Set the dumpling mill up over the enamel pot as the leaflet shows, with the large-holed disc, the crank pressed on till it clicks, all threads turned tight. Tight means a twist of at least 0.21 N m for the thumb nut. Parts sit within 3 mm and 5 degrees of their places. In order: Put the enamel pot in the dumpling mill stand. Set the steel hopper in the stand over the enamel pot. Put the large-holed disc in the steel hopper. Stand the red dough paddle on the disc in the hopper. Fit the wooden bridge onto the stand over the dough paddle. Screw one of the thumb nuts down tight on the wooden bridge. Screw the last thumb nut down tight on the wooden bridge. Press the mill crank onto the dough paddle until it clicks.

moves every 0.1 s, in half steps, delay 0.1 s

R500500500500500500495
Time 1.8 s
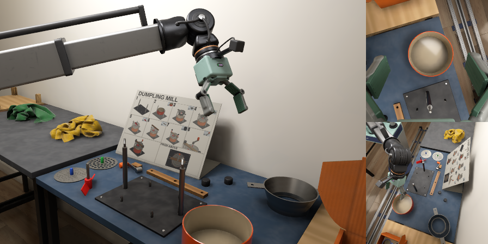C516 R528542416531581450421494440096e486502438

R497504495502496501500
R492512485505492504483
R482536472506484508500
R474570457510476513489
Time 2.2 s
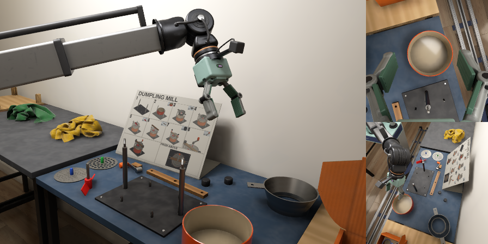C516 R527544414532582453423493437079e485503435

R467602449511468515500
R465620442514466514488
R464630441515464513500
R465632442514464512489
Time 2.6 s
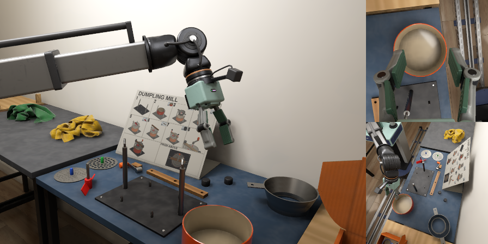C516 R521561406532588464436492424057e479516422

R467634443514464512500
R467634443514464509492
R470632446514466509500
R473628448513468506500
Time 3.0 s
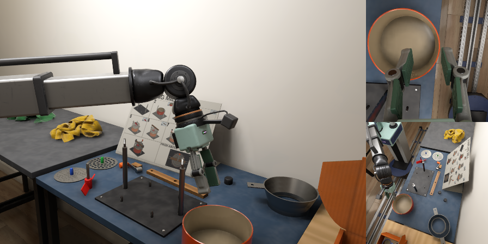C516 R516583397533592477453495412039e473533407

R481610458509474505500
R490588468506480502500
R496558481
R501530490502494501497
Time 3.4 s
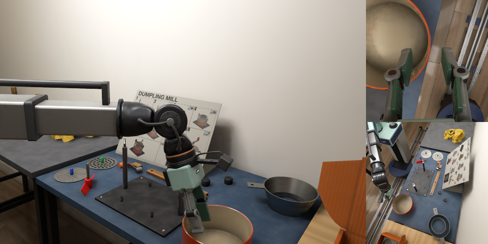C516 R514598391533593485464498407039e470545398

hold
R500502500
hold
hold
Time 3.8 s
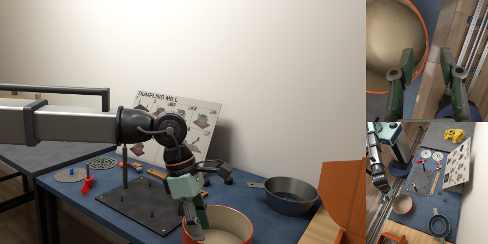C516 R514600390533593486465498406036e470546397

hold
R500500500
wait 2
R505516497
R512532495
R518550491
R521560491
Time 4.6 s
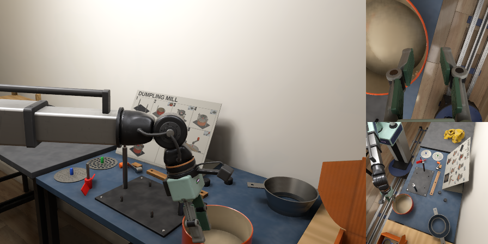C516 R516604390533593486465498406036e472550397

R521558491
R516548493
R510532495
R505516497
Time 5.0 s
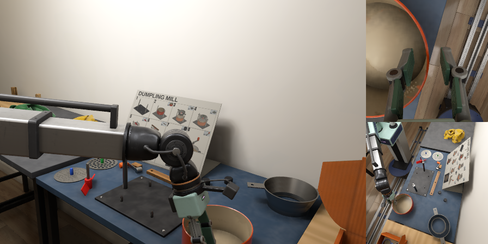C516 R518612389533593486465498406036e475557396

hold
hold
R500500500501502498464
hold
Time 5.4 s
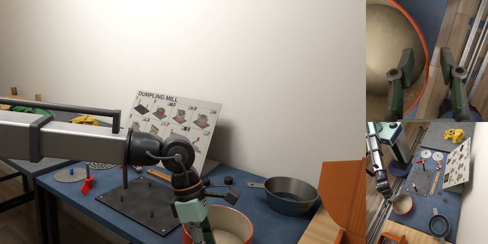C516 R519613388533593486465498406036e475557396

hold
R500500500500500500500
hold
hold
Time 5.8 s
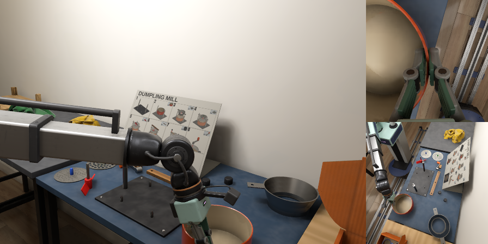C516 R519613388533593486465498406004e475557396

hold
hold
R500480500
R500456500
R500416500
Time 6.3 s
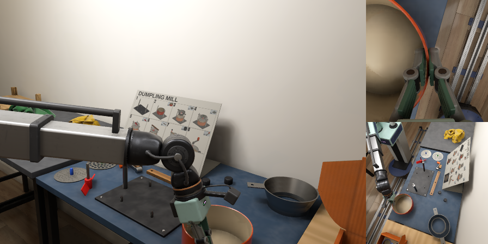C516 R519611388532593485465497406004e475556396

R499384502
R495360506
R491350511503498500500
R483348523503496500500
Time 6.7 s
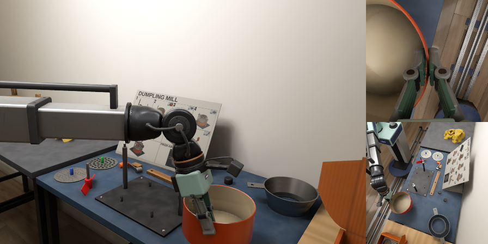C516 R518591389532593485465497406004e475539396

R474354533501494498500
R464362548503492497500
R454372563503490497500
R444384576504486498500
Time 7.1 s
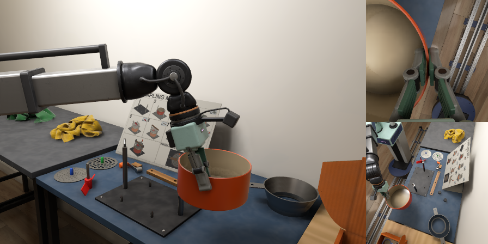C516 R513569395533593487469498405004e470520401

R435398589504484498500
R426416600504482498500
R420432608504482498500
R416450612504480498500
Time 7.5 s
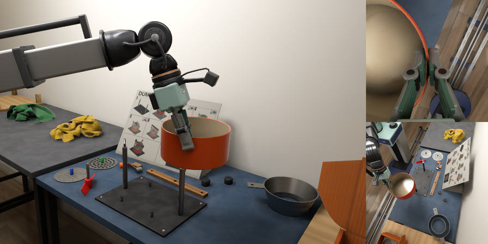C516 R502555410535593491478498402004e458508412

R415466617504480498500
R412494617503478500500
R416524612503480500500
R427562598503482500500
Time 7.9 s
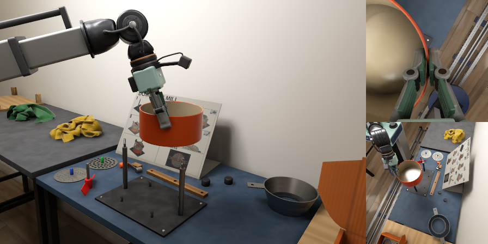C516 R487553431536593495491498400004e445506425

R441594579506486500500
R459620555506490500500
R474636533
R486644517
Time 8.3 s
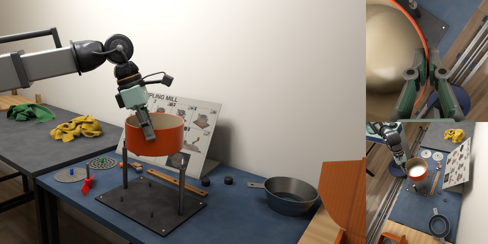C516 R481570439536593498496499400004e437521432

R492646506
R496640502
R497632500
R497606500
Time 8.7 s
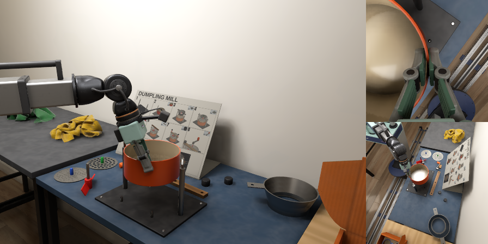C516 R480593440536593498496499400004e436541433

R497578500
R497544500503498500500
hold
hold
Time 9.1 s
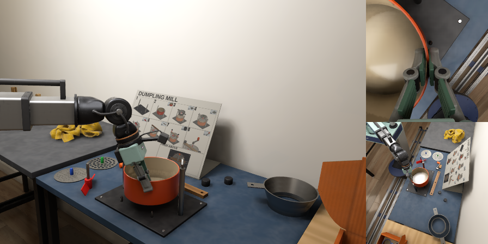C516 R480604440536593498497499400004e435549433

hold
R500498500504500501500
hold
hold
hold
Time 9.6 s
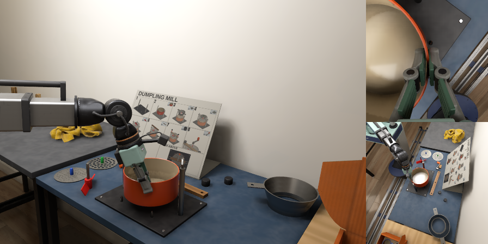C516 R480604440536593499497500400004e436550432

R497498500
R497502500497500500500
R497506500
R499510502497500500500
R499510502
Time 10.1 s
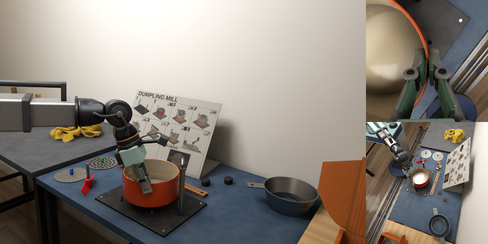C516 R480605440536593497497498400004e436551434

R499512502
R500512500
R500512500
R500512500
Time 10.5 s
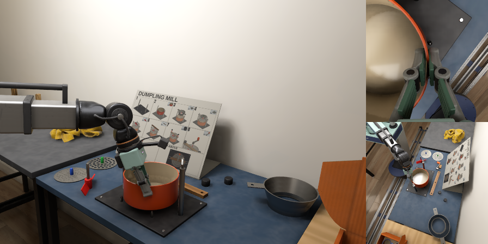C516 R480607440536593496497497400004e436553434

R500510500
R499510502
R499510502
R497510500
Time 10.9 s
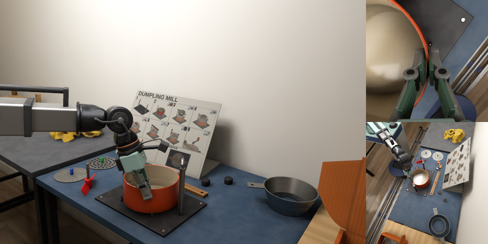C516 R480609440536593496497497400004e436554434

hold
hold
hold
R500498500
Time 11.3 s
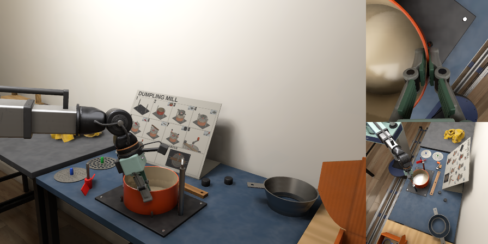C516 R480611440536593497497498400004e436555434

hold
R500500500499500502518
hold
hold
R500500500500500500500
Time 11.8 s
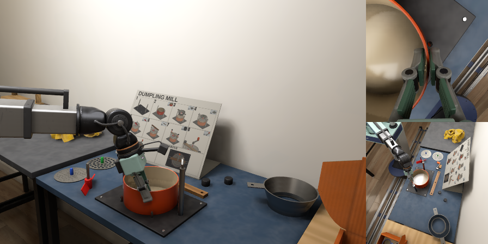C516 R480611440536593496497497400024e436555434

hold
hold
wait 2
R492482501
R486460501
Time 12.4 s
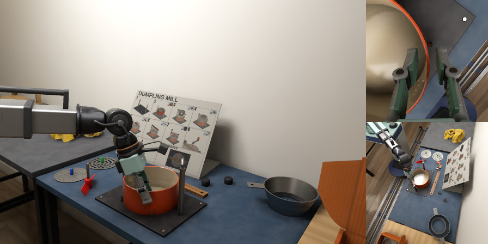C516 R480610440536593496497497400024e436555434

R477426502
R476398503
R489378504502504501500
R512370505504506501500
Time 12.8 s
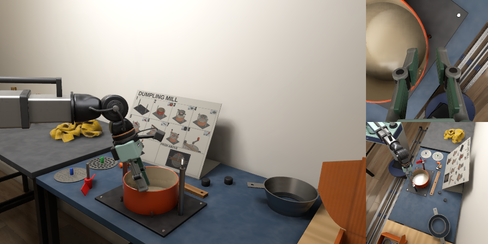C516 R476596441536593496497497400024e432543434

R546376505510514501500
R579390506514520502503
R607416507519526503500
R627442508521530502504
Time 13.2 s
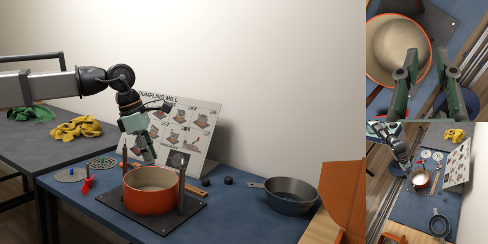C516 R486578442535594499487504401027e442528434

R638468510523532504500
R643488511523534504500
R646504510523534504500
R646514510523534504503
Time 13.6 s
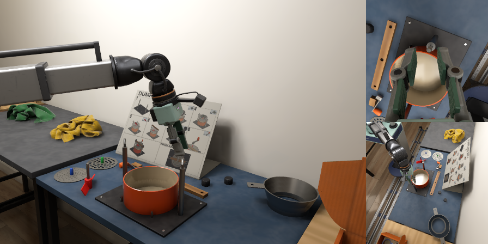C516 R508574443533594505469515406028e465524434

R644524509525534505500
R644530509525534505500
R641534509523534507500
R640538511522534508503
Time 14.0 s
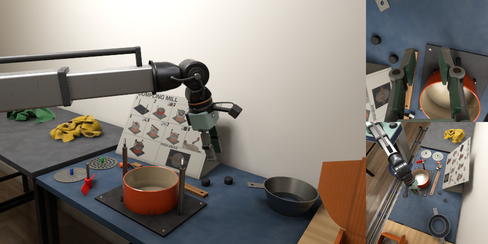C516 R531579445531594511452526416031e489527433

R638544510522534508500
R637548508520532507500
R633556510520530507500
R627566510519528508500
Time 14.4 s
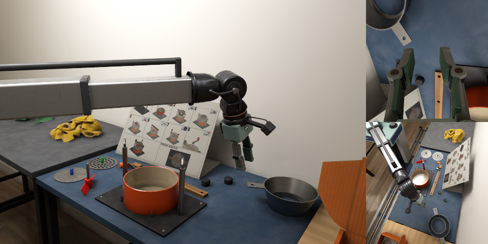C516 R553586447529594517437532430034e512534432

R612578510518526507500
R594584509513522506503
R563580509510514503500
R539564507
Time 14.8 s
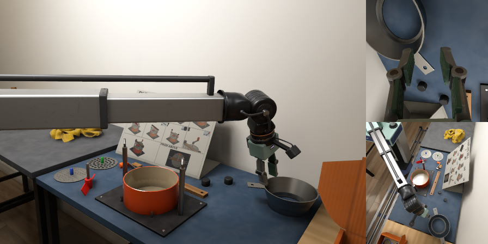C516 R569599449528594521427535441037e529545432

R517542504503504500500
hold
hold
hold
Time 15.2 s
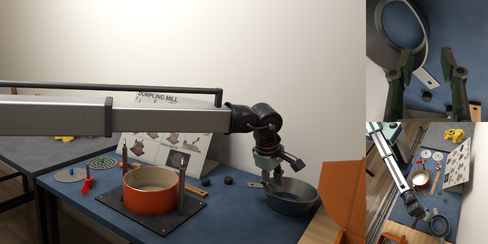C516 R571604449528593522426536443037e531550432

hold
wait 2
R505514504
R510530506
R515550510
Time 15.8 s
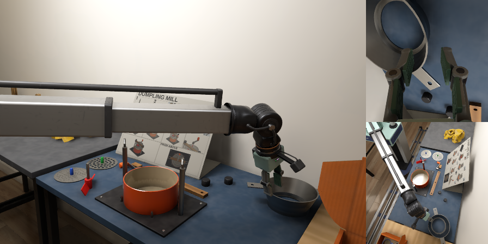C516 R572605450528593522426536443037e531551433

R518560513
R518556513
R514548512
R509532508
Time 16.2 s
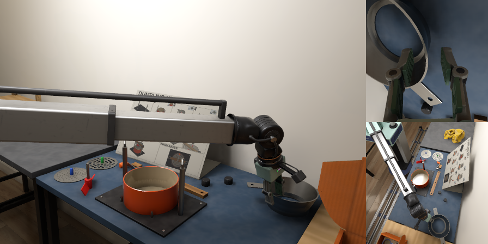C516 R574614452528593522426536443037e534559434

hold
hold
hold
R500500500500500500463
hold
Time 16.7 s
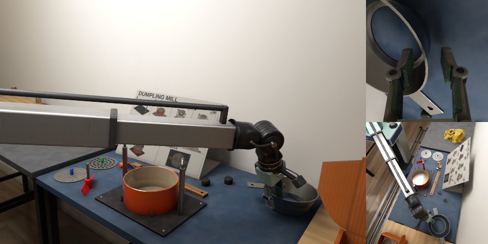C516 R575616452528593522426536443037e534561435

hold
hold
hold
hold
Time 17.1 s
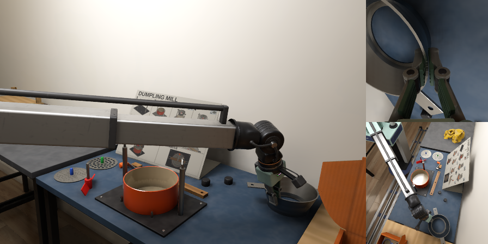C516 R575616452528593522426536443004e534561435

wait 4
R490482499
R477462502500502500500
R448438503500506500500
R418422507500510500500
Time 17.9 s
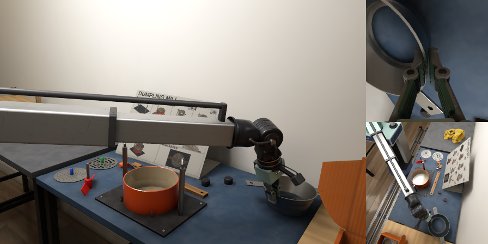C516 R572612452528594521425535443004e532557435

R393416506501514498500
R379414507501516498500
R371416507501518498500
R369418507501518498500
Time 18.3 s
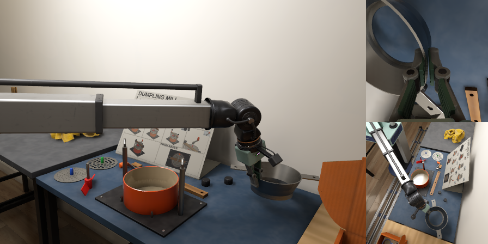C516 R554599453530594518421535450004e513546437

R367420508501518498500
R369422507501516498500
R367422508501516498500
R367424508501516498500
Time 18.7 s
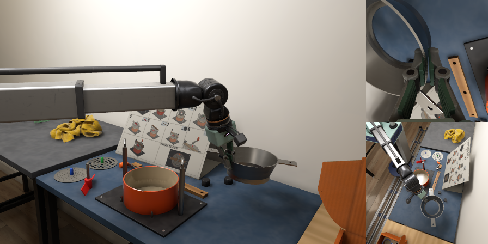C516 R530585454532594515416535459004e491535439

R367422508501518498500
R366426507501518498500
R366428510501518498500
R362432509501518498500
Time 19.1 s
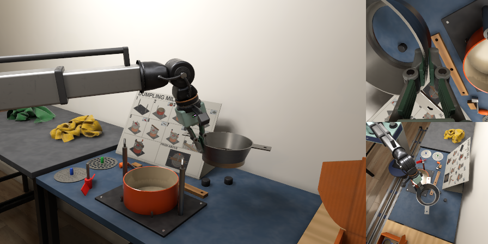C516 R512575455533593513413536467004e469525441

R362436509501518498500
R357444508501518498500
R355456508501518498500
R353472510501518498500
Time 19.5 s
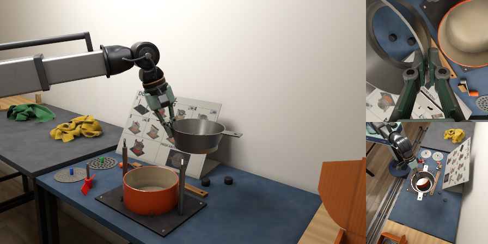C516 R489566457535593509410536476004e447517442

R356500509501518498500
R364530509501518498500
R390566507500514500500
R418592504500510500500
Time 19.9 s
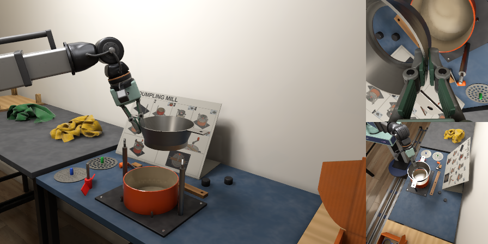C516 R467568458536593506408537485004e425520443

R453592503500506500500
R476576501
R490546499
hold
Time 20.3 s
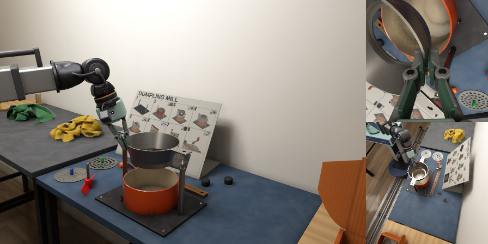C516 R462582458536593505408536488004e419531444

hold
R500500500
R500498500500500497500
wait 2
R499500502
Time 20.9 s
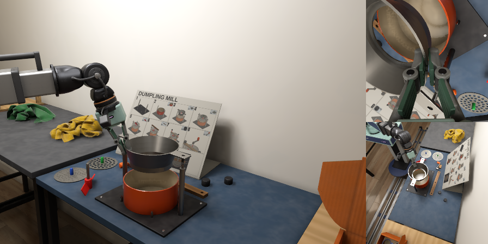C516 R461583458536593505408536488004e419532444

R499504502501500496500
R499508502
R500512500
R500512500500500497500
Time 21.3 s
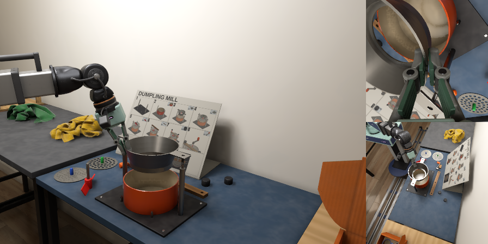C516 R461584458537593505408537488004e418533444

R500514500
R500512500
R500512500
R500512500
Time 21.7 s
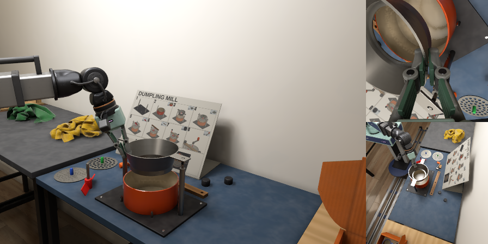C516 R461586458537593505408538488004e418535444

R500512500
R500514500
R500514500
R498514499
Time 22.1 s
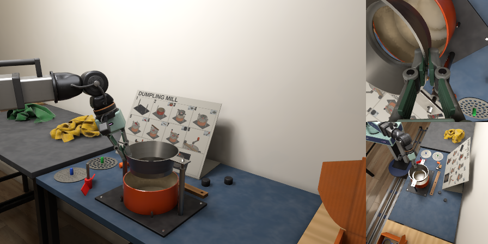C516 R461588458537593505408538488004e418537444

R498512499
R500512500
R500512500
R500510500
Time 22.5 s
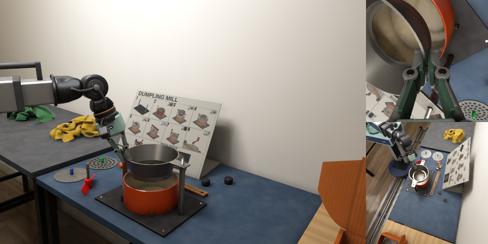C516 R461591458537593505408538488004e418539444

hold
hold
hold
R500502500500500500518
hold
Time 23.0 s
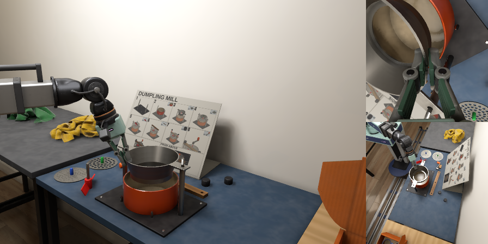C516 R461592458537593505408538488004e418540444

hold
hold
hold
hold
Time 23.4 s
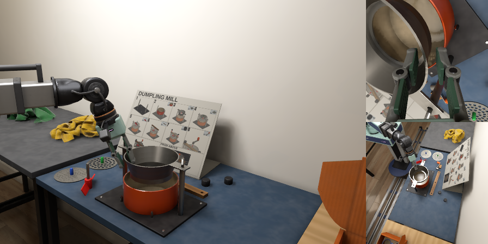C516 R461592458537593505408538488024e418540444

hold
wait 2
R491480498
R483456499
R473420501
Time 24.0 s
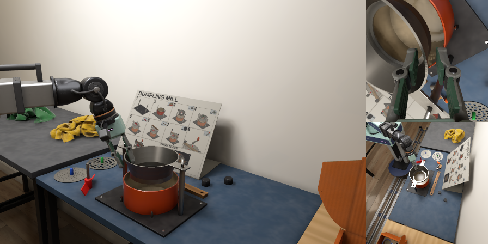C516 R460590458537593505408538488024e417538443

R467398509503504500503
R454412542509512505500
R443444580516524509505
R434486612524532512500
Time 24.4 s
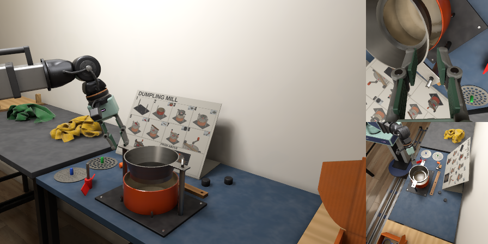C516 R454576463536593507407536494029e412527447

R433516626525536513500
R431538628527538515500
R433550629527538515505
R433558629526538516500
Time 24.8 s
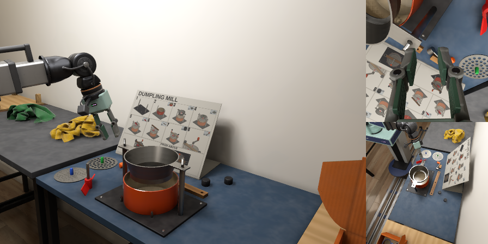C516 R443580483531594513406529518034e406530460

R434562628524536515500
R436566626523536517500
R438568623523536517504
R439572622523534517500
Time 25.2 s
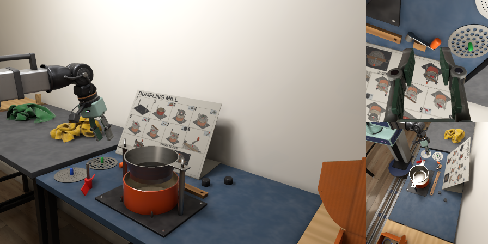C516 R433590503526595519410517540038e400538474

R442578618521534518500
R447584610520530517500
R457588597517526514500
R471580572512518510500
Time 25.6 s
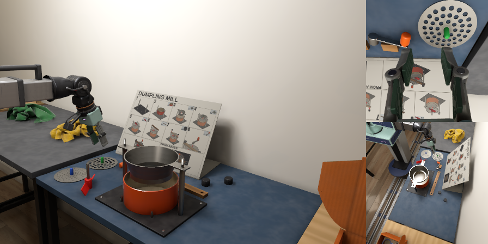C516 R424603521522594525417504556038e396549487

R483566545506512508500
R492542522
hold
hold
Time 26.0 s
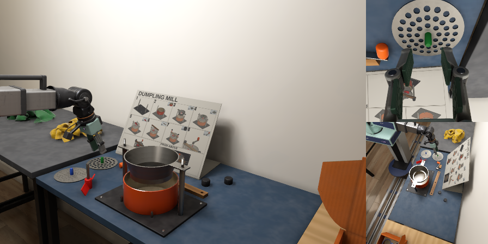C516 R422612527520594526420500560038e395556492

hold
hold
R503512505
R506526508
R510544513
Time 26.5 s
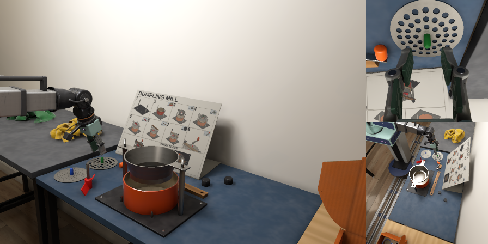C516 R422613527520594526420500560038e396557493

R511552515
R510550513
R509542511
R505526507
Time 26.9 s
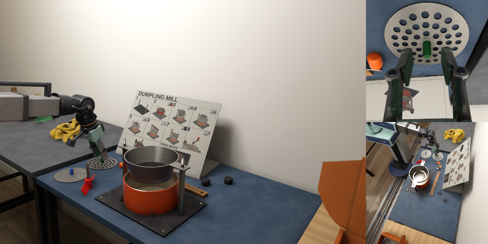C516 R423621529520594526420500560038e397564495

hold
hold
hold
R500500500501500498462
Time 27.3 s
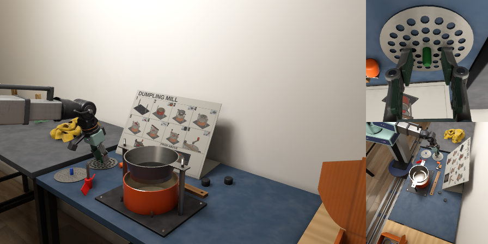C516 R424623530520594526420500560038e398565495

hold
hold
hold
hold
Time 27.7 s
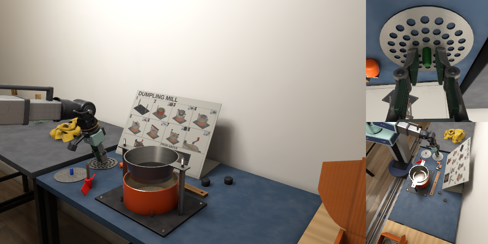C516 R424623530520594527420500560011e397565495

hold
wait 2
R502480501
R503456500
R505420494
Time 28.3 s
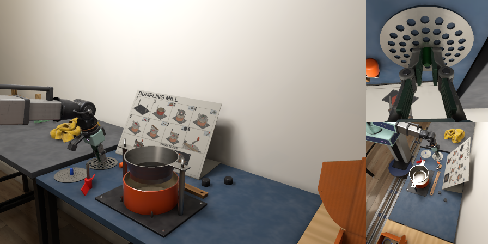C516 R424622530520594527420500560011e397563495

R509392486500502500500
R519374474500506500500
R528368464500508500500
R541374448500512500500
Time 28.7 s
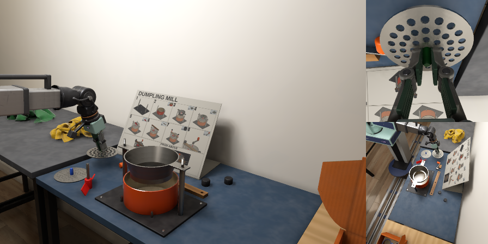C516 R426605527521594526421500562011e399548492

R550380438500514500500
R560392425500516500500
R567400418500518500500
R573412407500520500500
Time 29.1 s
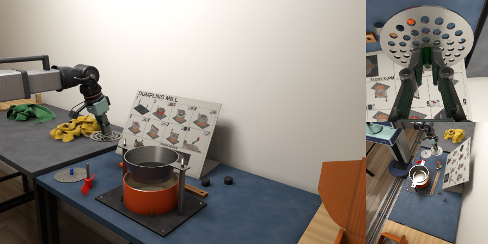C516 R434586518522594525426500567011e405533484

R577422403500520500500
R581434398501522498500
R583442395500522497500
R586450392500524497500
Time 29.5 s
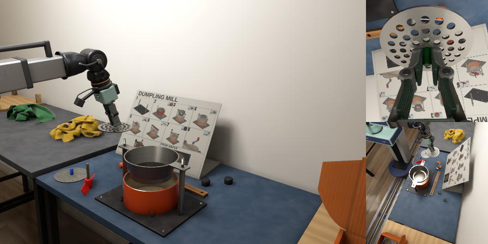C516 R446574502525594523434499575011e415523472

R588458389498524499500
R590468387500524500500
R590480385500524500500
R588498386498524499500
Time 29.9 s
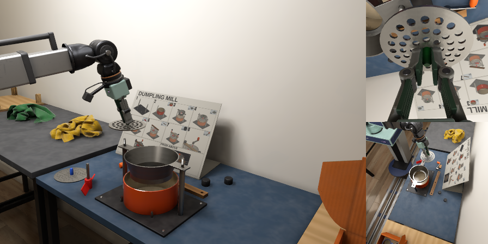C516 R460568485528594519444499583011e426519459

R586520389498524499500
R578552401498522499500
R568580413500520500500
R550602438500514500500
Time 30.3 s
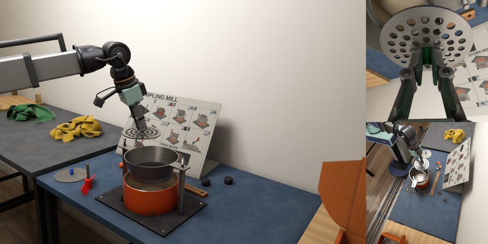C516 R475574466530594515456500590011e436524447

R533612457498510499500
R518598476
R507576488
R501544496
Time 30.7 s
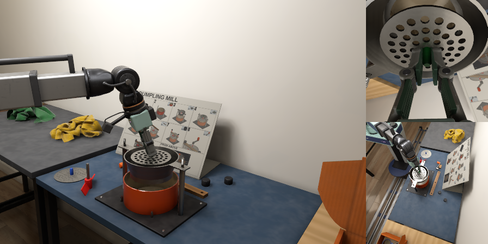C516 R480588461531594513460500592011e439537443

hold
hold
hold
hold
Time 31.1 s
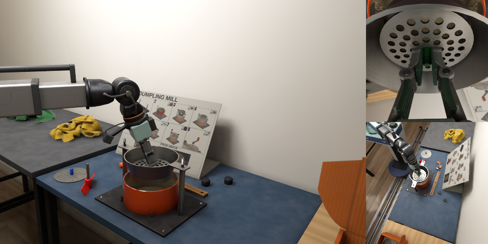C516 R480593461531594513460501592011e439540443

R500502500
R500504500
R500508500502500501500
R500510500
R500512500
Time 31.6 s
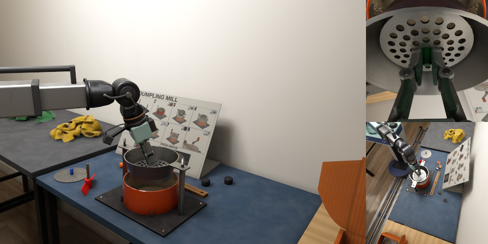C516 R480594461531594513460500592011e439541443

R500512500
R500512500
R500512500
R500514500
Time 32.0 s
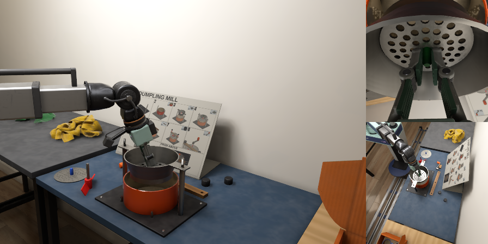C516 R480596461531594514460500592011e440542443

R500514500
hold
R498506499
hold
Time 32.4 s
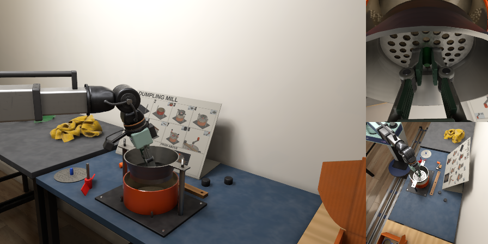C516 R480598461531594513460500592011e440544443

hold
R500502500500500500519
hold
hold
R500502500
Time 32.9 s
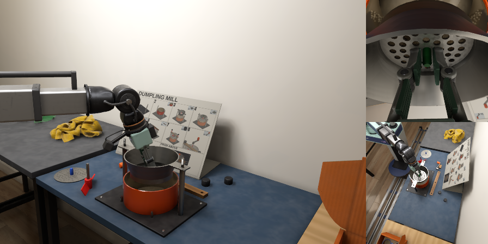C516 R480598461531594513460500592031e439544443

hold
hold
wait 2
R494482498
R488460495
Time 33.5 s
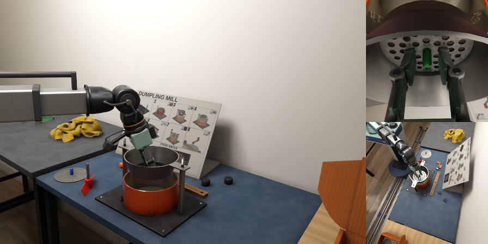C516 R480598461531594513460500592030e439544443

R480426493
R471404497500502500500
R447400507499504502500
R419412521499508502503
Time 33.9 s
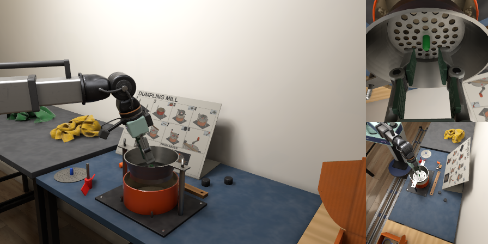C516 R476585460531594513461500592030e435533442

R392440535499512502500
R376464542500514503505
R369486547500516503500
R366500547500516503500
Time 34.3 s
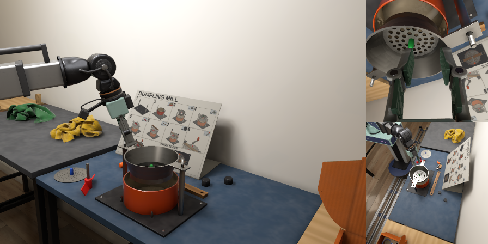C516 R457577466531595511468500595035e418527448

R367512550500516503500
R367522550500516503504
R371536548500516503500
R379552544499514502500
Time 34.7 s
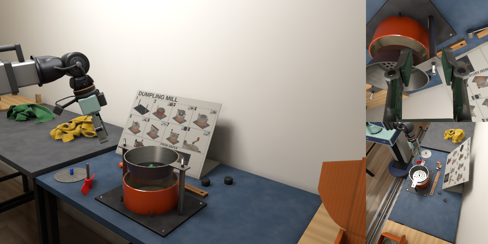C516 R436579473531595508477500597039e399529454

R400572538499512502500
R423584532500510503500
R452582523
R475566511
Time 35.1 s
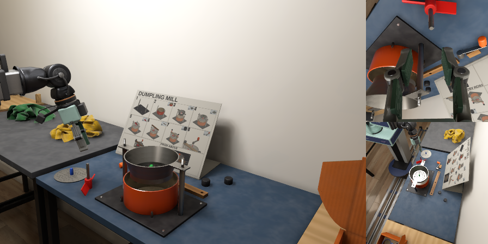C516 R422592479530595505483500598039e387539458

R490542505
R497520500500500500500
hold
R500502500
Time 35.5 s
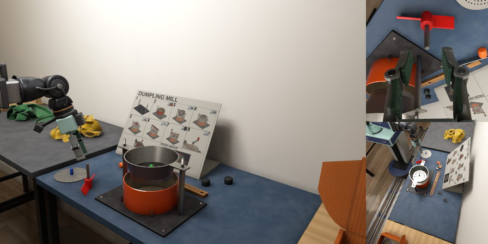C516 R421597479530595505483500599039e386543459

hold
hold
R506516502
R512534502
R517556504
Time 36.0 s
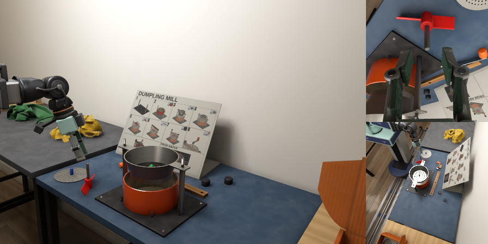C516 R422599480530595505483500599039e387544459

R520566504
R520562504
R517554501
R510536501
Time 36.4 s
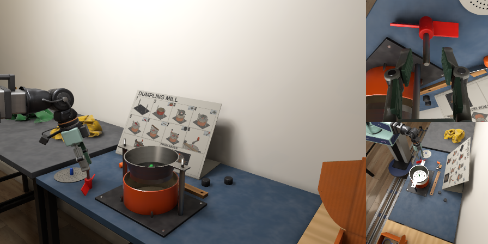C516 R425609480530595505483500599039e390552460

R506518500
hold
hold
R500500500500500500461
hold
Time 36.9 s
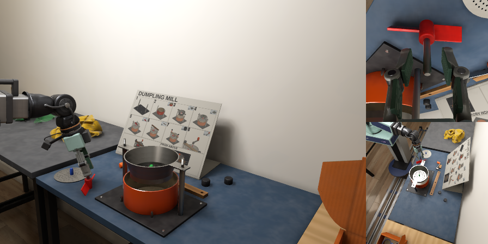C516 R425611480530595505483500599039e390554460

hold
hold
hold
hold
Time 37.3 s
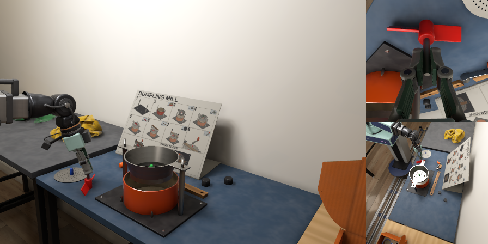C516 R425611480530595505483500599009e390554460

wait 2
R500480500
R503456500500498500500
R507418498500496500500
R515390494500492500500
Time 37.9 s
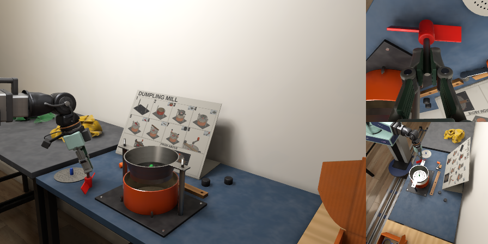C516 R426607480530595505483500598009e391550460

R530372489500486500500
R545366483500480500500
R563370478500472500500
R576376472500466500500
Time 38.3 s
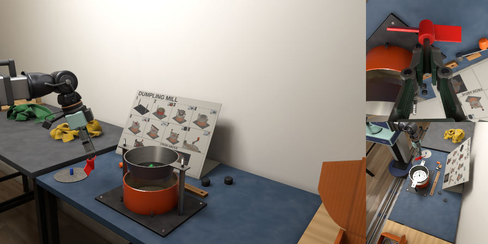C516 R430587479529595508475500597009e396533457

R591386467500458500500
R602396463501454498500
R613408459501448498500
R618418456501446498500
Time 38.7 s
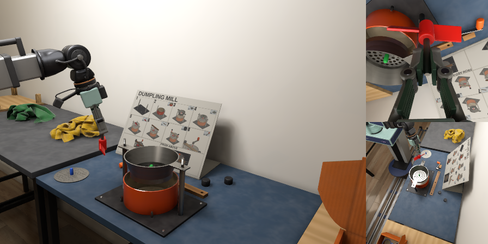C516 R444569474526595515454499589009e411519451

R625432454501442498500
R628450454500440500500
R628486454498440499500
R621524456498444499500
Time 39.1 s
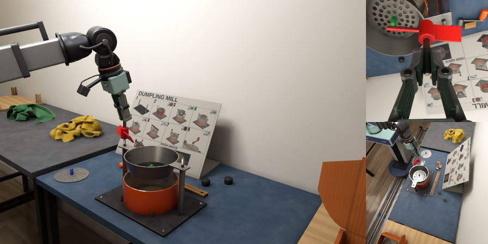C516 R464559467520595523428499570009e434511443

R596566463501456498500
R566594475501470498500
R536594486501482498500
R514576493
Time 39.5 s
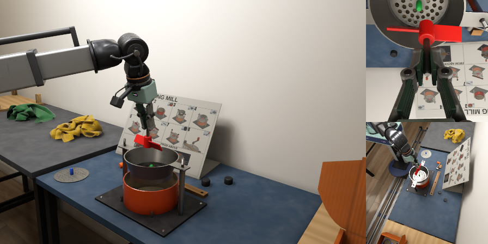C516 R479569461515595527414499551009e448521437

R505546497
hold
hold
R500502500
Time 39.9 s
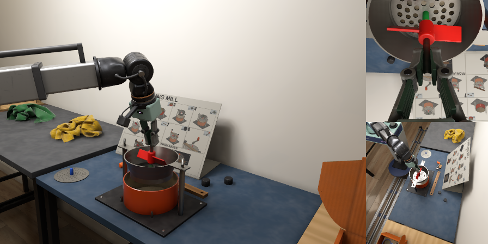C516 R480577461515595528413499549009e449526437

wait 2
R500502500
R498506499
R498510499
R500512500
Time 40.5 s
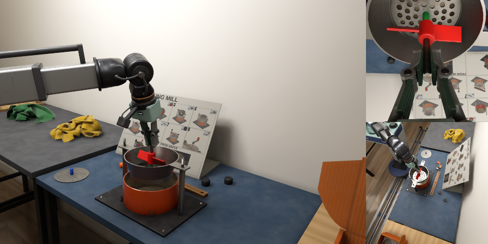C516 R480577461515595528413499549009e449527437

R500512500
R500512500
R500512500
R500512500
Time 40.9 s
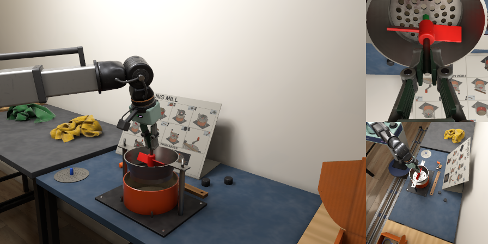C516 R480579461514595528413499549009e449528437

R500514500
R500514500
R500514500
R500512500
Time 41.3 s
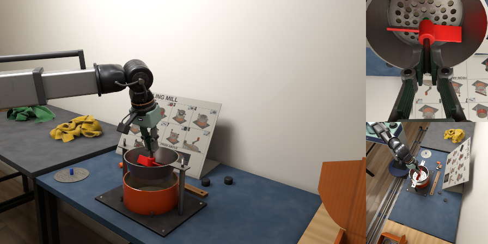C516 R480582461515595528413499549009e449530437

R500512500
R500512500
R500514500
R500514500
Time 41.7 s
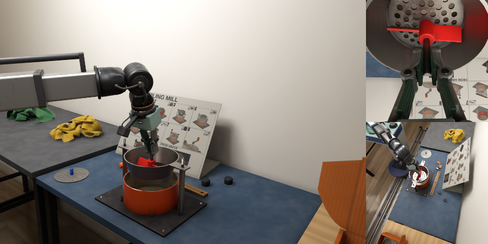C516 R480584461515595528413499549009e449532437

R500512500
hold
hold
R500502500500500500521
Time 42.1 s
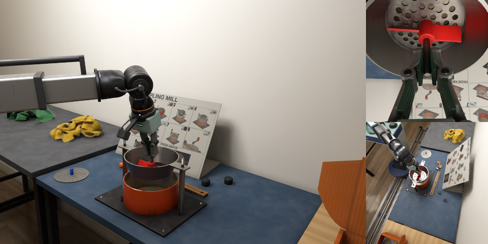C516 R480585461515595528413499549009e449533437

hold
R500502500
hold
hold
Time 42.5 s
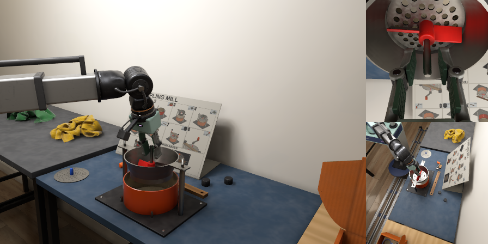C516 R480585461515595528413499549030e448533437

hold
R497480495
R495458490498498499500
R495434496490486494503
R502426513479466488506
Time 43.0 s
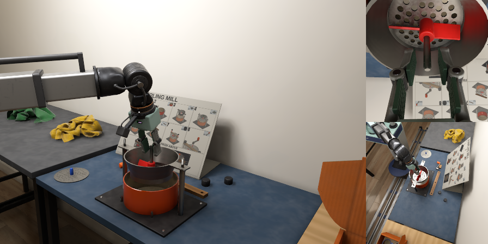C516 R480579460515595526411502546031e448529436

R517448548463438482500
R533480582448412477504
R545508608440394478500
R550524621435386481504
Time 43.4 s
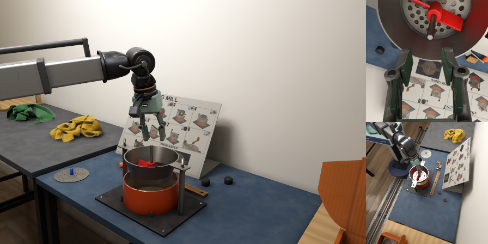C516 R484575470518598510402518506039e451523453

R552530622431384489500
R550538621430386493500
R546562610435398500500
R539588590445414503503
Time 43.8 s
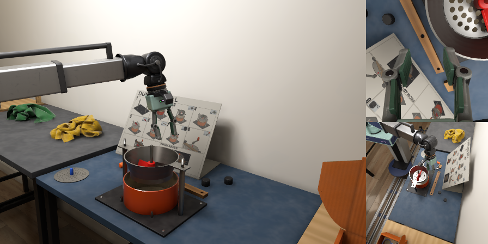C516 R491581489525596487420513442043e457528483

R528616557462444505500
R518634528
R510640506
R507636498
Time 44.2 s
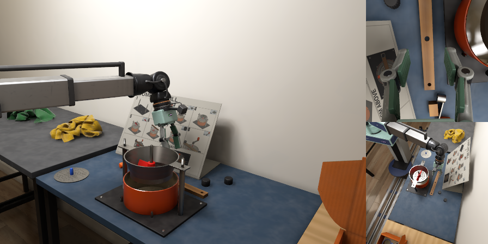C516 R495600496527593477436500423046e460547494

R504614495
R503584497
R501550498
hold
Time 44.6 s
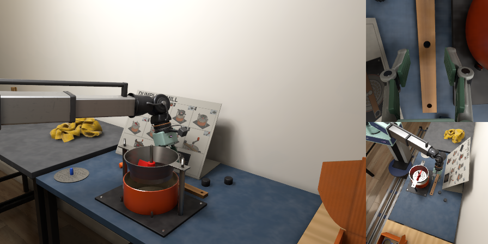C516 R496616496528593477436500423046e460560494

hold
hold
hold
R504516495
R509532492
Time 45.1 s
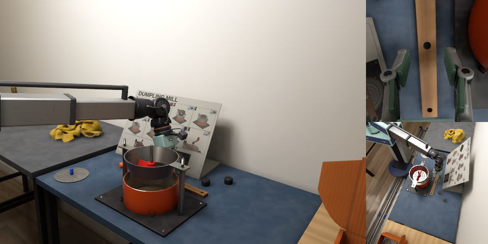C516 R496617496527593477436500423046e460561494

R512544489500498500500
R513542490
R508530494
hold
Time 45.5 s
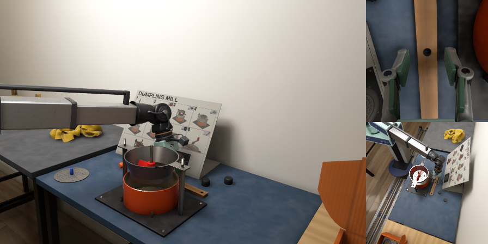C516 R498623494528593477437500423046e462567492

R501506498
hold
R500500500500500500460
R500500500500500500460
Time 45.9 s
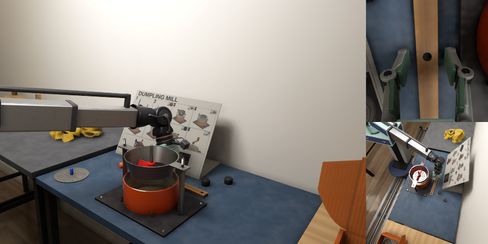C516 R498624494528593478437500422046e462568492

R500500500500500500460
R500500500500500500471
hold
hold
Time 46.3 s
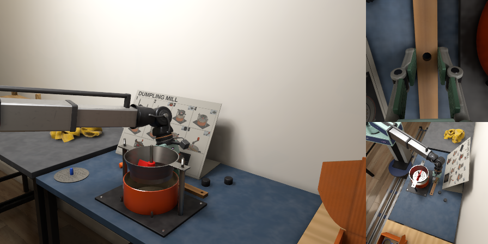C516 R498624494528593478437500422027e462568492

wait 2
R500480500
R500456500
R500418500
R500390500
R500368500
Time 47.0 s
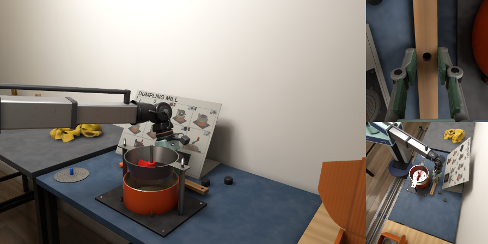C516 R498617494528593478437500422027e462559492

R498358496
R493356486
R484358473
R470372449
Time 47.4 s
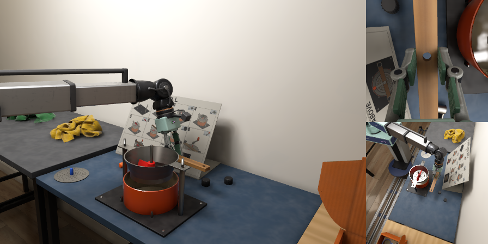C516 R498594493528593478437500422027e461539491

R455388426500498500500
R442414404500496500500
R434434389
R431456384499496502500
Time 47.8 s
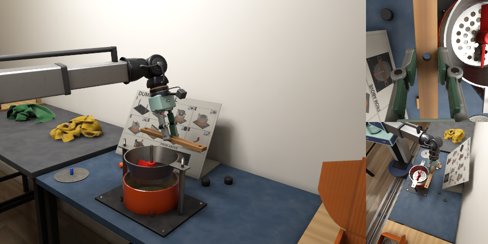C516 R489576479528594478438501422027e453525478

R435472388497496500500
R447494411
R463508438498498499500
R482512466500498500500
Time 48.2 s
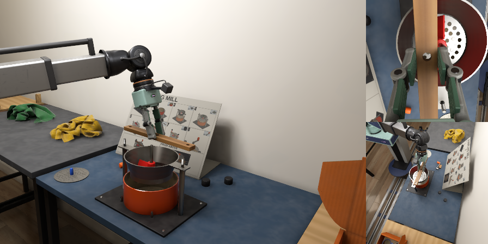C516 R480573463528593478440500420027e443524463

hold
R497504495
hold
hold
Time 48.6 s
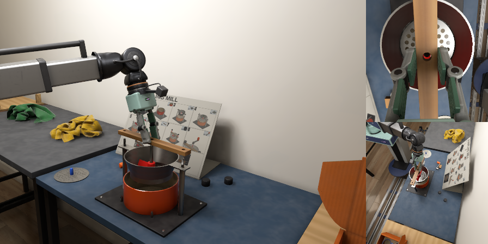C516 R479574461528593479440500420027e442524461

R500500500
R500502500
R500506500
R500508500
R500512500
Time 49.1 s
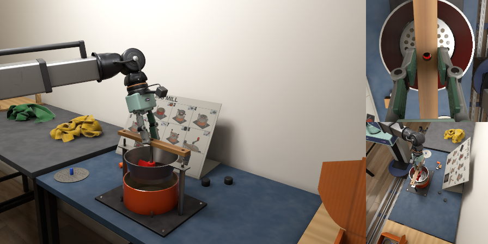C516 R479575461528593479440500420027e442525461

R500512500
R500514500
R500514500
R500514500
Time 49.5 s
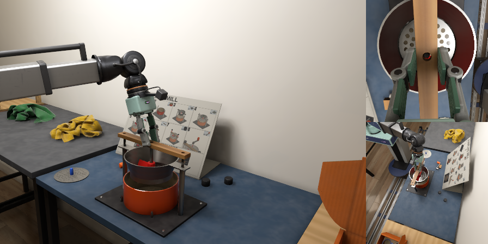C516 R479577461528593479440500420027e442527461

R500514500
R500514500
R500514500
R500514500
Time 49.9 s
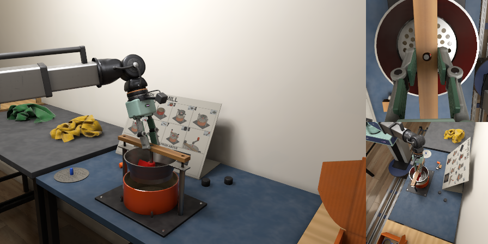C516 R479579461528593479440500420027e441529461

R498514499
R498514499
R500514500
R500514500
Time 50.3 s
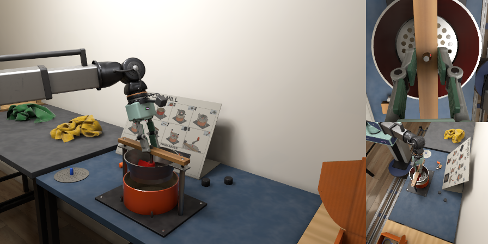C516 R479582461528593479440500420027e441531461

R500514500
R500514500
R500512500
hold
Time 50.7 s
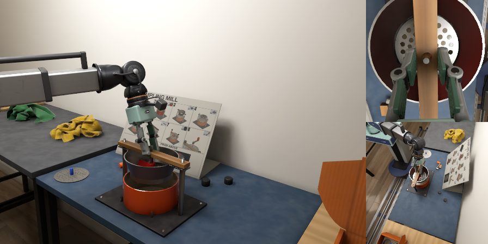C516 R479584461528593479440500420027e441533461

hold
hold
R500502500499500502513
hold
hold
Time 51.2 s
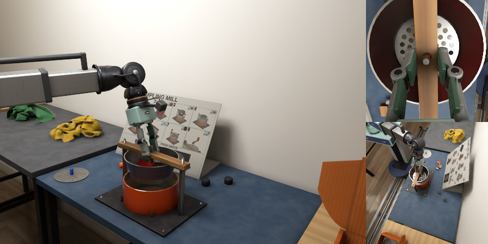C516 R479584461528593478440500420031e442533461

R500500500
hold
hold
R493480505
R492458509
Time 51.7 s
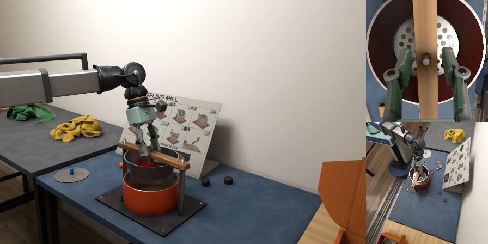C516 R479584461528594478440499420041e442533461

R506434521500494503500
R531424529499486507500
R569448542500476513500
R598482554500468518503
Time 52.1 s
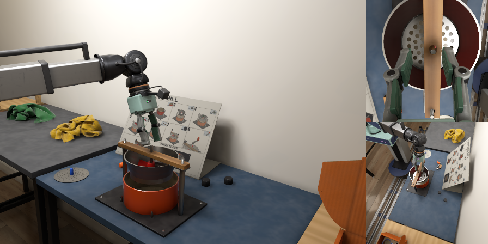C516 R482574465526594480445497417041e446523465

R619520561503462521500
R626540562503460521500
R626554562503460521500
R623560562504460519500
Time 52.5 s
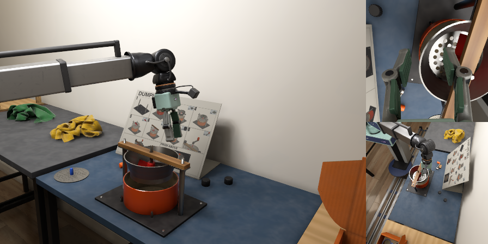C516 R501578475519597485464493407044e469525472

R623564562504460519500
R621566558506460518503
R620568559507460516500
R618572558509460518500
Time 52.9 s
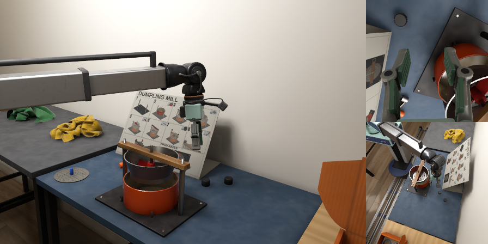C516 R521588485511599491486493401047e492533479

R615578555510462516500
R612582553508464515500
R602590550508466512500
R589590544508470509500
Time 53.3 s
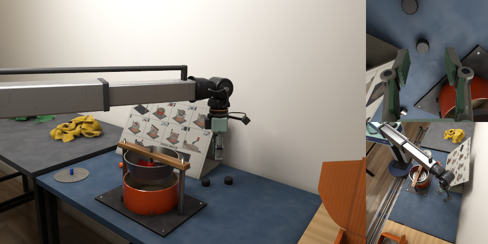C516 R539601494503600497507497400047e514544485

R562582532506478508500
R539566519505486504500
R518542510
hold
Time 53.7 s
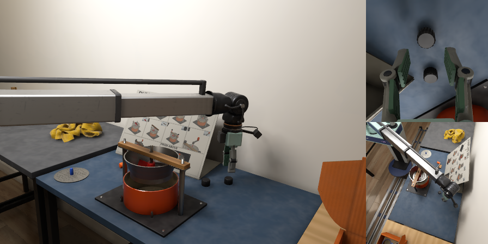C516 R547613498500600500517500402047e524555488

hold
hold
hold
R500512500
R501526498
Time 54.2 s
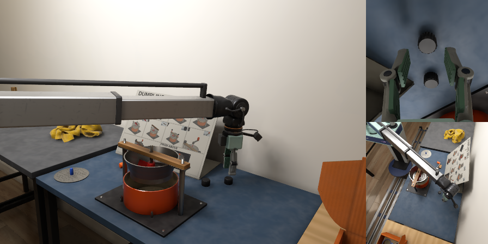C516 R547614498500600500518500402047e524556488

R501544498
R501552498
R500552500
R500542500
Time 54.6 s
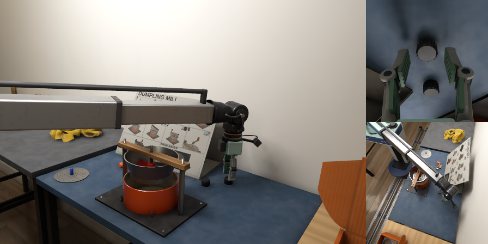C516 R547621498500600500518500402047e525562488

R500526500
hold
hold
hold
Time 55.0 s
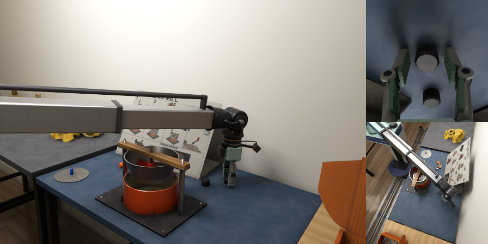C516 R547624498500600500518500402047e525565488

R500500500500500500460
R500500500500500500460
R500500500500500500460
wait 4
R500500500500500500460
R500500500500500500471
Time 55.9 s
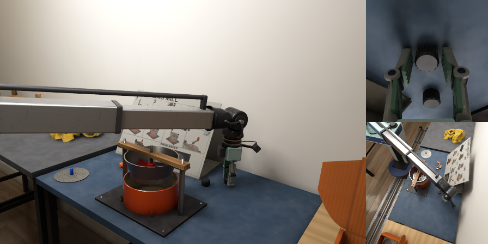C516 R547624498500600500518500402029e525565488

hold
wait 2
R497482495
R489462485500502500500
R472434466500504500500
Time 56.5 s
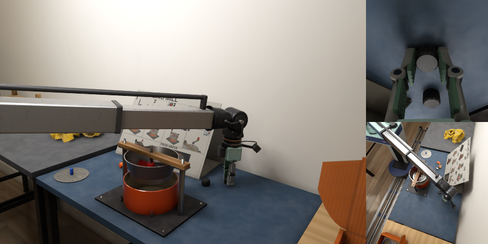C516 R547623498500600500518500402028e524563487

R456416444500506500500
R441406427500506500500
R432404416500506500500
R429404411500508500500
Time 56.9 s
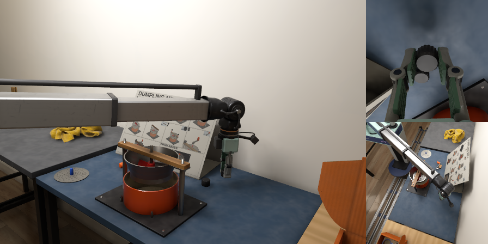C516 R540611489500600500515500401028e516551477

R426406408499508502500
R426406408499508502500
R425408406499508502500
R424410407500508500500
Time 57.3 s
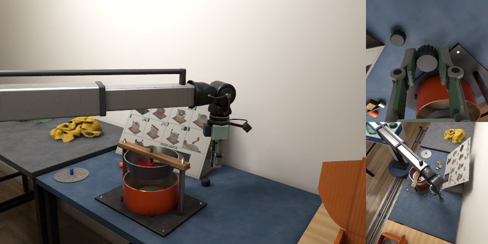C516 R529596475500600500511500401028e504537464

R424412404500508500500
R422416403500508500500
R421422402500508500500
R421432402499510502500
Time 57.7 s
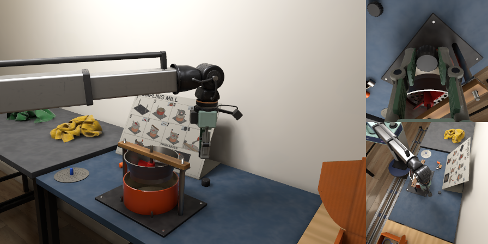C516 R517581459501600500506500400028e491525449

R422450406499510502500
R440480426
R459508450
R479518475500502500500
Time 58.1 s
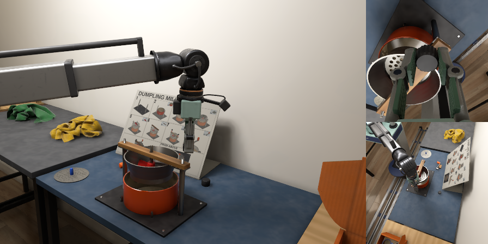C516 R505574445500600500501500400028e481521438

hold
hold
hold
hold
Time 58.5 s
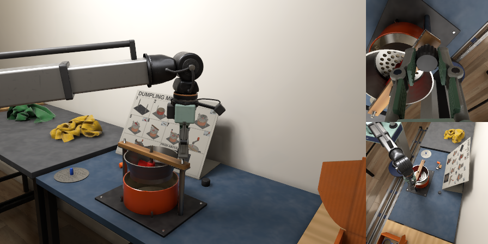C516 R504576443500600500501500400028e480522436

R500502500
R500506500
R500510500
R500512500
R500514500
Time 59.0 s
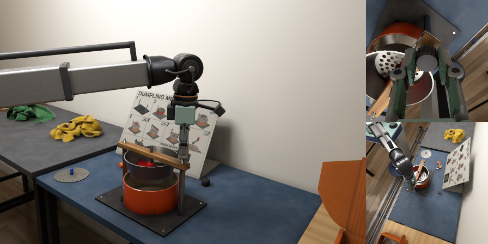C516 R504578443500600500501500400028e480524436

R500514500
R500514500
R500514500
R500510500
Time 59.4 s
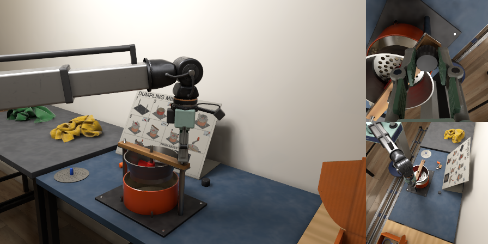C516 R504580443500600500501500400028e480526436

R500506500
R500504500
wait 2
R500504500500550500500
R500504500500598500500
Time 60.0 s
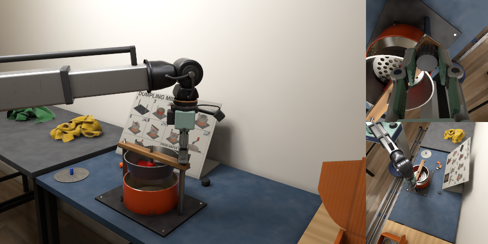C516 R504580443500600500500500400028e480526436

R500504500500640500500
R500504500500656500500
R500504500498662499500
R500504500498664499500
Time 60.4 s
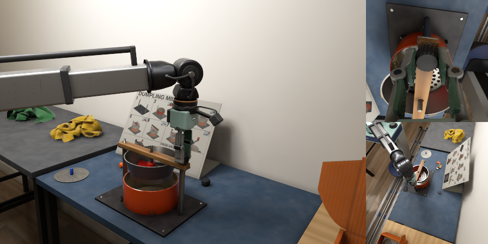C516 R504580443500600500435500424028e480526436

R500504500500664500500
R501504498500664500500
R501504498500664500500
R500504500500664500500
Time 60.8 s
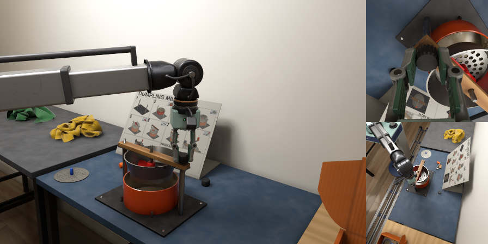C516 R504580443500600500400500503028e480526436

R500504500500664500500
R498504499500664500500
R498504499500664500500
R498504499500660500500
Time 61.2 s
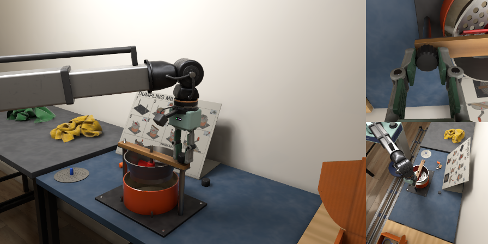C516 R504580443500600500439500579028e480526436

R498504499500632500500
R498504499500600500500
R498504499500574500500
R500504500500562500500
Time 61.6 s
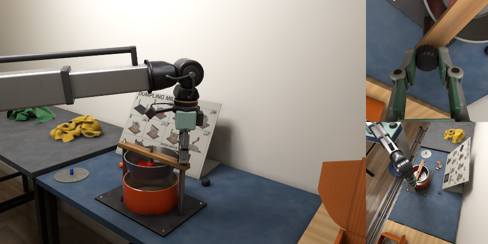C516 R504580443500600500504500600028e480526436

R500504500500558500500
R500504500500562500500
R500504500500588500500
R500504500500620500500
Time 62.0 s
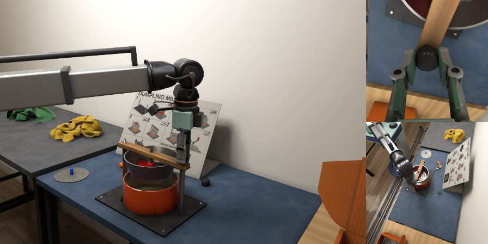C516 R504580443500600500536500593028e480526436

R500504500500644500500
R500504500500658500500
R500504500500662500500
R500504500500664500500
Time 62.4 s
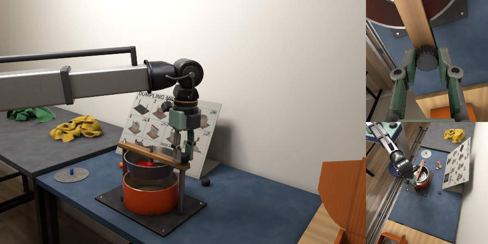C516 R504580443500600500590500543028e480526436

R500504500500664500500
R500504500500664500500
R500504500500664500500
R500504500500656500510
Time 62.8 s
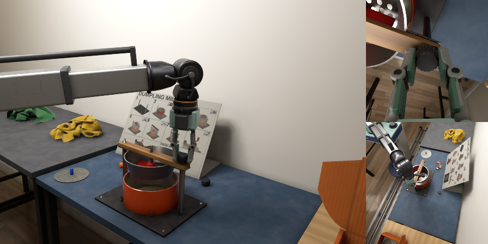C516 R504580443500600500590500457028e480526436

R500504500500616500500
hold
hold
hold
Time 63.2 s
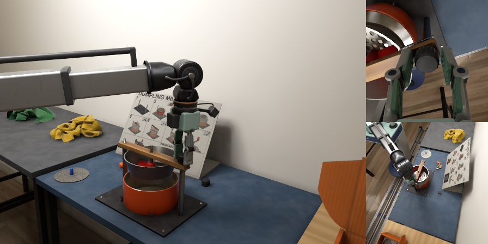C516 R504581443500600500550500413038e480527436

hold
hold
R500500500500452500500
R500500500500402500500
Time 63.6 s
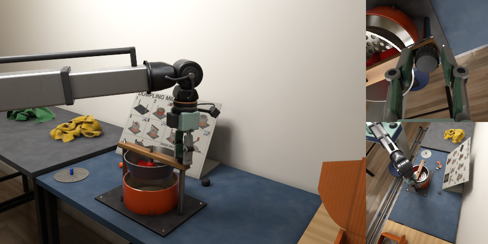C516 R504581443500600500549500413038e480527436

R500500500500360500500
R500500500500344500500
R500500500500338500500
R500500500500336500500
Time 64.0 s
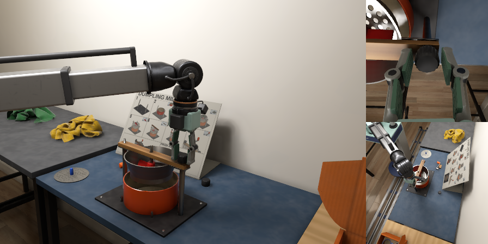C516 R504581443500600500594500466038e480527436

R500500500500336500500
R500498500500336500500
R500498500498336499500
R500498500498336499500
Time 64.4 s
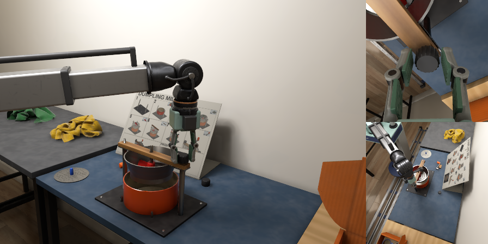C516 R504581443500600500579499562038e480526436

R500500500498338499500
R502500501500338500500
R502500501500338500500
R500500500500336500500
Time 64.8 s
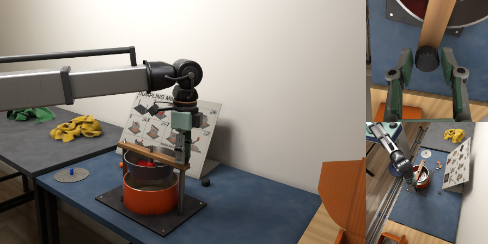C516 R504581443501600500513500599038e480526436

R500500500500336500500
R500500500500336500500
R500500500500336500500
R500500500498336499500
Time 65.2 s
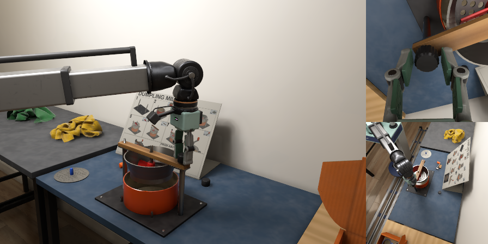C516 R504581443500600501430500572038e480526436

R500498500498336499500
R500498500498336499500
R500498500500336500500
R500500500500336500500
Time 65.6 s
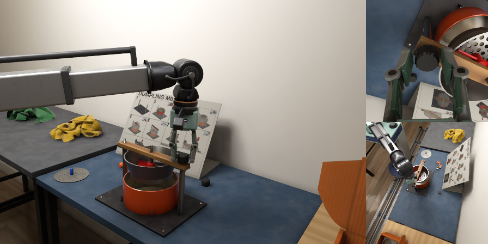C516 R504580443500600500400500490038e480526436

R500500500500338500500
R500500500500338500500
R500500500500338500500
R500500500500344500462
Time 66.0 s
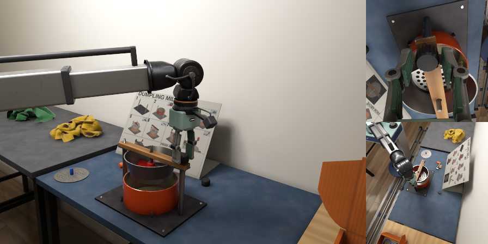C516 R504580443500600500445500417038e480526436

R500500500500386500500
R500500500500434500500
hold
hold
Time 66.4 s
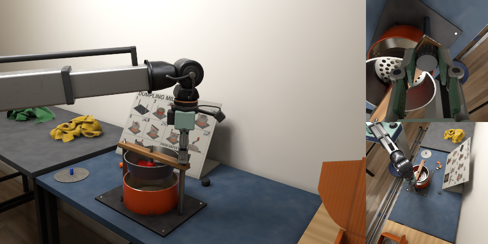C516 R504580443500600500502500400029e480526436

hold
hold
hold
R500500500500550500500
R500500500500598500500
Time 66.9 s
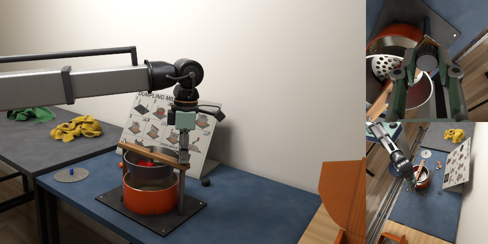C516 R504580443500600500499500400029e480526436

R500500500500640500500
R500500500500656500500
R500500500500662500500
R500500500500664500500
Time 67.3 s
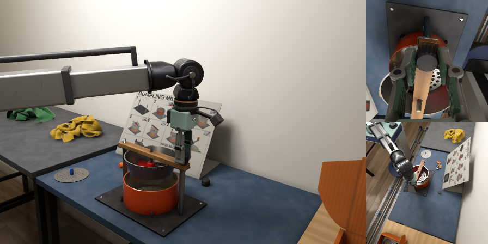C516 R504580443500600500436500423029e480526436

R500500500500664500500
R500500500500664500500
R500500500500662500500
R500500500500662500500
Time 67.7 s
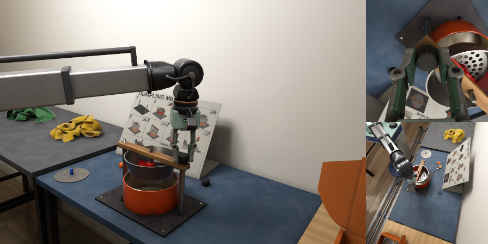C516 R504581443500600500400500502029e480526436

R500500500500664500500
R500500500500658500500
R500500500500632500500
R500500500500598500500
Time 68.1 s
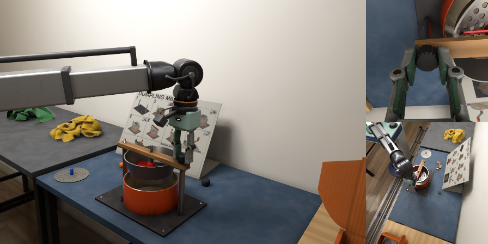C516 R504581443500600500437500578029e480526436

R500500500500572500500
R500500500500560500500
R500500500500556500500
R500500500500554500500
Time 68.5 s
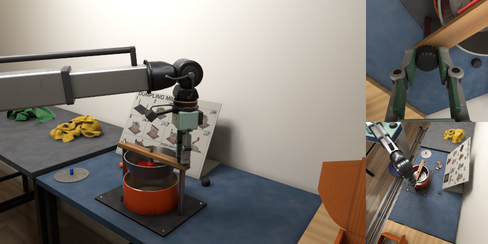C516 R504581443500600500475500597029e480526436

R500500500500554500500
R500500500500554500500
R500500500500554500500
R500500500500554500500
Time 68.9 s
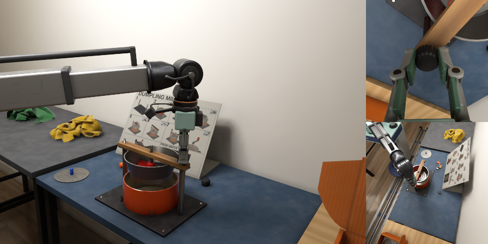C516 R504581443500600500505500600029e480526436

R500500500500554500500
R500500500500560500500
R500500500500588500500
R500500500500620500500
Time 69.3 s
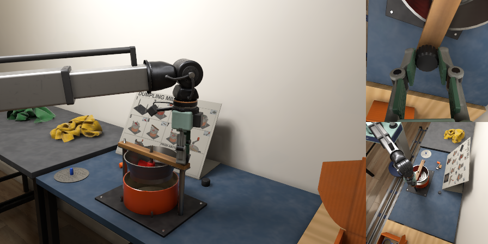C516 R504581443500600500536500593029e480526436

R500500500500644500500
R500500500500652500500
R500500500500628500500
R500500500500598500500
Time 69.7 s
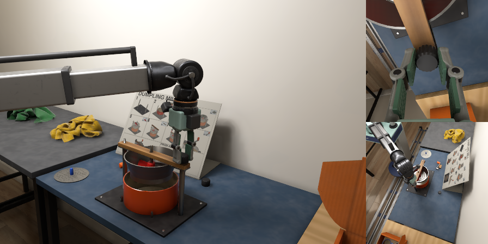C516 R504581443500600500590500544029e480526436

R500500500500572500500
R500500500500560500500
R500500500500556500500
R500500500500560500500
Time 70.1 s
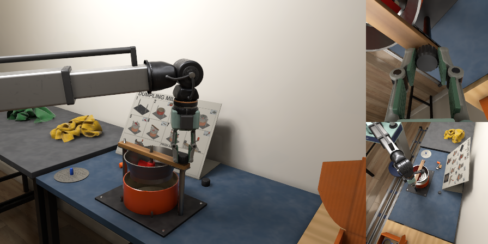C516 R504581443500600500600500503029e480526436

R500500500500588500500
R500500500500618500500
R500500500500644500500
R500500500500648500510
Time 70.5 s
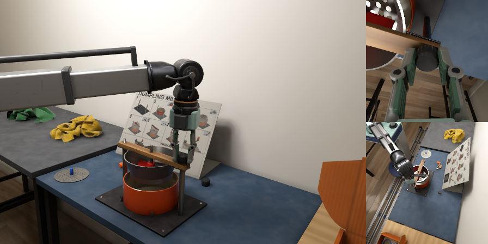C516 R504581443500600500589500455029e480526436

R500500500500612500509
R500500500500566500500
hold
hold
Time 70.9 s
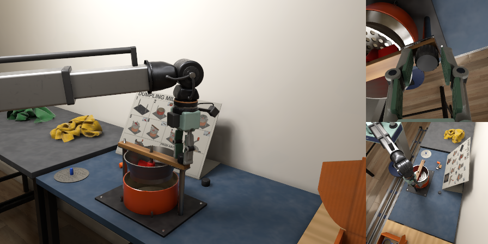C516 R504581443500600500550500413038e480526436

hold
hold
hold
R500500500500450500500
R500500500500400500500
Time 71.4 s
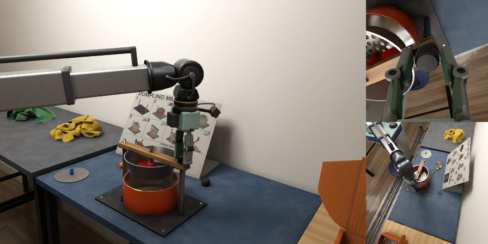C516 R504581443500600500549500413038e480526436

R500500500500360500500
R500500500500344500500
R500500500500340500500
R500500500500336500500
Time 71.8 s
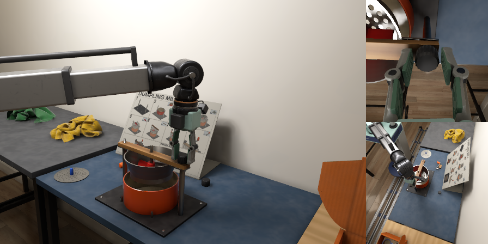C516 R504581443500600500594500467038e480526436

R500500500500336500500
R500500500500336500500
R500500500500336500500
R500500500500336500500
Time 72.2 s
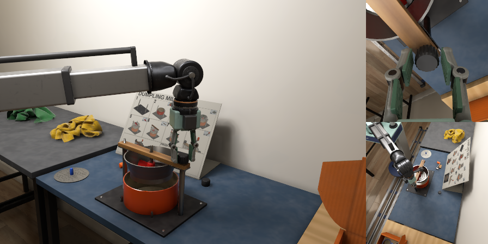C516 R504581443500600500585500553038e480526436

R500500500500338500500
R500500500500338500500
R500500500500338500500
R500500500500336500500
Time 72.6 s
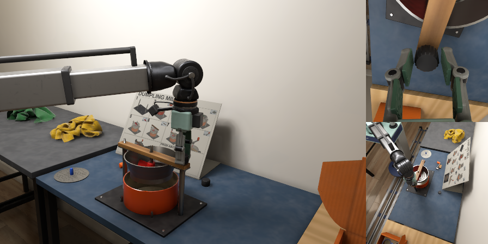C516 R504581443500600500512500599038e480526436

R500500500500336500500
R500500500499336502500
R500500500499336502500
R500500500500336500500
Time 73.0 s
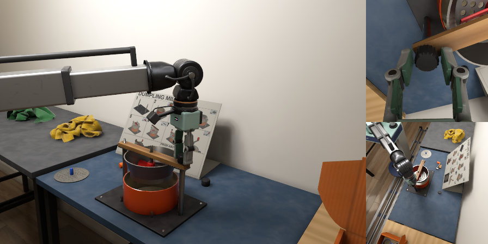C516 R504581443500600500430500572038e480526436

R500500500500336500500
R500500500500336500500
R500500500500338500500
R500500500500338500500
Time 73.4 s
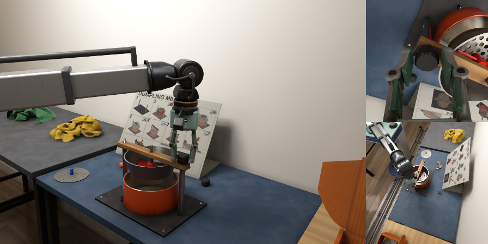C516 R504581443500600500400500490038e480526436

R500500500500336500500
R500500500500336500500
R500500500500336500500
R500500500500344500462
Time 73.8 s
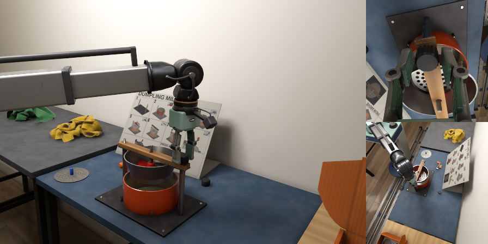C516 R504581443500600500445500416038e480526436

R500500500500386500500
hold
R500500500500474500500
hold
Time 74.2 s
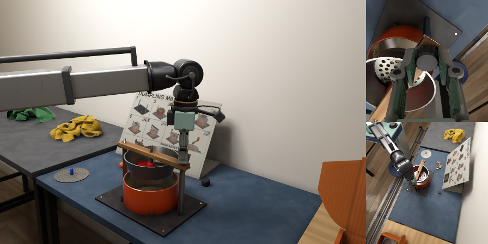C516 R504581443500600500502500400029e480526436

hold
hold
hold
R500500500500550500500
R500500500500600500500
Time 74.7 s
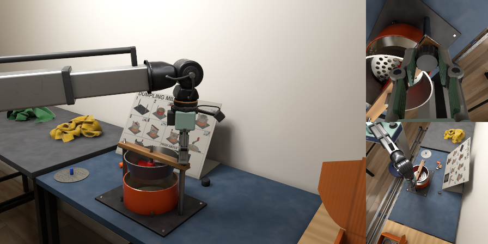C516 R504581443500600500503500400029e480526436

R500500500500640500500
R500500500500656500500
R500500500500660500500
R500500500500662500500
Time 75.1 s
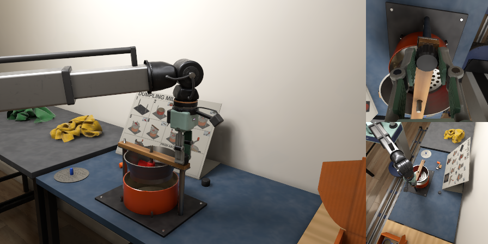C516 R504581443500600500436500423029e480526436

R500500500500664500500
R500500500500664500500
R500500500500664500500
R500500500500664500500
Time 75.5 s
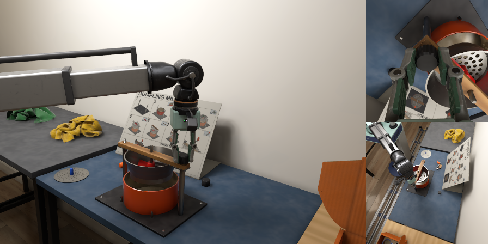C516 R504581443500600500400500501029e480526436

R500500500500664500500
R500500500500664500500
R500500500500664500500
R500500500500658500500
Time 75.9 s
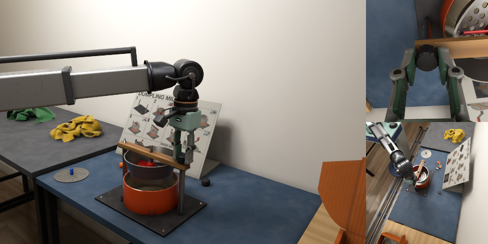C516 R504581443500600500439500579029e480526436

R500500500500630500500
R500500500500598500500
R500500500500572500500
R500500500500560500500
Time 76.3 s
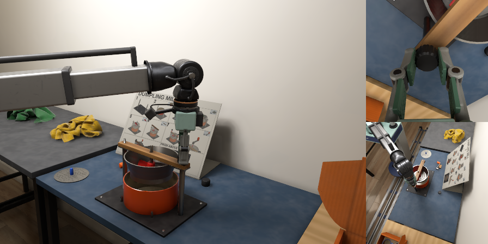C516 R504581443500600500503500600029e480527436

R500500500500556500500
R500500500500560500500
R500500500500588500500
R500500500500620500500
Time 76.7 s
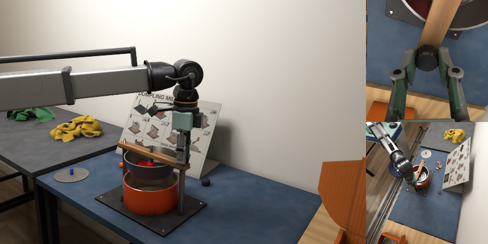C516 R504581443500600500535500594029e480527436

R500500500500646500500
R500500500500656500500
R500500500500662500500
R500500500500662500500
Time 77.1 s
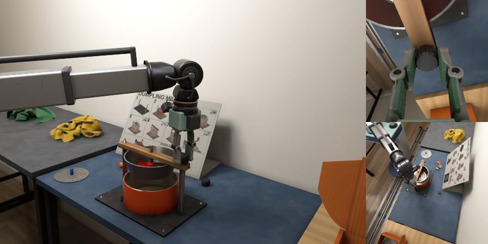C516 R504581443500600500590500543029e480527436

R500500500500664500500
R500500500500664500500
R500500500500664500500
R500500500500656500510
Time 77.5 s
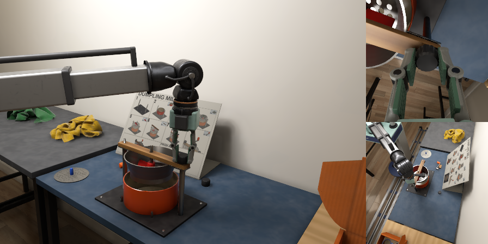C516 R504581443500600500590500456029e480527436

R500500500500614500509
R500500500500566500500
hold
hold
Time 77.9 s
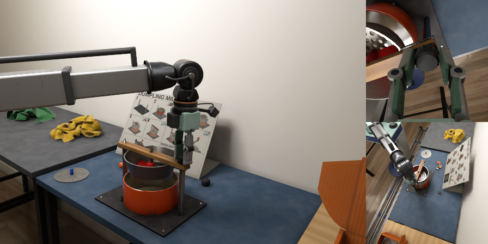C516 R504581443500600500550500413038e480527436

hold
hold
R500500500500450500500
R500500500500400500500
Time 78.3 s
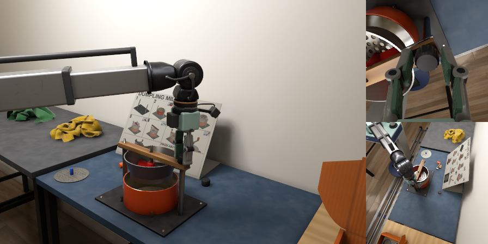C516 R504581443500600500549500413038e480527436

R500500500500358500500
R500500500500344500500
R500500500500340500500
R500500500500338500500
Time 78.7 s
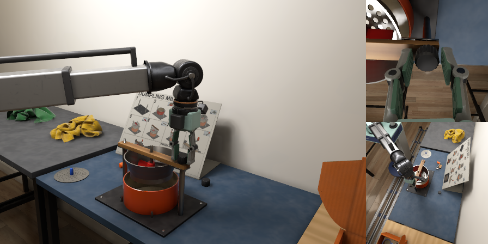C516 R504581443500600500594500467038e480527436

R500500500500336500500
R500500500500336500500
R500500500500336500500
R500500500500336500500
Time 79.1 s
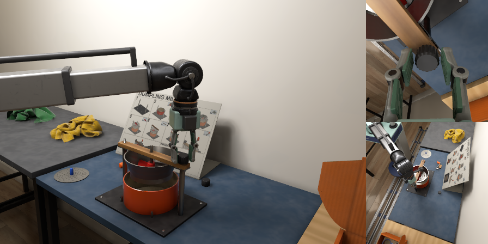C516 R504581443500600500585500553038e480527436

R500500500500336500500
R500500500500336500500
R500500500500338500500
R500500500500338500500
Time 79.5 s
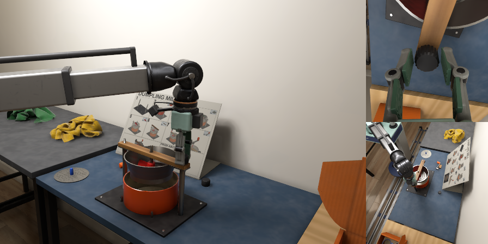C516 R504581443500600500512500599038e480527436

R500500500500336500500
R500500500500336500500
R500500500500336500500
R500500500500336500500
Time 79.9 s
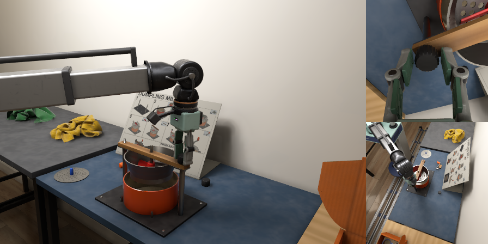C516 R504581443500600501430500572038e480527436

R500500500500336500500
R500500500500336500500
R500500500500338500500
R500500500500338500500
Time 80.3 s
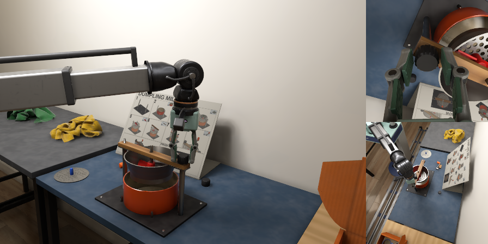C516 R504581443500600500400500490038e480527436

R500500500500338500500
R500500500500336500500
R500500500500336500500
R500500500500344500462
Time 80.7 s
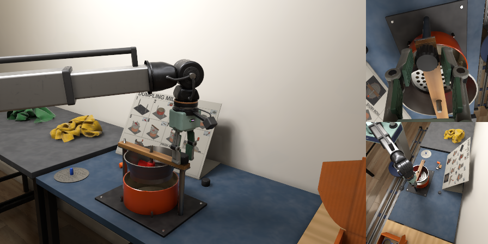C516 R504581443500600500445500416038e480527436

R500500500501386498500
R500500500501434498500
hold
R500500500500492500500
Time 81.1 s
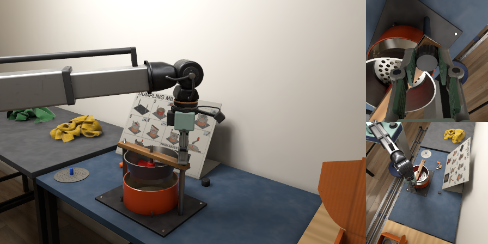C516 R504581443500600500502500400029e480527436

hold
hold
hold
R500500500500550500500
R500500500500600500500
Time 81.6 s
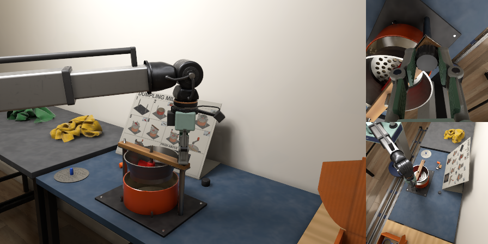C516 R504581443500600500499500400029e480527436

R500500500500640500500
R500500500500656500500
R500500500500660500500
R500500500500664500500
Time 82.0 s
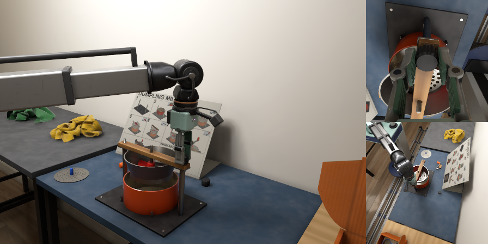C516 R504581443500600500436500423029e480527436

R500500500500664500500
R500500500500664500500
R500500500500664500500
R500500500500664500500
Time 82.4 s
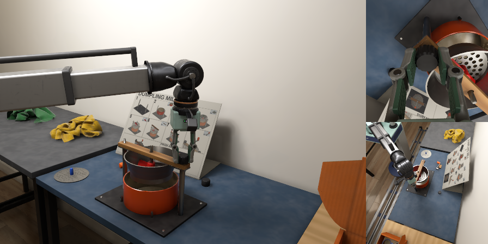C516 R504581443500600500400500501029e480527436

R500500500500664500500
R500500500500658500500
R500500500500630500500
R500500500500598500500
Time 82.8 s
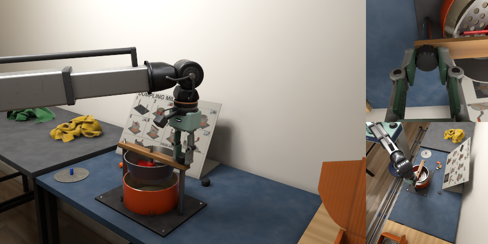C516 R504581443500600500444500583029e480527436

R500500500500572500500
R500500500500560500500
R500500500500556500500
R500500500500554500500
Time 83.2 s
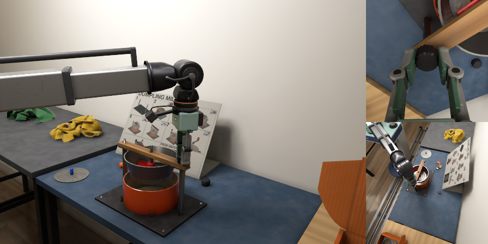C516 R504581443500600501475499597029e480527436

R500500500500554500500
R500500500500554500500
R500500500500554500500
R500500500500554500500
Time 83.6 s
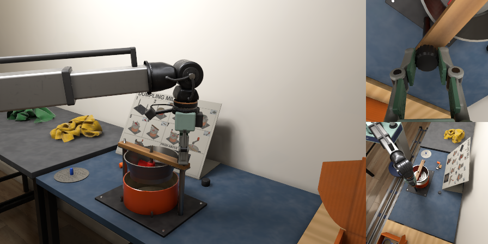C516 R504581443500600501509499600029e480527436

R500500500500554500500
R500500500499560502500
R500500500499588502500
R500500500499620502500
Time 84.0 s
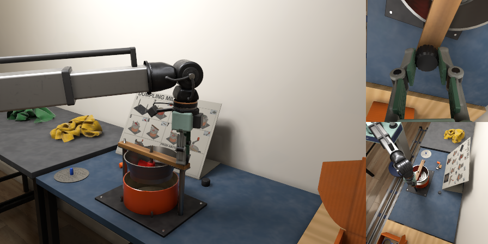C516 R504581443500600501536499593029e480527436

R500500500500644500500
R500500500500656500500
R500500500499662502500
R500500500499664502500
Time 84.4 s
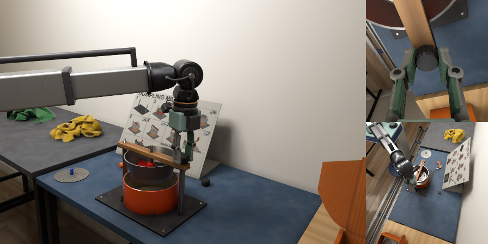C516 R504581443500600500590499543029e480527436

R500500500499664502500
R500500500499664502500
R500500500500664500500
R500500500500656500510
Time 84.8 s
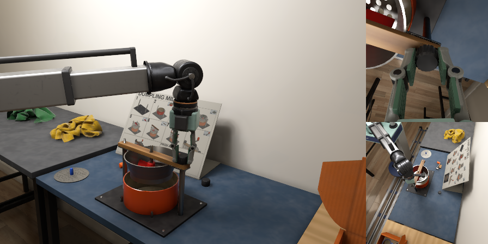C516 R504581443500600500590500456029e480527436

R500500500500614500509
hold
R500500500500526500500
hold
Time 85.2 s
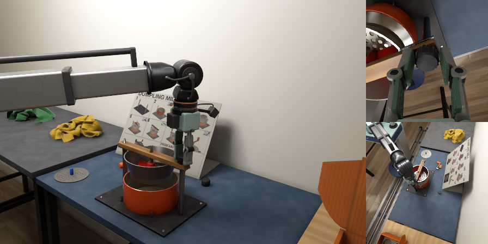C516 R504581443500600500550500413038e480527436

hold
hold
hold
R500500500500450500500
R500500500500400500500
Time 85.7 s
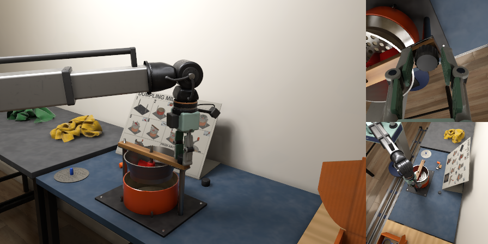C516 R504581443500600500549500413038e480527436

R500500500500360500500
R500500500500344500500
R500500500500340500500
R500500500500338500500
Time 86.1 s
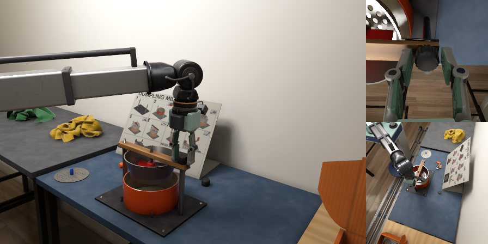C516 R504581443500600500594500467038e480527436

R500500500500336500500
R500500500500336500500
R500500500499336502500
R500500500499336502500
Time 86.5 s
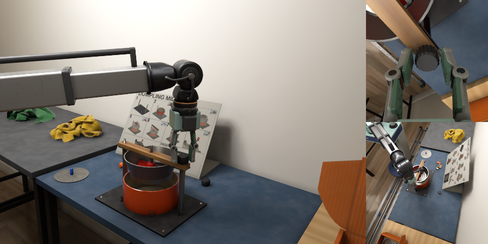C516 R504581443500600500585499552038e480527436

R500500500500336500500
R500500500500336500500
R500500500500338500500
R500500500500338500500
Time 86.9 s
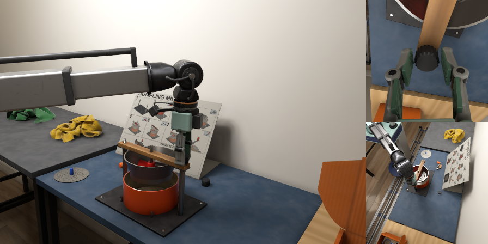C516 R504581443500600500512500599038e480527436

R500500500500336500500
R500500500500336500500
R500500500500336500500
R500500500500336500500
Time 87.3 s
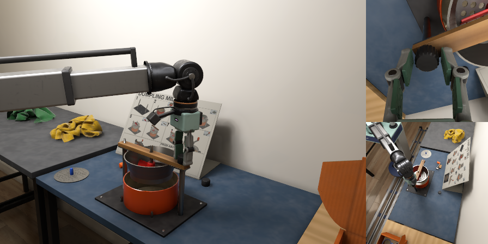C516 R504581443500600500430500572038e480527436

R500500500500336500500
R500500500500336500500
R500500500500338500500
R500500500500338500500
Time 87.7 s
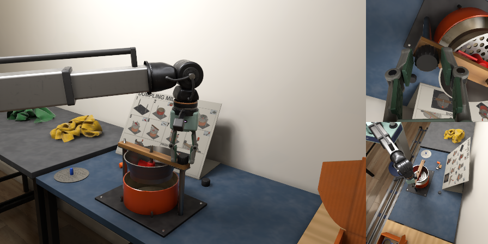C516 R504581443500600500400500490038e480527436

R500500500500336500500
R500500500500336500500
R500500500500336500500
R500500500500344500462
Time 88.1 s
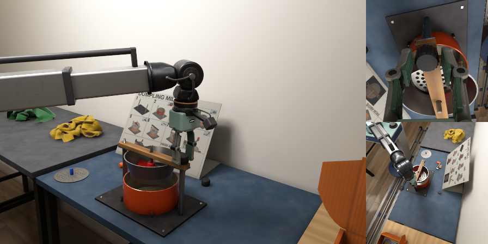C516 R504581443500600500445500416038e480527436

R500500500500386500500
R500500500500434500500
hold
hold
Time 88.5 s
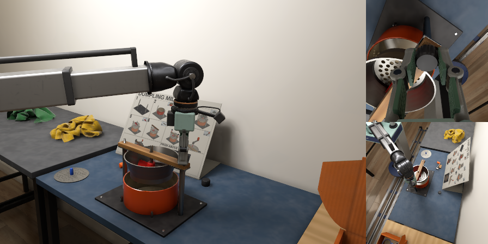C516 R504581443500600500503500400028e480527436

hold
hold
hold
R500500500500546500500
R500500500500590500500
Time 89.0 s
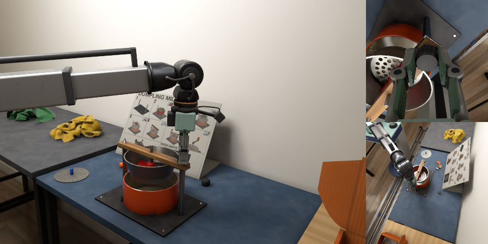C516 R504581443500600500503500400028e480527436

R500502500500628500500
R500502500500642500500
R500502500500646500500
R500502500500648500500
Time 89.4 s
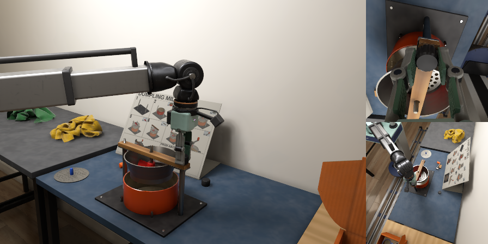C516 R504581443500600500442500419028e480527436

R500502500500648500500
R500502500500642500500
R500502500500608500500
R500500500500570500500
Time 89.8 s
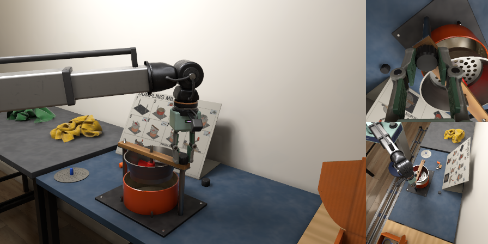C516 R504581443500600500401500485028e480527436

R500500500500540500500
R500500500500526500500
R500500500500520500500
R500500500500520500500
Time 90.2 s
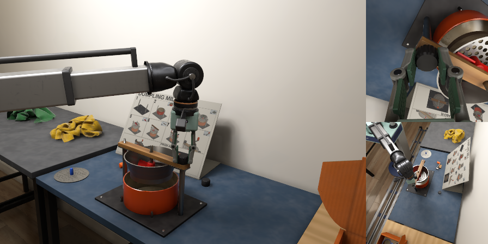C516 R504581443500600500401500511028e480527436

R500500500500518500500
R500500500500518500500
R500500500500518500500
R500500500500520500500
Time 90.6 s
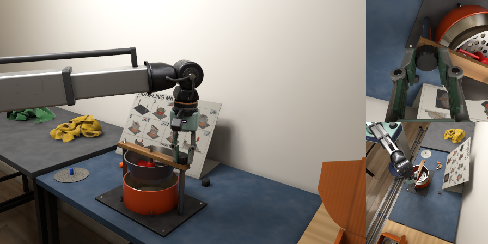C516 R504581443500600500402500520028e480527436

R500500500500520500500
R500500500500522500500
R500500500500530500500
R500500500500542500500
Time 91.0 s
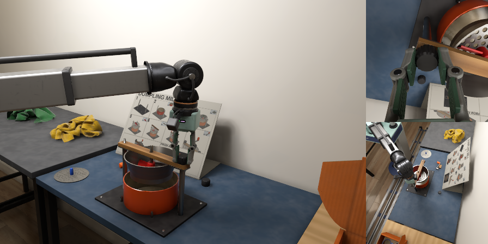C516 R504581443500600500405500531028e480527436

R500500500500550500500
R500500500500554500500
R500500500500556500500
R500500500500556500500
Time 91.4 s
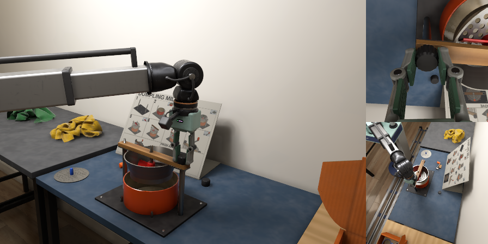C516 R504581443500600500417500555028e480527436

R500500500500546500500
R500500500500534500500
R500500500500524500500
R500500500500520500500
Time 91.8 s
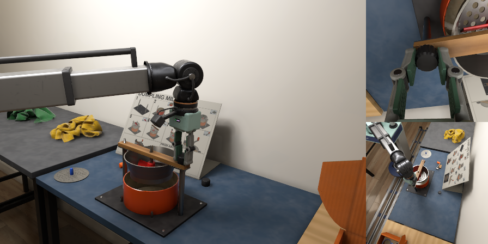C516 R504581443500600500434500575028e480527436

R500500500500520500500
R500500500500518500500
R500500500500518500500
R500500500500518500500
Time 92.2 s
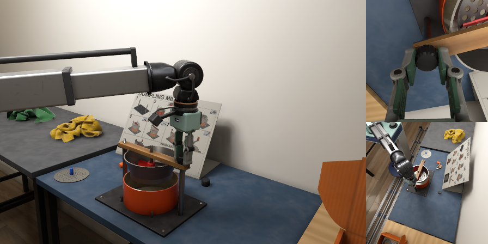C516 R504581443500600500441500581028e480527436

R500500500500520500500
R500500500500520500500
R500500500500520500500
R500500500500518500500
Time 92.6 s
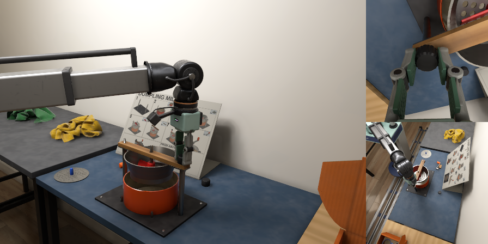C516 R504581443500600500450500586028e480527436

R500500500500518500500
R500500500500518500500
R500500500500520500500
R500500500500520500500
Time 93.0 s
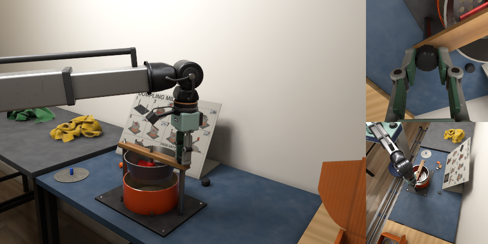C516 R504581443500600500459500591028e480527436

R500500500500520500500
R500500500500520500500
R500500500500530500500
R500500500500540500500
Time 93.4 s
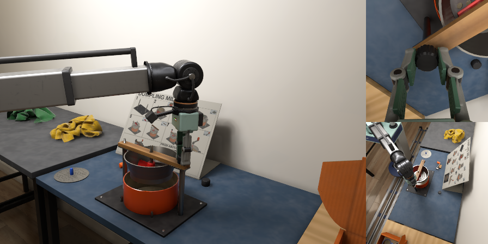C516 R504581443500600500469500595028e480527436

R500500500500540500500
R500500500500532500500
R500500500500496500500
hold
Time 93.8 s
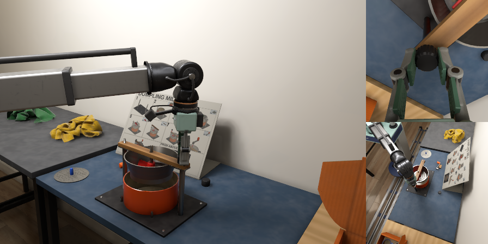C516 R504581443500600500488500599028e480527436

hold
hold
hold
R500500500500512500500
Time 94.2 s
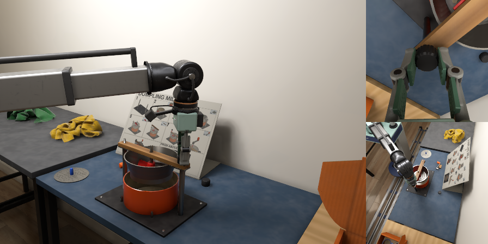C516 R504581443500600500481500598028e480527436

R500500500500526500500
R500500500500540500500
R500500500500542500500
R500500500500532500500
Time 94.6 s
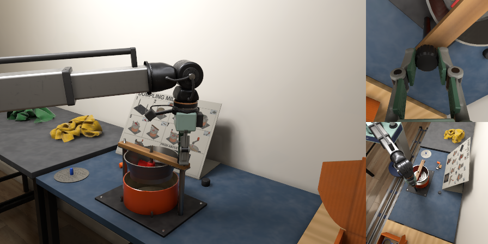C516 R504581443500600500498500600028e480527436

hold
hold
hold
hold
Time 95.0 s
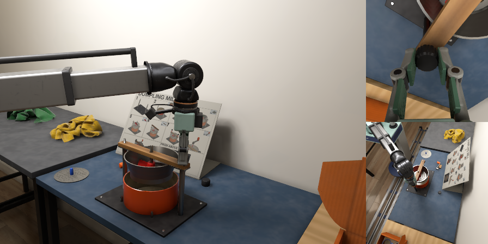C516 R504581443500600500505500600028e480527436

R500500500500508500500
R500500500500514500500
R500500500500514500500
hold
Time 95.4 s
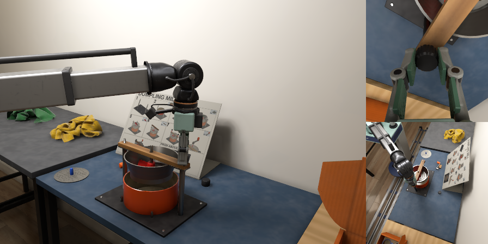C516 R504581443500600500509500600028e480527436

R500500500500506500500
hold
hold
hold
R500500500500502500514
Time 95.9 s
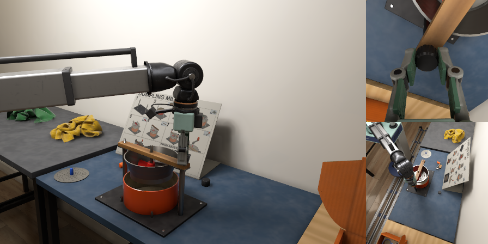C516 R504581443500600500511500599028e480527436

hold
hold
hold
hold
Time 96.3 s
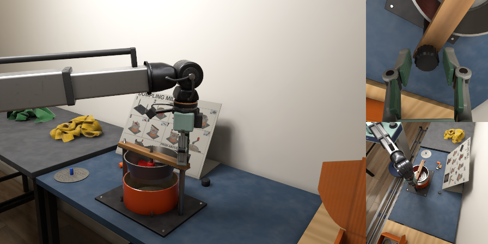C516 R504581443500600500512500599042e480527436

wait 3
R500480500
R500458503500496500500
R505430512500480500500
R511418525500456500500
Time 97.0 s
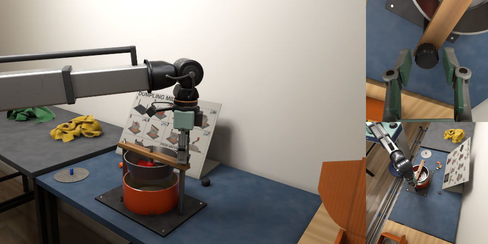C516 R504578443500600500511500599042e480522437

R521440544500424500500
R526474559500398500500
R531512568500382500500
R533534572500374500503
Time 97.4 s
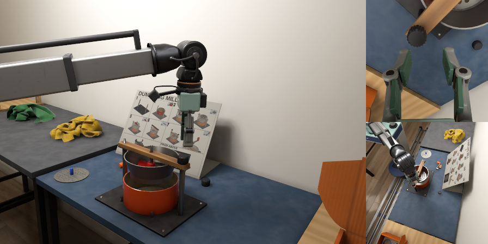C516 R507569450500600500470500595042e484517444

R533548572500372500500
R533558572500372500500
R533564572500372500500
R532570571500372500500
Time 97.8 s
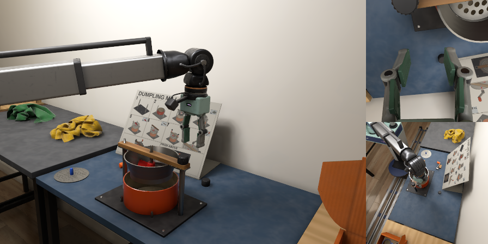C516 R513578463500600500411500546045e490524454

R532570574500370500500
R532572574500370500500
R533574572500370500500
R533576572501372498503
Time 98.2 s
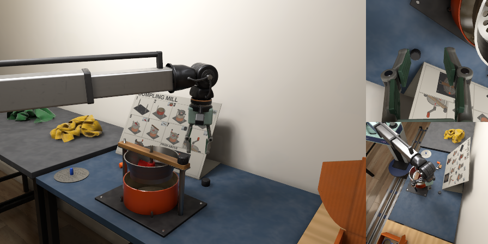C516 R517588473500600500401500486045e495534465

R533580572501372498500
R532582571500372500500
R530584570500376500500
R530582564500384500500
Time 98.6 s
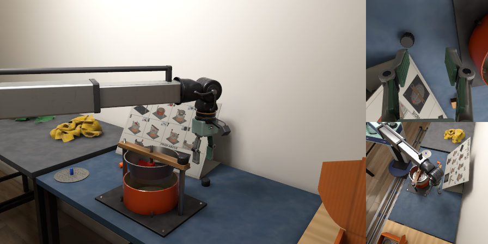C516 R523602486500600500440500420048e500545476

R523572551500408500500
R516558537500434500500
R509538521500462500500
hold
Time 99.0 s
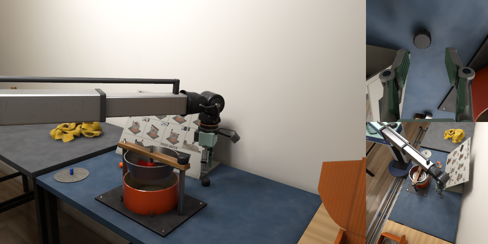C516 R526612493500600499477499403048e503554482

hold
R500502500
hold
hold
R500512500
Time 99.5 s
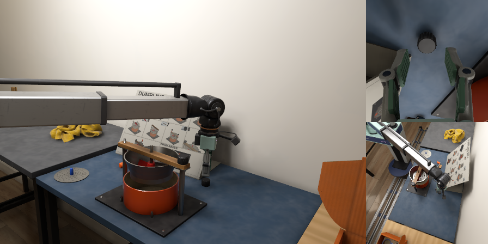C516 R526614493500600500482500402048e504555482

R500526500
R500544500
R500552500501502498500
R500550500
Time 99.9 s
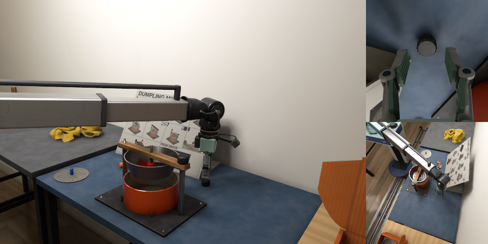C516 R526618493500600500482500402048e504560482

R500540500
R500526500
hold
R500506500
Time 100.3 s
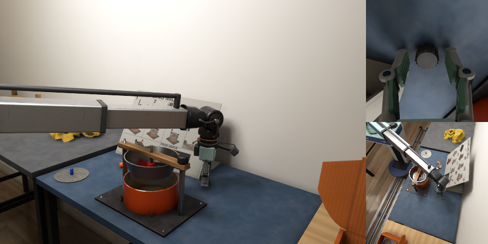C516 R526624493501600500481500402048e503565482

hold
R500500500502500501460
R500500500502500501460
R500500500500500500460
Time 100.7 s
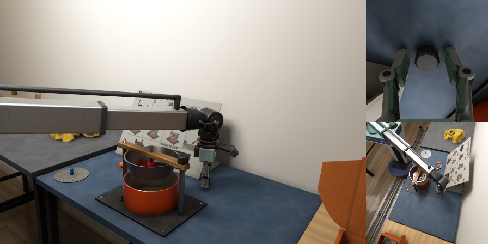C516 R526624493500600500481501402044e504565482

R500500500500500500465
hold
hold
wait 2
R500480500
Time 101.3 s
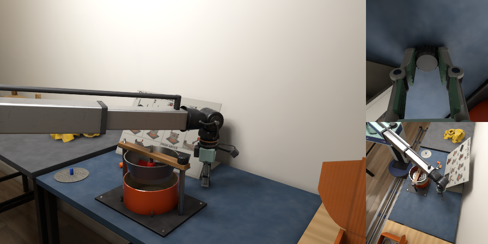C516 R526624493500600501481501402029e504565482

R498456499
R494422498
R487394497
R473376495500498500500
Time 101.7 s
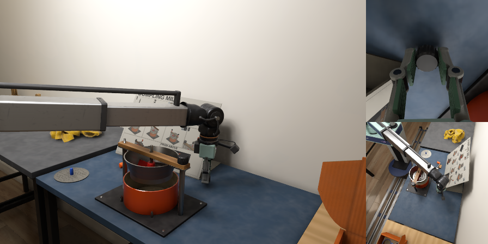C516 R526617493500600501481501402029e503556482

R457368492
R438372487
R422382484500496500500
R405398480
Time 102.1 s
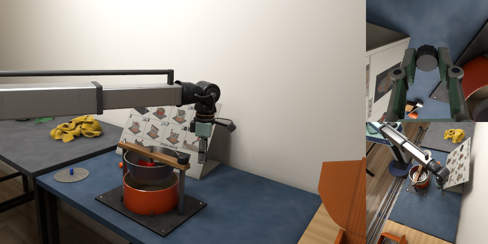C516 R519597492500600501482501402029e494538480

R390412478499494502500
R379428476499494502500
R370442474499494502500
R364454472500494500500
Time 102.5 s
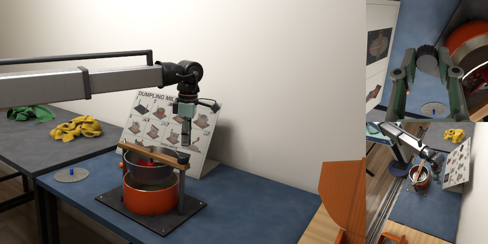C516 R501583488500600500485500401029e477527476

R360464471500494500500
R360470471500494500500
R359474472500494500500
R363482473499494502500
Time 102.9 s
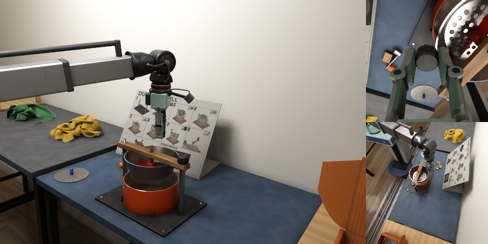C516 R479576483501600500488500401029e455522470

R373490474500494503500
R399500480
R428510486502496501500
R460512492500498500500
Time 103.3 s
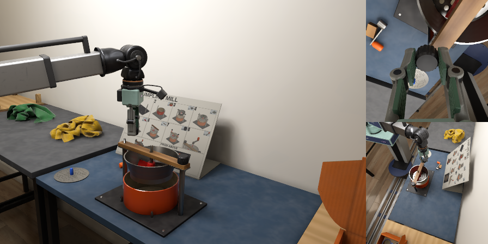C516 R460575479500600500491500400029e438522466

hold
hold
hold
hold
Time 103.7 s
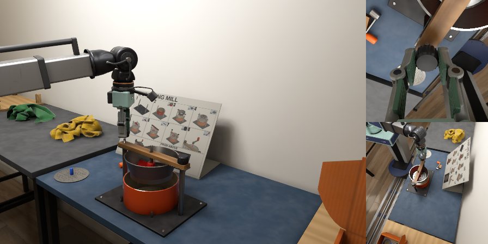C516 R457576478500600500492500400029e435523465

R500502500
R500506500
R500510500
R500512500
R500514500
R501514498
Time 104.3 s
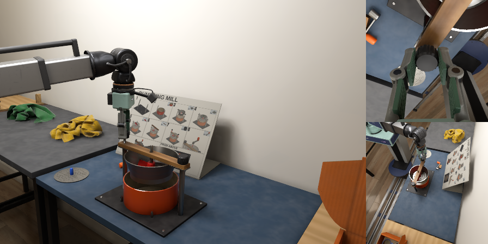C516 R457578478500600500492500400029e435525465

R501516498
R500516500
R500514500
hold
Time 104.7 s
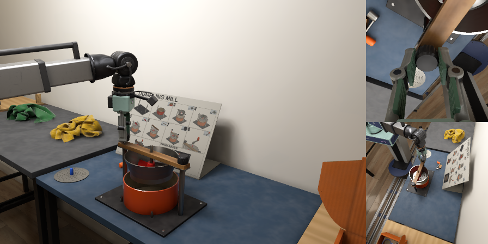C516 R457580479500600500492500400029e436526465

hold
R500506500499546502500
R500506500499592502500
R500506500499632502500
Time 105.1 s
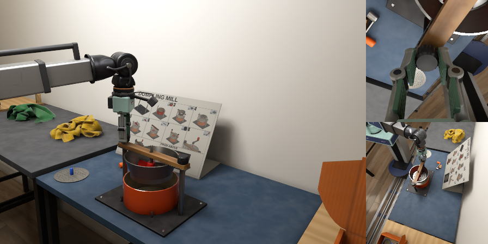C516 R457580479500600500482500402029e436526465

R500506500500646500500
R500506500500652500500
R500506500499652502500
R500506500499652502500
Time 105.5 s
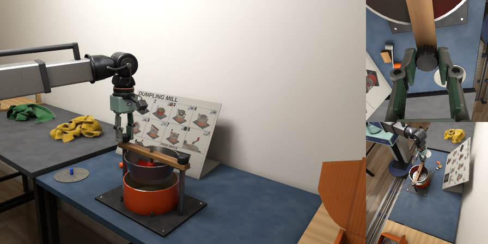C516 R457580479500600500418500443029e436527465

R500506500499652502500
R500506500500654500500
R500506500500654500500
R500506500500654500500
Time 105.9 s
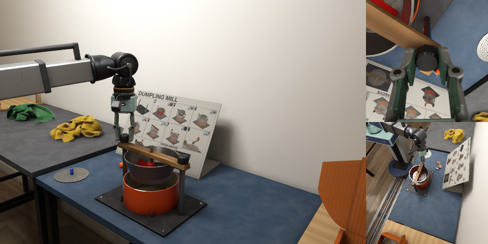C516 R457580479500600500405500532029e436527465

R500506500500654500500
R500506500500654500500
R500506500500648500500
R500506500502622501500
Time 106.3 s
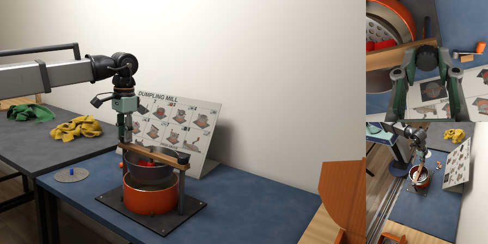C516 R457580479500600500451500587029e436527465

R500506500502592501500
R500506500500568500500
R500506500500558500500
R500506500500554500500
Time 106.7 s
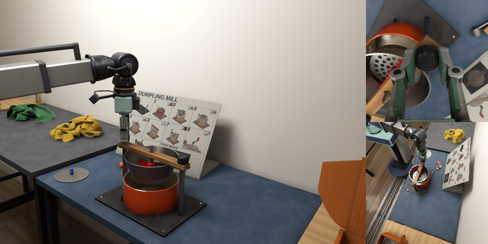C516 R457580479500600500500500600029e436527465

R500506500500558500500
R500506500500582500500
R501506498500612500500
R501506498500636500500
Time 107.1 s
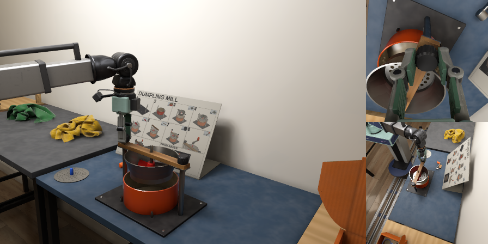C516 R457580479500600500535500594029e436527465

R501506498500648500500
R501506498500652500500
R501506498500652500500
R501506498500652500500
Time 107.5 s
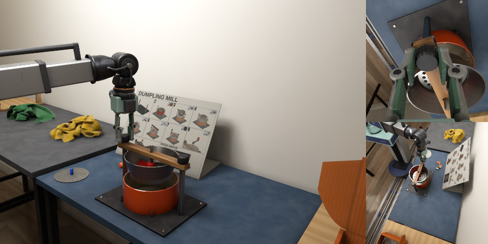C516 R457580478500600500591500541029e436527465

R501506498500652500500
R501506498500654500500
R500506500500646500510
R501506498498608499509
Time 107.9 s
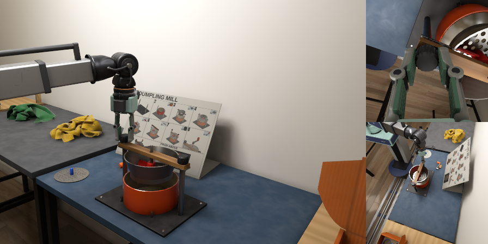C516 R457580478500600500592500461029e436527465

R501506498498562499500
hold
R501506498500510500500
hold
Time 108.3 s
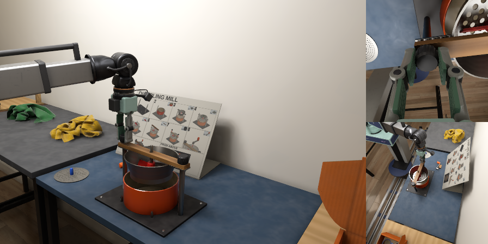C516 R457581478500600500572500431029e436527465

hold
hold
hold
hold
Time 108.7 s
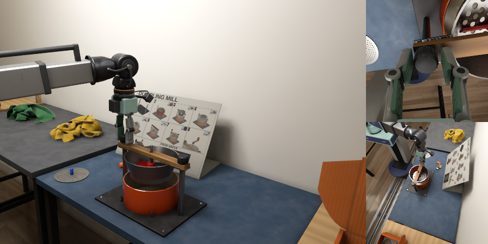C516 R457581478500600500571500430038e436527465

R500500500500450500500
R500500500500400500500
R500500500500358500500
R500498500500344500500
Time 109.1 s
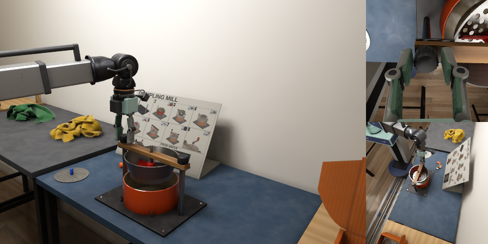C516 R457581478500600500593500463038e436527465

R500498500500338500500
R500498500500338500500
R500500500500336500500
R500500500500336500500
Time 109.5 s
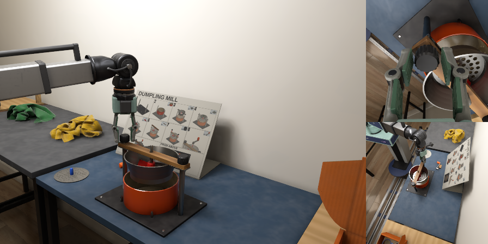C516 R457581478500600500587500549038e436527465

R500500500500336500500
R500500500500338500500
R500500500498338499500
R500498500498336499500
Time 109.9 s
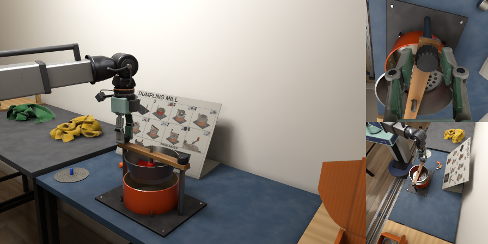C516 R457581478500600500517500599038e436527465

R500498500500336500500
R500498500499336502500
R500500500499336502500
R500500500500336500500
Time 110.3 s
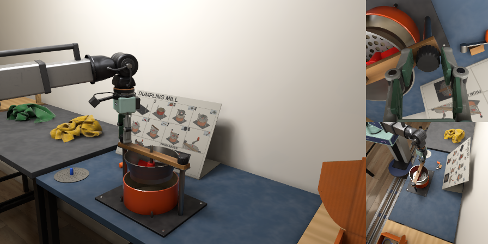C516 R457581478500600500433500575038e436527465

R500500500500336500500
R500500500500338500500
R500498500500338500500
R500498500500336500500
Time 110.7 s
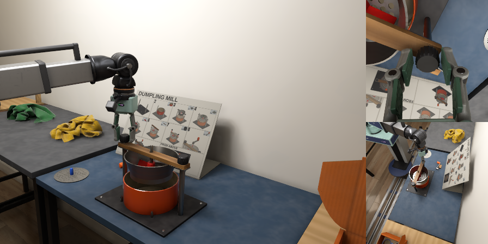C516 R457581478500600500401500484038e436527465

R500498500500336500500
R500500500500336500500
R500500500500336500500
R500500500500336500500
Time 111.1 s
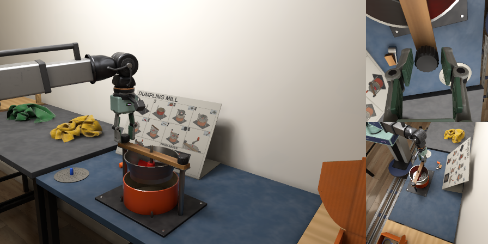C516 R457580478500600500442500419038e436527465

R500500500500336500500
R500500500500346500462
R500500500500386500500
hold
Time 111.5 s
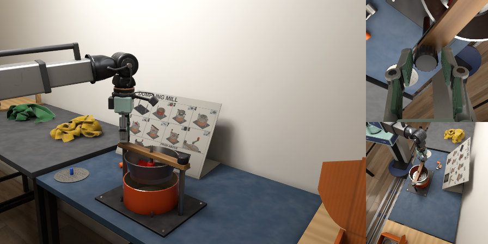C516 R457580478500600500521500402032e436527465

hold
R498500499500492500500
hold
hold
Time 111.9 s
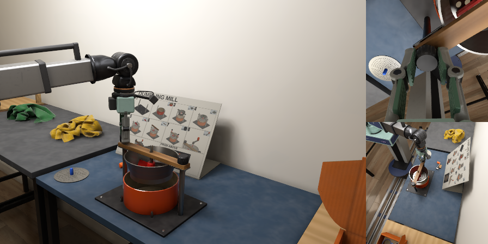C516 R457580479500600500532500405029e436526465

hold
R500500497500550500500
R500500497500600500500
R500500497500642500500
R498500499500658500500
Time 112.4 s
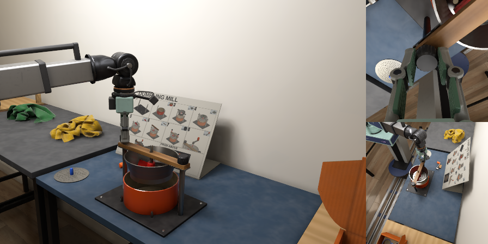C516 R457580479500600500504500400029e436527465

R498500499500664500500
R498500499500664500500
R498500499500666500500
R500500500500664500500
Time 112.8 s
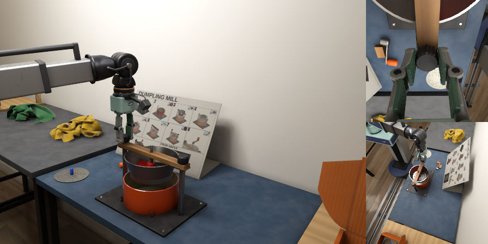C516 R457580478500600500425500433029e436527465

R500500500500664500500
R501500498500664500500
R501500498500664500500
R501500498500664500500
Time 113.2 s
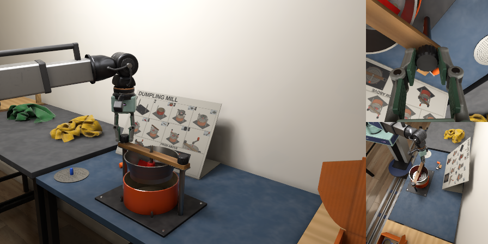C516 R457580478500600500401500517029e436527465

R501500498500664500500
R500500500500658500500
R501500498500630500500
R501500498498598499500
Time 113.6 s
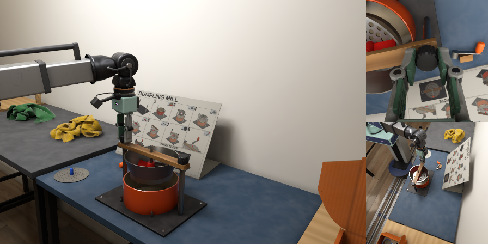C516 R457580478500600500450500587029e436527465

R501500498498574499500
R501500498500562500500
R501500498500556500500
R501500498500560500500
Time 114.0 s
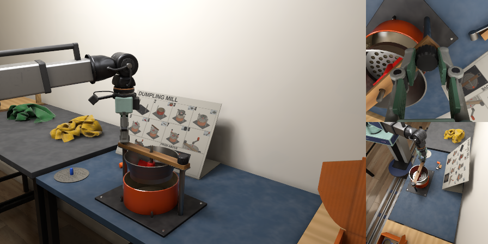C516 R457581479500600500491500600029e436527465

R501500498498586499500
R501500498498620499500
R501500498499646502500
R501500498499658502500
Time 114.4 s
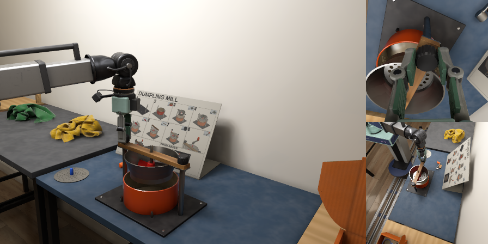C516 R457581479500600500539500592029e436527465

R501500498499662502500
R501500498497662500500
R501500498497664500500
R500500497499664502500
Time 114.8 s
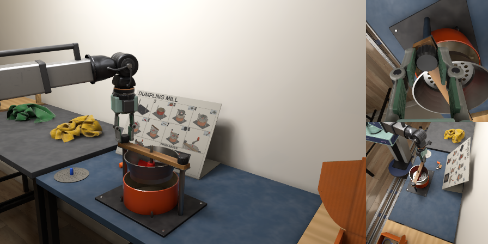C516 R457581479500600500596500528029e436527465

R500500497500664500500
R500500497500656500510
R500500497500614500509
R500500500500566500500
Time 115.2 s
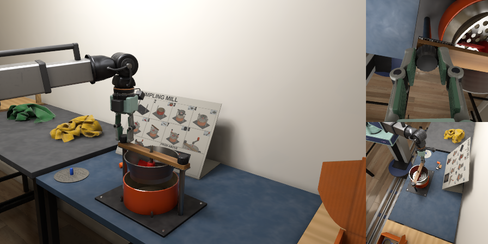C516 R457581478500600500583500444036e436527465

hold
hold
R500500500
hold
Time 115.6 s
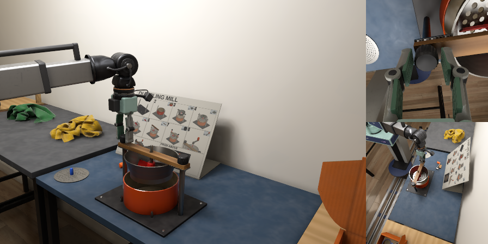C516 R457581478500600500571500430038e436527465

hold
R500500500500450500500
R500500500500400500500
R500500500499358502500
R500500500499344502500
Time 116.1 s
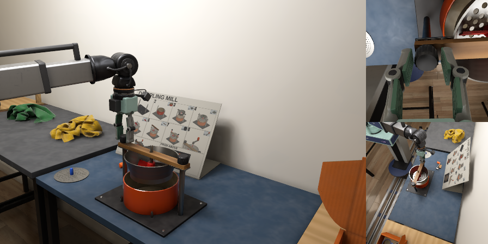C516 R457581478500600500589500454038e436527465

R500500500500338500500
R500500500500338500500
R500500500500336500500
R500500500500336500500
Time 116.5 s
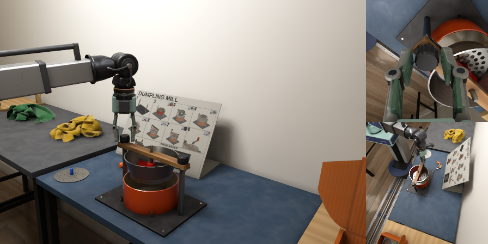C516 R457581478500600500592500538038e436527465

R500500500500336500500
R500500500500336500500
R500500500500338500500
R500500500500336500500
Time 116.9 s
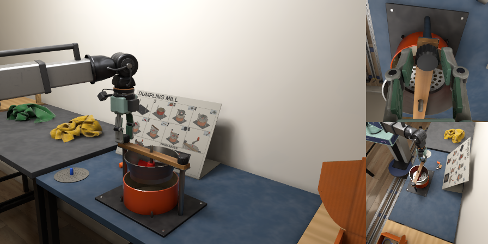C516 R457581478500600500527500596038e436527465

R500500500499336502500
R500500500499336502500
R500500500500336500500
R500500500500338500500
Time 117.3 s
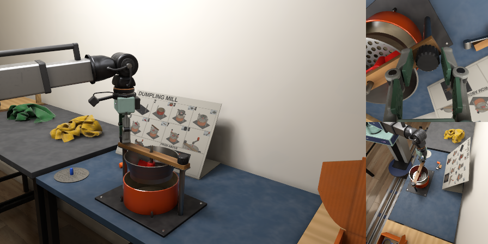C516 R457581478500600500442500582038e436527465

R500500500500338500500
R500500500500336500500
R500500500500336500500
R500500500500336500500
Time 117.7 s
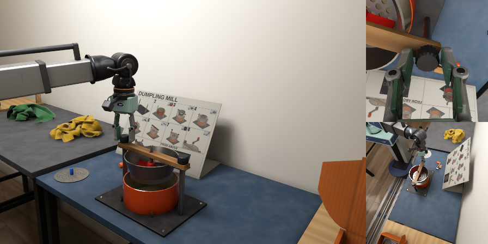C516 R457581478500600500400500506038e436527465

R500500500500336500500
R500500500500336500500
R500500500500336500500
R500500500500336500500
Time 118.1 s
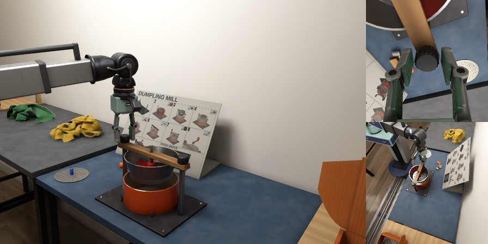C516 R457581478500600500433500426038e436527465

R500500500500336500500
R500500500500346500462
R500500500500386500500
hold
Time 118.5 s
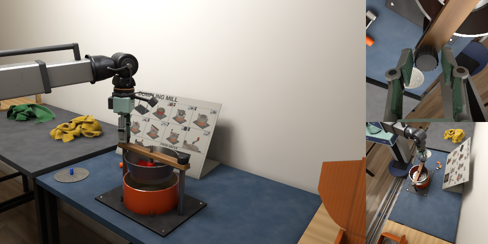C516 R457581479500600500521500402029e436527465

hold
R500500497500492500500
hold
hold
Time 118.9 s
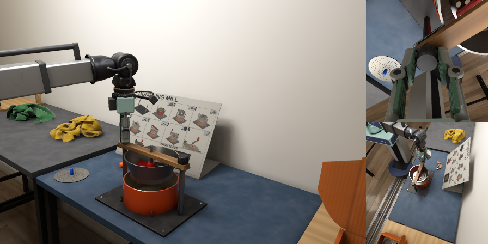C516 R457581479500600500532500405029e436527465

hold
R498500499500550500500
R498500499500600500500
R500500497500642500500
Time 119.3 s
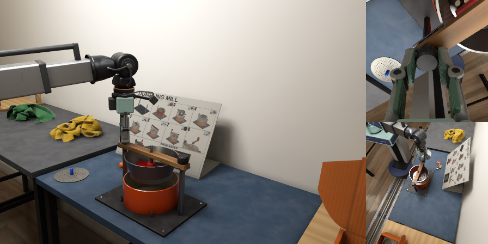C516 R457581479500600500514500401029e436527465

R500500497500658500500
R500500497500664500500
R501500498500664500500
R501500498500666500500
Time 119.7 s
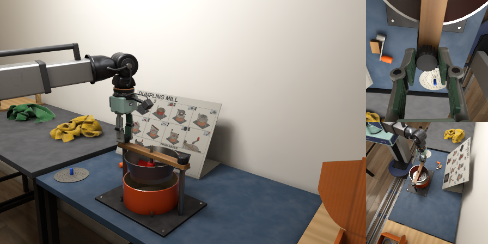C516 R457581478500600500434500425029e436527465

R501500498500666500500
R501500498500666500500
R501500498500666500500
R501500498500666500500
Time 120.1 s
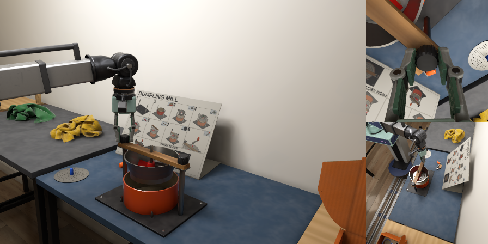C516 R457581478500600500400500505029e436527465

R501500498500666500500
R501500498500666500500
R501500498498660499500
R501500498498632499500
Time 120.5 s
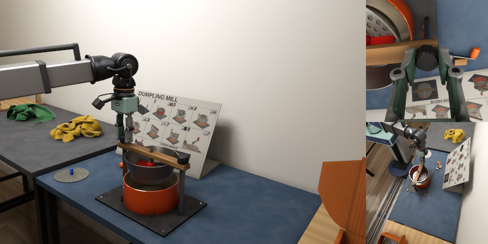C516 R457581479500600500441500581029e436527465

R501500498500600500500
R501500498500576500500
R501500498500564500500
R501500498500558500500
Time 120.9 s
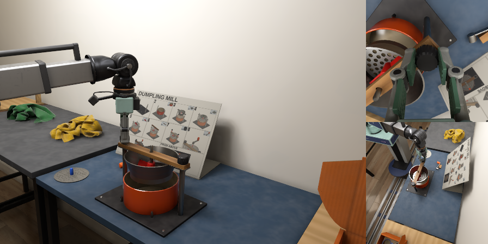C516 R457581479500600500486500599029e436527465

R501500498500556500500
R501500498500556500500
R501500498500556500500
R501500498500556500500
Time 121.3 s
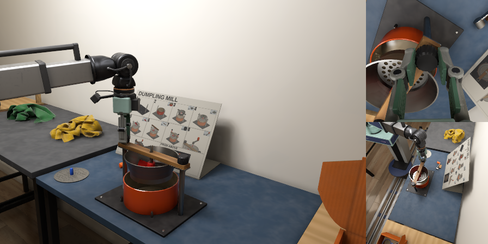C516 R457581479500600500519500598029e436527465

R501500498500556500500
R501500498500556500500
R501500498500562500500
R501500498500590500500
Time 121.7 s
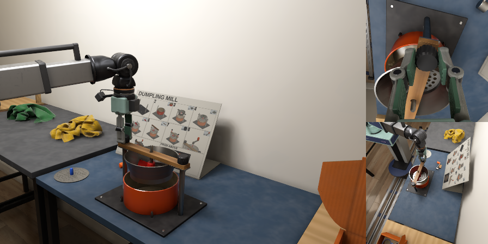C516 R457581479500600500549500587029e436527465

R501500498500622500500
R501500498500648500500
R501500498500660500500
R501500498500664500500
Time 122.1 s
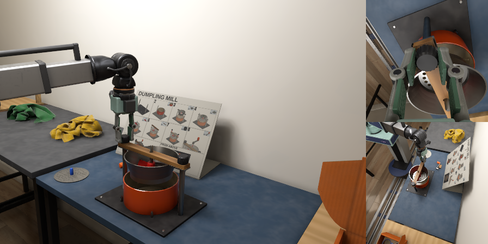C516 R457581479500600500592500539029e436527465

R500500497500664500500
R500500497500666500500
R500500497500658500510
R500500497500616500509
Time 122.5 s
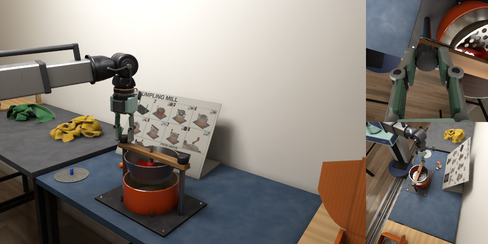C516 R457581479500600500589500454029e436527465

R500500497500568500500
R500500500
hold
hold
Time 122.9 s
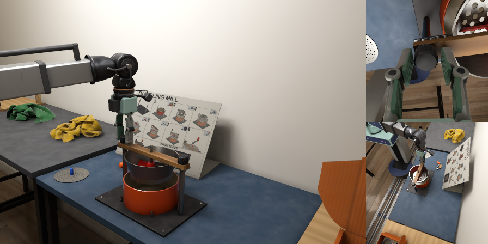C516 R457581478500600500571500430038e436527465

hold
hold
R500500500500450500500
R500500500500400500500
R500500500500360500500
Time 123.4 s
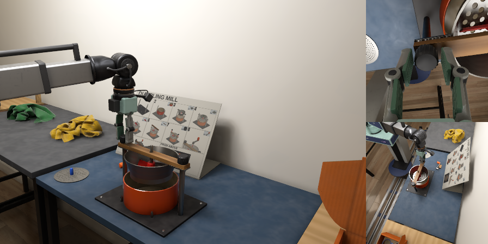C516 R457581478500600500579500438038e436527465

R500500500499344502500
R500500500499340502500
R500500500500338500500
R500500500500336500500
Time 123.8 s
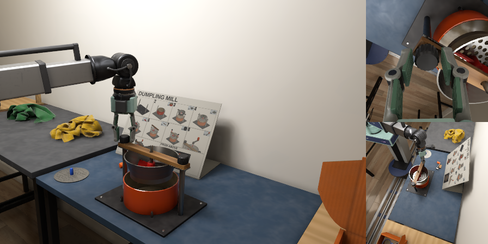C516 R457581478500600500599500517038e436527465

R500500500500336500500
R500500500500336500500
R500500500500336500500
R500500500500336500500
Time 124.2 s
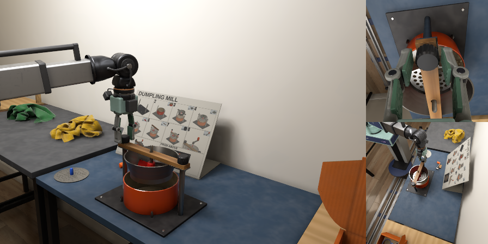C516 R457581478500600500548500588038e436527465

R500500500500336500500
R500500500500336500500
R500500500500336500500
R500500500500336500500
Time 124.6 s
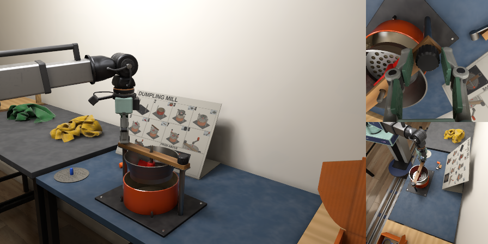C516 R457581478500600500462500592038e436527465

R500500500500338500500
R500500500500338500500
R500500500500336500500
R500500500500336500500
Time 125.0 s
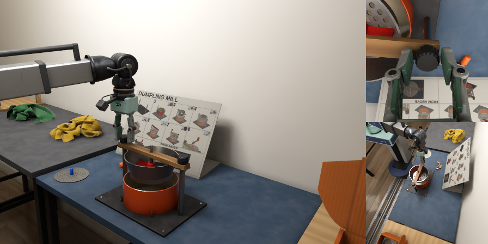C516 R457581478500600500402500517038e436527465

R500500500500336500500
R500500500500336500500
R500500500500336500500
R500500500500336500500
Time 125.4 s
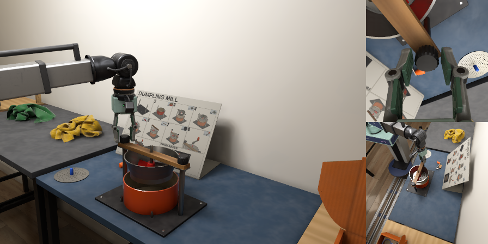C516 R457581478500600500418500443038e436527465

R500500500500336500500
R500500500500336500500
R500500500500346500462
R500500500500386500500
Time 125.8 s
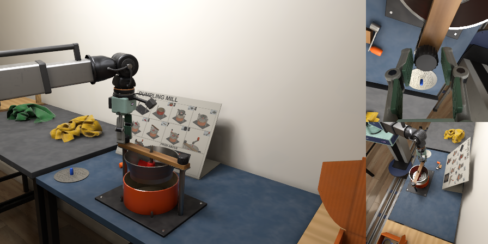C516 R457581478500600500494500400038e436527465

hold
hold
R501500498500492500500
hold
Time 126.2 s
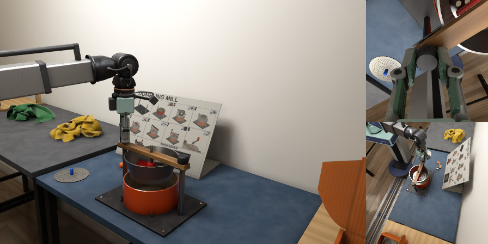C516 R457581479500600500532500405028e436527465

hold
hold
R501500498500550500500
R501502498500600500500
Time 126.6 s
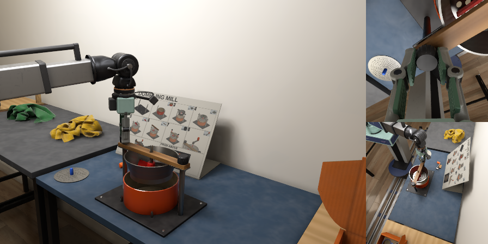C516 R457581479500600500529500404028e436527465

R501502498500642500500
R501502498500658500500
R501502498498664499500
R501502498498666499500
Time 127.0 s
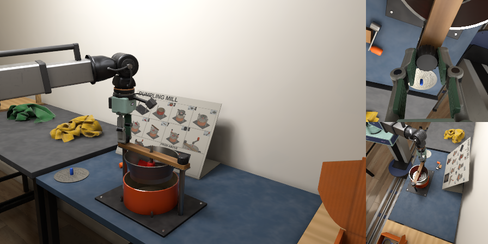C516 R457581479500600500452500412028e436527465

R501502498498666499500
R501502498498664499500
R501502498498664499500
R501502498498666499500
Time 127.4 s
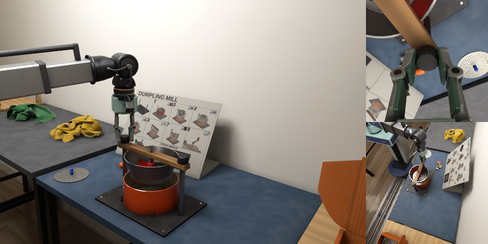C516 R457581479500600500402500483028e436527465

R501502498500666500500
R501502498500666500500
R501502498499664502500
R501502498499660502500
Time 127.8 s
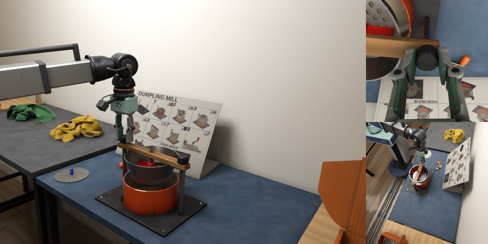C516 R457581479500600500425500566028e436527465

R501502498499632502500
R501502498499600502500
R501502498500574500500
R501502498500562500500
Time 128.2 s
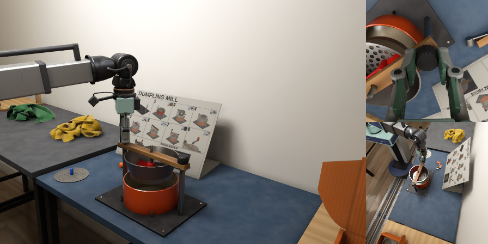C516 R457581479500600500478500598028e436527465

R501502498500558500500
R501502498500556500500
R501502498500556500500
R501502498500556500500
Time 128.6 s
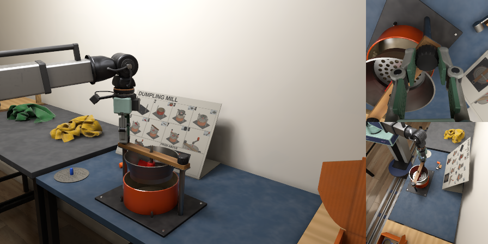C516 R457581479500600500509500600028e436527465

R501502498500556500500
R501502498500556500500
R501502498500554500500
R501502498500560500500
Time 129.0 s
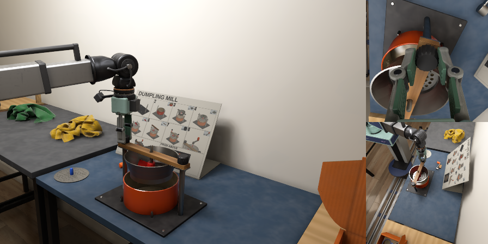C516 R457581479500600500538500592028e436527465

R501502498500588500500
R501502498500620500500
R501502498500646500500
R501502498500658500500
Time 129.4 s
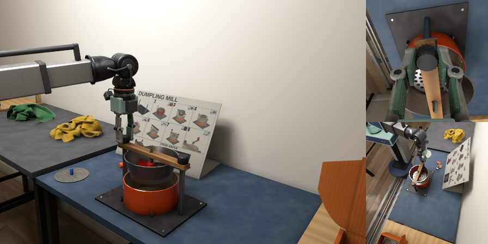C516 R457581479500600500581500558028e436527465

R501502498500664500500
R501502498500666500500
R501502498500666500500
R501502498500658500510
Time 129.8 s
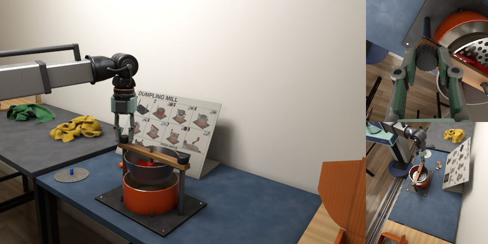C516 R457581479500600500596500473028e436527465

R501502498500616500500
hold
hold
R499500502500508500500
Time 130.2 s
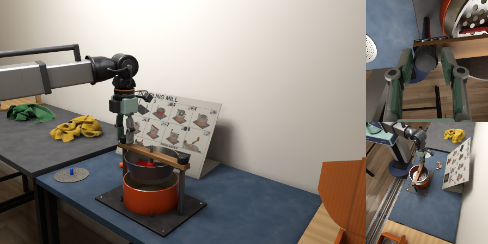C516 R457581478500600500572500430038e436527465

hold
hold
hold
hold
R500500500500454500500
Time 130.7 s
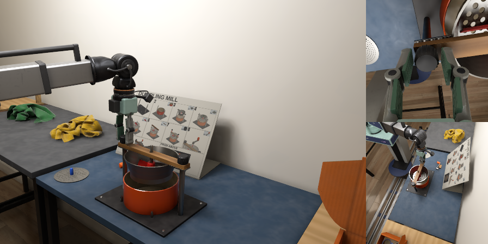C516 R457581478500600500571500430038e436527465

R500500500500408500500
R500500500500370500500
R500500500500354500500
R500500500500350500500
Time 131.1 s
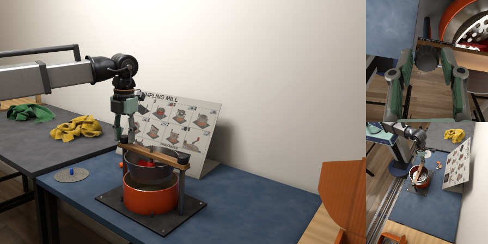C516 R457581478500600500598500479038e436527465

R500500500500348500500
R500500500500348500500
R500500500500348500500
R500500500500348500500
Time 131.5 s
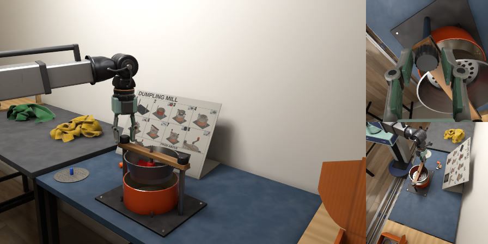C516 R457581478500600500581500558038e436527465

R500500500500348500500
R500500500500348500500
R500500500500348500500
R500500500500348500500
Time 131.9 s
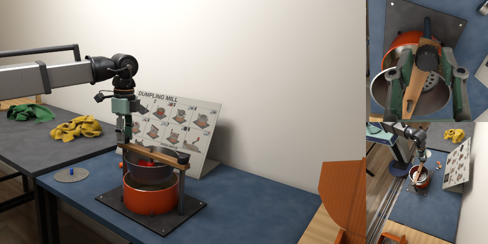C516 R457581478500600500511500599038e436527465

R500500500500348500500
R500500500500348500500
R500500500500348500500
R500500500500348500500
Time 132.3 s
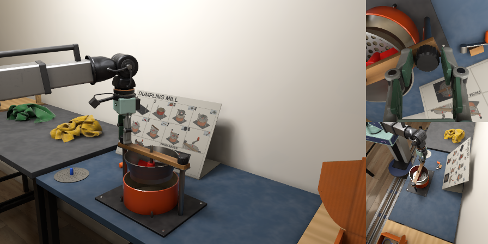C516 R457581478500600500434500575038e436527465

R500500500500348500500
R500500500500350500500
R500500500500350500500
R500500500500348500500
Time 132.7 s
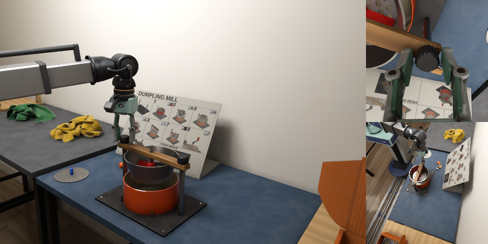C516 R457581478500600500400500503038e436527465

R500500500500348500500
R500500500500348500500
R500500500500348500500
R500500500500348500500
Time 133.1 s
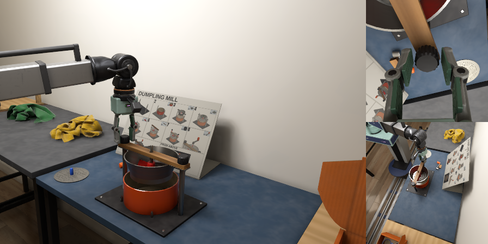C516 R457581478500600500431500428038e436527465

R500500500500348500500
R500500500500348500500
R500500500500356500500
R500500500500394500500
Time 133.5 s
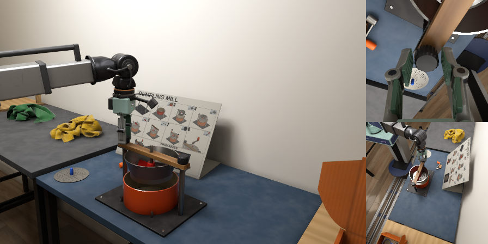C516 R457581478500600500506500400038e436527465

hold
hold
R500500500500492500462
hold
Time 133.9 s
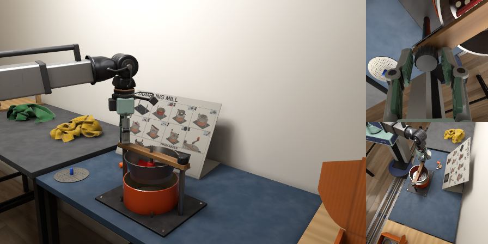C516 R457581478500600500532500405037e436527465

hold
hold
hold
hold
R501500498500544500500
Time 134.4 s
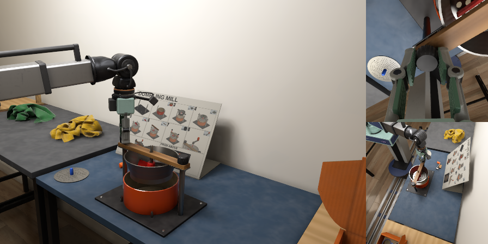C516 R457581479500600500533500405029e436527465

R501500498500588500500
R501500498500626500500
R501500498500638500500
R501500498500644500500
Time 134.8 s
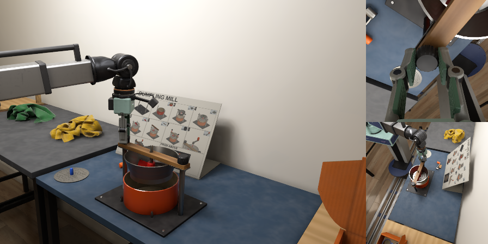C516 R457581479500600500479500402029e436527465

R501500498500644500500
R501500498500646500500
R501500498500646500500
R501500498498646499500
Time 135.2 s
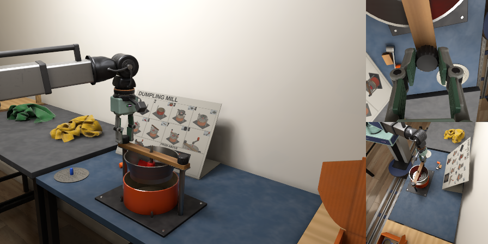C516 R457581479500600500416500446029e436527465

R501500498498640499500
R501500498498618499500
R501500498498592499500
R501500498498562499500
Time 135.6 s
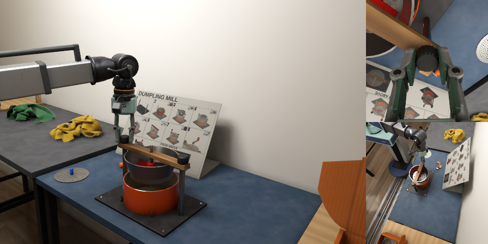C516 R457581479500600500401500511029e436527465

R501500498498540499500
R501500498498526499500
R501500498500522500500
R501500498500520500500
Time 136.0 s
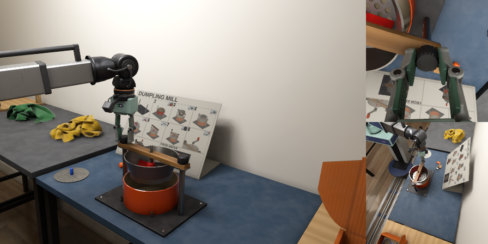C516 R457581479500600500405500530029e436527465

R501500498498520499500
R501500498498518499500
R501500498500518500500
R501500498500518500500
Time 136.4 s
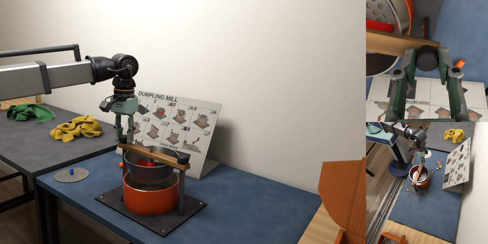C516 R457581479500600500408500540029e436527465

R501500498498520499500
R501500498498520499500
R501500498498520499500
R501500498498518499500
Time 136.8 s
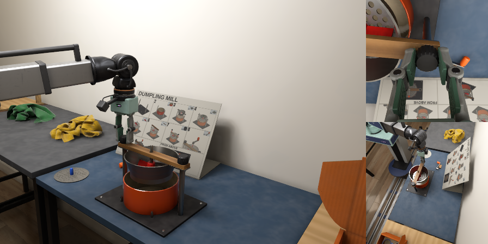C516 R457581479500600500413500550029e436527465

R501500498498518499500
R501500498498518499500
R501500498498518499500
R501500498498520499500
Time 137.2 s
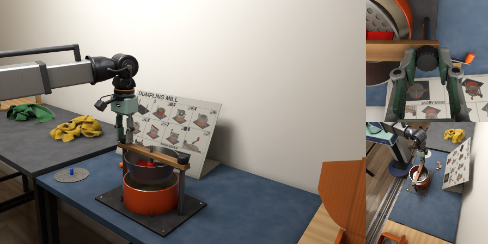C516 R457581479500600500419500558029e436527465

R501500498498522499500
R501500498498530499500
R501500498498540499500
R501500498498540499500
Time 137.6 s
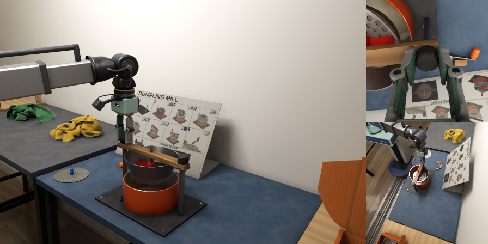C516 R457581479500600500429500570029e436527465

R501500498498532499500
R501500498498524499500
R501500498498520499500
R501500498498520499500
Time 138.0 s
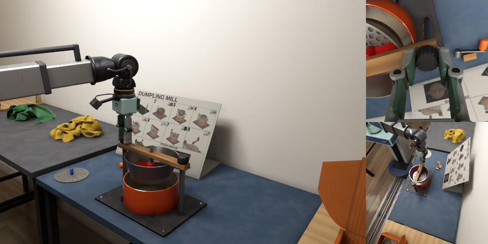C516 R457581479500600500441500581029e436527465

R501500498498522499500
R501500498498530499500
R501500498498542499500
R501500498498550499500
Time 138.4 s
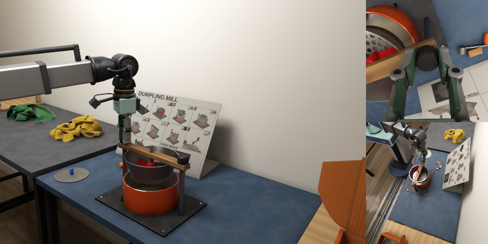C516 R457581479500600500457500590029e436527465

R501500498498554499500
R501500498498546499500
R501500498498534499500
R501500498498526499500
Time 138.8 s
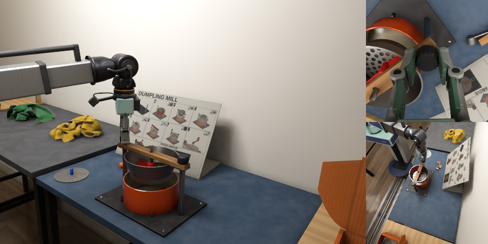C516 R457581479500600500480500598029e436527465

R501500498498520499500
R501500498498520499500
R500500500500498500500
hold
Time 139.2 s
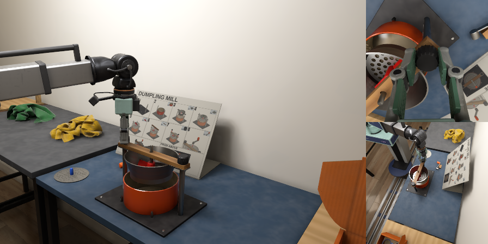C516 R457581479500600500487500599029e436527465

hold
hold
hold
R500500500500512500500
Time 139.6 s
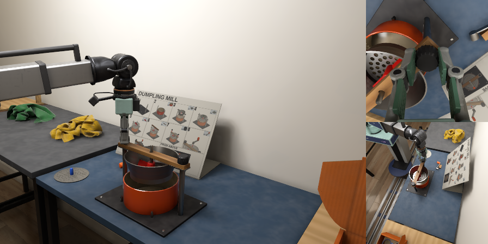C516 R457581479500600500483500599029e436527465

R500500500500526500500
R500500500500538500500
R500500500500542500500
R500500500500532500500
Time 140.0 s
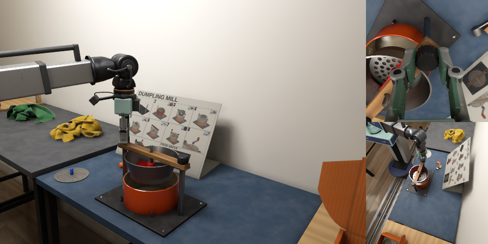C516 R457581479500600500499500600029e436527465

hold
hold
hold
hold
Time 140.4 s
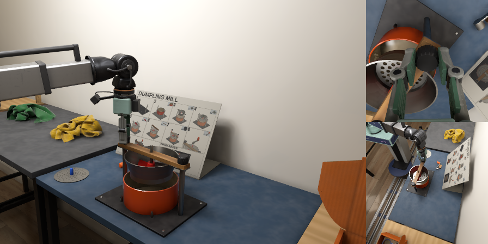C516 R457581479500600500507500600029e436527465

R500500500500508500500
R500500500500512500500
R500500500500512500500
hold
hold
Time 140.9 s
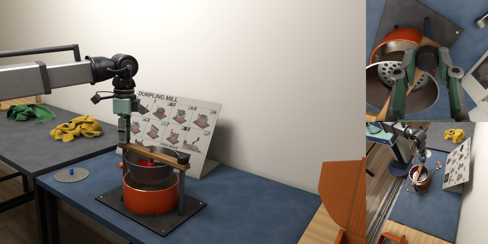C516 R457581479500600500511500599029e436527465

hold
R500500500500502500513
hold
hold
hold
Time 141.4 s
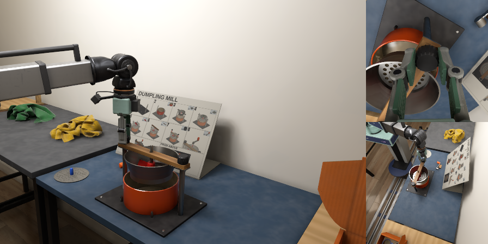C516 R457581479500600500512500599037e436527465

hold
hold
R500480500
R500458500500498500500
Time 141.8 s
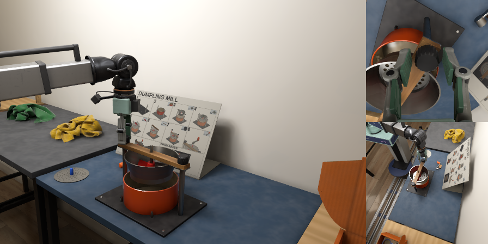C516 R457581479500600500512500599042e436527465

R496432507503480497500
R493420515504456493500
R487436525506426487500
R483464533507402480500
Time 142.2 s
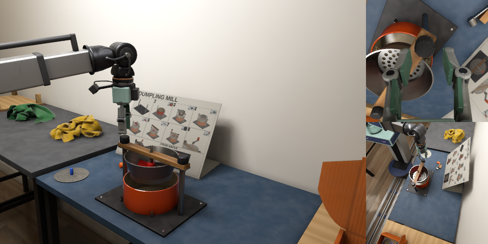C516 R456570480503600502493498600042e434518466

R480494536505388475500
R481514539502380473500
R481526539499378470500
R479534540496378468500
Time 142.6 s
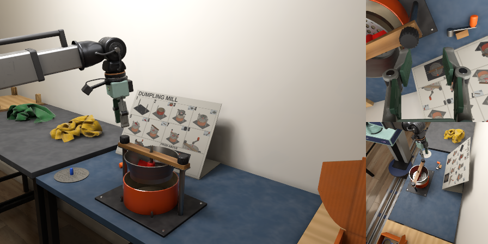C516 R453570486513599510436501576042e425519467

R479540540493380465500
R478542539490380463500
R479546540487382460500
R479548540485382459500
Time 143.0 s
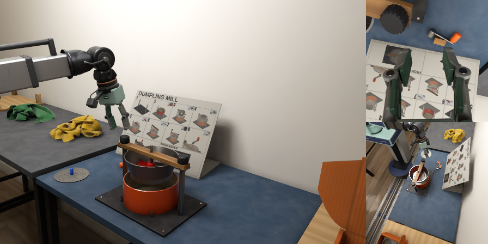C516 R449577493524596517404520521042e416526467

R479550540482384456500
R479552540477386452500
R479552540474388450500
R479554540471388447500
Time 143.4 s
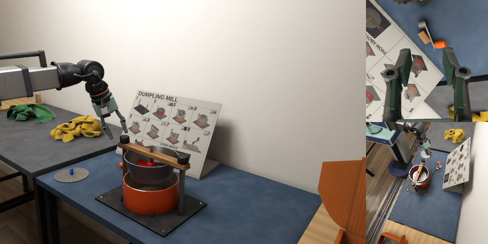C516 R446585499534591525419542459042e408535468

R479554540469390447500
R479558540465392445500
R479560540462396442500
R481562541459398440500
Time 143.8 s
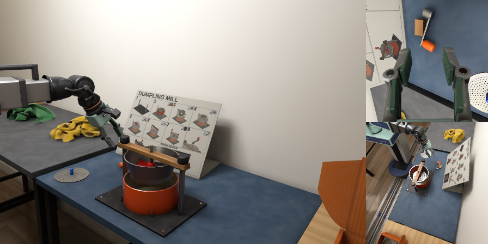C516 R443594505543584533472547417042e401546469

R482564543456400437500
R484568544455402436500
R487576544455408436500
R491580542457418440500
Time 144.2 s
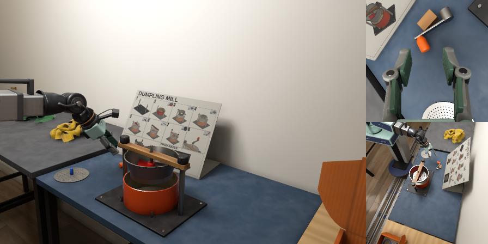C516 R440605512552576539534524409042e394559472

R496574533466438453500
R499560526476460469500
R501538514
hold
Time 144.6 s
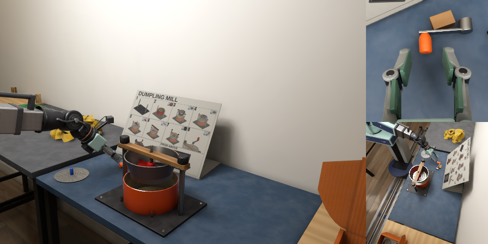C516 R440615517556571543561500420042e392570474

R500506503498496499500
hold
hold
hold
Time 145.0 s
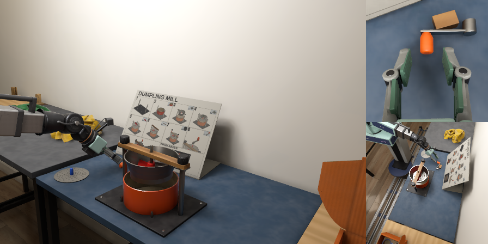C516 R440616517556570544562499422042e392570474

hold
R507510504500502500500
R515518510
R524530518
R529536524500502500500
R528534523
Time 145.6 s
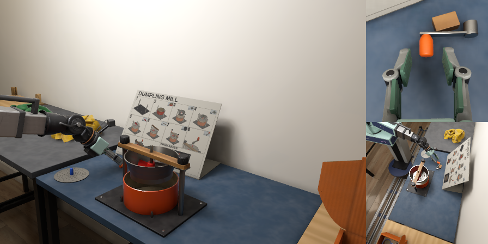C516 R442619519556570543561500421042e395573477

R521528518500502500500
R515518510
hold
hold
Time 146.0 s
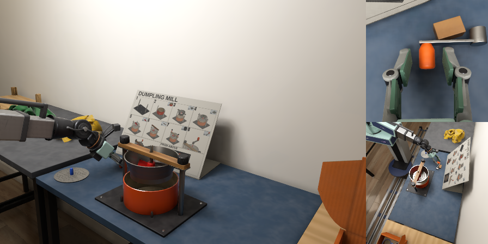C516 R446623522557570543561500420042e398577480

hold
R500500500502500501460
R500500500502500501460
R500500500500500500460
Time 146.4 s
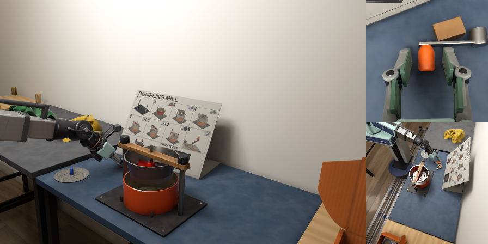C516 R446624522556570543561500420034e398577480

hold
hold
hold
hold
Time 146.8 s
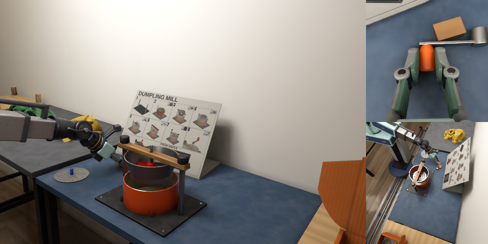C516 R446624522557570543561500420020e398577480

hold
R500478500
R500454500
R500418500
R501390498502500501500
R504368495505502504500
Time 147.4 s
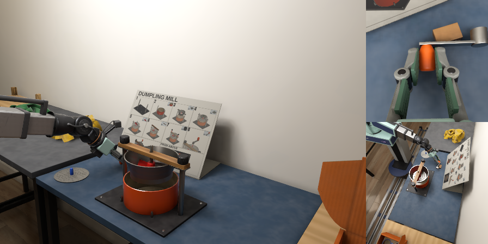C516 R446616522556571543561500420020e398568479

R509358489508506509500
R518356479511510517500
R530360468518516528500
R543368455523524541500
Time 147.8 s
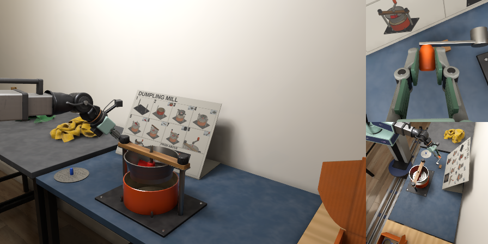C516 R448594520553572544557507418020e401548476

R553376443530530551500
R565390432534538562500
R573402420536544572500
R582418412534550581500
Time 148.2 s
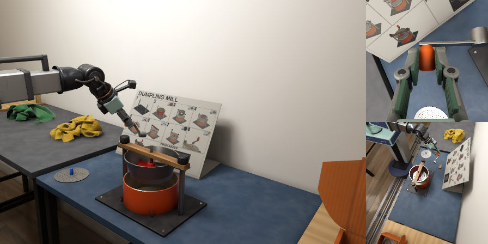C516 R456574511539579548537534413020e417530467

R586428408533554588500
R590442403529558593500
R591450401524558596500
R592460400517558598500
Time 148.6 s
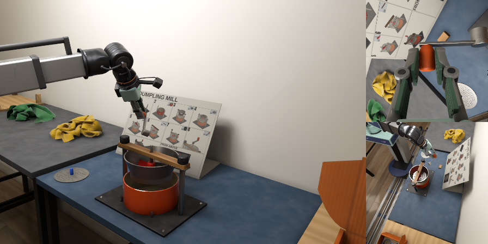C516 R470563496515583554488556418020e443520452

R592466400513558600500
R594476398506558602500
R592490400501556601500
R587516406495550595500
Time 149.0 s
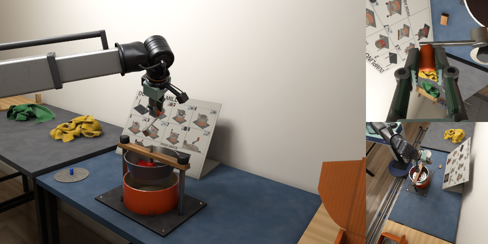C516 R485558481487580559436539434020e472517438

R574542418493544583500
R552556442492530559500
R530556465494518535500
R512540486
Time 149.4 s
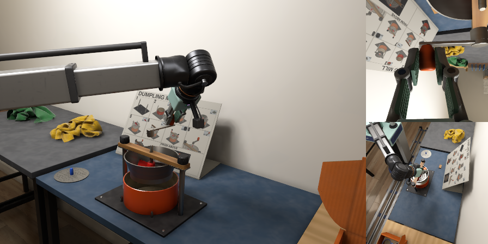C516 R496564468468572562413504451020e491527428

R504522495
R501508498
hold
hold
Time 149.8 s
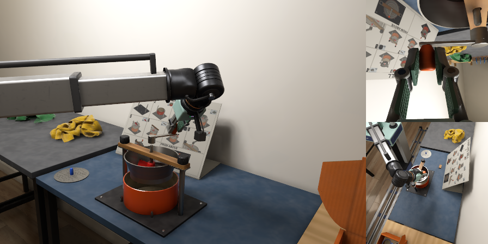C516 R497568467466571562412500453020e492529427

R500502500
R500506500
R501510498
R501512498
R501512498
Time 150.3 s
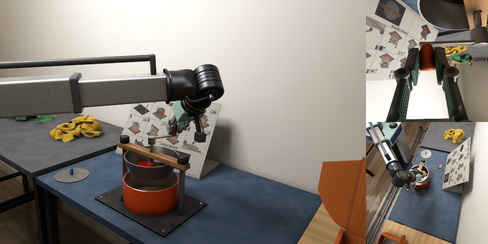C516 R497569467466571562412500452020e492531427

R500512500
R500514500
R500514500
R500514500
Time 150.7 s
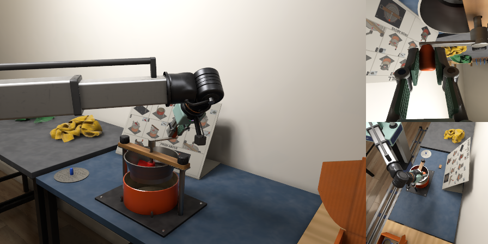C516 R497571467466571562412500452020e492532427

R500514500
R500512500
hold
hold
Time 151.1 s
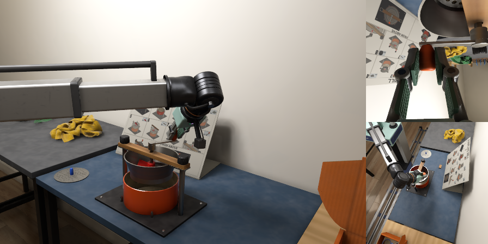C516 R497573467466571562412500453020e492534427

hold
hold
R500500500500500500520
hold
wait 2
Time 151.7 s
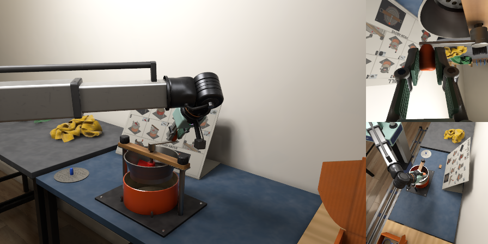C516 R497573467466571562412500453034e492534427

hold
hold
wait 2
R506486487
R511472475499504502500
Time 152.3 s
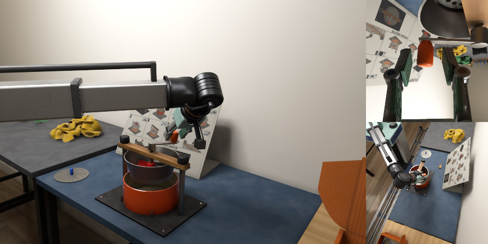C516 R498573467466571562412500453041e492534427

R504460464484522507500
R488458461464546514500
R468466470448570519500
R454476477442588519500
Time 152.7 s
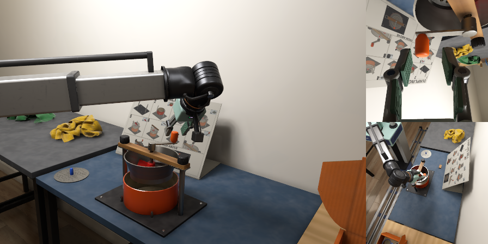C516 R497567461474578557405489471041e488525424

R446486486442600516500
R442492491446606512503
R443494494452612507500
R441498495459614502500
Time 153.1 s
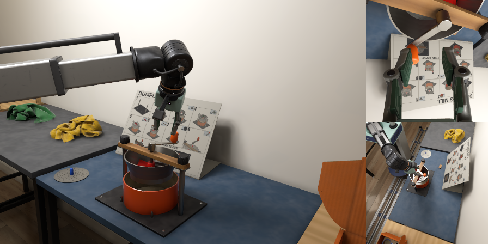C516 R488565459494592539407481531044e468517431

R444504498467612496500
R450510497474606491500
R462518499481584489500
R476522501488562490500
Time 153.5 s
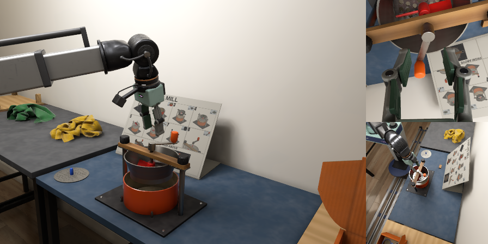C516 R480566459515597520439493579044e448516439

R487520502494536495500
hold
hold
hold
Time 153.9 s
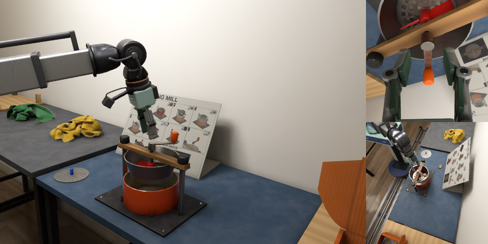C516 R478569459520597515452497588044e444518441

hold
R502512501
R503524503
R506540505
R509548508
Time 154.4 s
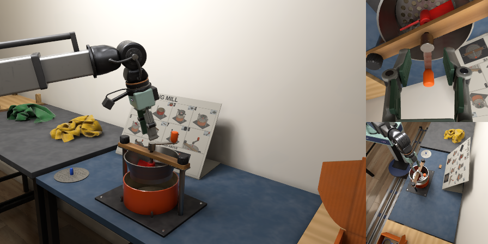C516 R479571459520597515452497588044e444521442

R509546508499500502500
R509538505
R505524504
hold
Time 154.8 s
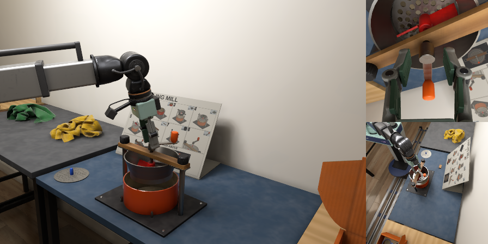C516 R480578460520597514452497588044e446526443

hold
hold
R500500500500500500460
R500500500500500500460
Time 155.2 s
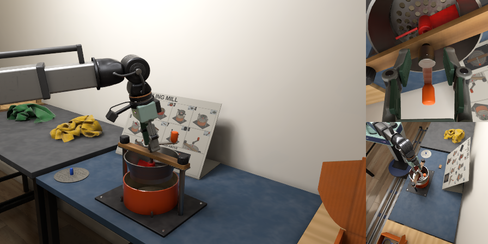C516 R480579460520597514452497588044e446527443

R501500498500500500460
R501500498500500500462
hold
R500500500
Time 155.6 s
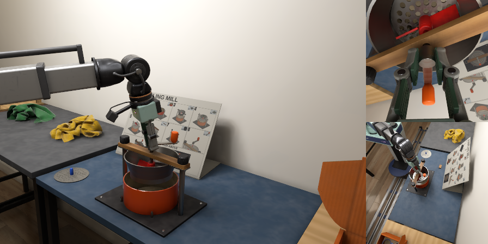C516 R480579460520597514452497588021e446527443

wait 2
R500500500502476494500
R500500500503452490500
R501500498504432485500
R501500498506428484500
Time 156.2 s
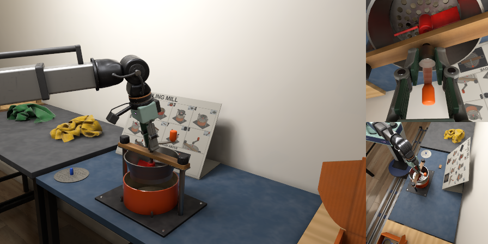C516 R480579460520596519436498577021e446527440

R501500498505446488500
hold
hold
hold
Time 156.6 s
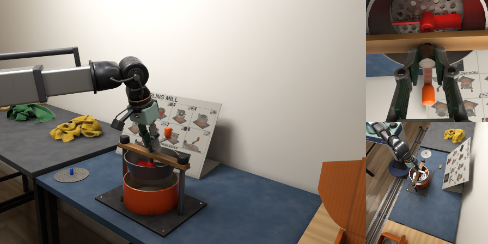C516 R480579460520595526420500560021e446528437

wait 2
R502502501
R500506500
R500510500
R500512500
R502514501
R502518501
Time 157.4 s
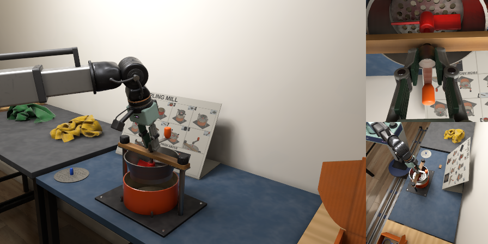C516 R480579460520594526420500560021e446528437

hold
hold
hold
hold
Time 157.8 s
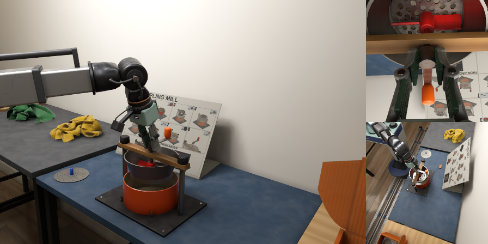C516 R480579460520594527420500560021e445529437

R503518500
R503520500
hold
R503518500
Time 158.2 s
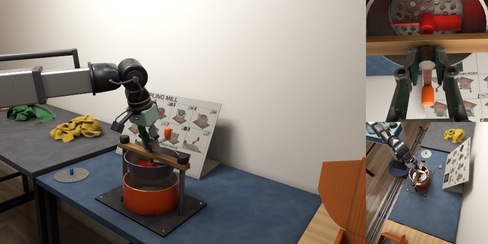C516 R480580460520594527420500560021e446529437

hold
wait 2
R503508500
R503502500
R503500500
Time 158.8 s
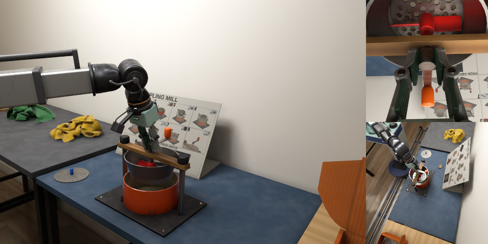C516 R480580460520594527420500560021e446529437

hold
hold
hold
R500500500500500500519
hold
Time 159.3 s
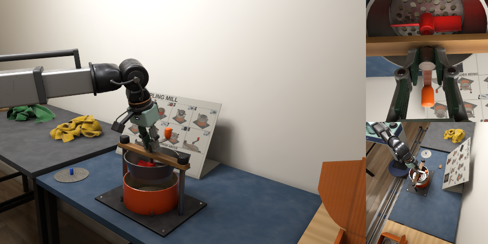C516 R480580460519595526420500560021e446529437

hold
hold
hold
hold
hold
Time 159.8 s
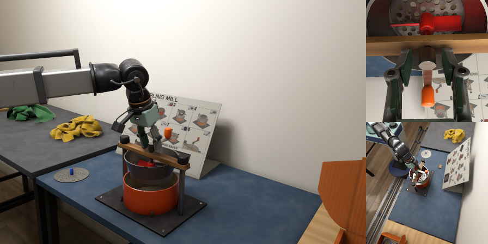C516 R480580460519595526420500560040e446529437

hold
R497484495
R492462491500500500514
R484428484
R478404479500500500540
R473388480500500500540
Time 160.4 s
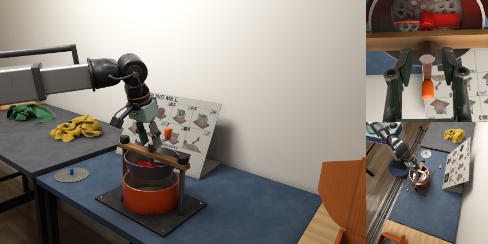C516 R479573459520595526420500560046e444522435

R470386483500500500540
R473404488500500500517
R481428492
R488458495
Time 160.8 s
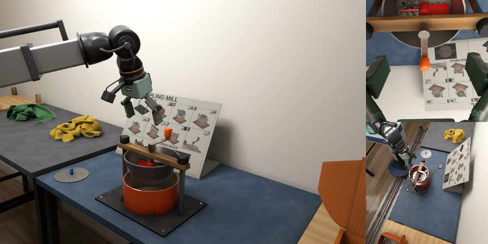C516 R474556456520594526420500560096e440508433

hold
hold
hold
hold
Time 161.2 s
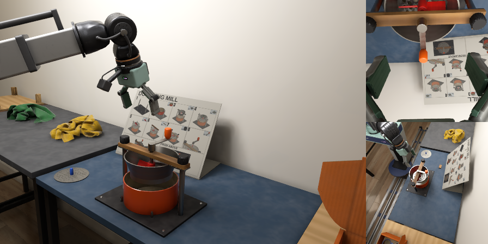C516 R473552455520595526420500560096e440506433

hold
hold
hold
hold
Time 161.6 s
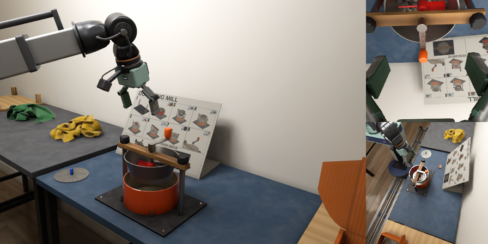C516 R473552455520595526420500560096e440506433

hold
hold
hold
hold
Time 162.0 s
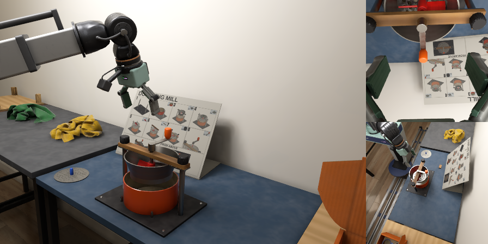C516 R473552455520595526420500560096e440506433

done
